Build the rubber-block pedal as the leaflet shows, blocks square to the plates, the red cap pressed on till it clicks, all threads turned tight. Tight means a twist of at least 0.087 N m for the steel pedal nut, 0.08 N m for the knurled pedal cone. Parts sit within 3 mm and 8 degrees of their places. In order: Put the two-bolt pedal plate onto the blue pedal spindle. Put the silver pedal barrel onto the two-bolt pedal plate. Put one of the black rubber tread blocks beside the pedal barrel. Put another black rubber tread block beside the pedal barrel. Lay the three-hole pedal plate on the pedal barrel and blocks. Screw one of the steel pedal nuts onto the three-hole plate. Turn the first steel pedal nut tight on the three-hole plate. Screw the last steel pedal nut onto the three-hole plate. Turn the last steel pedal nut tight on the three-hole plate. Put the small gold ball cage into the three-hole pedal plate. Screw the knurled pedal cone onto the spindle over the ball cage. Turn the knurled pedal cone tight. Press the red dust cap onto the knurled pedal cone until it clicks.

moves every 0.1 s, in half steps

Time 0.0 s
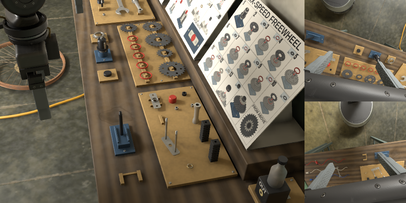C539 R447613383500600500469500595110e423528319 L441623509500600500469500595110e379552509

hold
B505500495
B518500482
B534499466
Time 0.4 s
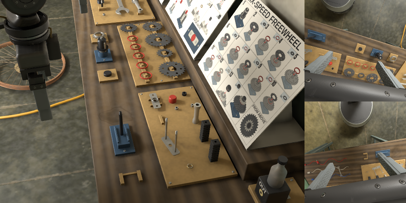C539 R450612382501600500472500596110e424528319 L448623507501600500472500596110e384552509

L515504499 B546498453
R518506498 B552498448
L511502496 B550498450
B542498457
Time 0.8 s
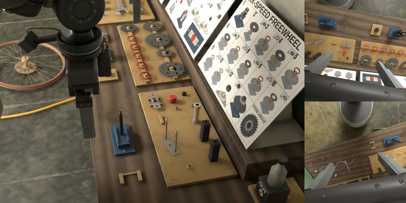C539 R471613373500600500485500599110e435528314 L485624498500600500485500599110e422552508

L489496498 B526499473
B511500490
R487496504 L485496505
hold
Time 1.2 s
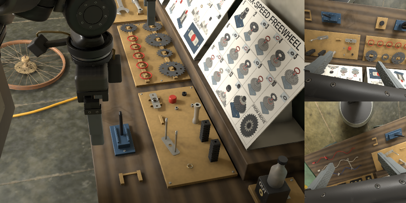C539 R475612369500600500490500599110e438529312 L495623493500600500490500599110e435552506

hold
hold
hold
R501500497
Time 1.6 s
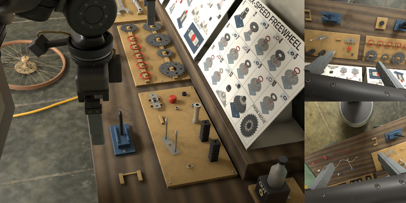C539 R476613369500600500490500599110e438528312 L496624493500600500490500599110e434553506

hold
hold
hold
hold
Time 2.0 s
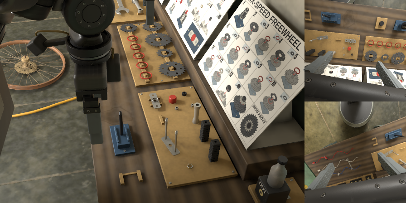C539 R475613369500600500490500599110e438528312 L496624493500600500490500599110e434553506

L509516476500530500468
L514534453500562500500
L519546437500584500500
L523548431500590500500e533504474
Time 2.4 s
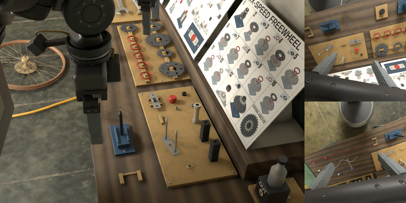C539 R475612369500600500490500599110e438528312 L498630484500600500532500595082e438554505

L524552427500596500500e538504468
L522552427500596500500e544516473
L521550430500594500500e547526478
L523552429498594501500e552532478
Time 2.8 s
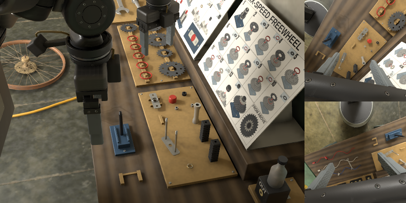C539 R475613369500600500490500599110e438529312 L503640470500600501583500556078e447557499

L523552429498596501500e552532474
L524552428499596498500e549526464
L524552427499596498500e550530462
L522550427500594500500e549532458
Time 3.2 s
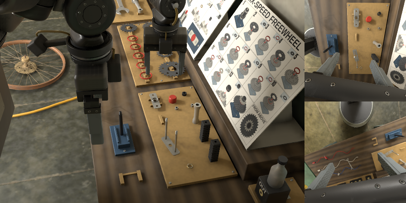C539 R475613369500600500490500599110e438529312 L508651455500600500600500493078e457562492

L521554432500594500500e547528452
L520556434500594500500
L519558439497592499500
L517562444498590501500e540542463
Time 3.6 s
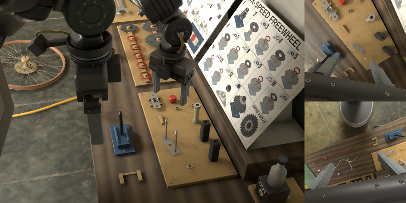C539 R475613369500600500490500599110e438528312 L512662442500600500576500434078e466568482

L513560458499580498500
L509556470499566498500
L505546484499544498500
L503534491500522500500
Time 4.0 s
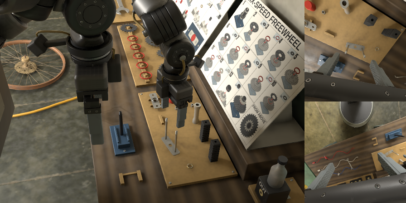C539 R475613369500600500490500599110e438529312 L513673437500600500544500410078e472575476

L501518497
L500508500
hold
hold
hold
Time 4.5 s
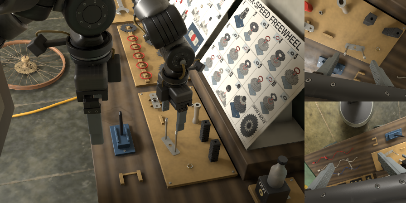C539 R475613369500600500490500599110e438529312 L513675437500600500543500410078e473576476

L498516501500496500500
L496532501500492500500
L496544501
L498544501e515544512
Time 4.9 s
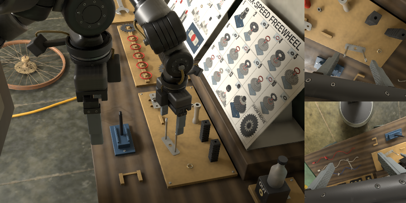C539 R475613369500600500490500599110e438529312 L513680437500600500546500411078e475580476

L500536500
L500528500
L500514500
hold
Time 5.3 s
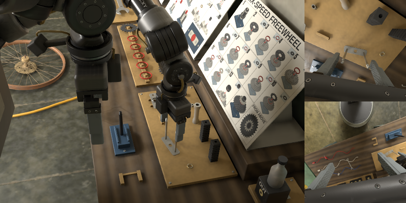C539 R475613369500600500490500599110e438529312 L513686437500600500546500411078e477586477

hold
hold
L500500500500500500479
hold
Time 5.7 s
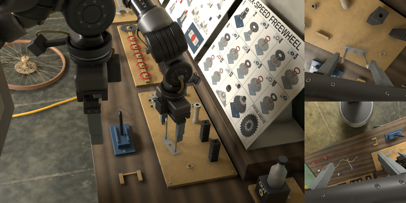C539 R475613369500600500490500599110e438529312 L513686437500600500546500411070e477586477

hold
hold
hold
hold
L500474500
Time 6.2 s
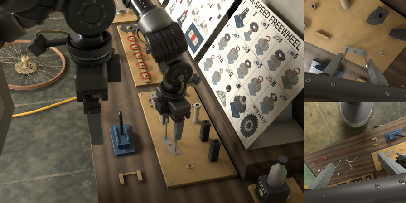C539 R475613369500600500490500599110e438529312 L513686437500600500546501411063e477586477

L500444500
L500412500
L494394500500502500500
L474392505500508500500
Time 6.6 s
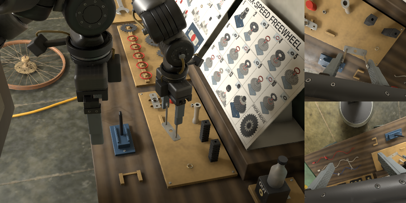C539 R475613369500600500490500599110e438529312 L512668437500600500545500411063e473577478

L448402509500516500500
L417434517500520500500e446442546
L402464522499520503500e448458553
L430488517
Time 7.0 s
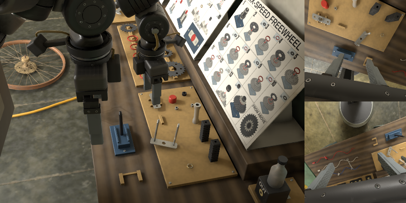C539 R475612369500600500490500599110e438529312 L497656440500600500533500406057e462565486

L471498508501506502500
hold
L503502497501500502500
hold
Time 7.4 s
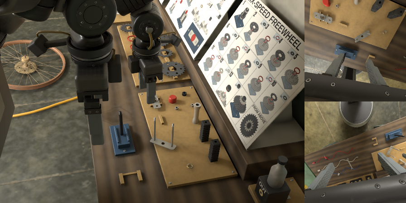C539 R476613369500600500490500599110e438529312 L496656441500600500533500405057e461564488

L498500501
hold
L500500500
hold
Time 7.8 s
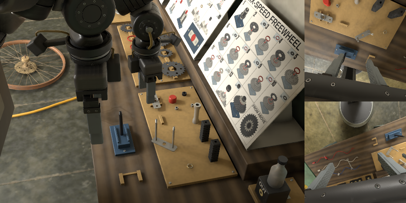C539 R475612369500600500490500599110e438529312 L495656441500600500533500405057e461564488

L502500499500500500521
L508512499500486500500
L522532497500464500500
L535552492500444500500
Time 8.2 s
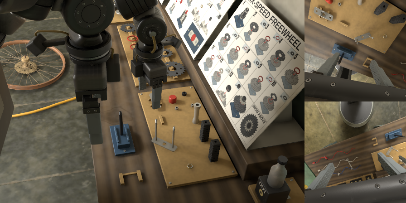C539 R475612369500600500490500599110e438529312 L498660440500600500547500411078e463567487

L544560492500436500500
L542558492500438500500
L536550494499446498500
L526538495501456497500
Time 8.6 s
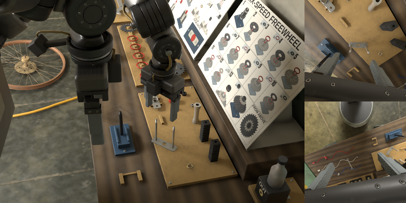C539 R475613369500600500490500599110e438529312 L506671439500600500578500437078e470577484

L520528496501466497500e515520487
L513518496500478500500
L508508497
hold
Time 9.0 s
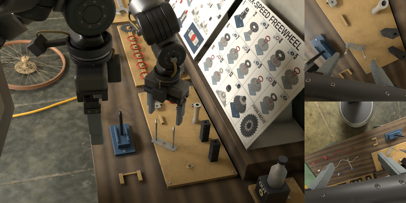C539 R475613369500600500490500599110e438529312 L508674438500600500585500448078e472580483

L499500503
hold
hold
L500502500
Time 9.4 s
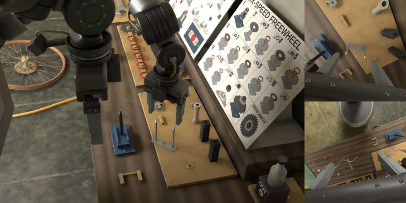C539 R475613369500600500490500599110e438529312 L508674438500600500585500448078e472580483

L501516497
L501534497
L500544500
L500544500
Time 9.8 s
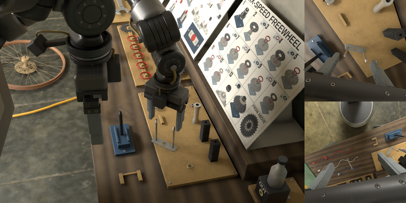C539 R475613369500600500490500599110e438529312 L508681438500600500585500447078e474584482

L500536500
L499526498499500498500
L500514500
hold
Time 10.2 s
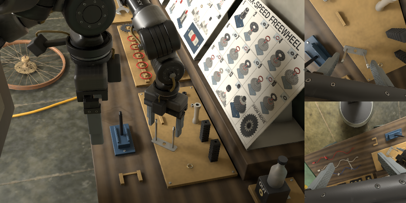C539 R475613369500600500490500599110e438529312 L508686438500600500585500447078e476588483

hold
hold
L500500500500500500479
hold
hold
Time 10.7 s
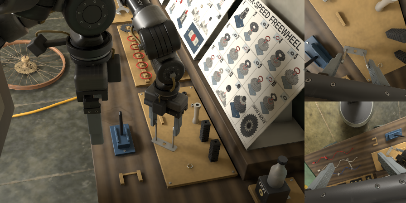C539 R475613369500600500490500599110e438529312 L508686438500600500585500447065e476588483

hold
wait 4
L500476500
L500450500
L499418498e478442499
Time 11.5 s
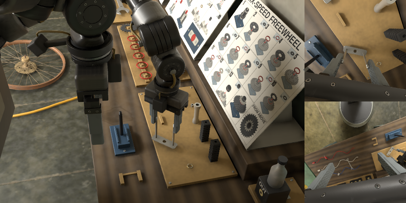C539 R476613369500600500490500599110e438529312 L509681438500600500585500448063e474585483

L496402499500504500500e472432497
L482394502500526500500e461424503
L462402506500550500500
L432428512501564502500
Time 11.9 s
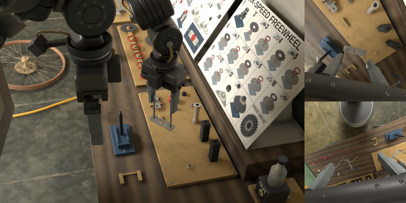C539 R475613369500600500490500599110e438529312 L505662439501600500575499434063e467571484

L412458519501566502500
L406484521501562502500
L413496519500556500500
L425504515500548500500
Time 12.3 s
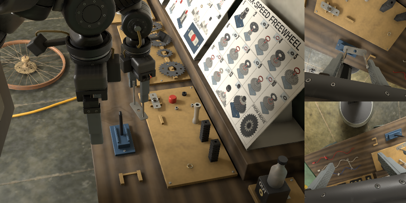C539 R475612369500600500490500599110e438529312 L490656442500600500545500411063e458565493

L438508510501538502500e479490524
L454506507501524502500
L468502505501512502500
L480502503
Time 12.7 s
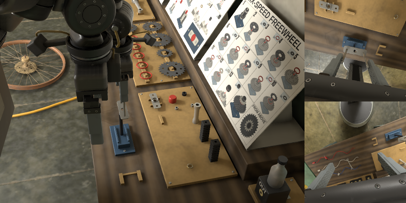C539 R475613369500600500490500599110e438529312 L478657444500600500523500403063e455563497

hold
L496502501
hold
hold
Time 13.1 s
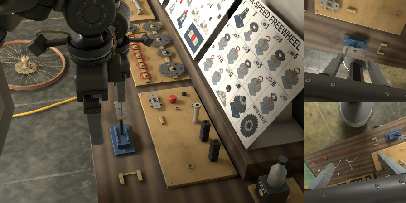C539 R475613369500600500490500599110e438529312 L477658444500600500523500403063e455563497

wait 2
L500500500
L500504500
L500508500
L500510500
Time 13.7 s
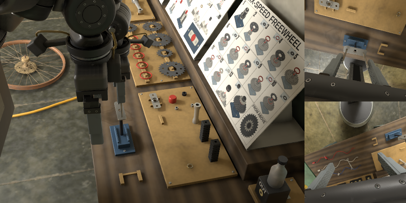C539 R475613369500600500490500599110e438529312 L477659445500600500523500403063e455564497

L500510500
L500510500
L500512500
L499512498
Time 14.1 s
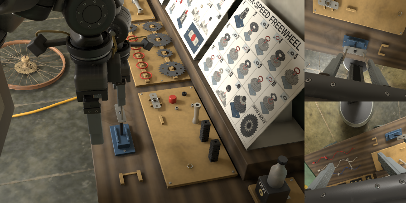C539 R475613369500600500490500599110e438529312 L477661445500600500523500403063e456565497

L499512498
L500512500
L500510500
L500506500
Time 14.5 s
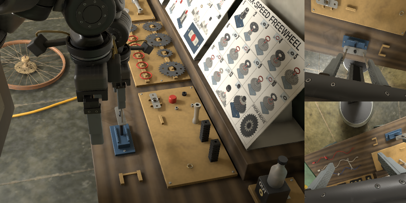C539 R475613369500600500490500599110e438529312 L477663444500600500523500403063e458567497

hold
hold
L500502500
L500514500
L500530500
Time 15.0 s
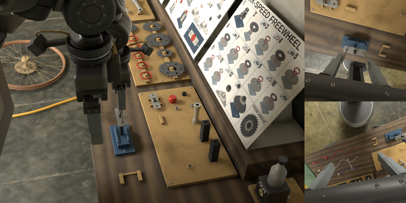C539 R475612369500600500490500599110e438529312 L477665444500600500523500403063e458568497

L500544500
L500552500
L498552501e522532497
L498548501e521532495
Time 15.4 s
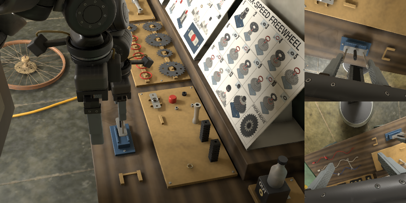C539 R475613369500600500490500599110e438529312 L477675445500600500523500403063e463575496

L500540500e518526496
L500532500e514522497
L500524500
L500516500
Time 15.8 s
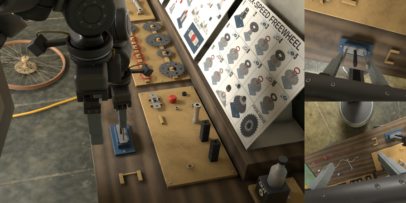C539 R475613369500600500490500599110e438529312 L477682445500600500523500403063e466579495

hold
hold
hold
L500502500500500500511
hold
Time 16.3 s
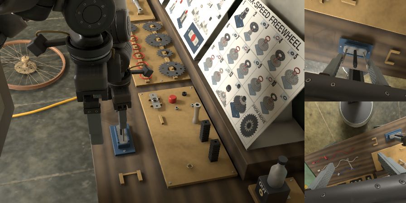C539 R475613369500600500490500599110e438529312 L477682445500600500523500403065e466580496

hold
hold
hold
hold
L497470499
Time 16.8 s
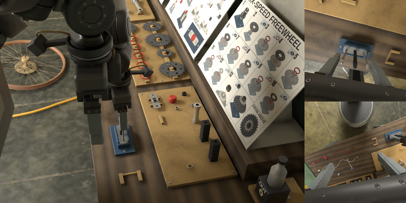C539 R475613369500600500490500599110e438529312 L477682445500600500523500403074e467580496

L504444501500502500500
L533438510500514500500
L564456521500528500500
L592480530500538500500e496494501
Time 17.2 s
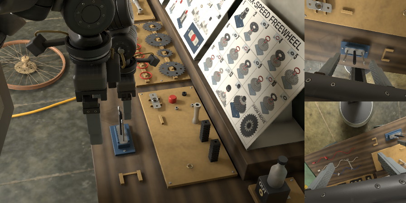C539 R475612369500600500490500599110e438529312 L483672446500600500514500401074e462574497

L605500536500540500500e509504490
L612510538500540500500e519512481
L610514537500540500500e526522477
L607518536501540497500e531538479
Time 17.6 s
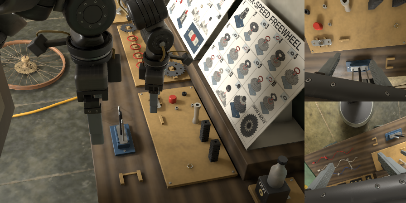C539 R475613369500600500490500599110e438529312 L504673453499600500487499401074e465577494

L604518534501538497500e533540474
L593518532499534498500e535542471
L585516528499532498500e531536466
L572514524501526497500e528532465
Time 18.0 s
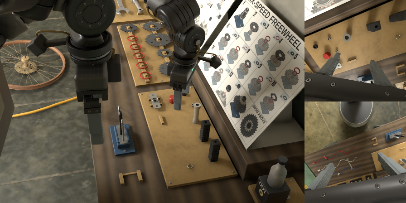C539 R475613369500600500490500599110e438528312 L523676460499600499463499407074e472584489

L559510518501522497500e525528466
L542504513501514497500e519522475
L531504511502510499500e514518478
L519504506
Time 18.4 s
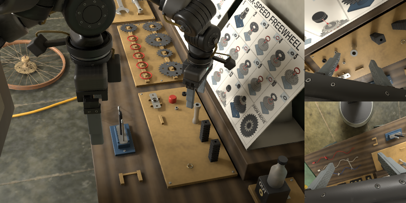C539 R475613369500600500490500599110e438529312 L532677463500600500453500412074e476589483

L509504503500502500500
hold
L500500500
hold
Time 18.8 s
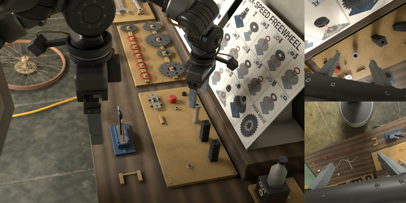C539 R475613369500600500490500599110e438529312 L534678463500600500452500412074e477590482

hold
hold
L502516499500500500466
L501530497
L499542498
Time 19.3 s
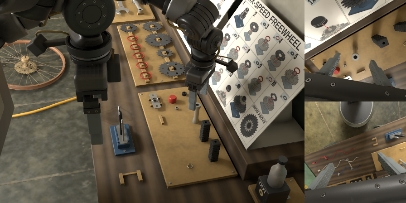C539 R475613369500600500490500599110e438529312 L534681463500600500452500412072e477592482

L500540500
L500532500
L500522500
L499514498
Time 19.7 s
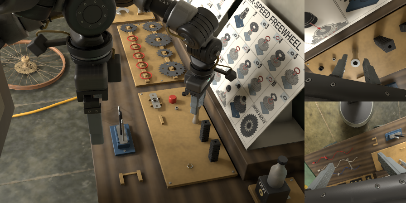C539 R475613369500600500490500599110e438529312 L534688463500600500452500412040e478596482

hold
L500500500
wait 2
L500500500500500500476
hold
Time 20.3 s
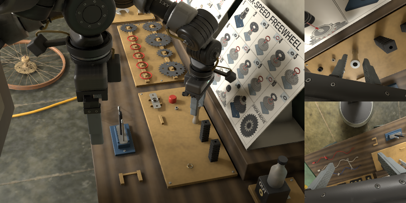C539 R475613369500600500490500599110e438529312 L534688463500600500452500412038e478596482

hold
hold
hold
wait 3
L498476501
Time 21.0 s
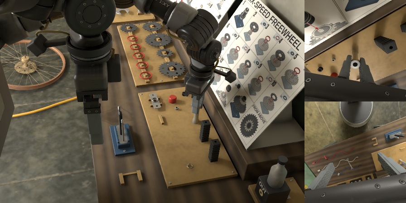C539 R475613369500600500490500599110e438529312 L534688463500600500452500412020e478596482

L497452499500502500500
L488424496500514500500
L473414490500526500500
L446420482500534500500
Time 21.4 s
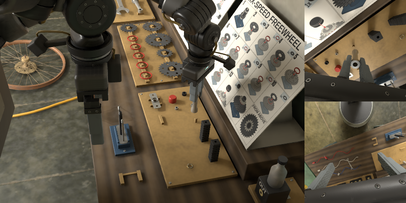C539 R475613369500600500490500599110e438529312 L532676462500600500444500417020e475587483

L422438476500538500500
L404452471501540502500
L399460469499540503500
L397464465499540503500
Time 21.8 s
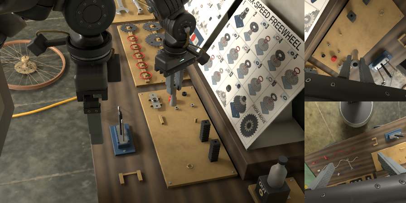C539 R475613369500600500490500599110e438529312 L512664456501600500422501437020e467577492

L397466463499542503500e459458529
L399470464501540502500
L403478467501536502500
L410490471499534503500
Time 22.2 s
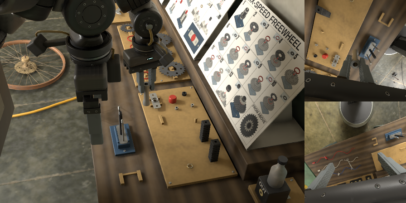C539 R475612369500600500490500599110e438529312 L493659449501600501408501460020e459569497

L420498474499530503500
L434504478499526503500
L443506481500520500500
L456506483500512500500e497492497
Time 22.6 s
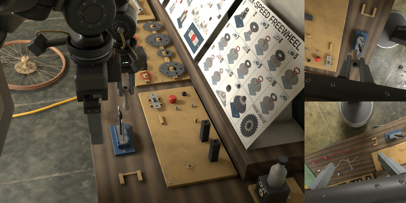C539 R475613369500600500490500599110e438529312 L480660446501600500403501475020e457568499

L466504488e497492497
L481502494499502503500e499496498
hold
hold
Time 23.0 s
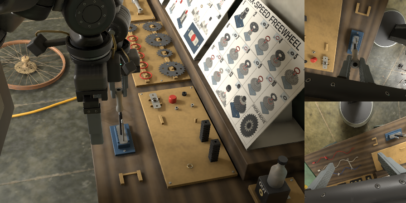C539 R475613369500600500490500599110e438528312 L476660444500600500403500477020e457567498

hold
hold
L500500500
L500504500
L500508500
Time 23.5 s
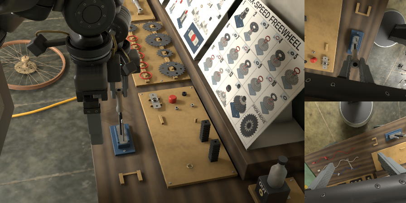C539 R475613369500600500490500599110e438528312 L477661444500600500403499477020e457567498

L500512500
L500512500
L500512500
L500512500
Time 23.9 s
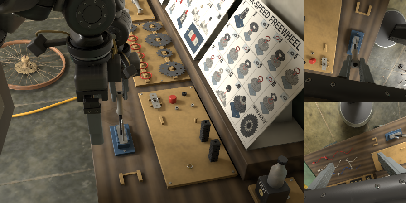C539 R475613369500600500490500599110e438528312 L477663444499600500403499477020e458569498

L500512500
L500512500
L500512500
L500510500
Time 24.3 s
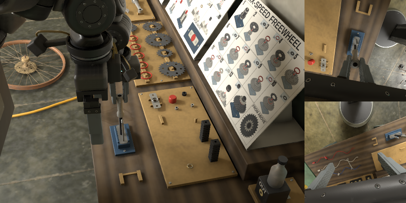C539 R475613369500600500490500599110e438528312 L477666445499600500403499477020e459570498

L500506500
hold
hold
L500502500
L500514500
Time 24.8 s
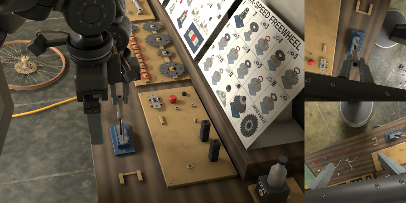C539 R475613369500600500490500599110e438528312 L477666445500600500403499477020e460571498

L500528500
L500542500
L500550500
L498552501
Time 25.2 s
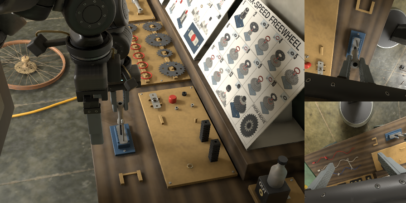C539 R475613369500600500490500599110e438528312 L477674444499600500403499477020e463576498

L498548501
L500538500e515522493
L500530500
L500522500
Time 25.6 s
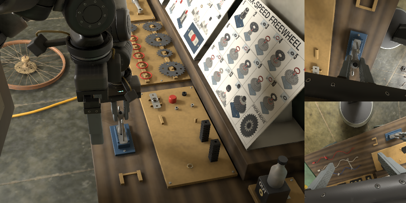C539 R475613369500600500490500599110e438528312 L477681444499600500403499477020e467582497

L500516500
L500508500
hold
hold
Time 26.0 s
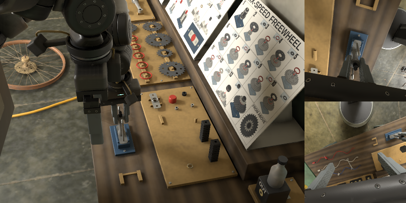C539 R475613369500600500490500599110e438528312 L477684444500600500403500477020e468584497

L500502500502500499520
hold
L500500500500500500500
hold
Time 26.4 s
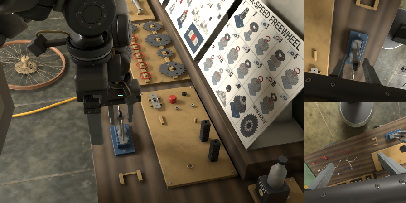C539 R475613369500600500490500599110e438528312 L477684444500600500403500477040e468584496

hold
hold
L500470500
L504440501
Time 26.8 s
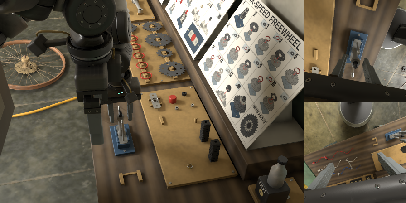C539 R476613369500600500490500599110e438528312 L477681445500600500403500477040e467582497

L531430498
L561444499
L592470498
L611494498e521504463
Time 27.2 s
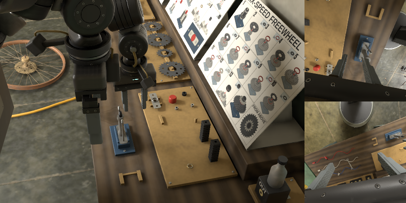C539 R475612369500600500490500599110e438528312 L487671444500600500403500477040e465576496

L621512497e533514453
L621516497e537520446
L618516498
L614518500
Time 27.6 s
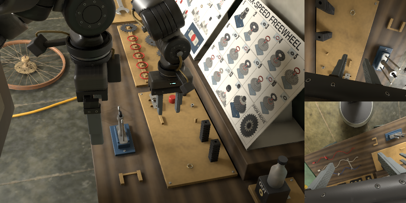C539 R475613369500600500490500599110e438529312 L514674444499600500403499477040e472580485

L608516500
L597518499
L582514500
L568512500
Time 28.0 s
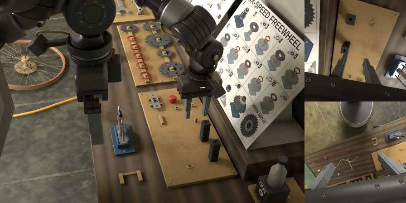C539 R475613369500600500490500599110e438529312 L532677444499600500403499477040e478586472

L551508500e519532458
L538506500e514528468
L521504499
hold
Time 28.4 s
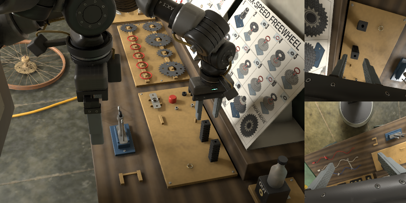C539 R475613369500600500490500599110e438528312 L538678444499600500403499477040e481591465

hold
L500500500
hold
hold
L500518500
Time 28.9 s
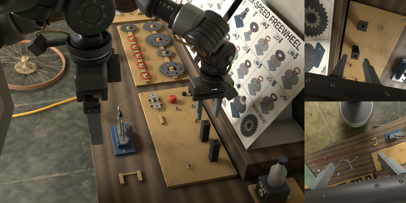C539 R475613369500600500490500599110e438528312 L538678444500600500403500477040e481591465

L500534500500498500500
L501546502
L503544501
L500538500
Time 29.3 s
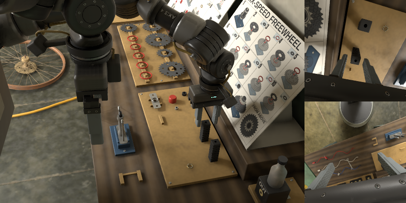C539 R475613369500600500490500599110e438528312 L539686444499600500403499476040e482596465

L499528498
hold
L500504500
L500500500
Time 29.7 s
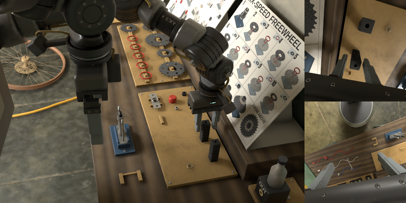C539 R475613369500600500490500599110e438528312 L539690444500600500403500476040e483599465

hold
hold
L500498500500500500475
hold
hold
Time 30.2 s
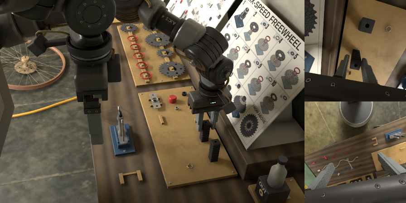C539 R475613369500600500490500599110e438528312 L539689444500600500403500476023e483599465

hold
hold
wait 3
L500478500
L497454499
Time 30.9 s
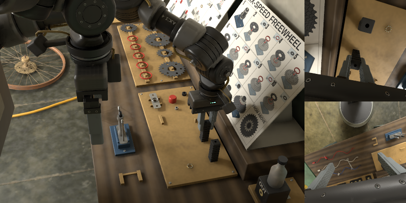C539 R475613369500600500490500599110e438528312 L539689444500600500403500476021e483598465

L487426498
L470414498
L444420496
L417438492
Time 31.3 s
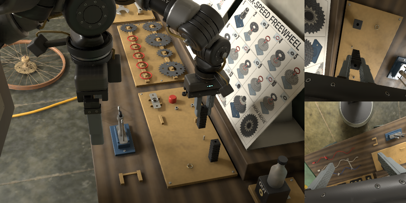C539 R475613369500600500490500599110e438528312 L533673443500600500403500476021e479586470

L400456491
L393462490
L391466488
L392466488
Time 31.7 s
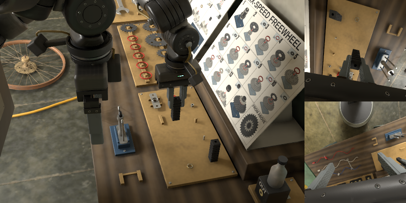C539 R475613369500600500490500599110e438528312 L513665441501600500403501476021e471578483

L395472489
L398480490501502502500
L404490490e475482527
L415498491e482486521
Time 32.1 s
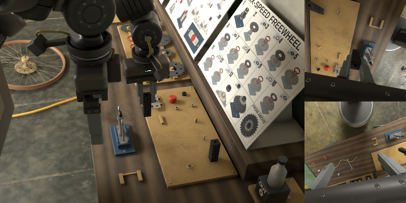C539 R475613369500600500490500599110e438528312 L493661439501600500403501477021e465573491

L427504491e487492517
L439506493
L454508494
L467504496
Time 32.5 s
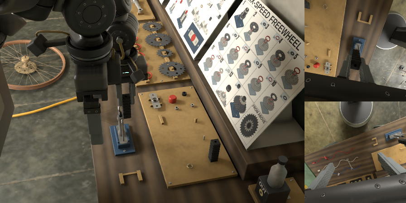C539 R475613369500600500490500599110e438529312 L482661438501600500403501477021e463572493

L480504498
hold
hold
hold
L500502500500498500500
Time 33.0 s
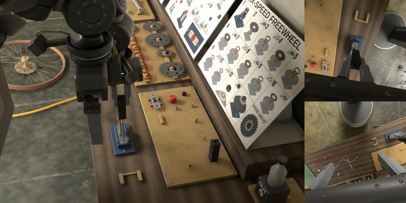C539 R475613369500600500490500599110e438529312 L478662438500600500403500477021e463572494

L499506498500496500500
L499510498500496500500
L499512498
L500512500
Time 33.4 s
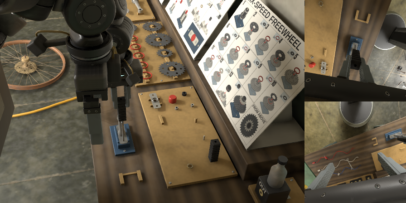C539 R475613369500600500490500599110e438529312 L478664437500600500403500475021e464574493

L500512500
L500512500
L500512500
L500512500
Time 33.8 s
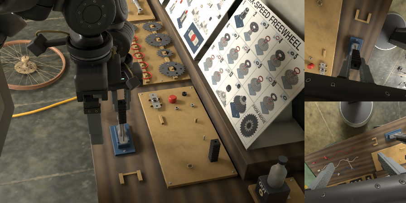C539 R475613369500600500490500599110e438529312 L478666437500600500403500475021e465575493

L500512500
L498510501
L498506501
hold
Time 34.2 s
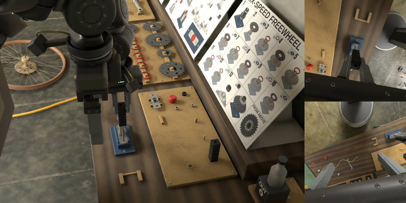C539 R475613369500600500490500599110e438529312 L478668437500600500403500475021e466577493

hold
L500502500
L500518500
L500536500
L500554500
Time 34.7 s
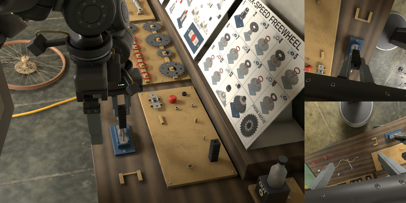C539 R475612369500600500490500599110e438529312 L478672437500600500403500475021e468579493

L500558500e521538493
L500556500e519538494
L500544500e514532497
L500532500e510526499
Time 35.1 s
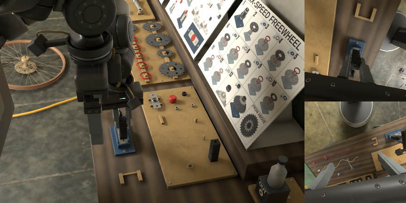C539 R475613369500600500490500599110e438529312 L478683437500600500403500475021e471587492

L500522500e506514500
L500512500
hold
hold
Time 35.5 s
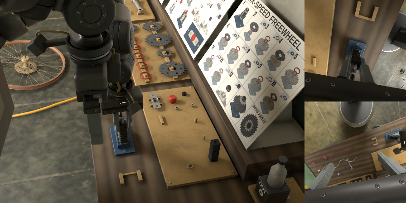C539 R475612369500600500490500599110e438528312 L478685438500600500403500475021e472589492

L499502498500500500520
hold
hold
hold
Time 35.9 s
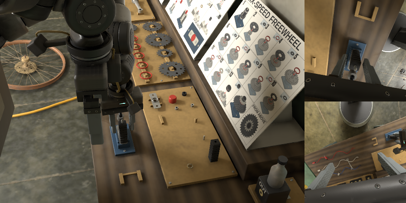C539 R475613369500600500490500599110e438529312 L478686437500600500403500475041e472589491

hold
hold
L500470500
L503442501
L520426497
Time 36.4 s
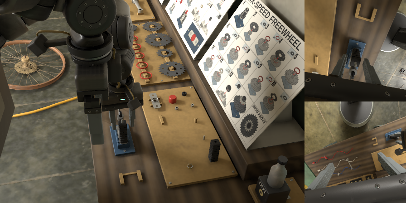C539 R476613369500600500490500599110e438528312 L479680437500600500403500475041e471585492

L539434491
L573458484
L597486480
L613506477501502502500e528510446
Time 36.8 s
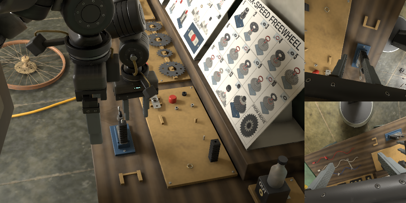C539 R475612369500600500490500599110e438528312 L491671435500600500403500475041e470580488

L613512477500502500500e530512439
L611514478e531516435
L609516478e531522428
L607518479499502498500
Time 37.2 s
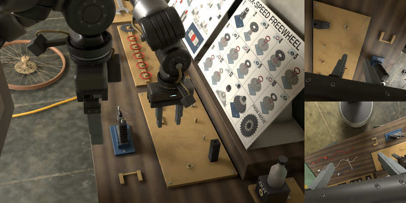C539 R475613369500600500490500599110e438528312 L513674430499600500403499476041e477584475

L607516479
L597516482
L587514483
L571512487
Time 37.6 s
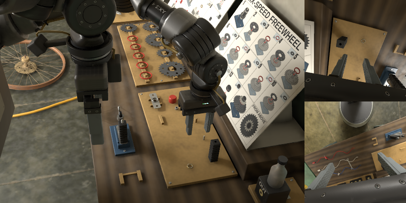C539 R475613369500600500490500599110e438529312 L532677427499600500403499476041e481590458

L559508488
L546508491
L535506492
L520504496
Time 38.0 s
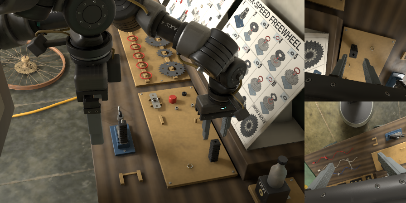C539 R475613369500600500490500599110e438529312 L541678425499600500403499476041e483596445

hold
hold
hold
L500516500
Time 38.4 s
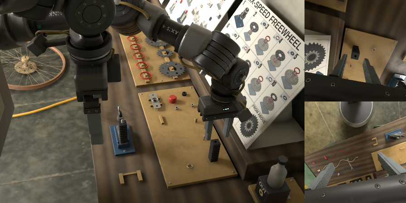C539 R475613369500600500490500599110e438529312 L543678424500600500403500476041e483596444

L499534498500498500500
L499546498
L500544500
L501536502
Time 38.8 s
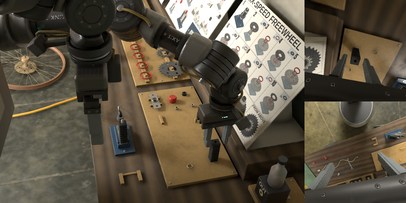C539 R475613369500600500490500599110e438529312 L543686424500600500403500476041e484601444

L500528500
L500514500
hold
hold
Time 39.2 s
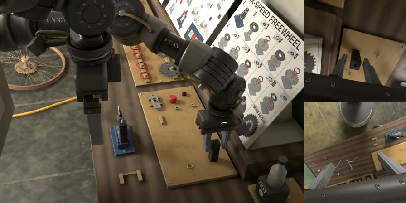C539 R475613369500600500490500599110e438529312 L543690424500600500403500476041e484604444

hold
L500500500500500500474
hold
hold
hold
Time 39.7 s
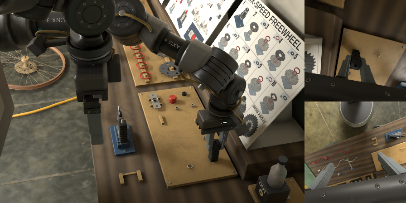C539 R475613369500600500490500599110e438529312 L543690424500600500403500476021e484604444

hold
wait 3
L500476500
L496450501
L487424504
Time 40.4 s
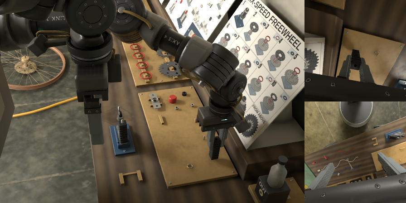C539 R476613369500600500490500599110e438529312 L543685424500600500403500476021e484601444

L470414512
L443424525
L419444534
L401462540
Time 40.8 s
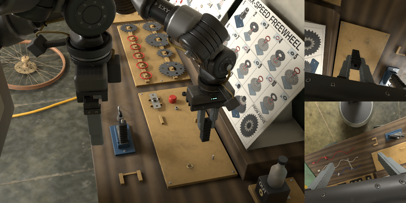C539 R475613369500600500490500599110e438529312 L533671428501600500403501476021e480586459

L396468541
L396472541
L398472541501502502500e456460589
L396474541e450454578
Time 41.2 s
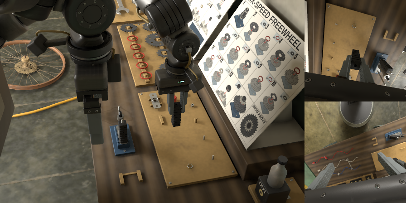C539 R475613369500600500490500599110e438529312 L513665436501600500403501476021e473578480

L394476542e447458575
L395480540e448472572
L400484540e452482569
L409492537e457490561
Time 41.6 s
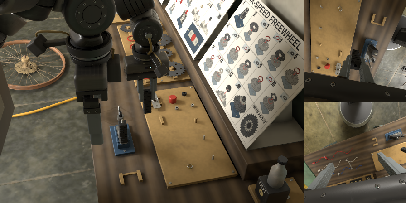C539 R475613369500600500490500599110e438529312 L493661444501600500403501477021e463572494

L418500532e463494553
L431506527
L444506521
L457506517
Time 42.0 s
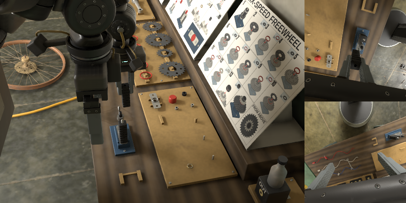C539 R475613369500600500490500599110e438529312 L479661450501600500403501477021e456571503

L467506513
hold
L492500503
hold
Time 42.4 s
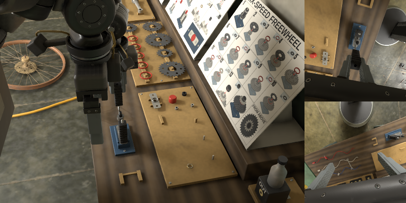C539 R475613369500600500490500599110e438529312 L475662452500600500403500477021e454572506

hold
hold
L500502500
L500508500
L500512500
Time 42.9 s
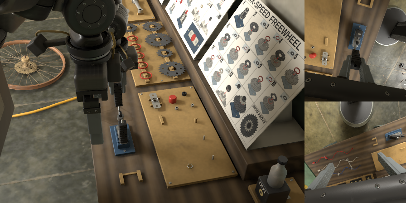C539 R475613369500600500490500599110e438529312 L475663452500600500403500476021e455572506

L500512500
L500512500
L500512500
L500512500
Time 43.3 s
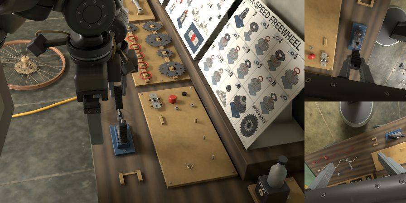C539 R475613369500600500490500599110e438529312 L475665452500600500403500476021e456574506

L500512500
L500512500
L498512501
L498510501
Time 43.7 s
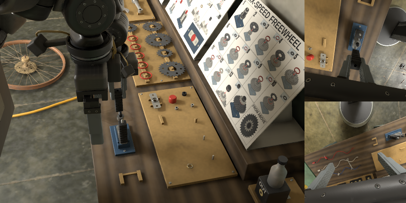C539 R475613369500600500490500599110e438528312 L475668452500600500403500476021e457575506

L500508500
hold
hold
hold
L499518498
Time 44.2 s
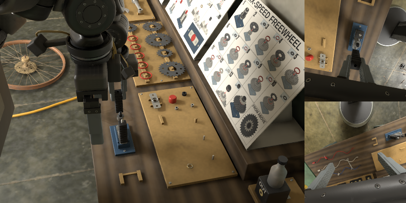C539 R475613369500600500490500599110e438529312 L475669452500600500403500476021e457576506

L499538498
L498554501e522534497
L500558500e521536499
L500554500e520536497
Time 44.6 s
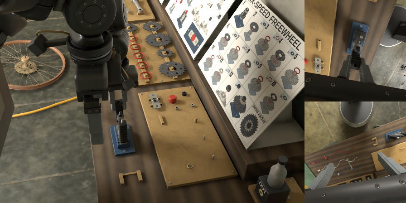C539 R475613369500600500490500599110e438528312 L475678452500600500403500477021e461582505

L500544500e516534497
L500532500e512524498
L500522500e508514497
L500510500e504508499
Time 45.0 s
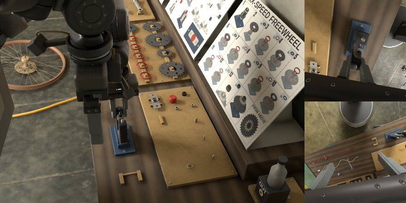C539 R475612369500600500490500599110e438528312 L475685452500600500403500476021e464588504

Le501504502
hold
hold
L498502501500500500520
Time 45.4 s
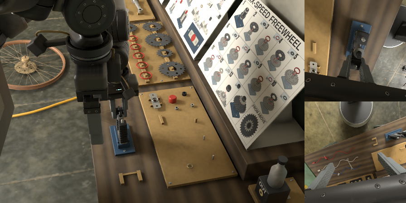C539 R475613369500600500490500599110e438528312 L475685452500600500403500476021e464588505

hold
hold
hold
hold
hold
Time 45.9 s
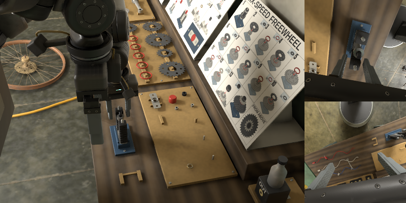C539 R475613369500600500490500599110e438528312 L475686452500600500403500476041e464588505

L499472498
L503446501
L510426511
L520430527
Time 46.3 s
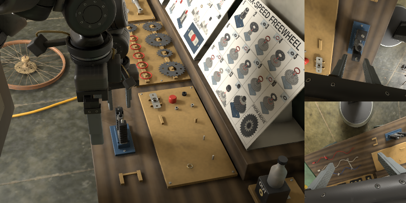C539 R475613369500600500490500599110e438528312 L476675453500600500403500476041e461582506

L538456550e460476532
L556492572e470504536
L562524583e480526536
L560542579e491536530
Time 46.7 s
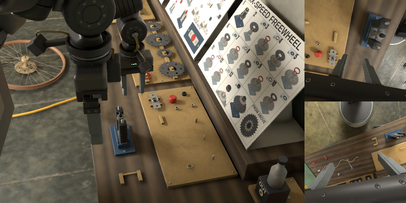C539 R475613369500600500490500599110e438529312 L486674467500600500403500476041e454582513

L553554571
L548558562
L542556556
L538550550
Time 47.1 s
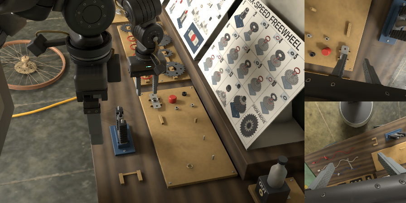C539 R475613369500600500490500599110e438528312 L496685479499600500403499476041e455590516

L533542542
L527536535
L520526527
L515518520
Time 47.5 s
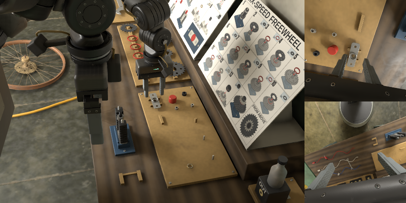C539 R475613369500600500490500599110e438528312 L501692485500600500403500476041e456595517

L508510510
hold
L500500500
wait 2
L500518500500502500500
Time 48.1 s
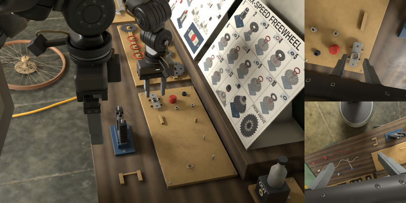C539 R475613369500600500490500599110e438528312 L501693486500600500403500476041e456596517

L501534502
L499540503e504532505
L500530500e502532506
L500518500
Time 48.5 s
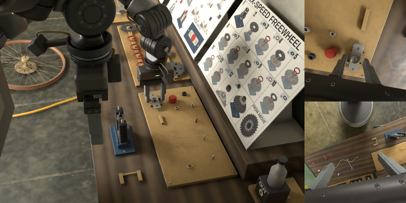C539 R475613369500600500490500599110e438529312 L501699486500600500403500477041e457601518

hold
hold
hold
L498500501500500500478
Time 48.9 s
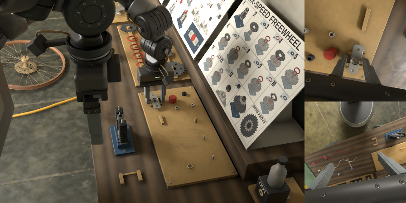C539 R475613369500600500490500599110e438529312 L501700486500600500403500477041e457602518

hold
hold
hold
hold
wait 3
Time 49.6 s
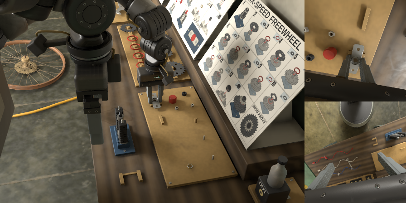C539 R475613369500600500490500599110e438529312 L501700487500600500403500477023e457602518

L499478498
L499454496
L492430484
L483420468
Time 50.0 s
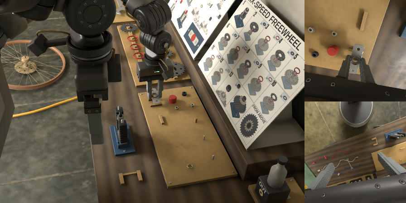C539 R475613369500600500490500599110e438529312 L501693486500600500403500477023e456598518

L467424446
L457438430
L452446419
L452452415
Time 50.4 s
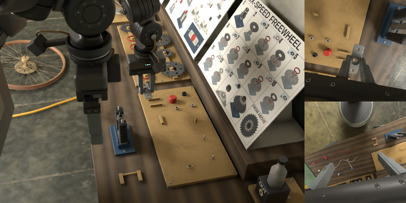C539 R475613369500600500490500599110e438529312 L493679473500600500403501477023e455590516

L452458413e516448459
L450468415e518444452
L453482423e520456453
L457494430
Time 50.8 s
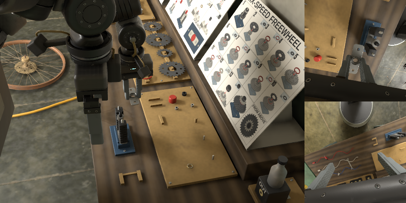C539 R475612369500600500490500599110e438528312 L484673457500600501403501477023e458580507

L466502442
L473506450
L478506461
L484504472
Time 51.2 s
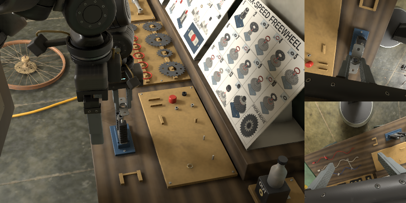C539 R475613369500600500490500599110e438528312 L478673447500600500403500477023e463579500

L489502485
hold
hold
L500500500
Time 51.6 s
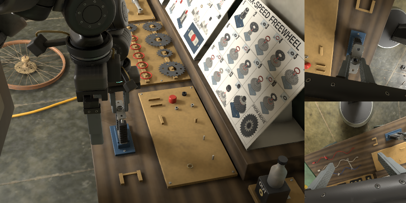C539 R475613369500600500490500599110e438528312 L477674445500600500403500477023e464579499

hold
L500502500500498500500
L500506500500496500500
L501510502500496500500
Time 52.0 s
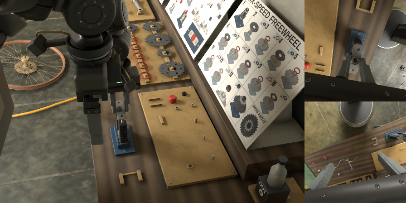C539 R475613369500600500490500599110e438528312 L477674445500600500403500476023e464580499

L501510502
L500510500500498500500
L499512498
L499512498
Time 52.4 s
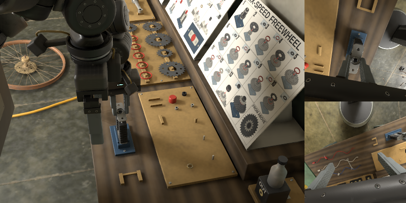C539 R475613369500600500490500599110e438528312 L477677445500600500403500475023e465582499

L500512500
L500512500
L500512500
L500512500
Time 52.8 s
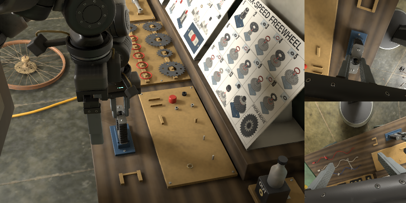C539 R475612369500600500490500599110e438528312 L477679445500600500403500475023e466583499

L500500500
hold
hold
hold
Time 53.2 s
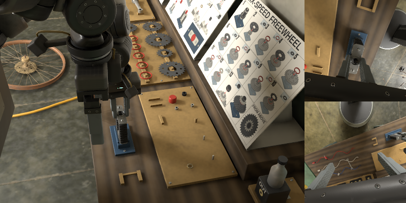C539 R475613369500600500490500599110e438528312 L477679445500600500403500475023e466583499

hold
hold
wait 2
L500502500
L500506500
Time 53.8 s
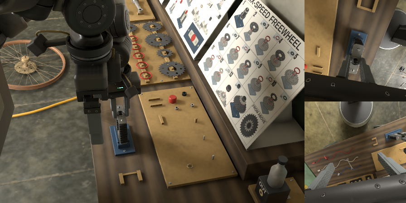C539 R475613369500600500490500599110e438528312 L477679445500600500403500475023e466583499

L500510500
hold
hold
hold
L500500500500500500510
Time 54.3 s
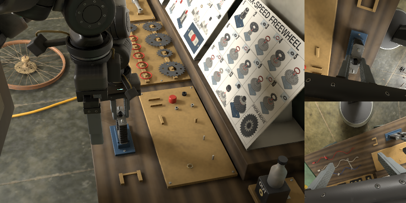C539 R475613369500600500490500599110e438528312 L477680445500600500403500475023e466584499

L500500500500500500509
hold
hold
hold
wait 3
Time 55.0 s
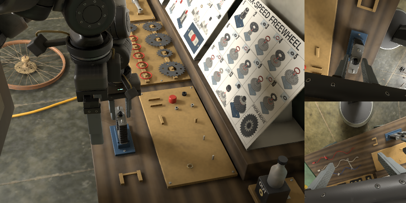C539 R475613369500600500490500599110e438528312 L477680445500600500403500475032e466584499

L502472499500496500500
L508448504500488500500
L534450525500462500500
L561474549500436500500
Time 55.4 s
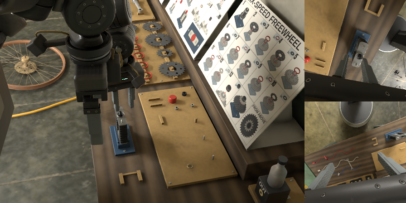C539 R475612369500600500490500599110e438528312 L481672447500600500409500459032e463580501

L579502564500420500500e486514528
L585524571500416500500e496526520
L583542565500418500500
L580552562502418499500
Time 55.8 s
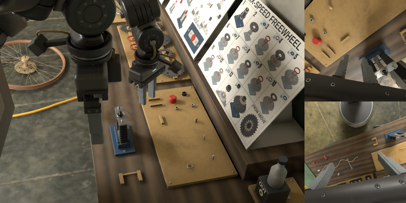C539 R475613369500600500490500599110e438528312 L497677461499600499445499416032e462585506

L575556559502420499500
L572556556502422499500
L567552554501428497500
L558546548501436497500
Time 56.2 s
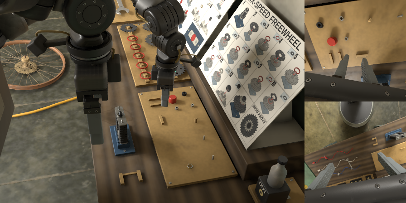C539 R475613369500600500490500599110e438528312 L511688472499600500494500400032e465595506

L549538538501446497500
L542532530501456497500
L533524523501470497500
L523518518500482500500
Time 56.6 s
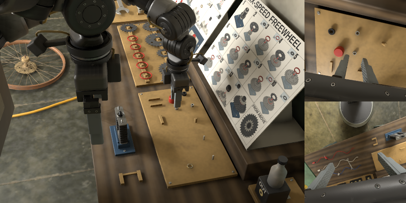C539 R475613369500600500490500599110e438528312 L518693477500600500520500402032e468601504

L512510511500492500500
hold
L500500500
hold
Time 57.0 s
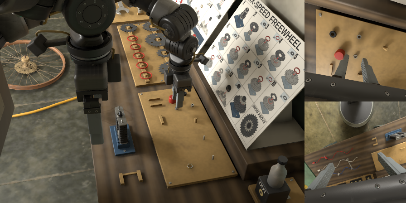C539 R475613369500600500490500599110e438528312 L520694478500600500523500403032e469602504

hold
L499508498500528500492e504492492
L499516498500556500500
L499520498500566500500
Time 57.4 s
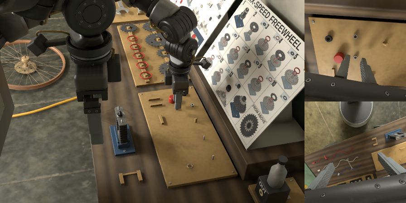C539 R475613369500600500490500599110e438528312 L520696478500600500500500400024e469601503

L497522499500556500500
L497522499500532500500
L500522500
hold
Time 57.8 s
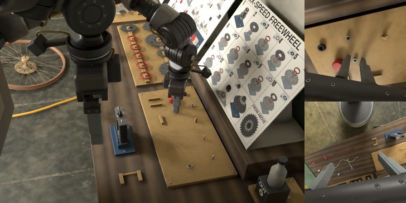C539 R475613369500600500490500599110e438528312 L519701478500600500480500402024e470603502

L500504500
hold
hold
hold
L500500500500500500483
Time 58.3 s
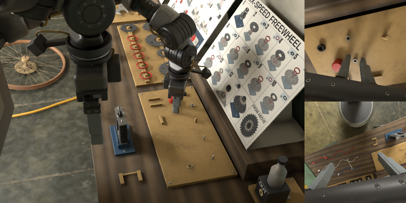C539 R475613369500600500490500599110e438528312 L519701478500600500480500402024e470603502

hold
hold
hold
hold
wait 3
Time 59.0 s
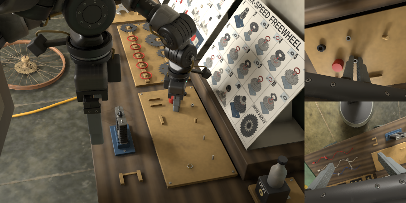C539 R475613369500600500490500599110e438528312 L519701478500600500480500402009e470603502

L500478500500492500500
L497456499500478500500
L492440494500452500500
L484440491500428500500
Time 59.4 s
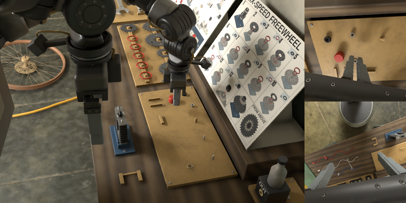C539 R475613369500600500490500599110e438528312 L518692478500600500502500400009e469600503

L475444483500412500500
L465452478500410500500e480470517
L455462473500410500500e481466513
L451466472500410500500e480462511
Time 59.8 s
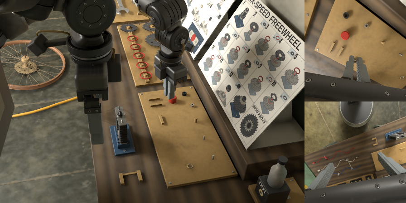C539 R475613369500600500490500599110e438528312 L511683473501600500559500420009e465594507

L449470469501410502500e484468508
L449468469499408503500e485468505
L449470469499410503500e484466503
L449470469500408500500e485470505
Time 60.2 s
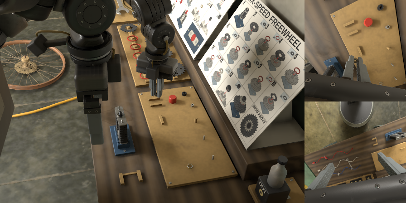C539 R475613369500600500490500599110e438528312 L502678468500600500592500462009e461588508

L447472469500410500500e487478504
L447474469500410500500e487468498
L447478469499410503500e488470496
L445484468499410503500e492480496
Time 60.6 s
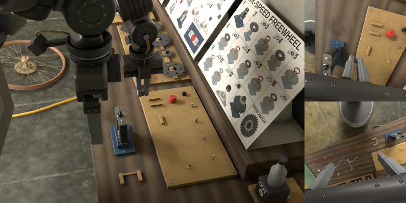C539 R475613369500600500490500599110e438528312 L491672461500600500596500530009e459582508

L444492464499408503500e497494499
L444496466500410500500e503496495
L447502467500416500500e506498494
L452504472498426501500e505498490
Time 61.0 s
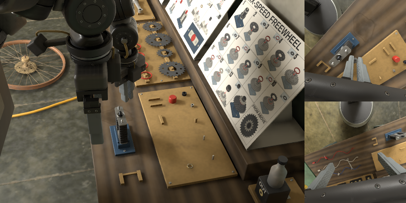C539 R475612369500600500490500599110e438528312 L480672454501600501562499578009e459581507

L462506475499450503500
L471504482499476503500
L482502491
L492502496500498500500
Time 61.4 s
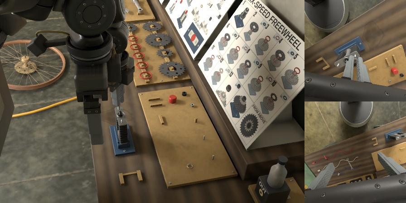C539 R475613369500600500490500599110e438528312 L475673452500600500549500587009e460580506

hold
L500500500
hold
L500502500
L500506500
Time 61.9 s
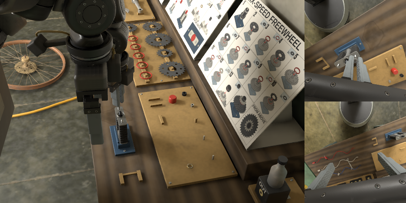C539 R475613369500600500490500599110e438528312 L475673451500600500548500587009e460580506

L500512500
L500512500
L500514500
L500512500
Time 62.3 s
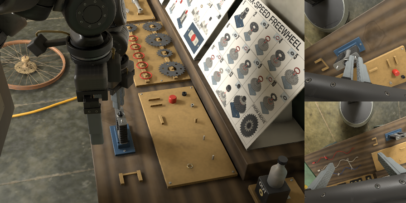C539 R475613369500600500490500599110e438528312 L475676451500600500548500587009e461582506

L500512500
L500510500
L500508500
hold
L500500500
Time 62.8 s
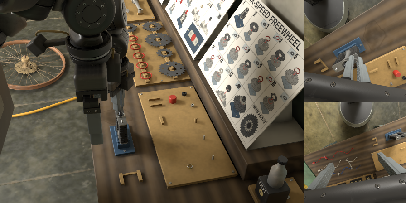C539 R475612369500600500490500599110e438528312 L475677451500600500548500587009e461584506

hold
hold
hold
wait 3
L500500500500508500500
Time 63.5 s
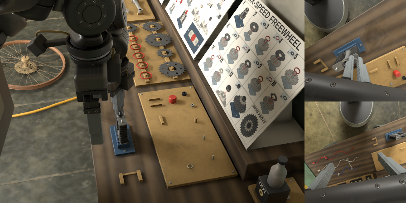C539 R475613369500600500490500599110e438528312 L475677451500600500548500587009e461584506

L500500500500546500500
L500500500500586500500
L500500500500610500500
L500500500500616500500e500498500
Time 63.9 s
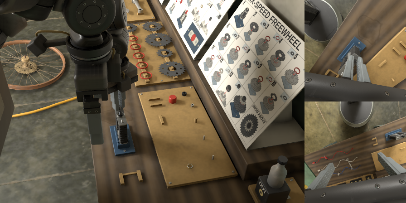C539 R475613369500600500490500599110e438528312 L475677452500600500583500556009e462585506

L500500500500618500500
L500500500500620500500
L500500500500618500500e499498498
L500500500500618500500
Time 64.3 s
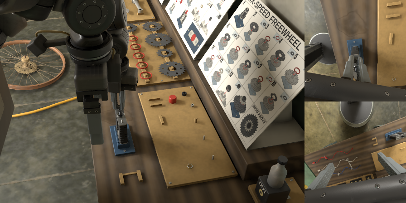C539 R475613369500600500490500599110e438528312 L475677452500600500598500478009e461584506

L499500498500618500500
L499500498500618500500e500500500
L500500500500616500500
L500500500500618500500
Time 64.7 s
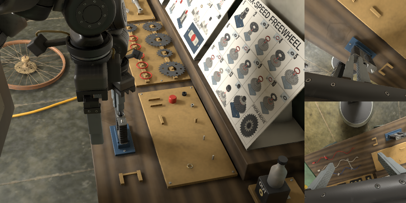C539 R475613369500600500490500599110e438529312 L475677451500600500560500420009e461584506

L500500500500618500500e500500500
L500500500500618500500
L500500500500618500500
L500500500500618500500e500500500
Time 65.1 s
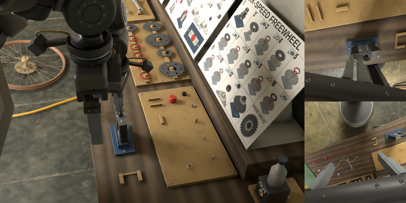C539 R475613369500600500490500599110e438529312 L475677451500600500474500403009e462585506

L500500500500618500500
L499500498500618500500
L499500498500618500500e501500502
L500500500500618500500
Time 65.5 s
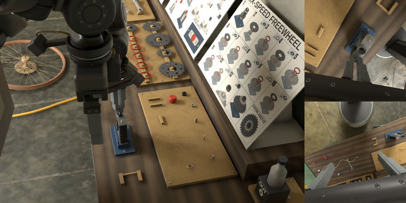C539 R475613369500600500490500599110e438528312 L475677451500600500412500452009e462585506

L500500500500618500500e500498500
L500500500500616500500
L500500500500618500500
L500500500500618500500e499498498
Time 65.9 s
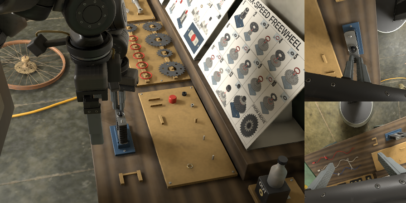C539 R475613369500600500490500599110e438528312 L475677451500600500404500529009e462585506

L500500500500618500500
L500500500500610500500
L500500500500574500500
hold
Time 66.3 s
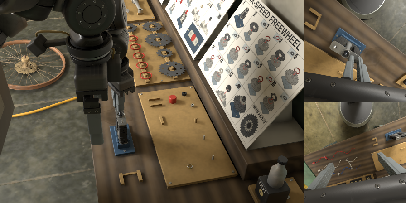C539 R475613369500600500490500599110e438528312 L475677451500600500446500584009e462585506

hold
hold
L499500498500500500506
hold
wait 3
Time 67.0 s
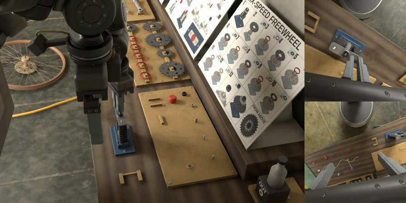C539 R475613369500600500490500599110e438528312 L475677451500600500449500586009e462585506

hold
hold
hold
L499500503500476500500
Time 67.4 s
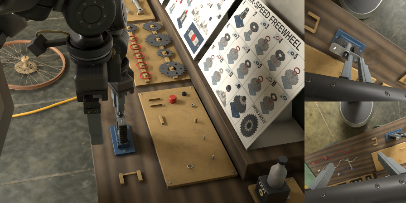C539 R475613369500600500490500599110e438528312 L475677451500600500448500585015e462585506

L499500503500434500500e497494499
L500498500500398500500
L502498499500384500500
L500498500500382500500
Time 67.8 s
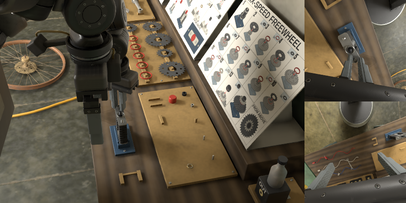C539 R475613369500600500490500599110e438528312 L475677451500600500406500535015e462585506

L500498500500382500500e498496501
L500498500500382500500
L500498500500384500500
L500500500500382500500e500498500
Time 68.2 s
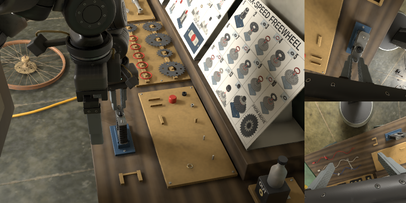C539 R475612369500600500490500599110e438529312 L475677451500600500410500456015e461585506

L500500500500384500500
L500500500500382500500
L500500500500382500500e499498498
L500500500500382500500
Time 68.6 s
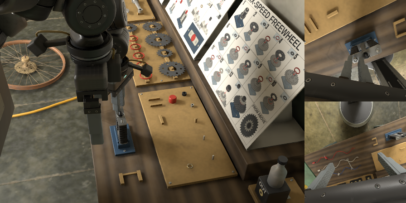C539 R475613369500600500490500599110e438528312 L475677451500600500469500405015e461584506

L500498500500382500500
L498498501500382500500
L500500500500382500500e499496498
L499500498500384500500
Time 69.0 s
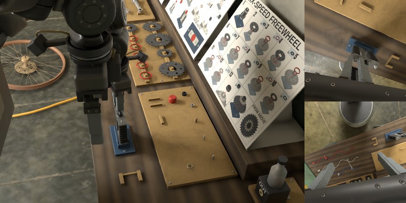C539 R475613369500600500490500599110e438528312 L475677451500600500548500412015e461584506

L499498498500382500500
L498498501501382502500
L500500500501382502500e501498497
L500500500500382500500
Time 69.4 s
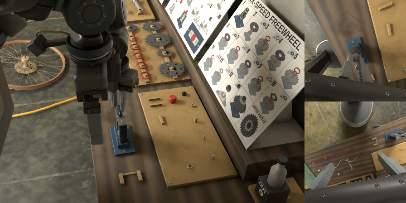C539 R475612369500600500490500599110e438528312 L475677451500600500597500474015e461584506

L500500500500384500500
L500500500500384500500e499498498
L500500500500384500500
L500500500500382500500
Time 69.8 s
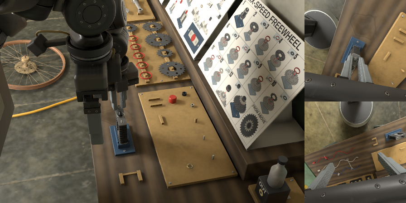C539 R475613369500600500490500599110e438528312 L475677451500600500586500551015e461584506

L500502500501380502500
L500502500501406502500e501498497
L500500500500450500500
hold
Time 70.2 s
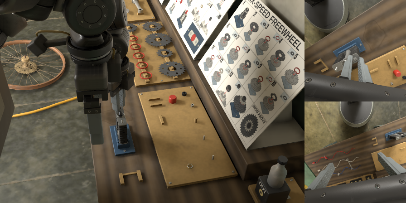C539 R475613369500600500490500599110e438529312 L475677451500600500548500588015e461584506

hold
hold
L500500500500500500492
hold
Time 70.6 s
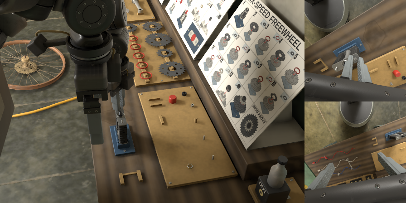C539 R475613369500600500490500599110e438529312 L475677451500600500548500588010e461584506

hold
hold
L500500500500508500500
L500500500500546500500
L500500500500588500500
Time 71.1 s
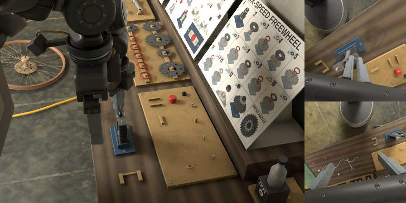C539 R475613369500600500490500599110e438529312 L475677452500600500558500582009e461584506

L499500498500610500500e501498497
L499500498500616500500
L499500498500618500500
L500500500500620500500
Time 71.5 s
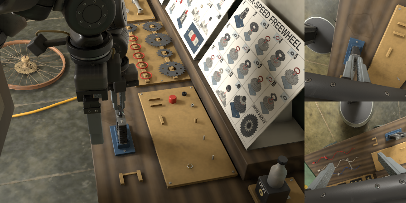C539 R475613369500600500490500599110e438528312 L475677451500600500598500518009e461584506

L500500500500618500500e500498500
L500500500500616500500
L499500498500618500500
L499500498500618500500e500500500
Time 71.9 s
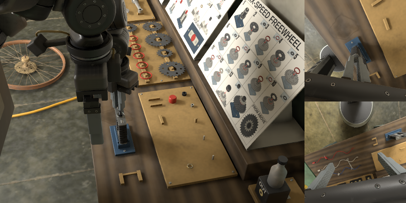C539 R475613369500600500490500599110e438528312 L475677451500600500581500442009e462584506

L500500500500618500500
L500500500500618500500
L500500500500618500500e500498500
L500500500498616501500
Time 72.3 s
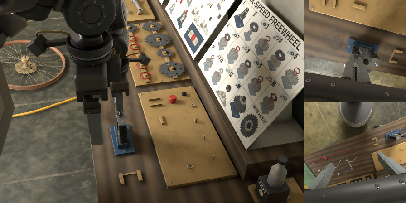C539 R475612369500600500490500599110e438528312 L475677451500600500514500401009e462584506

L500500500498618501500
L500500500500618500500e500500500
L500500500499618498500
L500500500500616500500
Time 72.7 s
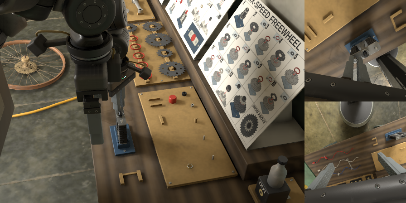C539 R475613369500600500490500599110e438528312 L475677451500600500438500422009e462584506

L498500501500618500500e500500500
L499500498500618500500
L499500498500618500500
L499500498498618501500e498500501
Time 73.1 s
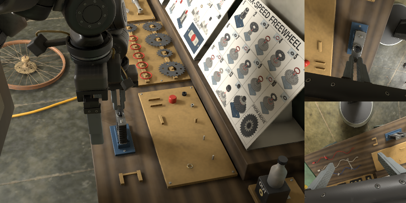C539 R475613369500600500490500599110e438528312 L475677451500600500400500491009e462585506

L500500500498616501500
L500500500500616500500
L500500500500618500500e500500500
L500500500500612500500
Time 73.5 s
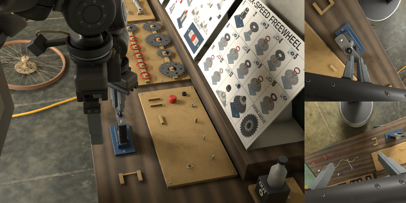C539 R475613369500600500490500599110e438528312 L475677451500600500424500565009e462585506

L500500500500572500500
L500500500500532500500
hold
hold
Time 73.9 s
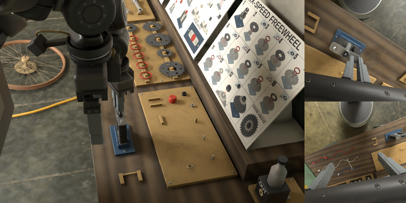C539 R475613369500600500490500599110e438528312 L475677451500600500449500586009e461585506

hold
L500500500500498500506
hold
hold
hold
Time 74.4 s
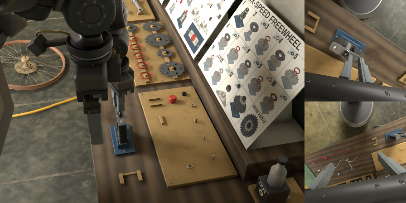C539 R475613369500600500490500599110e438528312 L475677451500600500449500586015e462585506

L499500498500476500500
L499500498500434500500
L500498500500398500500e499496498
L500498500500384500500
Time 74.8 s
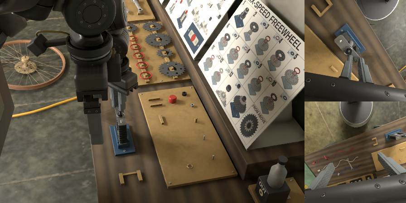C539 R475613369500600500490500599110e438528312 L475677451500600500420500560015e462585506

L500498500500384500500
L498500501500382500500e498498501
L500498500500382500500
L500498500500382500500
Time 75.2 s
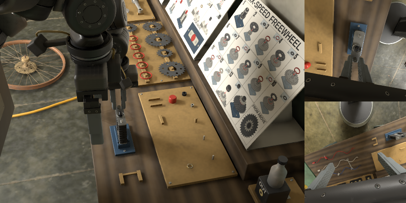C539 R475613369500600500490500599110e438528312 L475677451500600500403500475015e461584506

L500500500500382500500e499498498
L500500500500382500500
L500500500500382500500
L498500501500382500500
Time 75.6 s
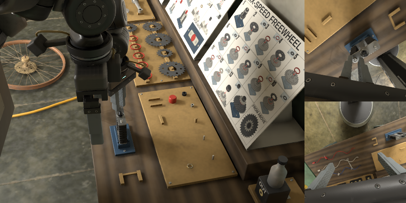C539 R475613369500600500490500599110e438528312 L475677451500600500451500413015e461584506

L498500501500382500500e499498498
L500498500500382500500
L499498498500384500500
L499500498501382502500e501498497
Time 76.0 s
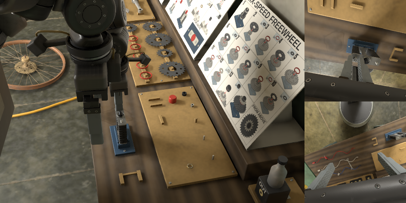C539 R475613369500600500490500599110e438528312 L475677451500600500529500404015e461584506

L500500500501382502500
L500500500500382500500
L500500500500382500500e500498500
L500500500500382500500
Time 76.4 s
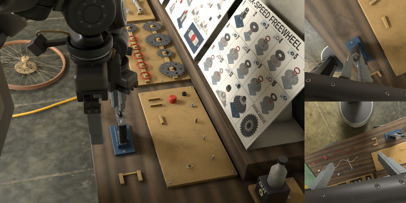C539 R475612369500600500490500599110e438528312 L475677451500600500584500446015e461584506

L500500500500382500500
L500500500501382502500
L500500500501384502500e501498496
L500500500500384500500
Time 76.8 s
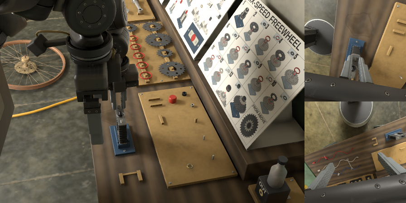C539 R475613369500600500490500599110e438528312 L475677451500600500594500533015e461584506

L500500500500382500500
L500500500500382500500e500498500
L500500500500406500500
L500500500500450500500
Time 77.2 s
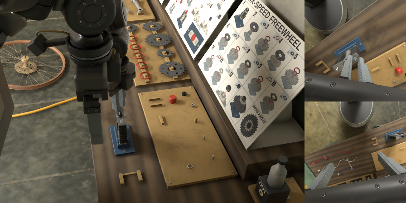C539 R475612369500600500490500599110e438528312 L475677451500600500551500586015e461584506

hold
L500500500500498500500
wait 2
L498500501500500500492
hold
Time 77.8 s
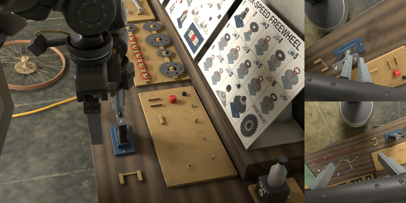C539 R475613369500600500490500599110e438528312 L475677451500600500549500587015e461584506

hold
hold
L499500498500508500500
L499500498500546500500
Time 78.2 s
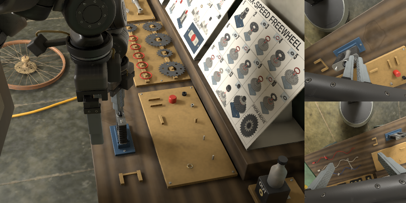C539 R475613369500600500490500599110e438528312 L475677452500600500550500587009e461584506

L499500498500586500500
L500500500500612500500e499498498
L500500500500618500500
L499500498500618500500
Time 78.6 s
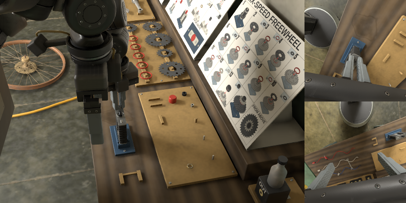C539 R475613369500600500490500599110e438528312 L475677452500600500593500537009e461584506

L499500498500618500500e501500497
L499500498500618500500
L499500498500618500500
L499500498500618500500e500500500
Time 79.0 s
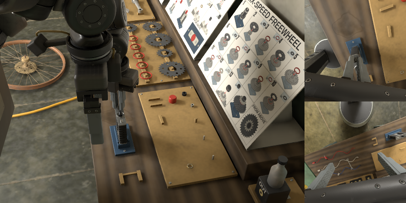C539 R475613369500600500490500599110e438528312 L475677452500600500595500468009e461584506

L499500498500618500500
L499500498500618500500
L499500498498616501500e499500503
L500500500498616501500
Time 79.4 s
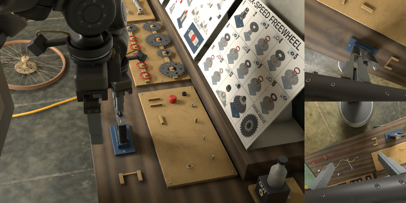C539 R475613369500600500490500599110e438528312 L475677451500600501542500409009e462584506

L500500500500616500500
L500500500500618500500
L500500500500618500500e499498498
L500500500500618500500
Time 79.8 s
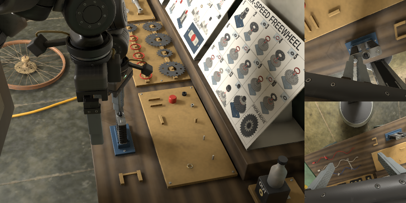C539 R475613369500600500490500599110e438528312 L475677451500600500455500411009e462584506

L500500500500618500500
L498500501500618500500e499502504
L500500500498618501500
L500500500498618501500e498498501
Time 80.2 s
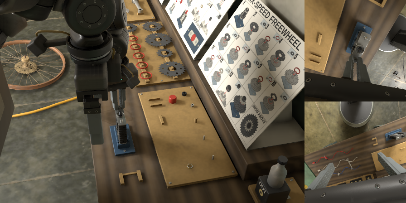C539 R475612369500600500490500599110e438528312 L475677451500600500405500470009e462584506

L499500498500618500500
L499500498500618500500
L500500500500618500500
L500502500500618500500e500502500
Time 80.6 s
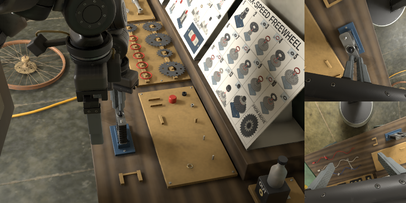C539 R475613369500600500490500599110e438528312 L475677451500600500413500549009e462585506

L500500500500610500500
L500500500500572500500
L500500500500530500500
hold
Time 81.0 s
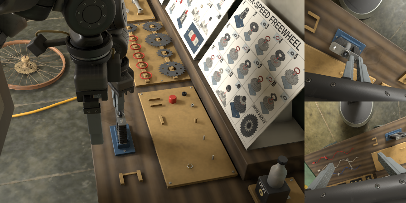C539 R475613369500600500490500599110e438528312 L475677451500600500449500586009e462585506

hold
L500500500500500500506
hold
hold
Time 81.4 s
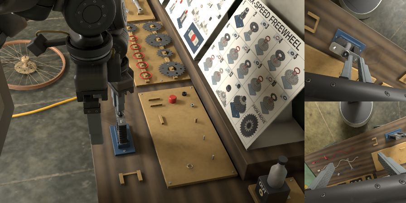C539 R475613369500600500490500599110e438528312 L475677451500600500449500586015e462585506

hold
L500500500500492500500
L500500500500454500500e499494498
L500500500500414500500
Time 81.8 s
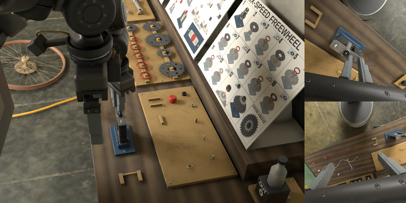C539 R475613369500600500490500599110e438528312 L475677452500600500440500580015e462585506

L499498498500388500500
L499498498500384500500
L500498500500382500500e498496501
L500500500500382500500
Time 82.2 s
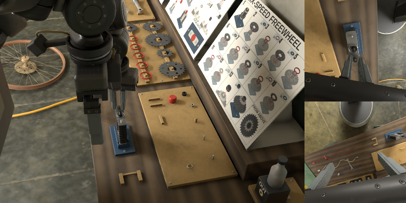C539 R475613369500600500490500599110e438528312 L475677451500600500400500505015e462585506

L500500500500382500500
L500500500500382500500e498498501
L500498500500382500500
L500498500500384500500
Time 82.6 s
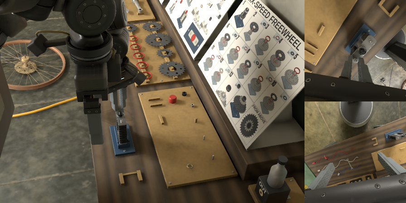C539 R475613369500600500490500599110e438529312 L475677451500600500427500431015e461584506

L498500501500382500500e500498500
L498500501500382500500
L500500500500382500500
L500500500500382500500
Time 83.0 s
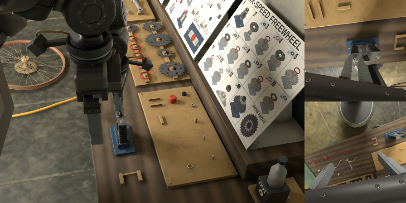C539 R475613369500600500490500599110e438528312 L475677451500600500499500400015e461584506

L500500500500382500500e499494496
L500500500500382500500
L499500498501384502500
L499500498501384502500
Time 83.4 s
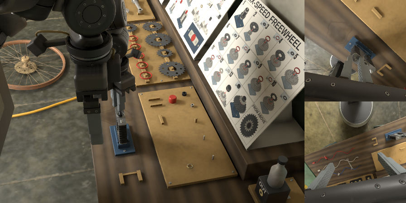C539 R475612369500600500490500599110e438528312 L475677451500600500571500430015e461584506

L500500500500382500500
L501500502502382499500e500496500
L500500500500380500500
L499500498500382500500
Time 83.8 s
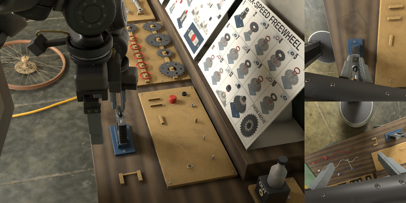C539 R475613369500600500490500599110e438528312 L475677451500600500600500503015e461584506

L499500498500382500500e500498500
L500500500500384500500
L500500500500384500500
L498502501501390502500e500498500
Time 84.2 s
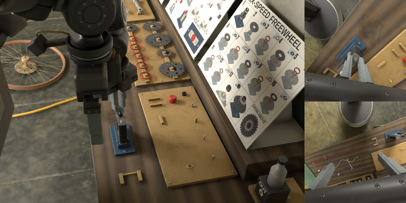C539 R475613369500600500490500599110e438528312 L475677451500600500567500574015e462584506

L498500501500426500500
L500500500500468500500
hold
L500500500
hold
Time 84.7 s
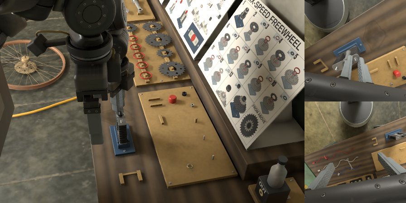C539 R475613369500600500490500599110e438529312 L475677451500600500549500587015e461584506

L500500500500500500492
hold
hold
hold
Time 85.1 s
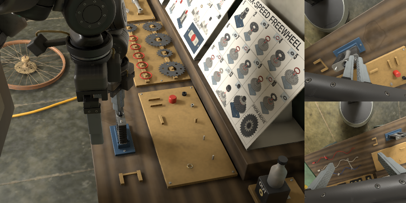C539 R475613369500600500490500599110e438529312 L475677451500600500548500587009e461584506

L500500500500524500500
L500500500500568500500
L500500500500602500500
L500500500500616500500e500498500
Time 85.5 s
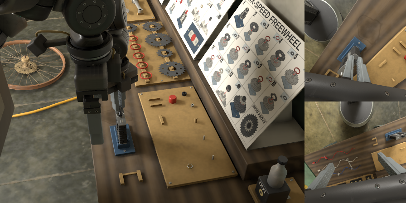C539 R475613369500600500490500599110e438529312 L475677451500600500584500555009e462584506

L500500500500618500500
L500498500500618500500
L500498500500618500500e500498500
L500498500500616500500
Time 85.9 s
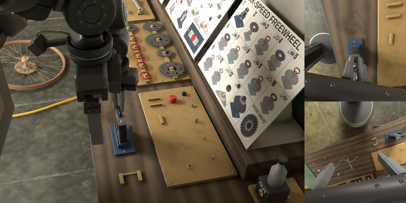C539 R475613369500600500490500599110e438528312 L475677452500600500598500478009e462584506

L499498498500618500500
L499500498500620500500e500500500
L499500498498618501500
L500500500498618501500
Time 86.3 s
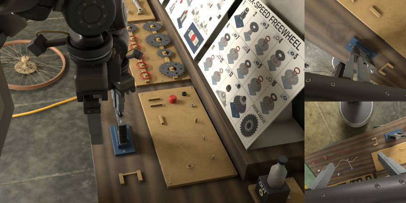C539 R475613369500600500490500599110e438528312 L475677451500600500552500414009e462584506

L500498500500616500500e500500500
L500498500499618498500
L499498498499618498500e498494501
L498500501500620500500
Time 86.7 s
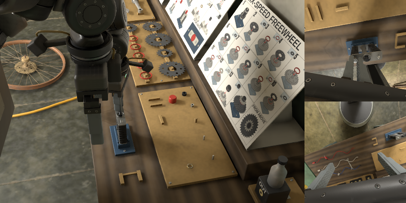C539 R475613369500600500490500599110e438528312 L475677451500600500484500401009e462585506

L500498500500620500500
L500498500500618500500e499500503
L500498500500618500500
L499498498500618500500
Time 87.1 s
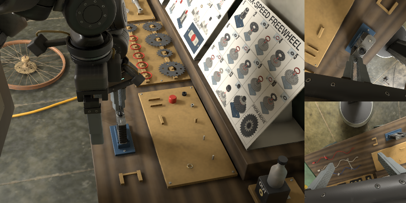C539 R475613369500600500490500599110e438528312 L475677452500600500412500452009e462584506

L499498498500618500500e500500500
L500500500498618501500
L500500500498618501500e496496501
L498498501500616500500
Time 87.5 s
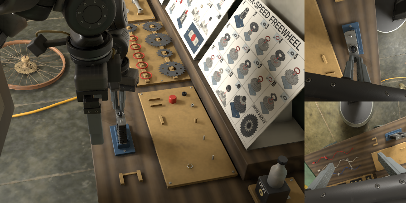C539 R475613369500600500490500599110e438528312 L475677451500600500405500530009e461585506

L499498498500618500500
L500498500500618500500
L500500500500594500500e500498500
L500500500500550500500
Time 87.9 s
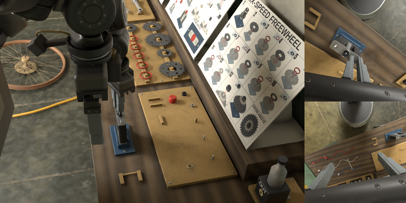C539 R475612369500600500490500599110e438528312 L475677452500600500446500584009e462585506

L499498498500516500500
hold
L500498500
L500498500500500500506
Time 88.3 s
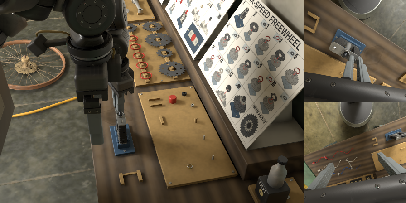C539 R475613369500600500490500599110e438528312 L475677451500600500449500586009e462584506

hold
L498500501500498500500
L498500501500468500500
L500500500500424500500
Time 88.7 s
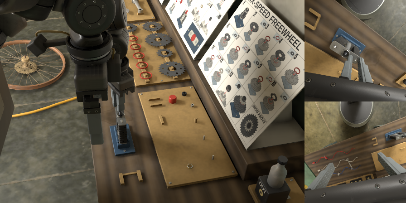C539 R475613369500600500490500599110e438528312 L475677451500600500438500578015e462584506

L500498500500392500500
L500498500500382500500e498496501
L500498500500382500500
L500498500500384500500
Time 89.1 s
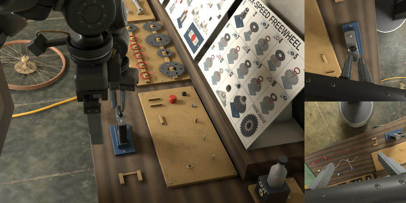C539 R475613369500600500490500599110e438528312 L475677452500600500401500511015e461584506

L500500500500384500500e499500498
L500500500500382500500
L499500498500382500500
L499498498500382500500e499496498
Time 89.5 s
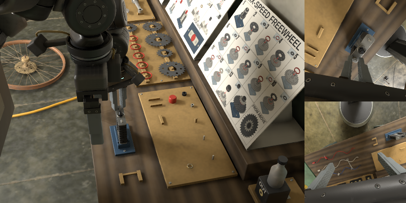C539 R475613369500600500490500599110e438528312 L475677451500600500423499436015e461584506

L500498500502382499500
L500498500502382499500
L500500500500382500500
L500500500500382500500e499498503
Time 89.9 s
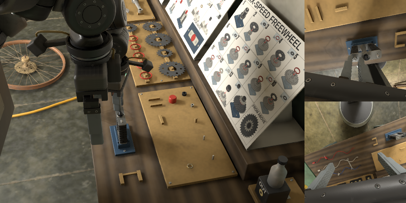C539 R475613369500600500490500599110e438528312 L475677451500600500483500402015e461584506

L500500500500382500500
L500500500500382500500
L500500500500382500500e499498498
L500500500500380500500
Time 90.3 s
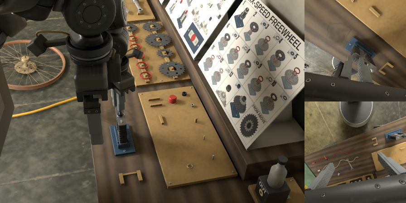C539 R475613369500600500490500599110e438528312 L475677451500600500559500419015e461584506

L500500500500380500500
L498500501500384500500e500498500
L500500500500384500500
L499500498500382500500
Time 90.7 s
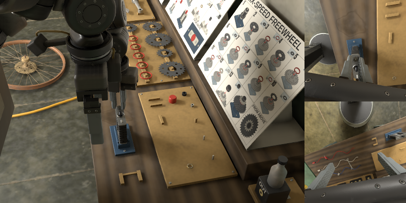C539 R475612369500600500490500599110e438528312 L475677451500600500600499497015e461584506

L500500500501380502500
L500500500501382502500e499496498
L500500500500382500500
L500500500500384500500
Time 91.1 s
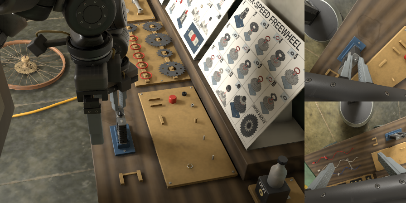C539 R475613369500600500490500599110e438529312 L475677451500600500571500570015e461584506

L498500501500414500500
L500500500500458500500
hold
L499500498500500500500
hold
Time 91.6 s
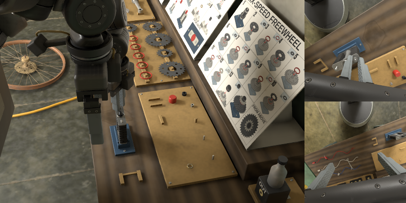C539 R475613369500600500490500599110e438529312 L475677451500600500549500587015e461584506

hold
L500500500500500500485
hold
hold
hold
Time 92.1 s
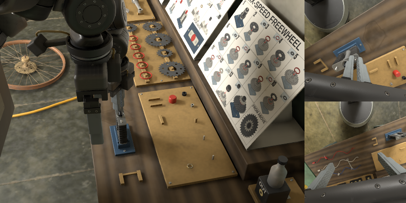C539 R475613369500600500490500599110e438529312 L475677451500600500549500587009e462584506

hold
hold
L500500500500514500500
L500500500500552500500e498494501
L500500500500590500500
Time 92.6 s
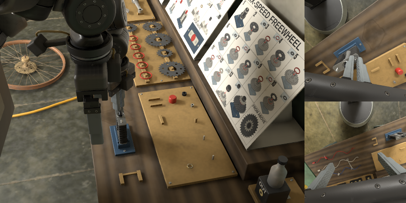C539 R475613369500600500490500599110e438529312 L475677451500600500560500580009e461584506

L500500500500610500500
L500500500500612500500e499498504
L502500499500612500500
L502500499500614500500
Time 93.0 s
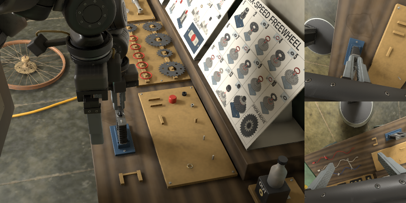C539 R475612369500600500490500599110e438528312 L475677452500600500599500516009e462584506

L500500500500614500500e499500503
L500500500498616501500
L500500500500614500500
L500500500500614500500e500498500
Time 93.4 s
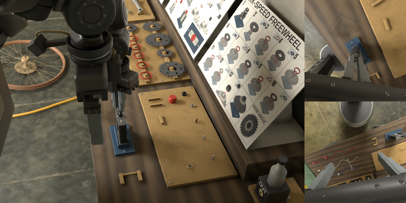C539 R475613369500600500490500599110e438529312 L475677452500600500587500451009e461584506

L500500500500614500500
L500500500500614500500
L500500500500616500500e499500504
L500500500500616500500
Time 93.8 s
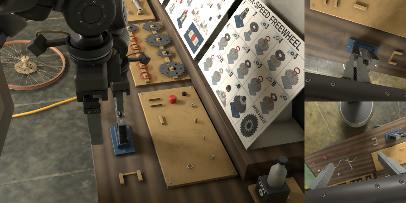C539 R475613369500600500490500599110e438528312 L475677452500600500517500401009e462584506

L500500500500614500500
L500500500498614501500e498498501
L500500500500612500500
L500500500500614500500
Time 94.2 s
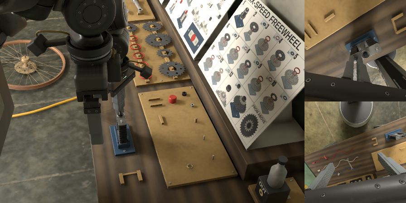C539 R475612369500600500490500599110e438528312 L475677452500600500442500418009e462584506

L498500501500614500500
L500500500500614500500e498500501
L500500500500614500500
L500500500500606500500
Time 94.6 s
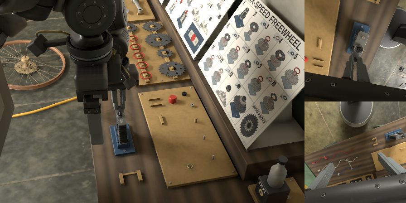C539 R475613369500600500490500599110e438529312 L475677452500600500402500482009e461584506

L500500500500582500500
L500500500500558500500
L500500500500544500500e499494498
L500500500500542500500
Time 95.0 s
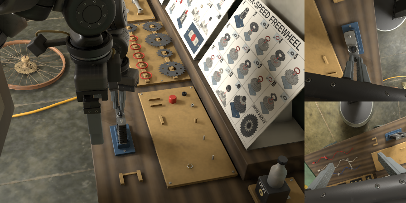C539 R475612369500600500490500599110e438529312 L475677452500600500404500528009e461585506

L500500500500540500500
L500500500500540500500
L500500500500540500500
L500500500500538500500
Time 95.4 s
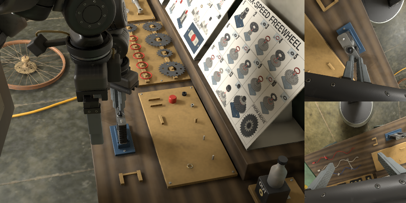C539 R475613369500600500490500599110e438528312 L475677452500600500415500553009e461584506

hold
L500500500500510500500
hold
hold
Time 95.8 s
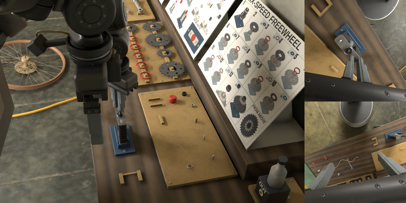C539 R475613369500600500490500599110e438528312 L475677452500600500421500561009e461585506

L500500500500500500515
hold
hold
hold
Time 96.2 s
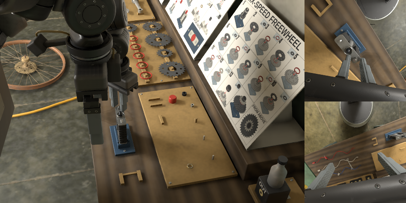C539 R475613369500600500490500599110e438528312 L475677452500600500421500561024e461585506

hold
hold
L510476505500490500500
L528458514500476500500
L559466531500456500500
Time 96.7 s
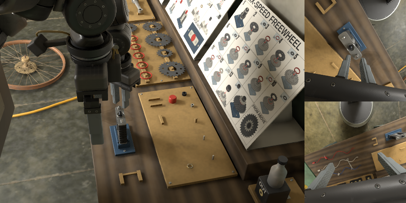C539 R475613369500600500490500599110e438528312 L477673453500600500417500555024e460582507

L586492547500440500500e494504508
L603520556500430500500e508520504
L605536555500430500500
L603546554502428499500
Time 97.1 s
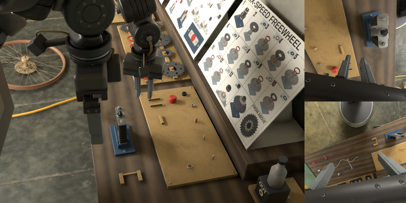C539 R475612369500600500490500599110e438528312 L493674461500600500402500521024e460585508

L598550553502428499500
L596552552501430497500
L593552551501434497500
L588548548501438497500
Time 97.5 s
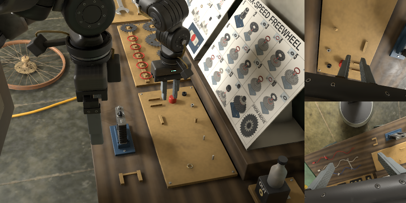C539 R475612369500600500490500599110e438528312 L515685473499600500405499467024e467595504

L580544543501444497500
L567536535502452499500
L554532530502460499500
L541524522501472497500
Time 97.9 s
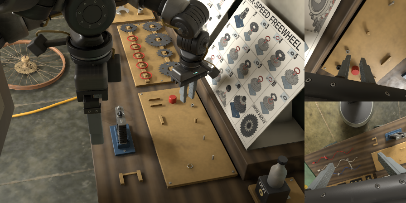C539 R475613369500600500490500599110e438528312 L529692480499600500422499438024e473603496

L531518517501482497500
L518508509
hold
hold
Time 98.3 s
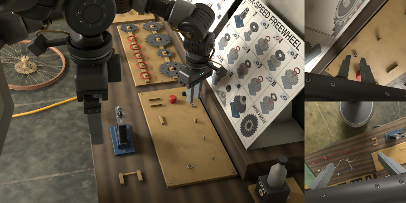C539 R475613369500600500490500599110e438528312 L533694482500600500427500432024e475605493

hold
L500516500501490497500
L500532500504482494500
L497536499506484494500
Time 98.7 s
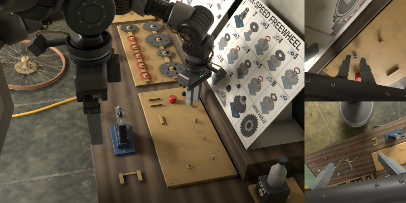C539 R475613369500600500490500599110e438528312 L533697482501600501431502427024e475607494

L499526498506494494500
L499516498
L499506498
hold
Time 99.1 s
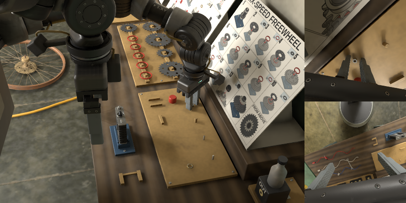C539 R475613369500600500490500599110e438528312 L533701482504600504433506426024e475609495

hold
L500500500500500500483
hold
hold
hold
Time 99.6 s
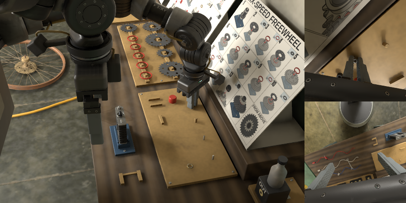C539 R475613369500600500490500599110e438528312 L533701482504600504433506426010e475609495

hold
hold
hold
hold
L500476500500488500500
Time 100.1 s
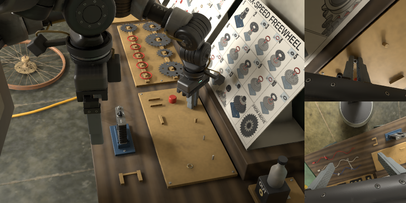C539 R475613369500600500490500599110e438528312 L532701482504600504434506425009e475609495

L497452499500472500500
L489434491500444500500e494460502
L475436481498422501500e492452503
L463444470498408501500e489444504
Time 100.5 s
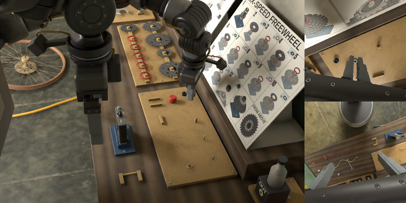C539 R475613369500600500490500599110e438528312 L531690480503600505461506408009e474603496

L452458463498404501500e484450510
L445470457498402501500e486460509
L442474454498402501500e484462510
L444474453498404501500e486468509
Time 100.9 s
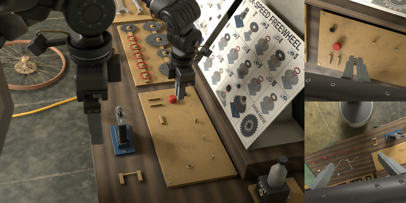C539 R475613369500600500490500599110e438528312 L519683471499600504534504406009e470594498

L444476453498404501500e486472509
L444476451498402501500e486474509
L444476453498404501500e485472507
L444476453498404501500e485474507
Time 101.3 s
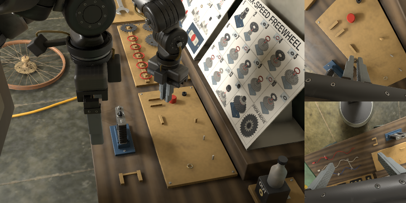C539 R475613369500600500490500599110e438528312 L508678462498600502584503446009e468588499

L444476453497404499500e487480506
L446476453497404499500e488474502
L446476453498404501500e491472497
L444480451500404500500e496484495
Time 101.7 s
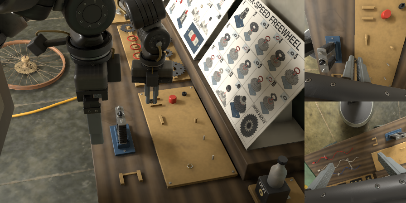C539 R475612369500600500490500599110e438528312 L497673453498600500600502509009e465583500

L443486450500404500500e501494496
L442494452500404500500e504498492
L442498454500404500500e508498487
L447502457500410500500e511500482
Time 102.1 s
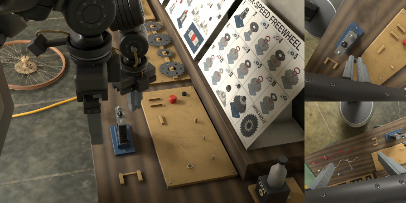C539 R475612369500600500490500599110e438528312 L486672444500600500574500567009e466582498

L452506459500420500500
L462506468500448500500
L471504476500472500500
L485502486
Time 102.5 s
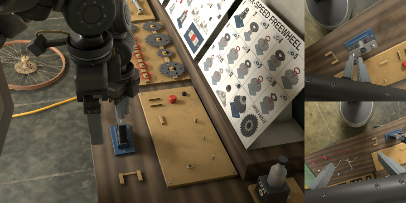C539 R475613369500600500490500599110e438528312 L479673438500600500549500587009e468582494

hold
hold
hold
L500502500
L498506501
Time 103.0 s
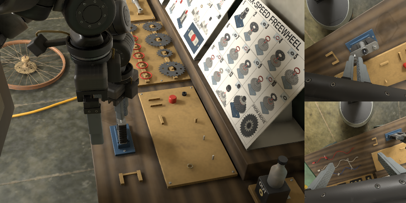C539 R475613369500600500490500599110e438528312 L478673438500600500549500587009e468582494

L497510499
L499514498
L500514500
L500512500
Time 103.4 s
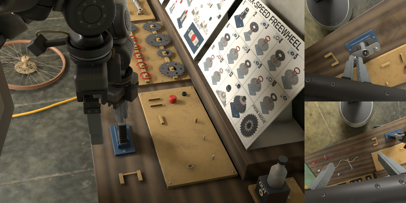C539 R475613369500600500490500599110e438528312 L478676437500600500549500587009e469584494

L500512500
L500498500
hold
hold
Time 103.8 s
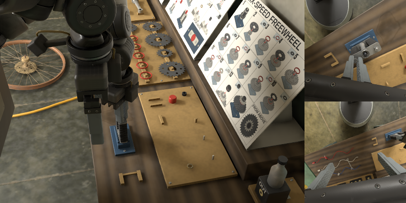C539 R475613369500600500490500599110e438528312 L478676438500600500549500587009e469584494

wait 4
L499496498
L499498498
L499502498
L500508500
L500508500
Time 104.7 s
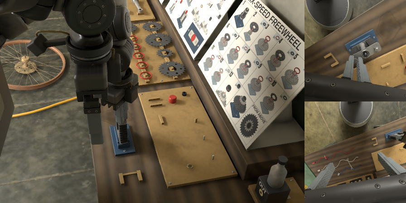C539 R475613369500600500490500599110e438528312 L478677438500600500549500587009e470585494

L500506500
hold
hold
hold
L500502500500508500500
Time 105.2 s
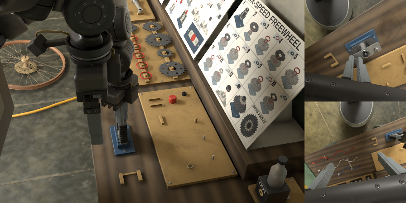C539 R475613369500600500490500599110e438528312 L478677437500600500549500587009e470585494

L500502500500544500500
L500502500500586500500
L500502500500612500500e501496496
L500500500500618500500
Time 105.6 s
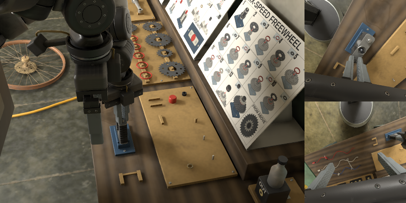C539 R475612369500600500490500599110e438528312 L478677437500600500588500547009e470585494

L500500500500618500500
L500500500500618500500
L500500500500618500500e499496496
L500500500500618500500
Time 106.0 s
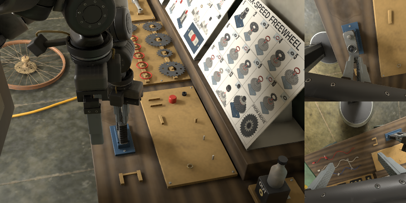C539 R475613369500600500490500599110e438528312 L478677437500600500595500468009e470585493

L500500500500616500500
L500500500500616500500e499496498
L500500500500616500500
L500500500500616500500
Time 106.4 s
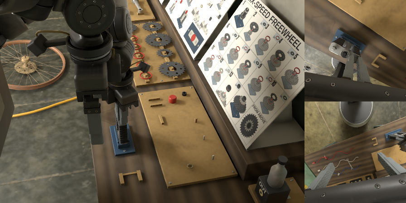C539 R475613369500600500490500599110e438529312 L478677437500600500543500410009e470584493

L500500500500618500500e500496500
L500500500498618501500
L500500500500618500500
L500500500500618500500e499496498
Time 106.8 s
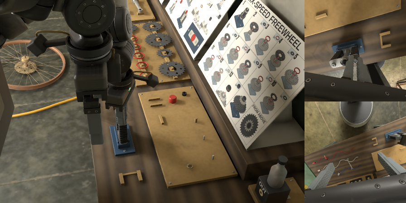C539 R475613369500600500490500599110e438528312 L478677437500600500465500406009e470584493

L500500500500618500500
L500500500498618501500
L499500498498618501500e499496496
L499500498500618500500
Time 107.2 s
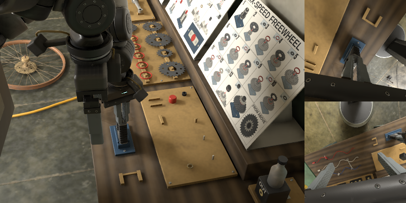C539 R475612369500600500490500599110e438528312 L478677437500600500408500461009e470583492

L499500498500616500500
L500500500500618500500
L500500500498618501500e497496499
L500500500498618501500
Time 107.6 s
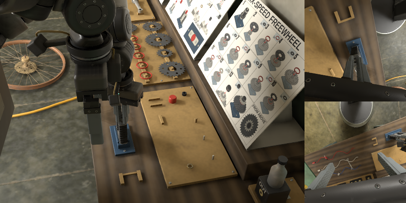C539 R475612369500600500490500599110e438528312 L478677437500600500408500539009e470582492

L500500500500616500500
L500500500500610500500
L500500500500572500500
L500500500500532500500
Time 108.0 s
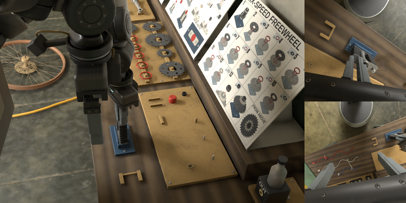C539 R475613369500600500490500599110e438528312 L478677437500600500448500585009e469582492

hold
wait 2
L500500500500500500506
hold
hold
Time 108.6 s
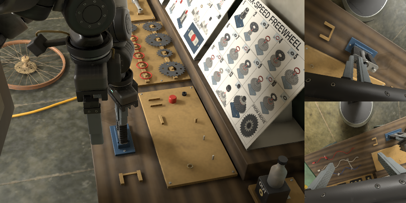C539 R475613369500600500490500599110e438528312 L478677437500600500449500586016e470582492

hold
L500498500500476500500e497494499
L500498500500432500500
L500498500500398500500
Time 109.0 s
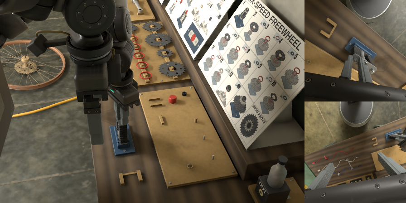C539 R475613369500600500490500599110e438529312 L478677437500600500440500580015e469582492

L500498500500384500500e500500500
L500498500500382500500
L500498500500382500500
L500498500500384500500
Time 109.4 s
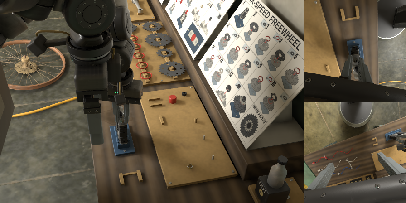C539 R475613369500600500490500599110e438528312 L478677437500600500400500505015e469582492

L500500500500384500500e500498500
L500500500500382500500
L500500500500382500500
L498500501500384500500
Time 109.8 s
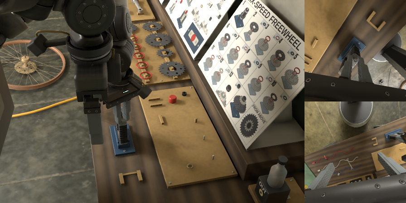C539 R475613369500600500490500599110e438528312 L478677437500600500427500432015e469583493

L500500500500382500500e499500498
L500498500500382500500
L500498500500380500500
L499498498500382500500
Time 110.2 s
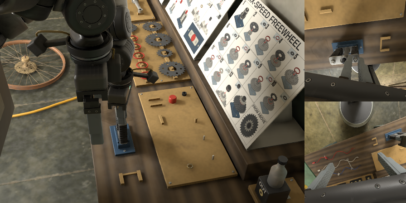C539 R475613369500600500490500599110e438528312 L478677437500600500499500400015e469583493

L500500500501382502500e501500497
L500500500501384502500
L500500500502384499500
L499500498502382499500
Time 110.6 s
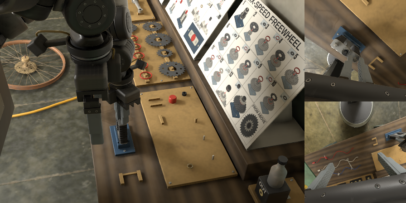C539 R475613369500600500490500599110e438528312 L478677437500600500564500423015e470584493

L500498500500380500500e498498501
L500498500500382500500
L498500501500384500500
L498500501500382500500
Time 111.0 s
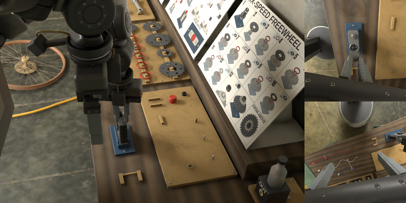C539 R475613369500600500490500599110e438528312 L478676437500600500600500503015e470584493

L500500500500382500500e501502502
L502500499500382500500
L500500500500382500500
L500500500500406500500
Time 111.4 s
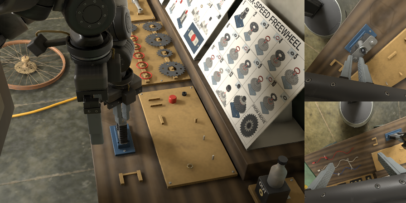C539 R475613369500600500490500599110e438528312 L478676437500600500567500574015e470585493

L498500501500450500500
hold
hold
hold
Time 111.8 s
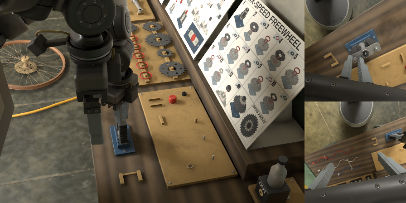C539 R475613369500600500490500599110e438528312 L478676437500600500549500587015e470585494

L500500500500500500492
hold
hold
hold
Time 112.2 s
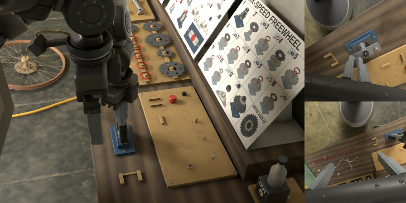C539 R475613369500600500490500599110e438528312 L478676437500600500549500587009e470585494

L500500500500524500500e499494496
L500500500500568500500
L500500500500602500500
L500500500500614500500e499496498
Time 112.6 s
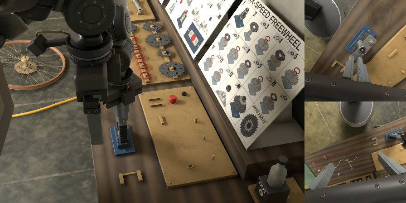C539 R475613369500600500490500599110e438528312 L478676437500600500584500555009e470585493

L500500500500616500500
L500500500500618500500
L500500500500618500500e499496498
L500500500500618500500
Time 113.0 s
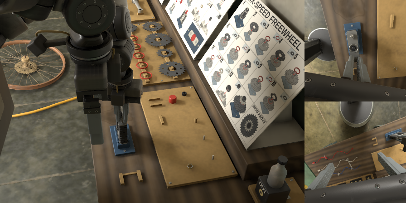C539 R475613369500600500490500599110e438528312 L478677437500600500598500478009e470584493

L500500500500618500500
L500500500500618500500e499498498
L500500500500618500500
L500500500500618500500
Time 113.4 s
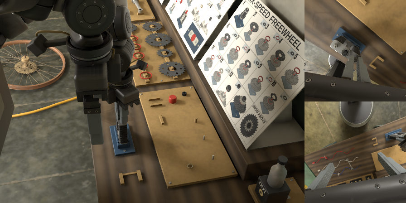C539 R475613369500600500490500599110e438528312 L478677437500600500552500414009e470584493

L500500500500618500500e499496498
L500500500500618500500
L500500500500618500500
L500500500500618500500e499496498
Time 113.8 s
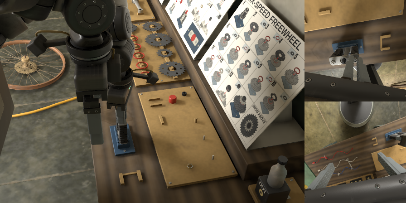C539 R475613369500600500490500599110e438528312 L478677437500600500474500403009e470583493

L500500500500618500500
L500500500500618500500
L500500500500618500500e498498501
L500500500500618500500
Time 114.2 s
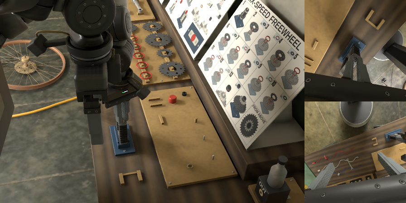C539 R475613369500600500490500599110e438528312 L478677437500600500412500452009e469583492

L500502500500618500500
L500502500500618500500e499496498
L500502500498618501500
L500502500500618500500
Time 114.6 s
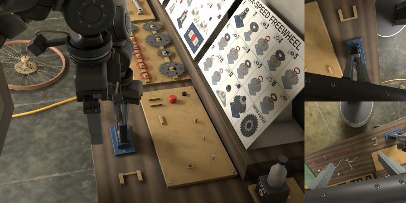C539 R475612369500600500490500599110e438528312 L478677437500600500402500521009e469582492

L500502500500616500500e499496498
L500502500500618500500
L500502500500592500500
L500502500500552500500
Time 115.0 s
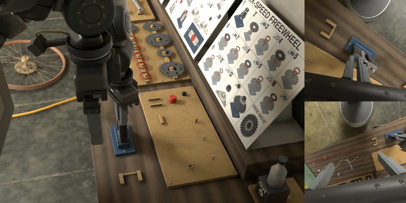C539 R475613369500600500490500599110e438528312 L478677437500600500447500585009e469581492

hold
hold
hold
L500500500500498500506
hold
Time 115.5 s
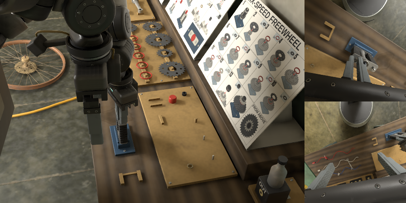C539 R475613369500600500490500599110e438528312 L478677437500600500449500586009e469582492

hold
hold
L500500500500476500500
L500500500500434500500
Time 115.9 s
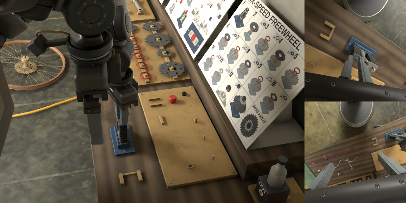C539 R475613369500600500490500599110e438528312 L478677437500600500445500583015e469582492

L500500500500398500500e500498500
L500498500500384500500
L500498500500384500500
L499498498500382500500
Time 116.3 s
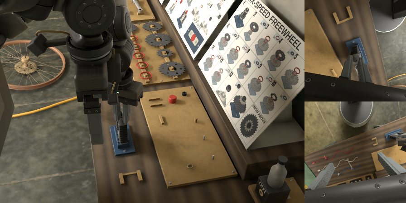C539 R475613369500600500490500599110e438528312 L478677437500600500403500525015e469582492

L500500500500382500500e500500500
L500500500500382500500
L500500500500382500500
L500500500500382500500
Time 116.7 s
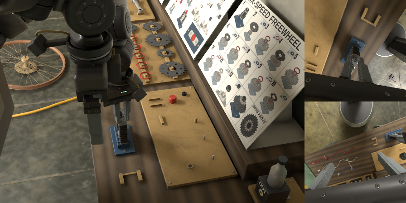C539 R475613369500600500490500599110e438528312 L478677437500600500415500448015e469582493

L500500500500382500500e500500500
L500500500500382500500
L500500500500384500500
L499500498500382500500
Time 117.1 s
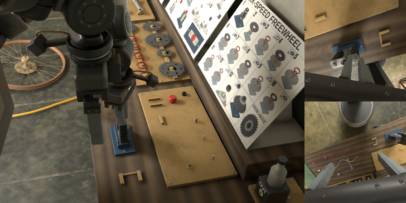C539 R475613369500600500490500599110e438528312 L478677437500600500470500405015e469583493

L500500500500384500500e499498498
L500500500500382500500
L498500501500382500500
L497500499500384500500
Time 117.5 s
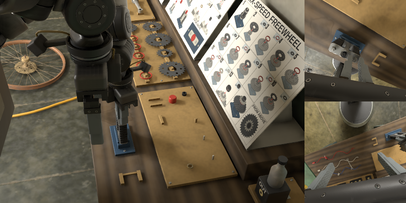C539 R475613369500600500490500599110e438528312 L478677437500600500556500417015e469584493

L500500500501382502500e501500497
L500500500501382502500
L500500500500382500500
L500500500500382500500
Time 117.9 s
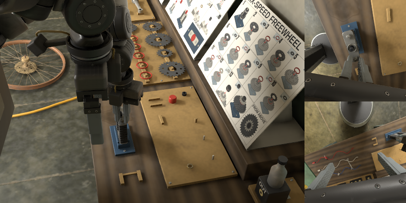C539 R475613369500600500490500599110e438528312 L478677437500600500599500483015e470584493

L500500500500382500500e500502500
L500500500500382500500
L500502500500384500500
L500500500500382500500e501504497
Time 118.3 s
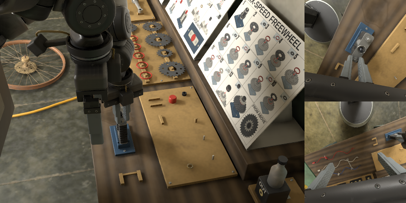C539 R475613369500600500490500599110e438528312 L478677437500600500581500559015e470585493

L500500500500406500500
L500500500500450500500
hold
hold
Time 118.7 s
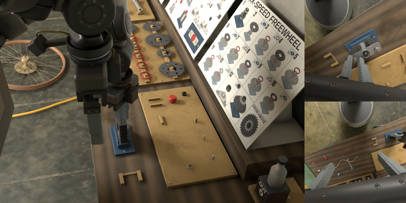C539 R475613369500600500490500599110e438528312 L478677437500600500549500587015e470585493

hold
L500500500500500500492
hold
hold
hold
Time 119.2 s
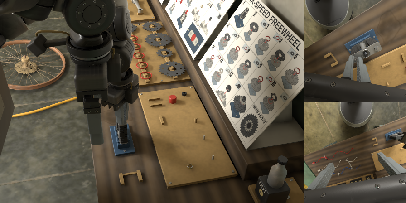C539 R475613369500600500490500599110e438528312 L479677437500600500549500587009e470585493

hold
hold
L498500501500524500500
L498500501500566500500
L500500500500602500500e499494496
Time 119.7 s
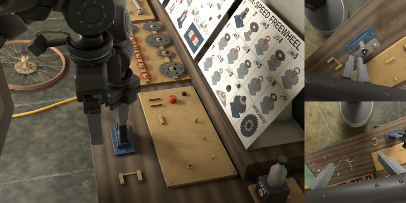C539 R475613369500600500490500599110e438528312 L478677437500600500571500571009e470585494

L500500500500616500500
L500500500500618500500
L500500500500618500500
L500500500500618500500e499494498
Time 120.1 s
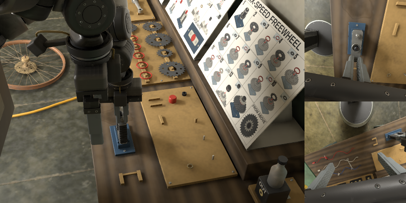C539 R475613369500600500490500599110e438528312 L478677437500600500600500498009e470585493

L500500500500618500500
L500500500500618500500
L500500500500618500500e499496498
L502500499500618500500
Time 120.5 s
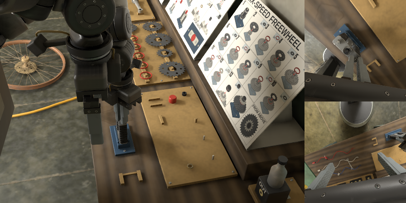C539 R475613369500600500490500599110e438528312 L478677437499600500567500426009e470584493

L502500499499618498500
L500500500499616498500e499496498
L500500500500618500500
L500500500500618500500
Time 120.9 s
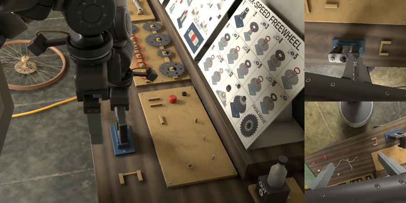C539 R475612369500600500490500599110e438528312 L478677437500600500503500400009e470583493

L500500500500616500500e498496501
L500500500500618500500
L500500500500618500500
L500500500498616501500e498498501
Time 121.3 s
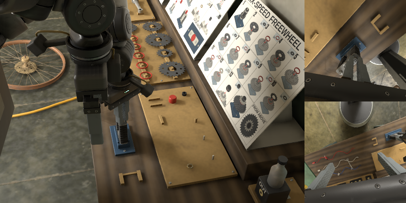C539 R475613369500600500490500599110e438528312 L478677438500600500424500435009e470583492

L499500498498618501500
L499500498500618500500
L499500498500618500500
L499500498500618500500e499496498
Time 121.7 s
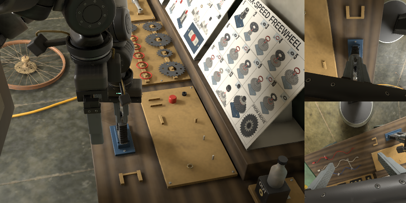C539 R475613369500600500490500599110e438528312 L478677437500600501401500510009e470583492

L499500498498618501500
L499500498498618501500
L499500498498618501500e497496499
L500500500500594500500
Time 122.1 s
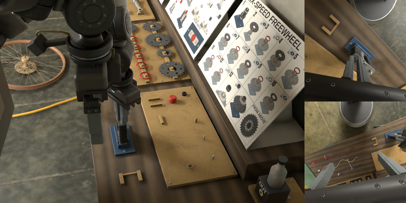C539 R475613369500600500490500599110e438528312 L478677437500600500438500579009e469582492

L500500500500550500500
hold
hold
hold
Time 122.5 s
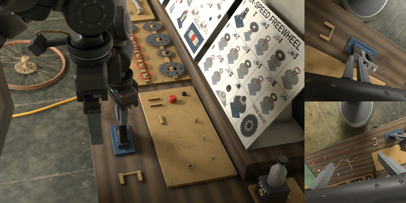C539 R475613369500600500490500599110e438528312 L478677437500600500449500586009e469582492

L500500500500500500506
hold
hold
hold
L500500500500476500500
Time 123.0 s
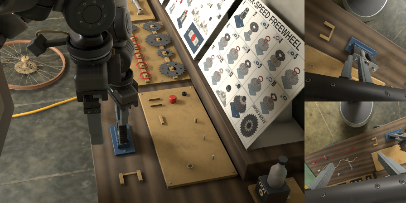C539 R475613369500600500490500599110e438528312 L478677437500600500449500586015e469582492

L500500500500432500500
L500498500500398500500
L500498500500384500500e499498498
L500498500500382500500
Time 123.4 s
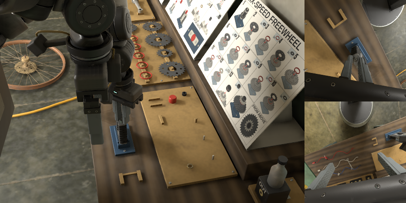C539 R475613369500600500490500599110e438528312 L478677437500600500410500544015e469582492

L500500500500382500500
L499500498500382500500
L500500500500382500500e500500500
L500500500500382500500
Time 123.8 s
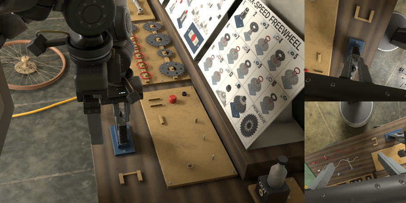C539 R475613369500600500490500599110e438528312 L478677437500600500406500466015e469583493

L500500500500382500500
L498500501500382500500
L500500500500382500500e500500500
L500500500500384500500
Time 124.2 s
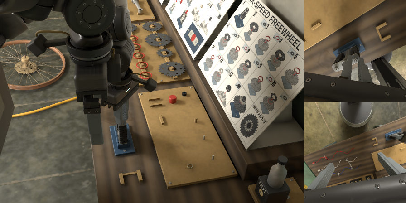C539 R475613369500600500490500599110e438528312 L478677437500600500460500408015e469583493

L500500500501384502500
L499500498501382502500
L500500500500382500500e499498498
L500500500502384499500
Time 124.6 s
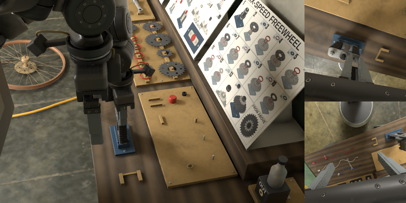C539 R475613369500600500490500599110e438528312 L478677437500600500539500408015e470584493

L498498501502384499500
L499498498500382500500
L500500500500380500500e501502502
L501502502500382500500
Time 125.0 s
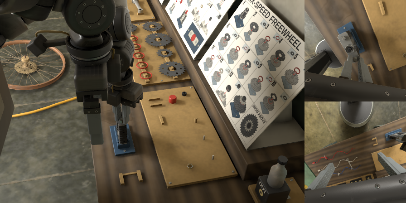C539 R475613369500600500490500599110e438528312 L478677437500600500589500455015e470584493

L500500500500384500500
L500500500500384500500e501502502
L500500500500382500500
L500500500500382500500
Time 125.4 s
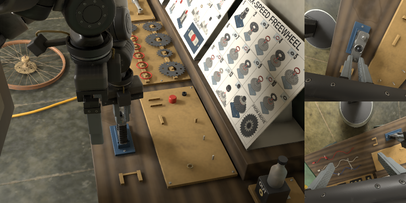C539 R475612369500600500490500599110e438528312 L478677437500600500591500542015e470585493

L499500498500382500500e500502500
L500500500500408500500
L500500500500448500500
hold
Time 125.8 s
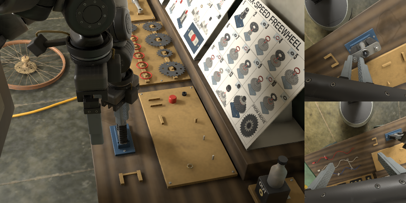C539 R475613369500600500490500599110e438529312 L478677437500600500549500587015e470585493

hold
hold
L498500501500500500492
hold
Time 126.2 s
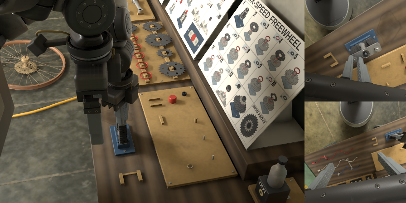C539 R475613369500600500490500599110e438529312 L478677437500600500548500587010e470585493

L500500500
hold
L500500500500524500500
L500500500500568500500
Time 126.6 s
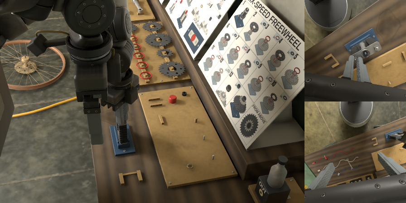C539 R475613369500600500490500599110e438529312 L478677437500600500557500582009e470585493

L500500500500602500500e499496498
L500500500500616500500
L500500500500618500500
L500500500500618500500e499496498
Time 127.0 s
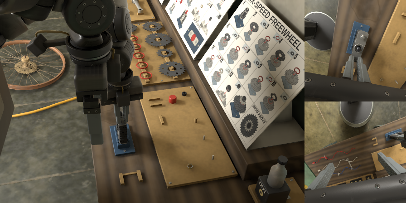C539 R475613369500600500490500599110e438528312 L478677437500600500596500527009e470585493

L500500500500618500500
L500500500500616500500
L500500500500616500500e499496498
L500500500500618500500
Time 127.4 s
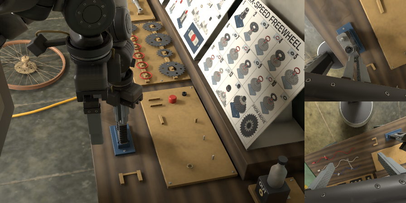C539 R475613369500600500490500599110e438528312 L478677437500600500581500441009e470584493

L500502500500618500500
L502502499500618500500e500496500
L502502499500618500500
L502502499500618500500
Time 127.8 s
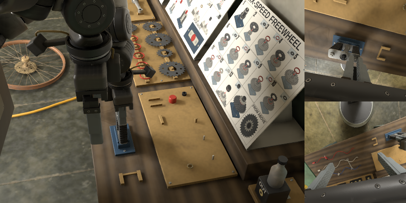C539 R475612369500600500490500599110e438528312 L478677437500600500514500401009e470584493

L500502500500616500500
L500502500500618500500e500496500
L500502500498618501500
L502502499498618501500
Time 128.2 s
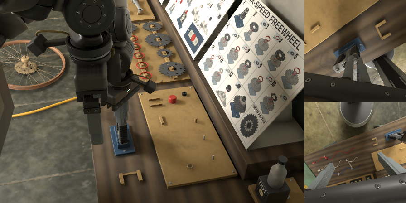C539 R475613369500600500490500599110e438528312 L478677437499600500438500422009e470583492

L502502499498616501500e497496499
L500502500499618498500
L499502498499618498500
L499502498500620500500
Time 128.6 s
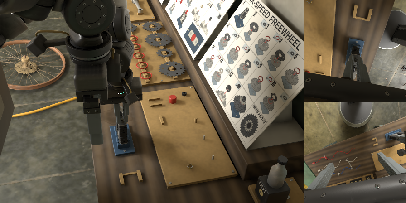C539 R475613369500600500490500599110e438529312 L478677437500600500400500491009e469583492

L502502499500618500500e499496498
L500502500500616500500
L499502498500618500500
L499502498500616500500
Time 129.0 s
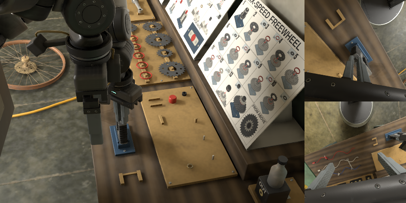C539 R475613369500600500490500599110e438529312 L478677437500600500424500565009e469582492

L500502500498594501500e499496496
L500502500498552501500
hold
hold
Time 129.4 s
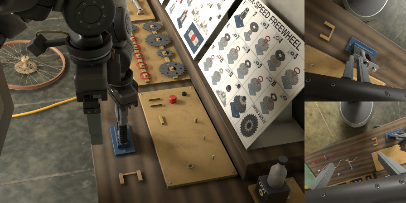C539 R475613369500600500490500599110e438528312 L478677437500600500449500586009e469581492

hold
L500502500501500502506
hold
hold
L500502500500498500500
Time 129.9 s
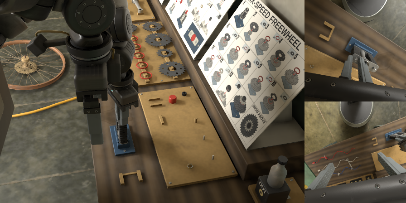C539 R475613369500600500490500599110e438528312 L478677437499600500449500586015e469581492

L500500500500474500500
L500500500500432500500
L500500500500398500500
L499498498500384500500
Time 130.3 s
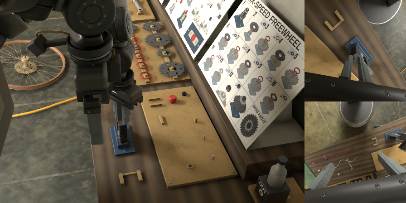C539 R475613369500600500490500599110e438528312 L479677437500600500415500553015e469582492

L499498498500382500500e500500500
L498498501500382500500
L498500501502384499500
L500500500502382499500
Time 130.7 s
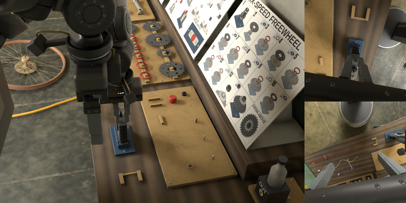C539 R475612369500600500490500599110e438528312 L478677437500600500403500475015e469583492

L500500500500382500500e500500500
L500500500500382500500
L500500500500382500500
L500500500500382500500
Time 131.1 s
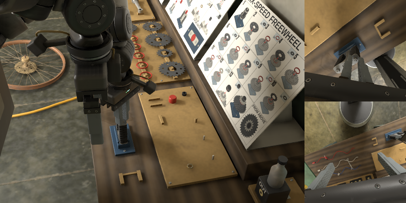C539 R475613369500600500490500599110e438528312 L478677437500600500451500413015e470583493

L500498500500384500500e499502498
L500498500500384500500
L500500500502382499500
L500500500500380500500e499500498
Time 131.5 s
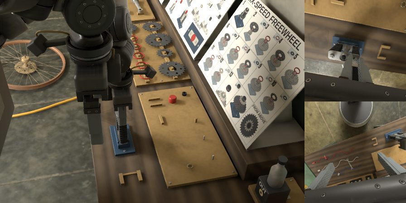C539 R475613369500600500490500599110e438528312 L478677437500600500529500404015e470584493

L500500500500380500500
L500498500500382500500
L499500498500382500500
L500500500500384500500e501500497
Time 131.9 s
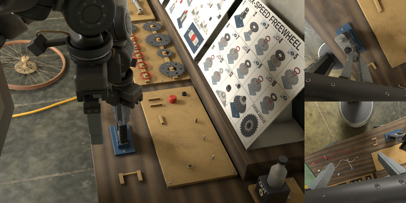C539 R475612369500600500490500599110e438528312 L478677437500600500589500455015e470584493

L500500500500382500500
L500500500500382500500
L498502501501382502500
L500500500501382502500e500500500
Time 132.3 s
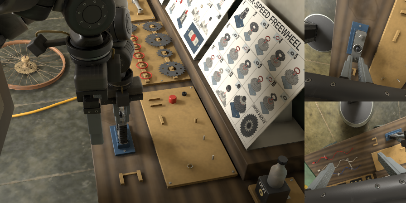C539 R475613369500600500490500599110e438528312 L478677437500600500597500523015e470585493

L500500500500382500500
L499500498500384500500
L497500499500406500500
L500500500500450500500
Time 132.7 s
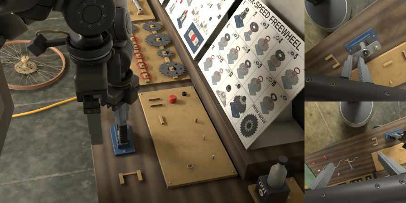C539 R475612369500600500490500599110e438528312 L478677437500600500551500586015e470586493

hold
L500500500500498500500
L500500500
hold
L500500500500502500485
hold
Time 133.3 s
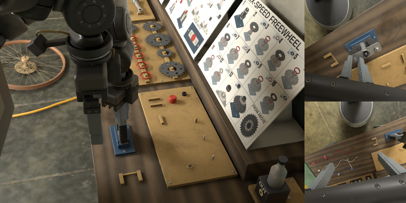C539 R475613369500600500490500599110e438528312 L478677437500600500549500587015e470586493

L500500500500500500500
hold
L500500500500506500500
L498500501500544500500e499492496
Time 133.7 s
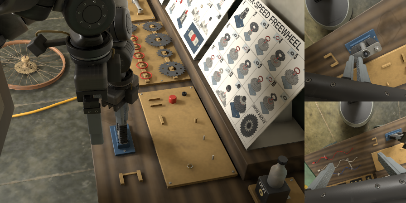C539 R475613369500600500490500599110e438528312 L478677437500600500550500587009e470586494

L498500501500584500500
L498500501500610500500
L500500500500614500500
L500500500500614500500e499494496
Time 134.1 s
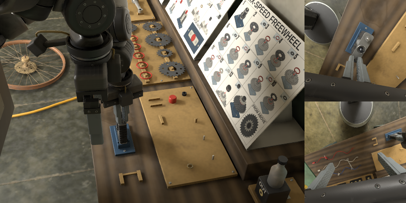C539 R475613369500600500490500599110e438528312 L478677437500600500592500538009e470585493

L500500500500614500500
L499500498500614500500
L500500500500614500500
L500500500500614500500e499494498
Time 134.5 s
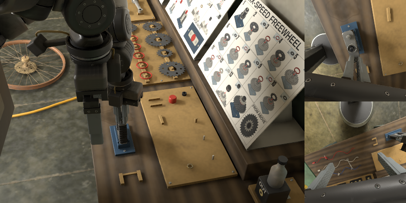C539 R475613369500600500490500599110e438528312 L478677437500600500593500463009e470585493

L500500500500614500500
L500500500500616500500
L500500500500614500500
L500500500500614500500e498494501
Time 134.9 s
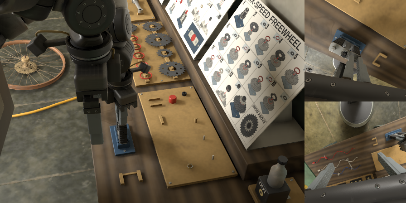C539 R475613369500600500490500599110e438528312 L478677437500600500539500408009e470584493

L500500500500614500500
L500500500500614500500
L499500498500614500500
L499500498498616501500e497494499
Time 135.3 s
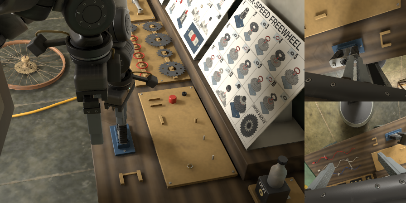C539 R475613369500600500490500599110e438528312 L478677437500600501464500407009e470584492

L500500500498616501500
L500500500500614500500
L499498498500614500500
L499498498500614500500e499496498
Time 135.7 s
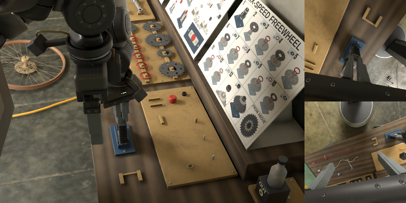C539 R475613369500600500490500599110e438529312 L478677437500600500408500460009e470583492

L500498500498610501500
L500498500500586500500
L499498498500560500500
L499498498500544500500
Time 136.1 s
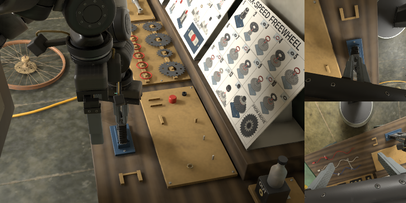C539 R475613369500600500490500599110e438529312 L478677437500600500402500519009e470583492

L499498498500542500500e499494498
L499498498500542500500
L499498498500542500500
L500498500500540500500
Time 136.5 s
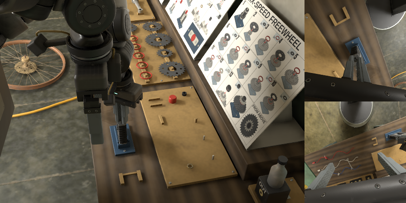C539 R475613369500600500490500599110e438528312 L478677437500600500411500546009e470582492

L500498500498538501500
L500498500500526500500
L500498500500512500500
hold
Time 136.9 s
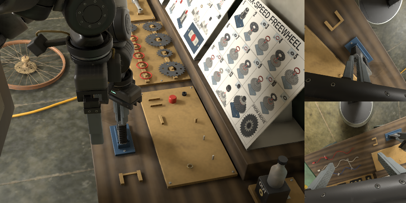C539 R475613369500600500490500599110e438528312 L478677437500600500421500561009e470583492

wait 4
L499498498
hold
hold
hold
L499498498500502500500
L499498498500514500500
L499498498500526500500
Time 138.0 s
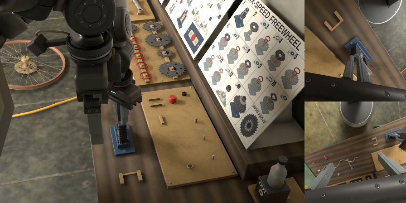C539 R475613369500600500490500599110e438528312 L478677437500600500422500563009e470583492

L499498498500522500500
hold
hold
L500498500500502500515
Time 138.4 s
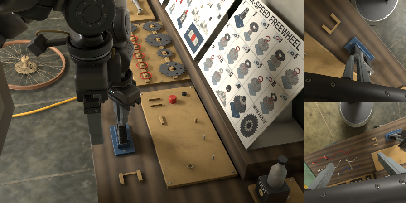C539 R475613369500600500490500599110e438528312 L478677437500600500428500570009e470583492

hold
hold
hold
hold
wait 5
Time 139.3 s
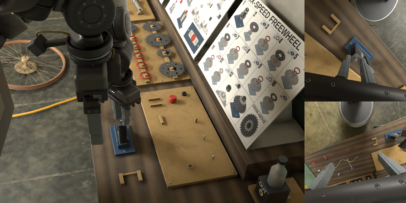C539 R475613369500600500490500599110e438528312 L478677437500600500429500570024e470583492

L508478497500496500500e492478496
L518460492500488500500
L547466478500478500500
L575490466500468500500
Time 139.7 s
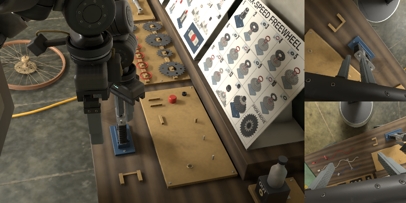C539 R475612369500600500490500599110e438528312 L482672436500600500424500565024e469578490

L594514460500464500500
L597532461500462500500
L591548463500462500500
L585556463499462498500
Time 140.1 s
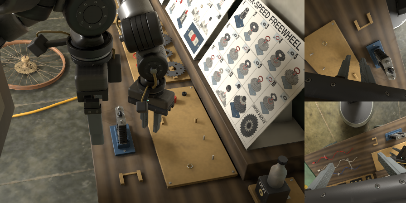C539 R476613369500600500490500599110e438528312 L500677428499600500410499543024e476585479

L581558464499462498500
L577556466499464498500
L570550470499468498500
L561544473499474498500
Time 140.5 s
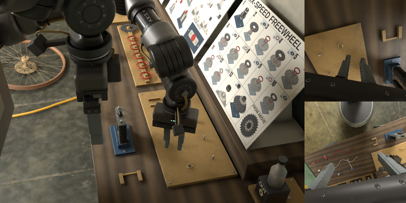C539 R475613369500600500490500599110e438528312 L516688421499600500402499520024e482595467

L550538479501478497500
L542532482501480497500
L533524485499486498500
L526518489499492498500
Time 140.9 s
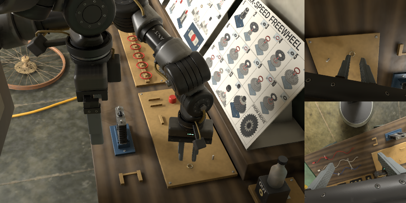C539 R475613369500600500490500599110e438528312 L524694417500600500400500507024e484602458

hold
L506504498
L500500500500500500500
L500500500
hold
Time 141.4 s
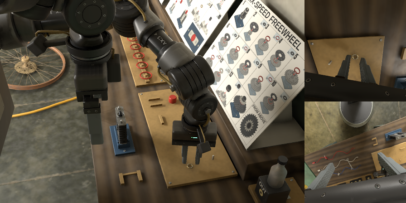C539 R475613369500600500490500599110e438528312 L526695417500600500400500505024e485603456

hold
L501514502500500500504
L499526504
L499530504
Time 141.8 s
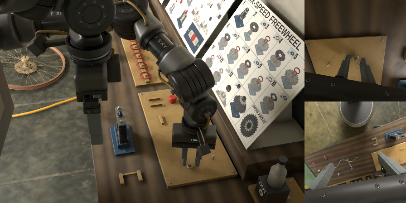C539 R475613369500600500490500599110e438528312 L526699417500600500400500505028e485605456

L499524503
L500514500
hold
hold
hold
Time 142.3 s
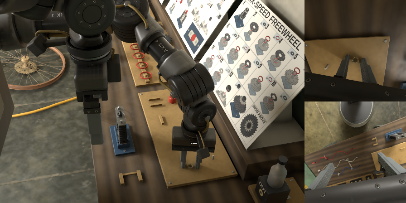C539 R475613369500600500490500599110e438528312 L526701417500600500400500505028e485607456

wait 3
L498500501500500500484
hold
hold
L500500500
hold
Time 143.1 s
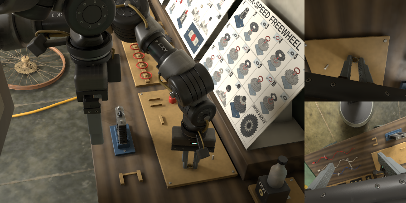C539 R475613369500600500490500599110e438528312 L526701417500600500400500505017e485607456

hold
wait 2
L500476500500496500500
L494448502500490500500
L479424511500478500500
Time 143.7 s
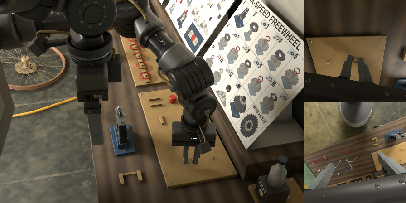C539 R476613369500600500490500599110e438528312 L526695418500600500400500501017e485604457

L455418524500468500500
L432426538500460500500e476434578
L415440548500458500500e469434584
L404448553501458502500e464442586
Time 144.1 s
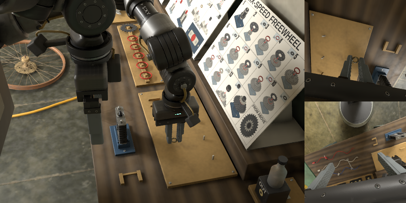C539 R475613369500600500490500599110e438528312 L512681425501600500403501474017e480592471

L401450552499456503500e458442582
L403454552499456503500e455448579
L403462552499458503500
L409476550501462502500
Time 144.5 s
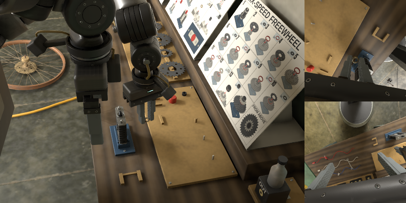C539 R475613369500600500490500599110e438528312 L495673434501600500413501450017e472582487

L418490545501466502500
L431500538501472502500
L441506531501476502500
L455506524501484502500
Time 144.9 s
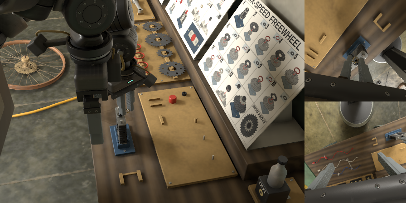C539 R475613369500600500490500599110e438528312 L480673443501600500426501433017e466582497

L466506518
L480502511
hold
hold
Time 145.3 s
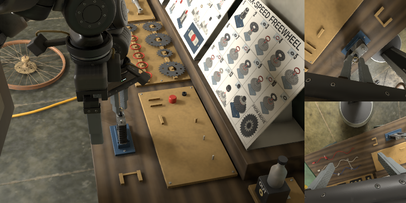C539 R475613369500600500490500599110e438528312 L476673445500600500427500432017e465582500

hold
L500502500
L500506500
L498508501
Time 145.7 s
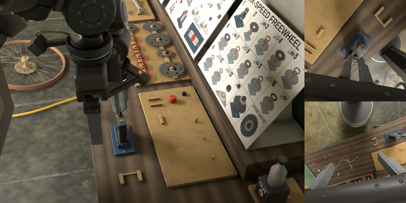C539 R475613369500600500490500599110e438528312 L476674445500600500427500432017e465583500

L500510500
L500512500
L500512500
L500512500
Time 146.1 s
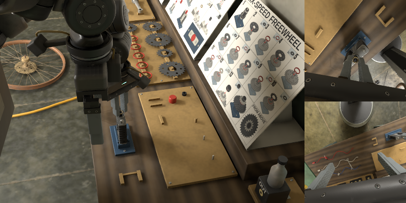C539 R475613369500600500490500599110e438528312 L476676445500600500427500432017e466584500

L500512500
L500510500
hold
hold
L500500500500500500510
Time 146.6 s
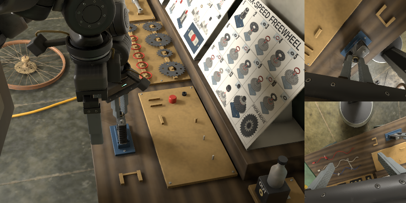C539 R475612369500600500490500599110e438528312 L476677445500600500427500432017e466586500

L500500500500500500509
hold
hold
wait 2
L506476506500488500500e487478504
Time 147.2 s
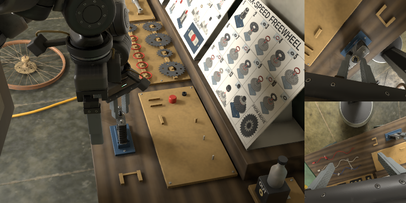C539 R475613369500600500490500599110e438528312 L477678445500600500427500432026e466586500

L516456518500476500500e475466515
L540462544500456500500e468476530
L562488566500440500500e470486531
L578514581500430500500e479504530
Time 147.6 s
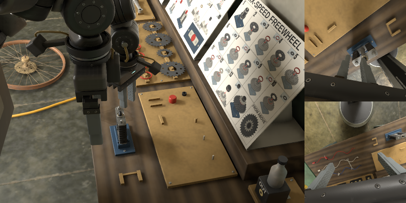C539 R475612369500600500490500599110e438529312 L483672452500600500448500415026e461581505

L581526583500428500500e488518527
L578536581500426500500e498536524
L575542580502426499500e504540518
L573544579502428499500e508542512
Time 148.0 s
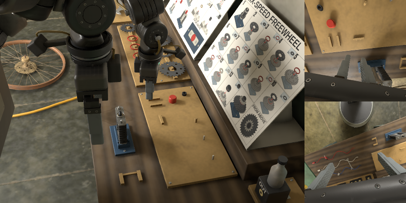C539 R475613369500600500490500599110e438529312 L499678468499600500496500400026e460586509

L575544578501428497500e514542504
L575544578501428497500
L574544574501430497500
L565540567502436499500
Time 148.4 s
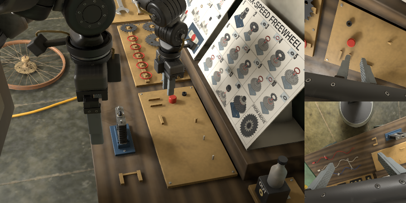C539 R475613369500600500490500599110e438528312 L512685482500600500537500407026e463595510

L558536561502444499500
L549528551502454499500
L541524541501462497500
L531520530499472498500
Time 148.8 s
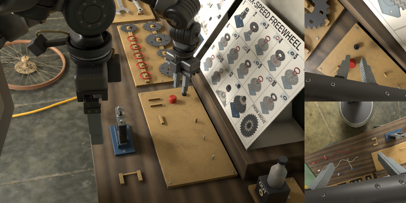C539 R475613369500600500490500599110e438528312 L524692494500600500570500429026e467601506

L523514524500482500500
L513508513502492499500
hold
hold
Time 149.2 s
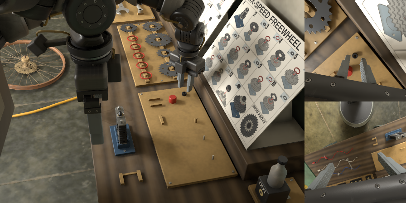C539 R475613369500600500490500599110e438528312 L527694497500600500576500435026e469604504

hold
hold
L501516502500488500500
L499530503500478500500
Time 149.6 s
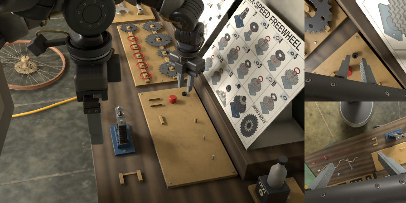C539 R475613369500600500490500599110e438528312 L527694497500600500576500435026e469605504

L498534501500482500500
L500526500
L500516500
hold
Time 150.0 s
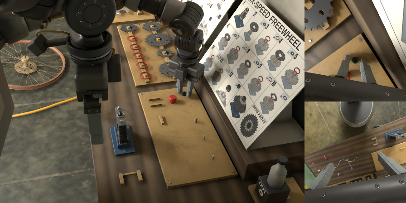C539 R475613369500600500490500599110e438528312 L527701498500600500582500443026e470609504

hold
hold
L500500500500500500484
hold
hold
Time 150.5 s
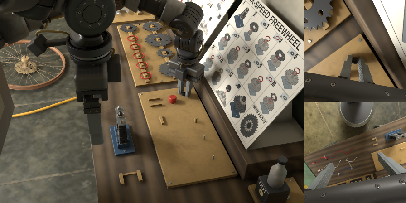C539 R475613369500600500490500599110e438528312 L527701498500600500582500443016e470609504

hold
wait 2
L497474499500494500500
L494446496500484500500
L480422477500462500500
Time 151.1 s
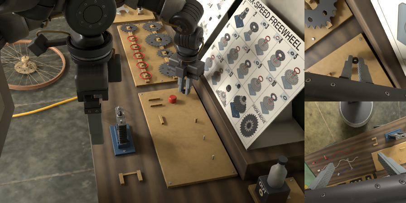C539 R476613369500600500490500599110e438528312 L527696497500600500585500447015e469606505

L460420456498442501500e472444524
L440434436498430501500e467438526
L425450422498428501500e469444521
L416462414499426503500e473454515
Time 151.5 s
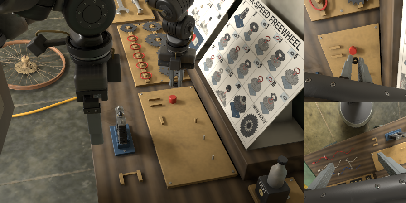C539 R475612369500600500490500599110e438528312 L516683486501600500599499488015e462595510

L418464414499424503500e480454504
L418464414499424503500e486456496
L418464414499426503500e490452489
L416466414499426503500e496458482
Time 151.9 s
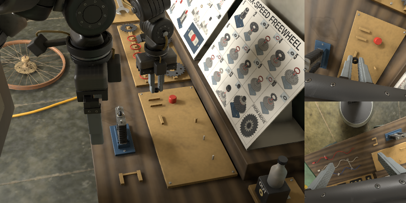C539 R475613369500600500490500599110e438529312 L500676469501600500593499538015e459586510

L418470414499428503500e503466478
L425482420499432503500
L431494426499440503500
L441502438499450503500
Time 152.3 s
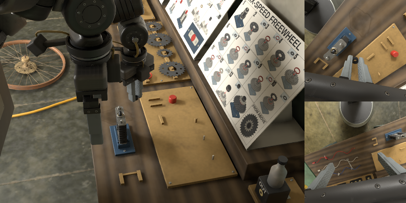C539 R475613369500600500490500599110e438528312 L485671454501600501566499575015e460581505

L451506447499458503500
L463506460498472501500
L473506471500486500500
L484504484
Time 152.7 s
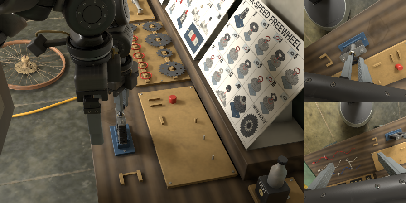C539 R475613369500600500490500599110e438528312 L477672445501600500549500587015e464581501

hold
hold
hold
hold
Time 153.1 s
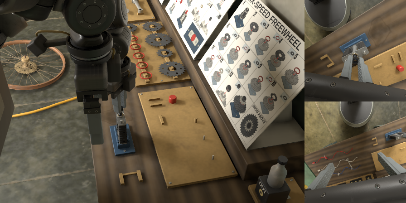C539 R475613369500600500490500599110e438528312 L477673445500600500549500587015e464581500

L499504498
L501508497
L502510499
L500512500
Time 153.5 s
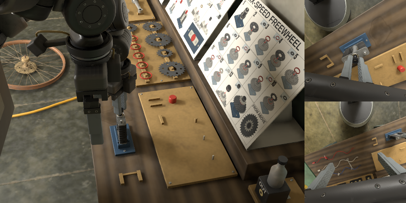C539 R475613369500600500490500599110e438528312 L477674444500600500549500587015e465582500

L500512500
L500500500
hold
hold
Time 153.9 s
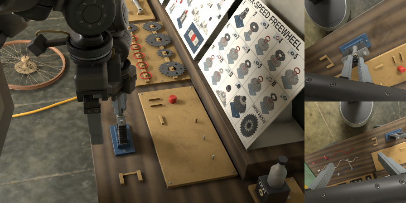C539 R475613369500600500490500599110e438528312 L477675445500600500549500587015e465583500

L500498500
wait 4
L500498500
L500502500
L500506500
L498512501
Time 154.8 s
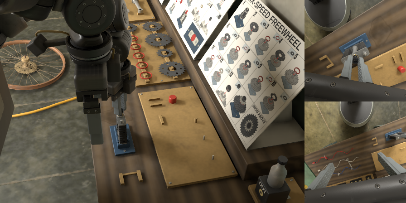C539 R475612369500600500490500599110e438528312 L477675445500600500549500587015e465583500

L500498500
hold
hold
hold
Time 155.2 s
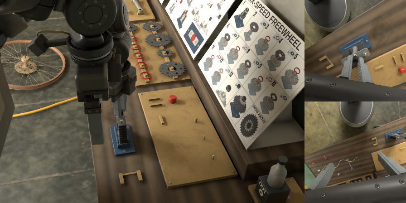C539 R475613369500600500490500599110e438528312 L477675445500600500549500587015e465583500

hold
hold
hold
L502502499
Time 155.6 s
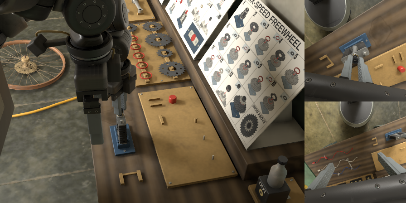C539 R475613369500600500490500599110e438528312 L477674445500600500549500587015e465583500

L502502499
L501502502
hold
L498502501
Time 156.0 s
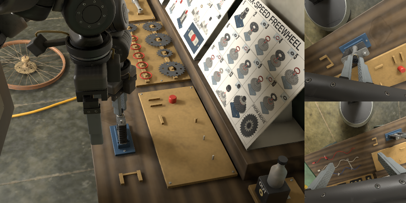C539 R475613369500600500490500599110e438528312 L477675445500600500549500587015e465583500

hold
hold
L499500498
L501500497
hold
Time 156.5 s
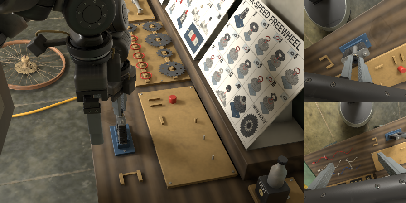C539 R475613369500600500490500599110e438528312 L477675444500600500549500587015e465583500

L502500499
hold
L500504500
L500506500
L500506500
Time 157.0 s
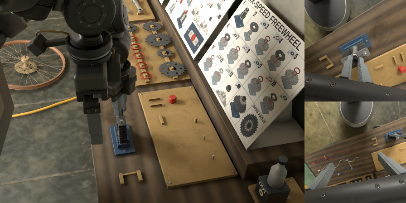C539 R475613369500600500490500599110e438528312 L477676445500600500549500587015e466584500

hold
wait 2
L500504500500508500500
L500504500500544500500
L500504500500584500500
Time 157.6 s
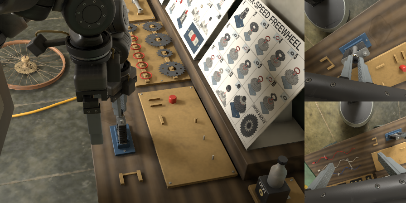C539 R475613369500600500490500599110e438528312 L477676445500600500557500582015e466584500

L500504500500608500500e500500500
L502504499500616500500
L502504499500616500500
L502504499500616500500e501500497
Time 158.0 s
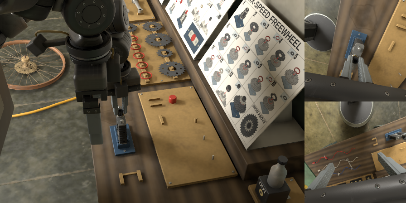C539 R475612369500600500490500599110e438528312 L477676445500600500598500521015e466584500

L502504499500616500500
L502504499500616500500
L502504499500618500500
L502504499500616500500e501500502
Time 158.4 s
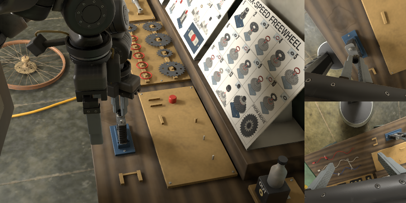C539 R475612369500600500490500599110e438528312 L477676445500600500584500446015e466584500

L502504499500616500500
L502504499500616500500
L502504499500618500500e500496500
L502504499500616500500
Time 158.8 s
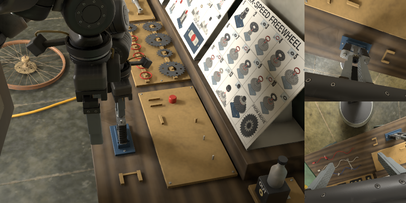C539 R475612369500600500490500599110e438528312 L477676444500600500521500402015e466583500

L502504499500616500500
L502504499500614500500
L502504499498616501500e499500498
L501504497498616501500
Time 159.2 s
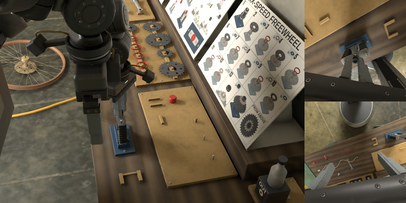C539 R475612369500600500490500599110e438528312 L477676444500600500454500411015e466583499

L501504497500616500500
L501504497500618500500
L501504497500618500500
L499504498498616501500e499500503
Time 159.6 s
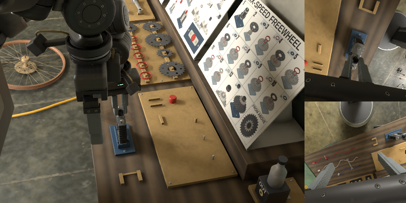C539 R475612369500600500490500599110e438528312 L477676444500600501402500479015e466583499

L499504498498616501500
L500504500498616501500
L500504500500616500500e500500500
L500504500500616500500
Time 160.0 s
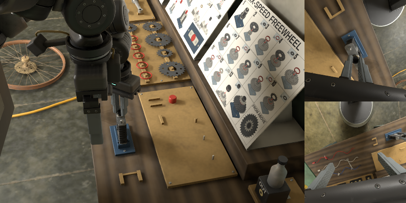C539 R475613369500600500490500599110e438528312 L477676444500600500411500546015e465583500

L500504500500616500500
L500504500500610500500
L500504500500572500500
hold
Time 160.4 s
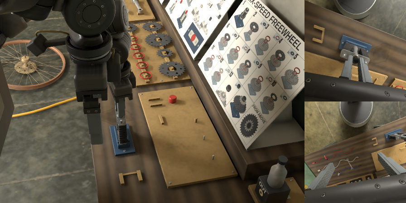C539 R475612369500600500490500599110e438529312 L477676444500600500470500595015e465583500

hold
hold
L500500500
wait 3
L500500500500500500510
L500500500500500500505
hold
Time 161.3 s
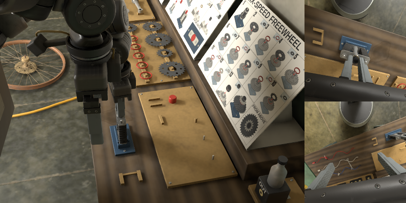C539 R475612369500600500490500599110e438529312 L477676444500600500472500596020e465583500

hold
hold
hold
L500500500500484500500
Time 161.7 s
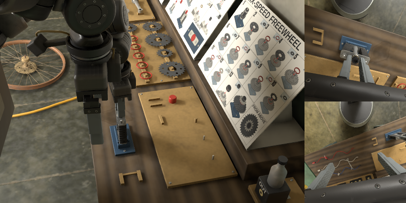C539 R475612369500600500490500599110e438528312 L477676445500600500472500596020e465583500

L500502500500444500500
L500502500500408500500
L500500500500390500500e500500500
L500498500500386500500
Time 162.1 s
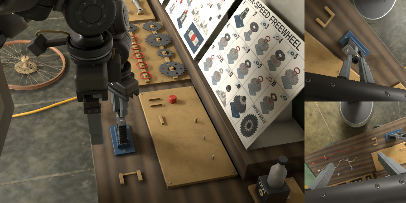C539 R475613369500600500490500599110e438529312 L477676445500600500422500562020e466584500

L500498500500386500500
L499500498500384500500e500498500
L500500500500384500500
L500500500500386500500
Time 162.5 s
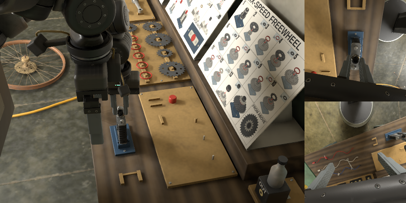C539 R475613369500600500490500599110e438528312 L477676445500600500401500488020e466584500

L500498500500386500500
L500500500500386500500e499498498
L500500500500386500500
L500500500500386500500
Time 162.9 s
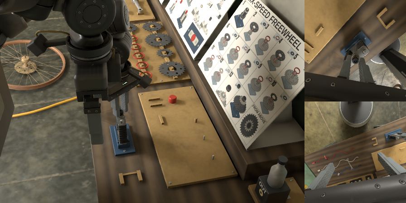C539 R475613369500600500490500599110e438528312 L477676444500600500438500422020e466584500

L500498500500386500500
L500500500502384499500e501498497
L500500500502386499500
L500500500500386500500
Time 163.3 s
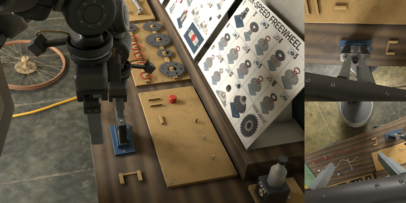C539 R475613369500600500490500599110e438529312 L477676444500600500512500401020e466584500

L500498500500386500500e499500503
L500500500500386500500
L500500500500386500500
L498500501500386500500e500498500
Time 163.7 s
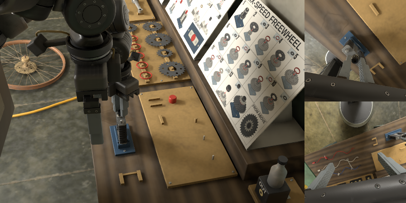C539 R475613369500600500490500599110e438529312 L477676444500600500578500438020e466585500

L500498500500386500500
L499498498500386500500
L499500498500384500500
L500500500500386500500e499498498
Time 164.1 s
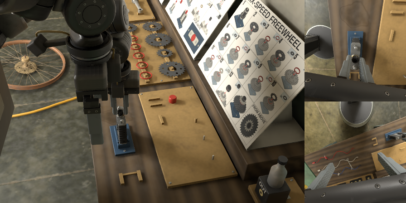C539 R475613369500600500490500599110e438528312 L477676444500600500599500512020e466585500

L500500500500386500500
L500500500500386500500
L498500501501384502500
L500500500500402500500e500498500
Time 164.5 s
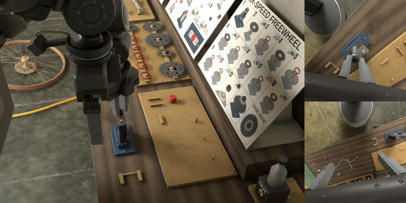C539 R475612369500600500490500599110e438528312 L477676444500600500569500572020e466585500

L500500500500442500500
hold
hold
hold
L500500500500500500490
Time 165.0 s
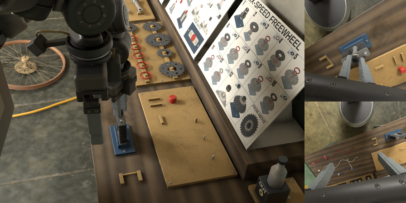C539 R475613369500600500490500599110e438528312 L477676444500600500549500587020e466584500

hold
hold
hold
L500500500500516500500
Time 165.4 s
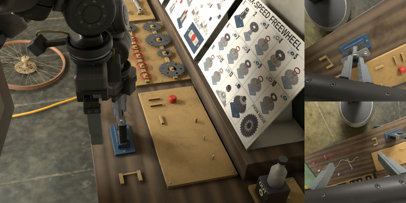C539 R475613369500600500490500599110e438528312 L477676444500600500549500587015e466584500

L500500500500556500500
L500500500500594500500
L500500500500612500500e499498503
L500500500500616500500
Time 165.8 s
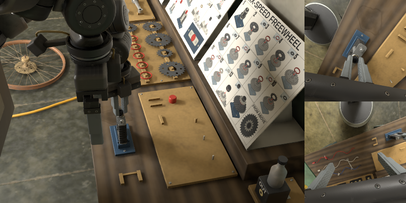C539 R475613369500600500490500599110e438528312 L477676444500600500591500542015e466585500

L500500500500614500500
L500500500500614500500e499496498
L500500500500614500500
L500500500500614500500
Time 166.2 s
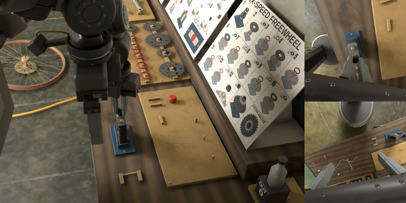C539 R475612369500600500490500599110e438528312 L477676444500600500594500466015e466584500

L500500500500614500500e500500500
L502500499500614500500
L502500499500616500500
L502502499500614500500e499498498
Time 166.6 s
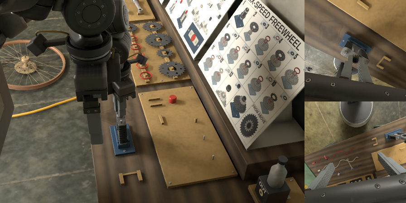C539 R475612369500600500490500599110e438528312 L476676444500600500542500409015e466585500

L502502499500614500500
L502502499500614500500
L502502499500614500500
L502502499500614500500e500496500
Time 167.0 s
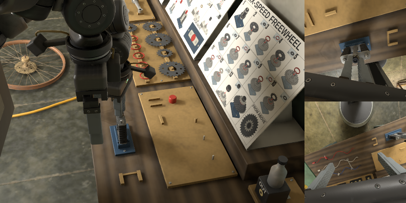C539 R475612369500600500490500599110e438529312 L476676445500600500466500406015e466584500

L502502499500616500500
L502502499500616500500
L502502499498614501500
L502502499498614501500e499498503
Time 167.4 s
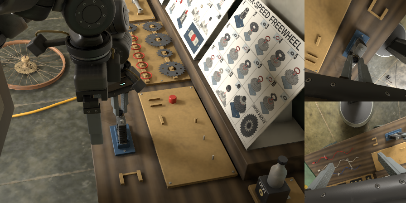C539 R475613369500600500490500599110e438529312 L477676445499600500409500458015e466584500

L502502499499614498500
L502502499499614498500
L502502499500614500500
L502502499500616500500e499498498
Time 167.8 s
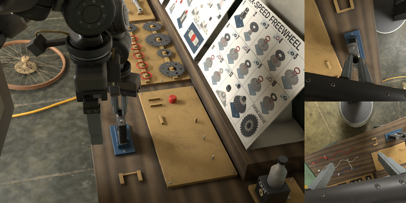C539 R475613369500600500490500599110e438528312 L477676445500600500406500534015e466584500

L502502499500616500500
L502502499500614500500
L500502500500614500500e500498500
L500502500500598500500
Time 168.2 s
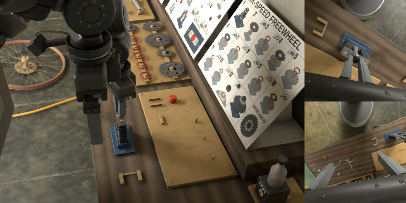C539 R475612369500600500490500599110e438529312 L477676445500600500457500590015e465584500

L500502500500558500500
hold
hold
hold
L500502500500500500510
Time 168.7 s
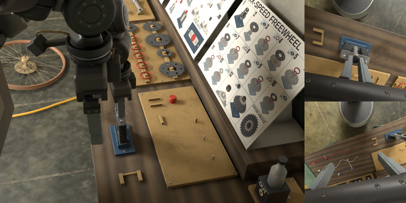C539 R475613369500600500490500599110e438529312 L477676445500600500473500596015e465583500

L500502500500500500505
hold
hold
hold
hold
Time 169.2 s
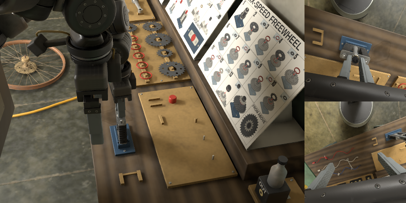C539 R475613369500600500490500599110e438529312 L477676445500600500473500596020e466584500

L499498498500482500500
L500498500500442500500
L500498500500406500500
L500498500500388500500e500498500
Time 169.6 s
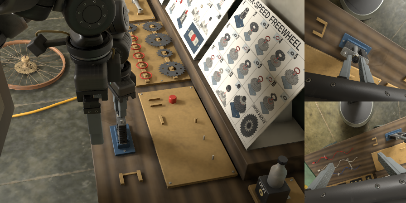C539 R475613369500600500490500599110e438529312 L477676444500600500443500582020e466584500

L500500500500386500500
L500500500500386500500
L500500500500386500500e498498501
L500500500500386500500
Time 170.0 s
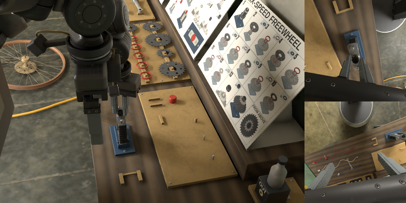C539 R475613369500600500490500599110e438528312 L477676444500600500401500517020e466584500

L500500500500386500500
L499498498500384500500
L500500500500384500500e500498500
L500500500500386500500
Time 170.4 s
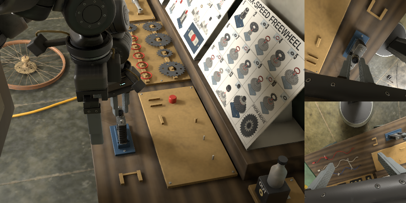C539 R475612369500600500490500599110e438529312 L477676444500600500418500442020e466584500

L500500500500386500500
L500500500500386500500
L498500501500386500500e499498498
L500500500500384500500
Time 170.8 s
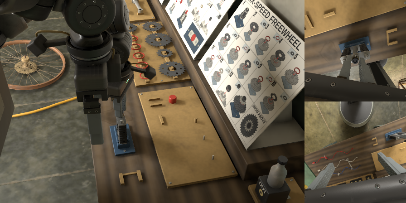C539 R475613369500600500490500599110e438528312 L477676444500600500482500402020e466584500

L500500500500386500500
L500500500500384500500
L500500500500384500500e499496498
L500500500500386500500
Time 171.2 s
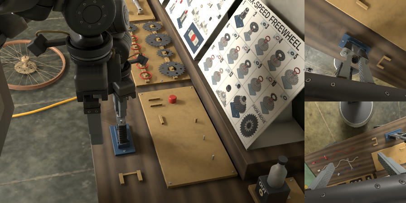C539 R475613369500600500490500599110e438528312 L477676444500600500558500418020e466585500

L500498500500386500500
L498500501501386502500
L500500500501386502500e501500497
L500502500500386500500
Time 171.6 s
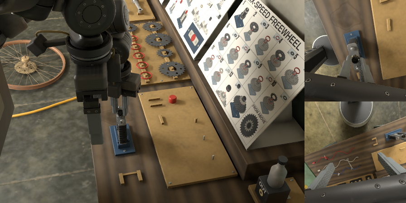C539 R475613369500600500490500599110e438528312 L477676445500600500598500482020e466585500

L500500500500386500500
L498500501500384500500e499500498
L500500500500386500500
L499500498500386500500
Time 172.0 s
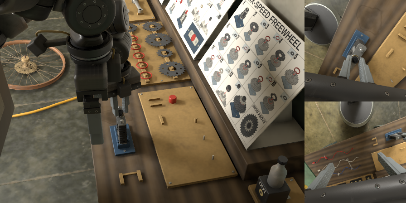C539 R475613369500600500490500599110e438529312 L477676445500600500582500557020e466585500

L500502500500402500500
L500500500500442500500
L500500500500478500500
hold
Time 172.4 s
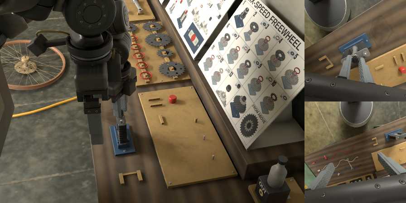C539 R475613369500600500490500599110e438529312 L477676445500600500548500587020e466586500

hold
L500500500500502500490
hold
hold
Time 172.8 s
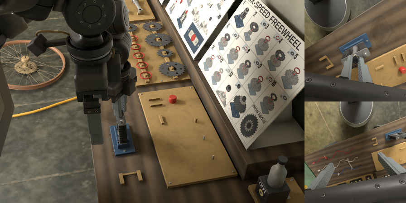C539 R475613369500600500490500599110e438529312 L477676444500600500549500587015e466586500

hold
L500500500500502500500
L500500500500534500500e499494498
L500500500500576500500
L500500500500606500500
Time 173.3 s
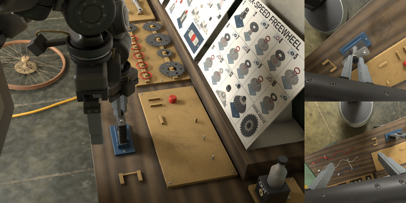C539 R475612369500600500490500599110e438528312 L477676444500600500561500579015e466585500

L500500500500614500500e499498498
L500500500500614500500
L500500500500616500500
L500500500500616500500
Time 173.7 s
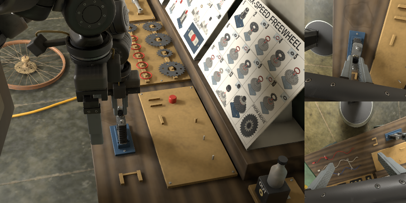C539 R475613369500600500490500599110e438528312 L477676444500600500600500504015e466585500

L500500500500614500500e499496498
L500500500500614500500
L502500499500614500500
L502500499500616500500e500498500
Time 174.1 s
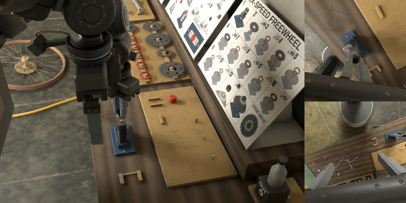C539 R475613369500600500490500599110e438529312 L477676444500600500574500432015e466585500

L502500499500614500500
L502500499499614498500
L502500499499616498500e498498501
L502500499500616500500
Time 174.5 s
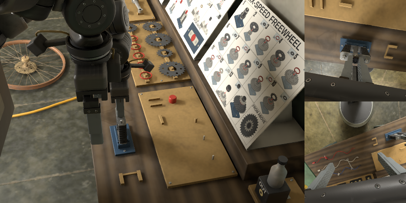C539 R475613369500600500490500599110e438529312 L477676444500600500504500400014e466585500

L500500500500614500500
L500500500500614500500e499498504
L502500499498614501500
L502500499500614500500
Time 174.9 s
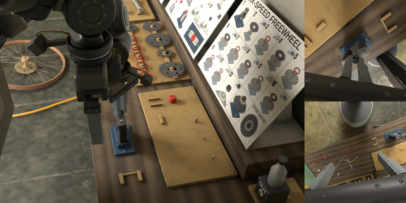C539 R475612369500600500490500599110e438528312 L477676444500600500433500426014e466584500

L502500499500616500500e500498500
L502500499500616500500
L502500499500616500500
L502500499500616500500e500498500
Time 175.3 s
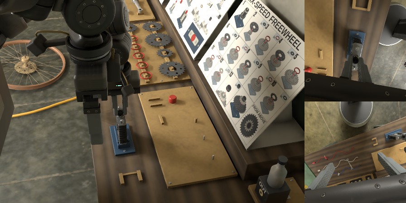C539 R475613369500600500490500599110e438529312 L477676444500600501400500495014e466584500

L502500499498616501500
L502500499498614501500
L502500499500614500500e500498500
L502500499500616500500
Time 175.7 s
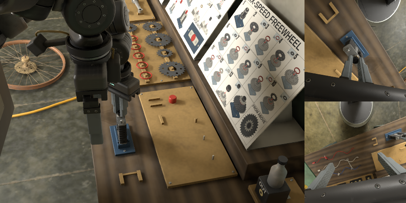C539 R475612369500600500490500599110e438529312 L477676444500600500426500568014e466584500

L502500499500612500500
L502500499500578500500
L502500499499538498500e497494499
hold
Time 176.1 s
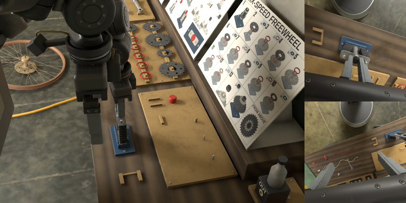C539 R475612369500600500490500599110e438529312 L477676444500600500472500596014e466584500

hold
hold
L502500499500500500510
L502500499500500500506
hold
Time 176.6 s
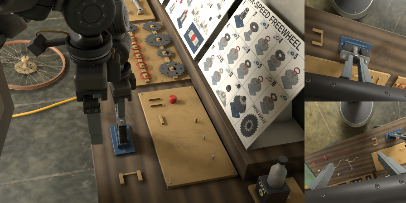C539 R475612369500600500490500599110e438529312 L477676444500600500473500596020e466584499

hold
L498500501500482500500
L498500501500442500500
L498498501500406500500
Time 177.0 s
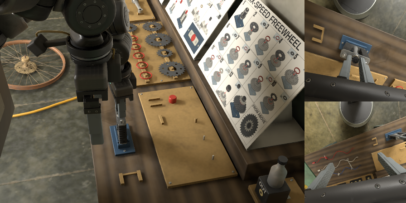C539 R475613369500600500490500599110e438529312 L477676445500600500459500591020e466584500

L500498500500388500500
L500498500500388500500e499496498
L500500500500386500500
L499498498500384500500
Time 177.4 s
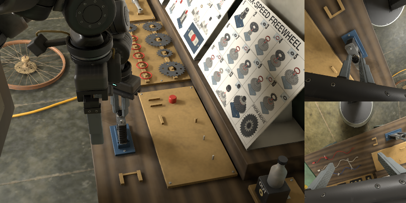C539 R475612369500600500490500599110e438528312 L477676445500600500407500537020e466584500

L499500498500384500500
L500500500500384500500e498496501
L501500502500384500500
L500498500500386500500
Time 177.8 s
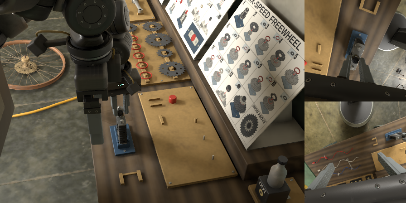C539 R475613369500600500490500599110e438529312 L477676445500600500408500460020e466584500

L499498498500386500500
L500500500502384499500
L500500500502384499500e501496497
L500500500500384500500
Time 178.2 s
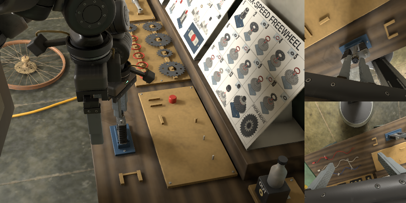C539 R475613369500600500490500599110e438528312 L477676444500600500464500407020e466585500

L500500500500386500500
L498500501500386500500e500500500
L500500500500384500500
L500498500500386500500
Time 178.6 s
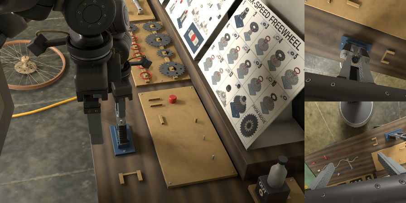C539 R475612369500600500490500599110e438528312 L477676444500600500540500408020e466584500

L500500500500386500500e499500498
L500500500500386500500
L500500500500384500500
L500500500500384500500
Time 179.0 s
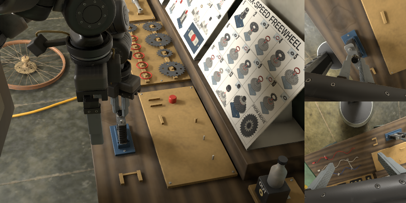C539 R475613369500600500490500599110e438529312 L477676444500600500589500454020e466585500

L500500500501384502500e501498497
L500500500500386500500
L500500500500386500500
L498500501500386500500e499500498
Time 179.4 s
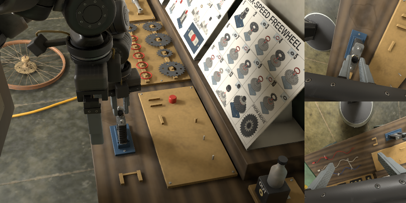C539 R475613369500600500490500599110e438528312 L477676444500600500592500540020e466585500

L500500500500384500500
L500500500500402500500
L499500498500442500500
hold
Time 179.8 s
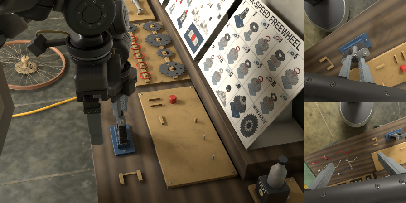C539 R475613369500600500490500599110e438529312 L477676444500600500550500587020e466585500

hold
hold
L500500500500500500490
hold
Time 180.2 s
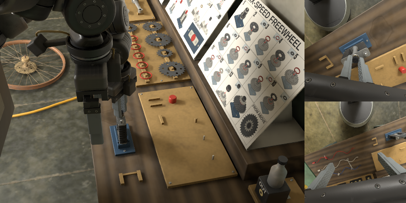C539 R475613369500600500490500599110e438529312 L477676444500600500549500587015e466585500

hold
hold
L500500500500516500500
L500500500500556500500
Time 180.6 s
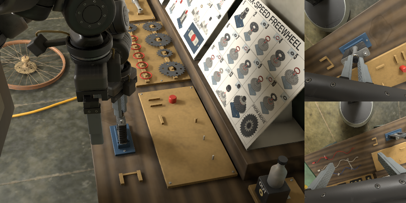C539 R475613369500600500490500599110e438529312 L477676444500600500555500584014e466585500

L500500500500594500500e498496501
L500500500500612500500
L500500500500614500500
L500500500500616500500e500498500
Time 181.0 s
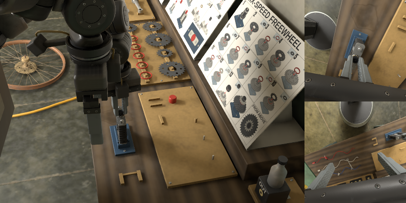C539 R475612369500600500490500599110e438529312 L477676444500600500597500524014e466585500

L501500502500616500500
L501500502500616500500
L501500502500616500500e499498498
L501500502500614500500
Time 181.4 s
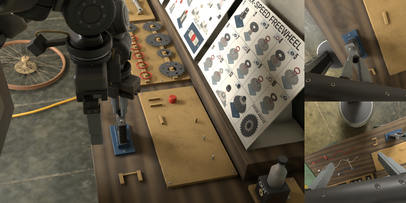C539 R475613369500600500490500599110e438529312 L476676444499600500590500456014e466585500

L503500501499614498500
L503500501499616498500
L503500501499614498500e499496496
L503500501500614500500
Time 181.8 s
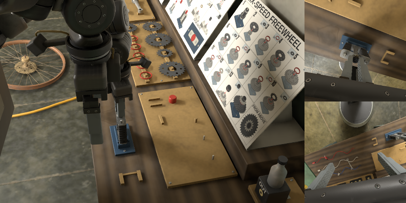C539 R475612369500600500490500599110e438529312 L476676444500600500524500403014e466585500

L502500499500614500500
L502500499499616498500
L502500499499616498500e499496498
L502500499499614498500
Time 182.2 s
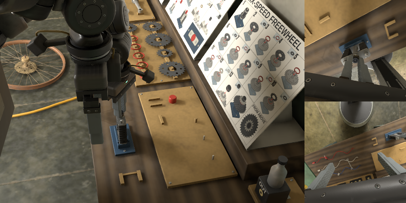C539 R475612369500600500490500599110e438529312 L476676445500600500448500415014e466585500

L502500499500614500500
L502500499500614500500e500498500
L502500499500614500500
L501500497499614498500
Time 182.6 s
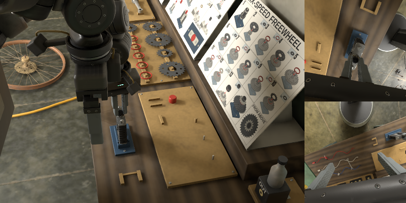C539 R475612369500600500490500599110e438528312 L477676445500600500403500476014e466584500

L501500497500614500500e500498500
L501500497498614501500
L501500497498600501500
L501500497500560500500
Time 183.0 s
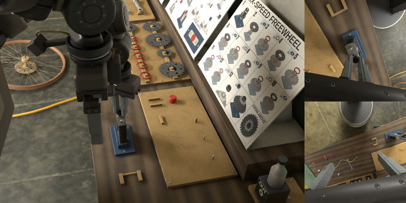C539 R475613369500600500490500599110e438529312 L477676445500600500411500545014e466584500

hold
hold
hold
L499500498498498501510
L499500498500498500506
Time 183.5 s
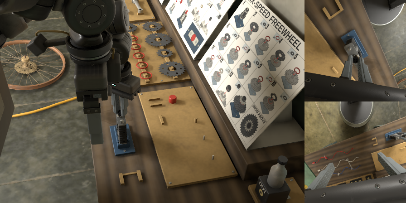C539 R475612369500600500490500599110e438529312 L477676445500600500413500549014e466584500

hold
L499500498500500500500
L500500500500484500500
L500500500500444500500e500498500
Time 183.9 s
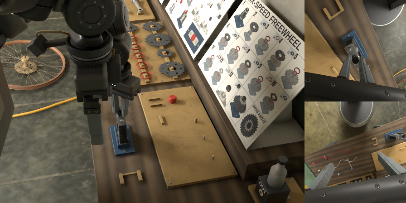C539 R475613369500600500490500599110e438529312 L477676444500600500411500546020e466584500

L501500502500406500500
L500498500500388500500e498496501
L500498500500386500500
L500498500500386500500
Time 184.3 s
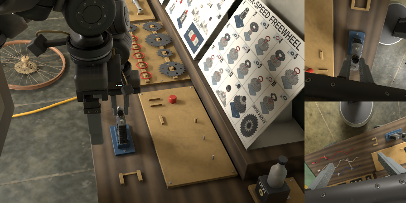C539 R475613369500600500490500599110e438529312 L477676444500600500402500479020e466584500

L500500500500386500500e500498500
L500500500500386500500
L500500500500386500500
L499500498500384500500
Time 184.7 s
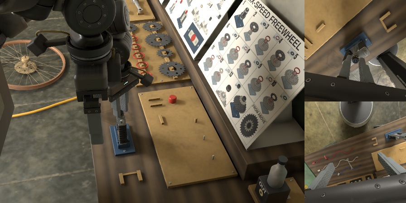C539 R475613369500600500490500599110e438528312 L477676444500600500446500416020e466584500

L498498501502386499500e499498498
L498498501502386499500
L500498500500386500500
L500500500500384500500e500498500
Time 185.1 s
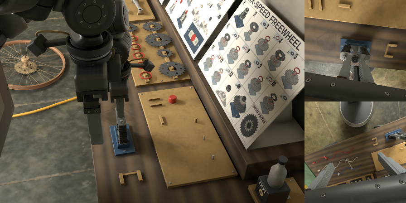C539 R475613369500600500490500599110e438529312 L477676444500600500521500402020e466585500

L500500500500384500500
L500500500500386500500
L499500498500386500500
L500500500500386500500e499498498
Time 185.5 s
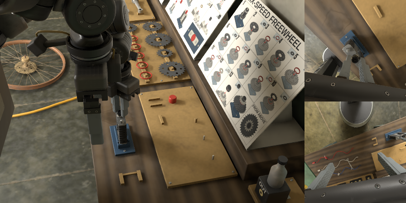C539 R475613369500600500490500599110e438528312 L477676444500600500584500446020e466585500

L500500500500384500500
L500500500500386500500
L500500500500384500500
L500500500500384500500e500498500
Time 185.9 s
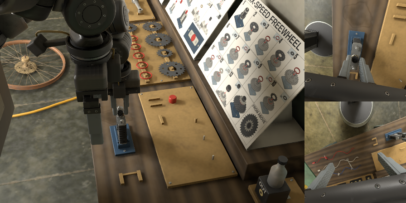C539 R475613369500600500490500599110e438529312 L477676444500600500599500512020e466585500

L500500500500386500500
L500500500500386500500
L500500500500404500500
L500500500500442500500
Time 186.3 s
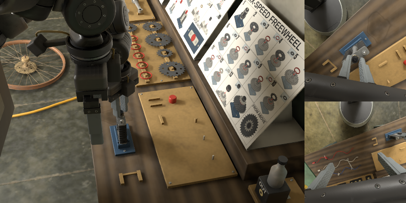C539 R475613369500600500490500599110e438529312 L477676445500600500562500578020e466585500

hold
hold
hold
L499500498500500500488
hold
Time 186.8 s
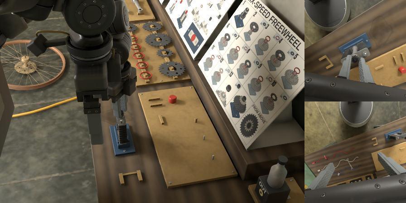C539 R475613369500600500490500599110e438529312 L477676444500600500549500587020e466586500

L500500500
hold
L500500500500518500500e498494501
L500500500500558500500
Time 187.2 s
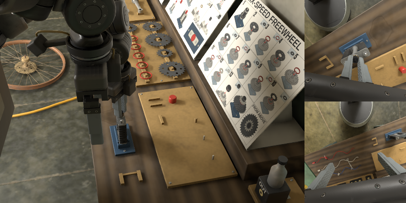C539 R475613369500600500490500599110e438529312 L477676444500600500551500586014e466585500

L500500500500594500504
L500500500500612500500e499496498
L500500500500616500500
L500500500500618500500
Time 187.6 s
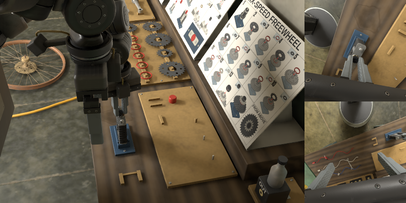C539 R475612369500600500490500599110e438528312 L477676444500600500595500532014e466585500

L500500500500618500500
L500500500500616500500e499496498
L500500500500616500500
L500500500500616500500
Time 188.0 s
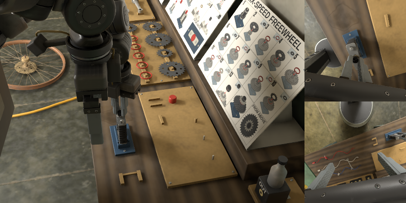C539 R475613369500600500490500599110e438529312 L476676444500600500589500454014e466585500

L502500499500616500500
L502500499500616500500e500496500
L502500499500616500500
L502500499499618498500
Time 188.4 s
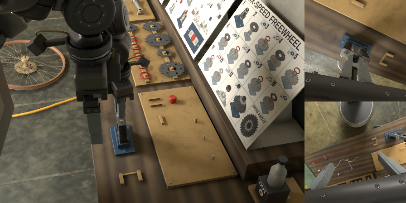C539 R475612369500600500490500599110e438528312 L476676444500600500540500408014e466584500

L502500499499618498500e498498501
L502500499500618500500
L502500499500616500500
L502500499500618500500e500498500
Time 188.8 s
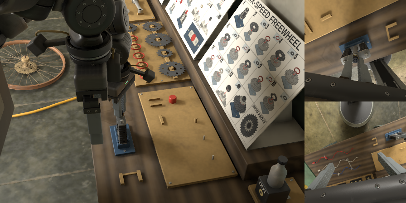C539 R475612369500600500490500599110e438529312 L476676445500600501452500412014e466585500

L502500499498606501500
L501500497500580500500
L501500497500554500500
L501500497500544500500
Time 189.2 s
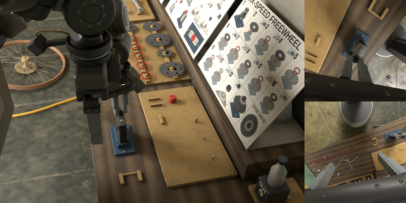C539 R475612369500600500490500599110e438528312 L476676445500600501412500453014e466584500

L501500497498542501500
L501500497497540499500
L501500497499540498500e498496501
L501500497500540500500
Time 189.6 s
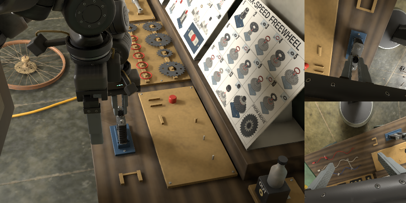C539 R475613369500600500490500599110e438529312 L477676445500600500402500479014e466585500

L501500497500536500500
hold
hold
hold
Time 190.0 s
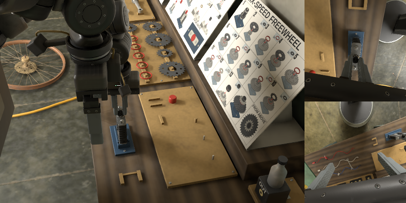C539 R475612369500600500490500599110e438529312 L477676445500600500400500494014e466584500

L501500497500502500524
hold
hold
hold
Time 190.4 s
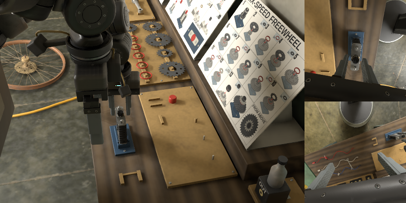C539 R475613369500600500490500599110e438529312 L477676444500600500400500496038e466584500

hold
hold
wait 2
L508480510
L520464523
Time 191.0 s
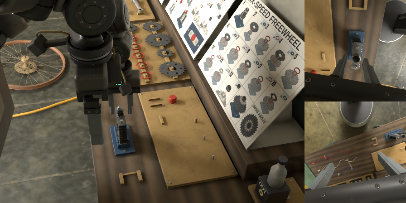C539 R475613369500600500490500599110e438529312 L478674445500600500400500495038e465584500

L541470547e467472528
L558494567e469482534
L571516579e477502533
L572530581e489522529
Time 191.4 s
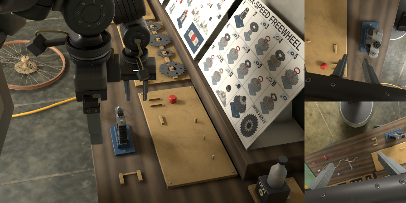C539 R475612369500600500490500599110e438528312 L489673458500600500400500495038e460581506

L572540581e496532525
L568544576e501544523
L565546573
L562546572
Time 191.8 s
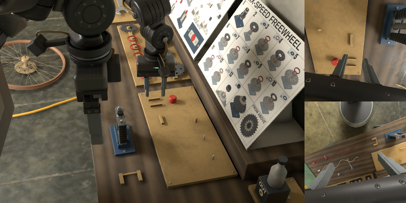C539 R475613369500600500490500599110e438529312 L503682473499600500400499495038e460589510

L558542567
L551536559
L543530547
L536526538
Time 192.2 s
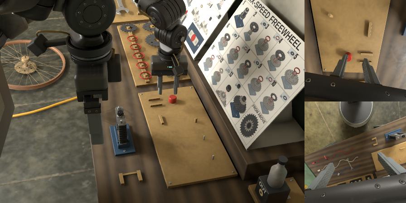C539 R475613369500600500490500599110e438529312 L512688484499600500400499495038e462594510

L529520530
L520514521
L511508513
hold
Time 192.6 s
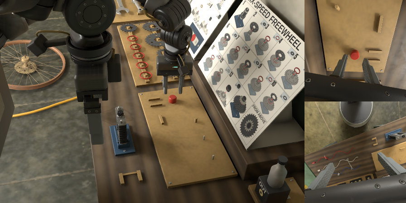C539 R475613369500600500490500599110e438529312 L516692489500600500400500495038e464597509

hold
hold
L499512498
L502526499
L502536499
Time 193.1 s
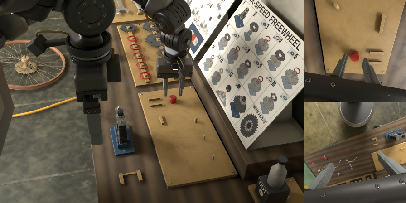C539 R475613369500600500490500599110e438529312 L516695489500600500400500495038e464598509

L500534500
L500528500
L500520500
L500510500
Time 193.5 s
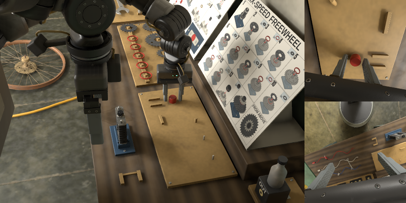C539 R475613369500600500490500599110e438529312 L516700489500600500400500495038e465602508

hold
hold
L499500498500500500462
hold
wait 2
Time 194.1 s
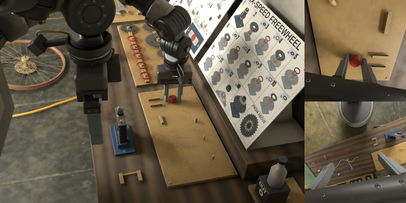C539 R475613369500600500490500599110e438529312 L516700488500600500400500495026e465602508

hold
hold
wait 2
L500474500
L496446495
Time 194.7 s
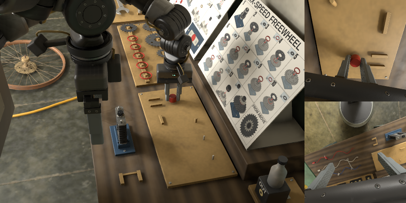C539 R475613369500600500490500599110e438529312 L516697488500600500400500495025e465602508

L482422479
L461418458500498500500
L443426437
L430442424e480456504
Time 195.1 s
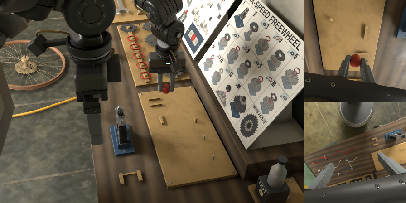C539 R475612369500600500490500599110e438529312 L508682479501600500400501495025e461592511

L424452418e487460498
L423454416e491462492
L424458414e499466484
L424464414e503468478
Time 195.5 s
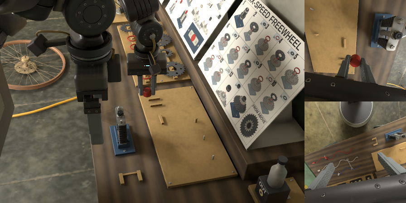C539 R475613369500600500490500599110e438528312 L493674463501600501400501494025e459584510

L428476419
L433488426
L443500437
L452506446
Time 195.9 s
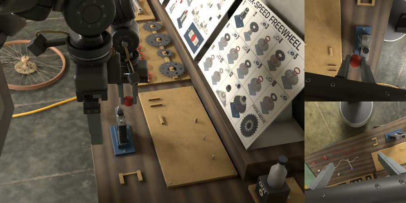C539 R475612369500600500490500599110e438529312 L481671449501600501400501494025e461580504

L463506460
L473506471
L484502484
L494502494
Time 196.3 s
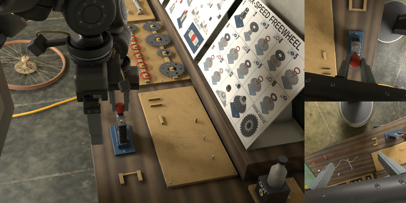C539 R475613369500600500490500599110e438529312 L476672444500600500400500494025e464580500

L499500498
hold
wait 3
L500502500
L501504502
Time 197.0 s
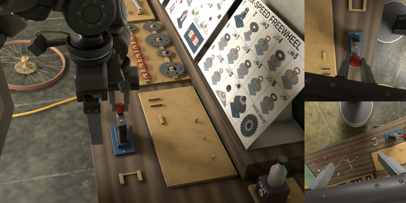C539 R475613369500600500490500599110e438529312 L477673444500600500400500495025e464580500

L500508500
L500510500
L500512500
L500512500
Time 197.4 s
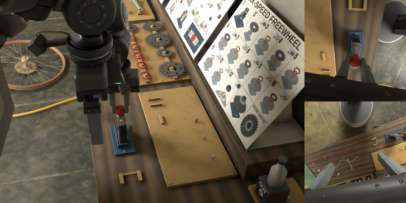C539 R475613369500600500490500599110e438529312 L477675444500600500400500495025e465582499

L500512500
L498512501
L498512501
L500508500
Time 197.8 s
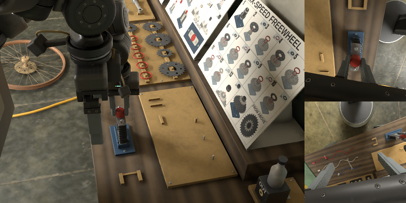C539 R475613369500600500490500599110e438529312 L476677444500600500400500494025e466584499

L500504500
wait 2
L500504500
L500508500
L500512500
L500514500
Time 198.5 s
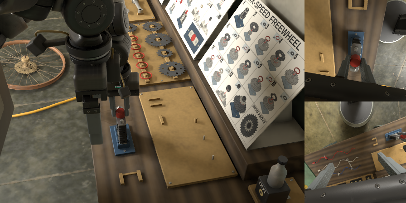C539 R475612369500600500490500599110e438529312 L477677444500600500400500495025e466584499

L500514500
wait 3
L500510500
L500504500
L500498500e497492499
L500494500
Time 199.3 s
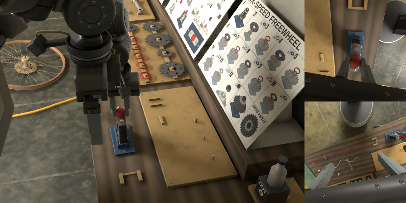C539 R475613369500600500490500599110e438529312 L477677444500600500400500495025e466584499

hold
hold
hold
L499496498500500500513
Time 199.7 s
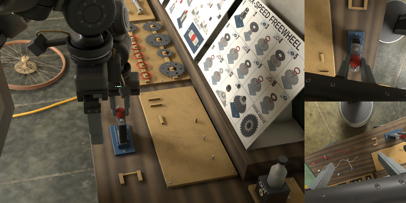C539 R475612369500600500490500599110e438529312 L477677444500600500400500495025e466583499

hold
hold
L498498501
hold
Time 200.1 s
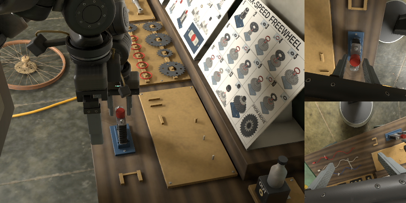C539 R475612369500600500490500599110e438529312 L476676444500600500400500495038e466583499

hold
hold
hold
L500478500
L500452500
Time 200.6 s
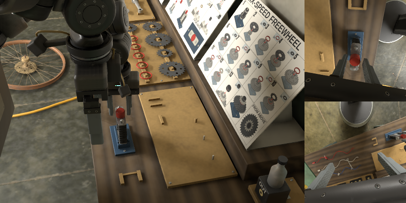C539 R475613369500600500490500599110e438529312 L477675444500600500400500495038e465582499

L500430500
L498424501
L500424500
L500432500e468450500
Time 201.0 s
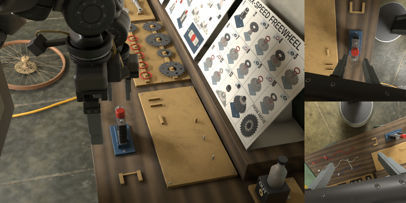C539 R475612369500600500490500599110e438529312 L476661444500600500400500495038e459573501

L500442500e468448494
L499452498e468448492
L499462498e475462494
L500472500e482476498
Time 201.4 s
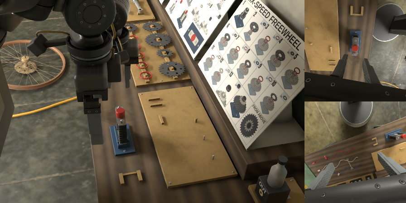C539 R475613369500600500490500599110e438529312 L476651444500600500400500495038e453564499

L500484500e491488499
hold
hold
L500500500
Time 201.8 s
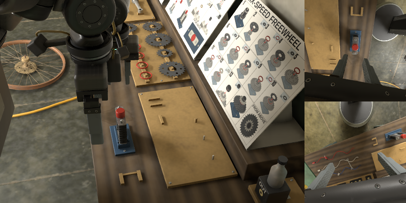C539 R475613369500600500490500599110e438529312 L476649444500600500400500494038e452562499

hold
hold
hold
hold
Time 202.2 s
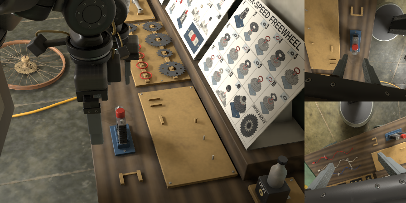C539 R475613369500600500490500599110e438529312 L476649444500600500400500494038e452562499

hold
hold
hold
hold
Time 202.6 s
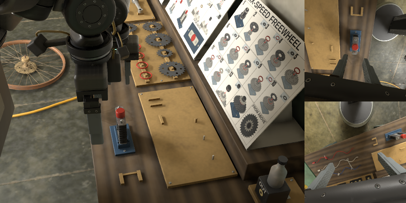C539 R475613369500600500490500599110e438529312 L476649444500600500400500494038e452562499

done
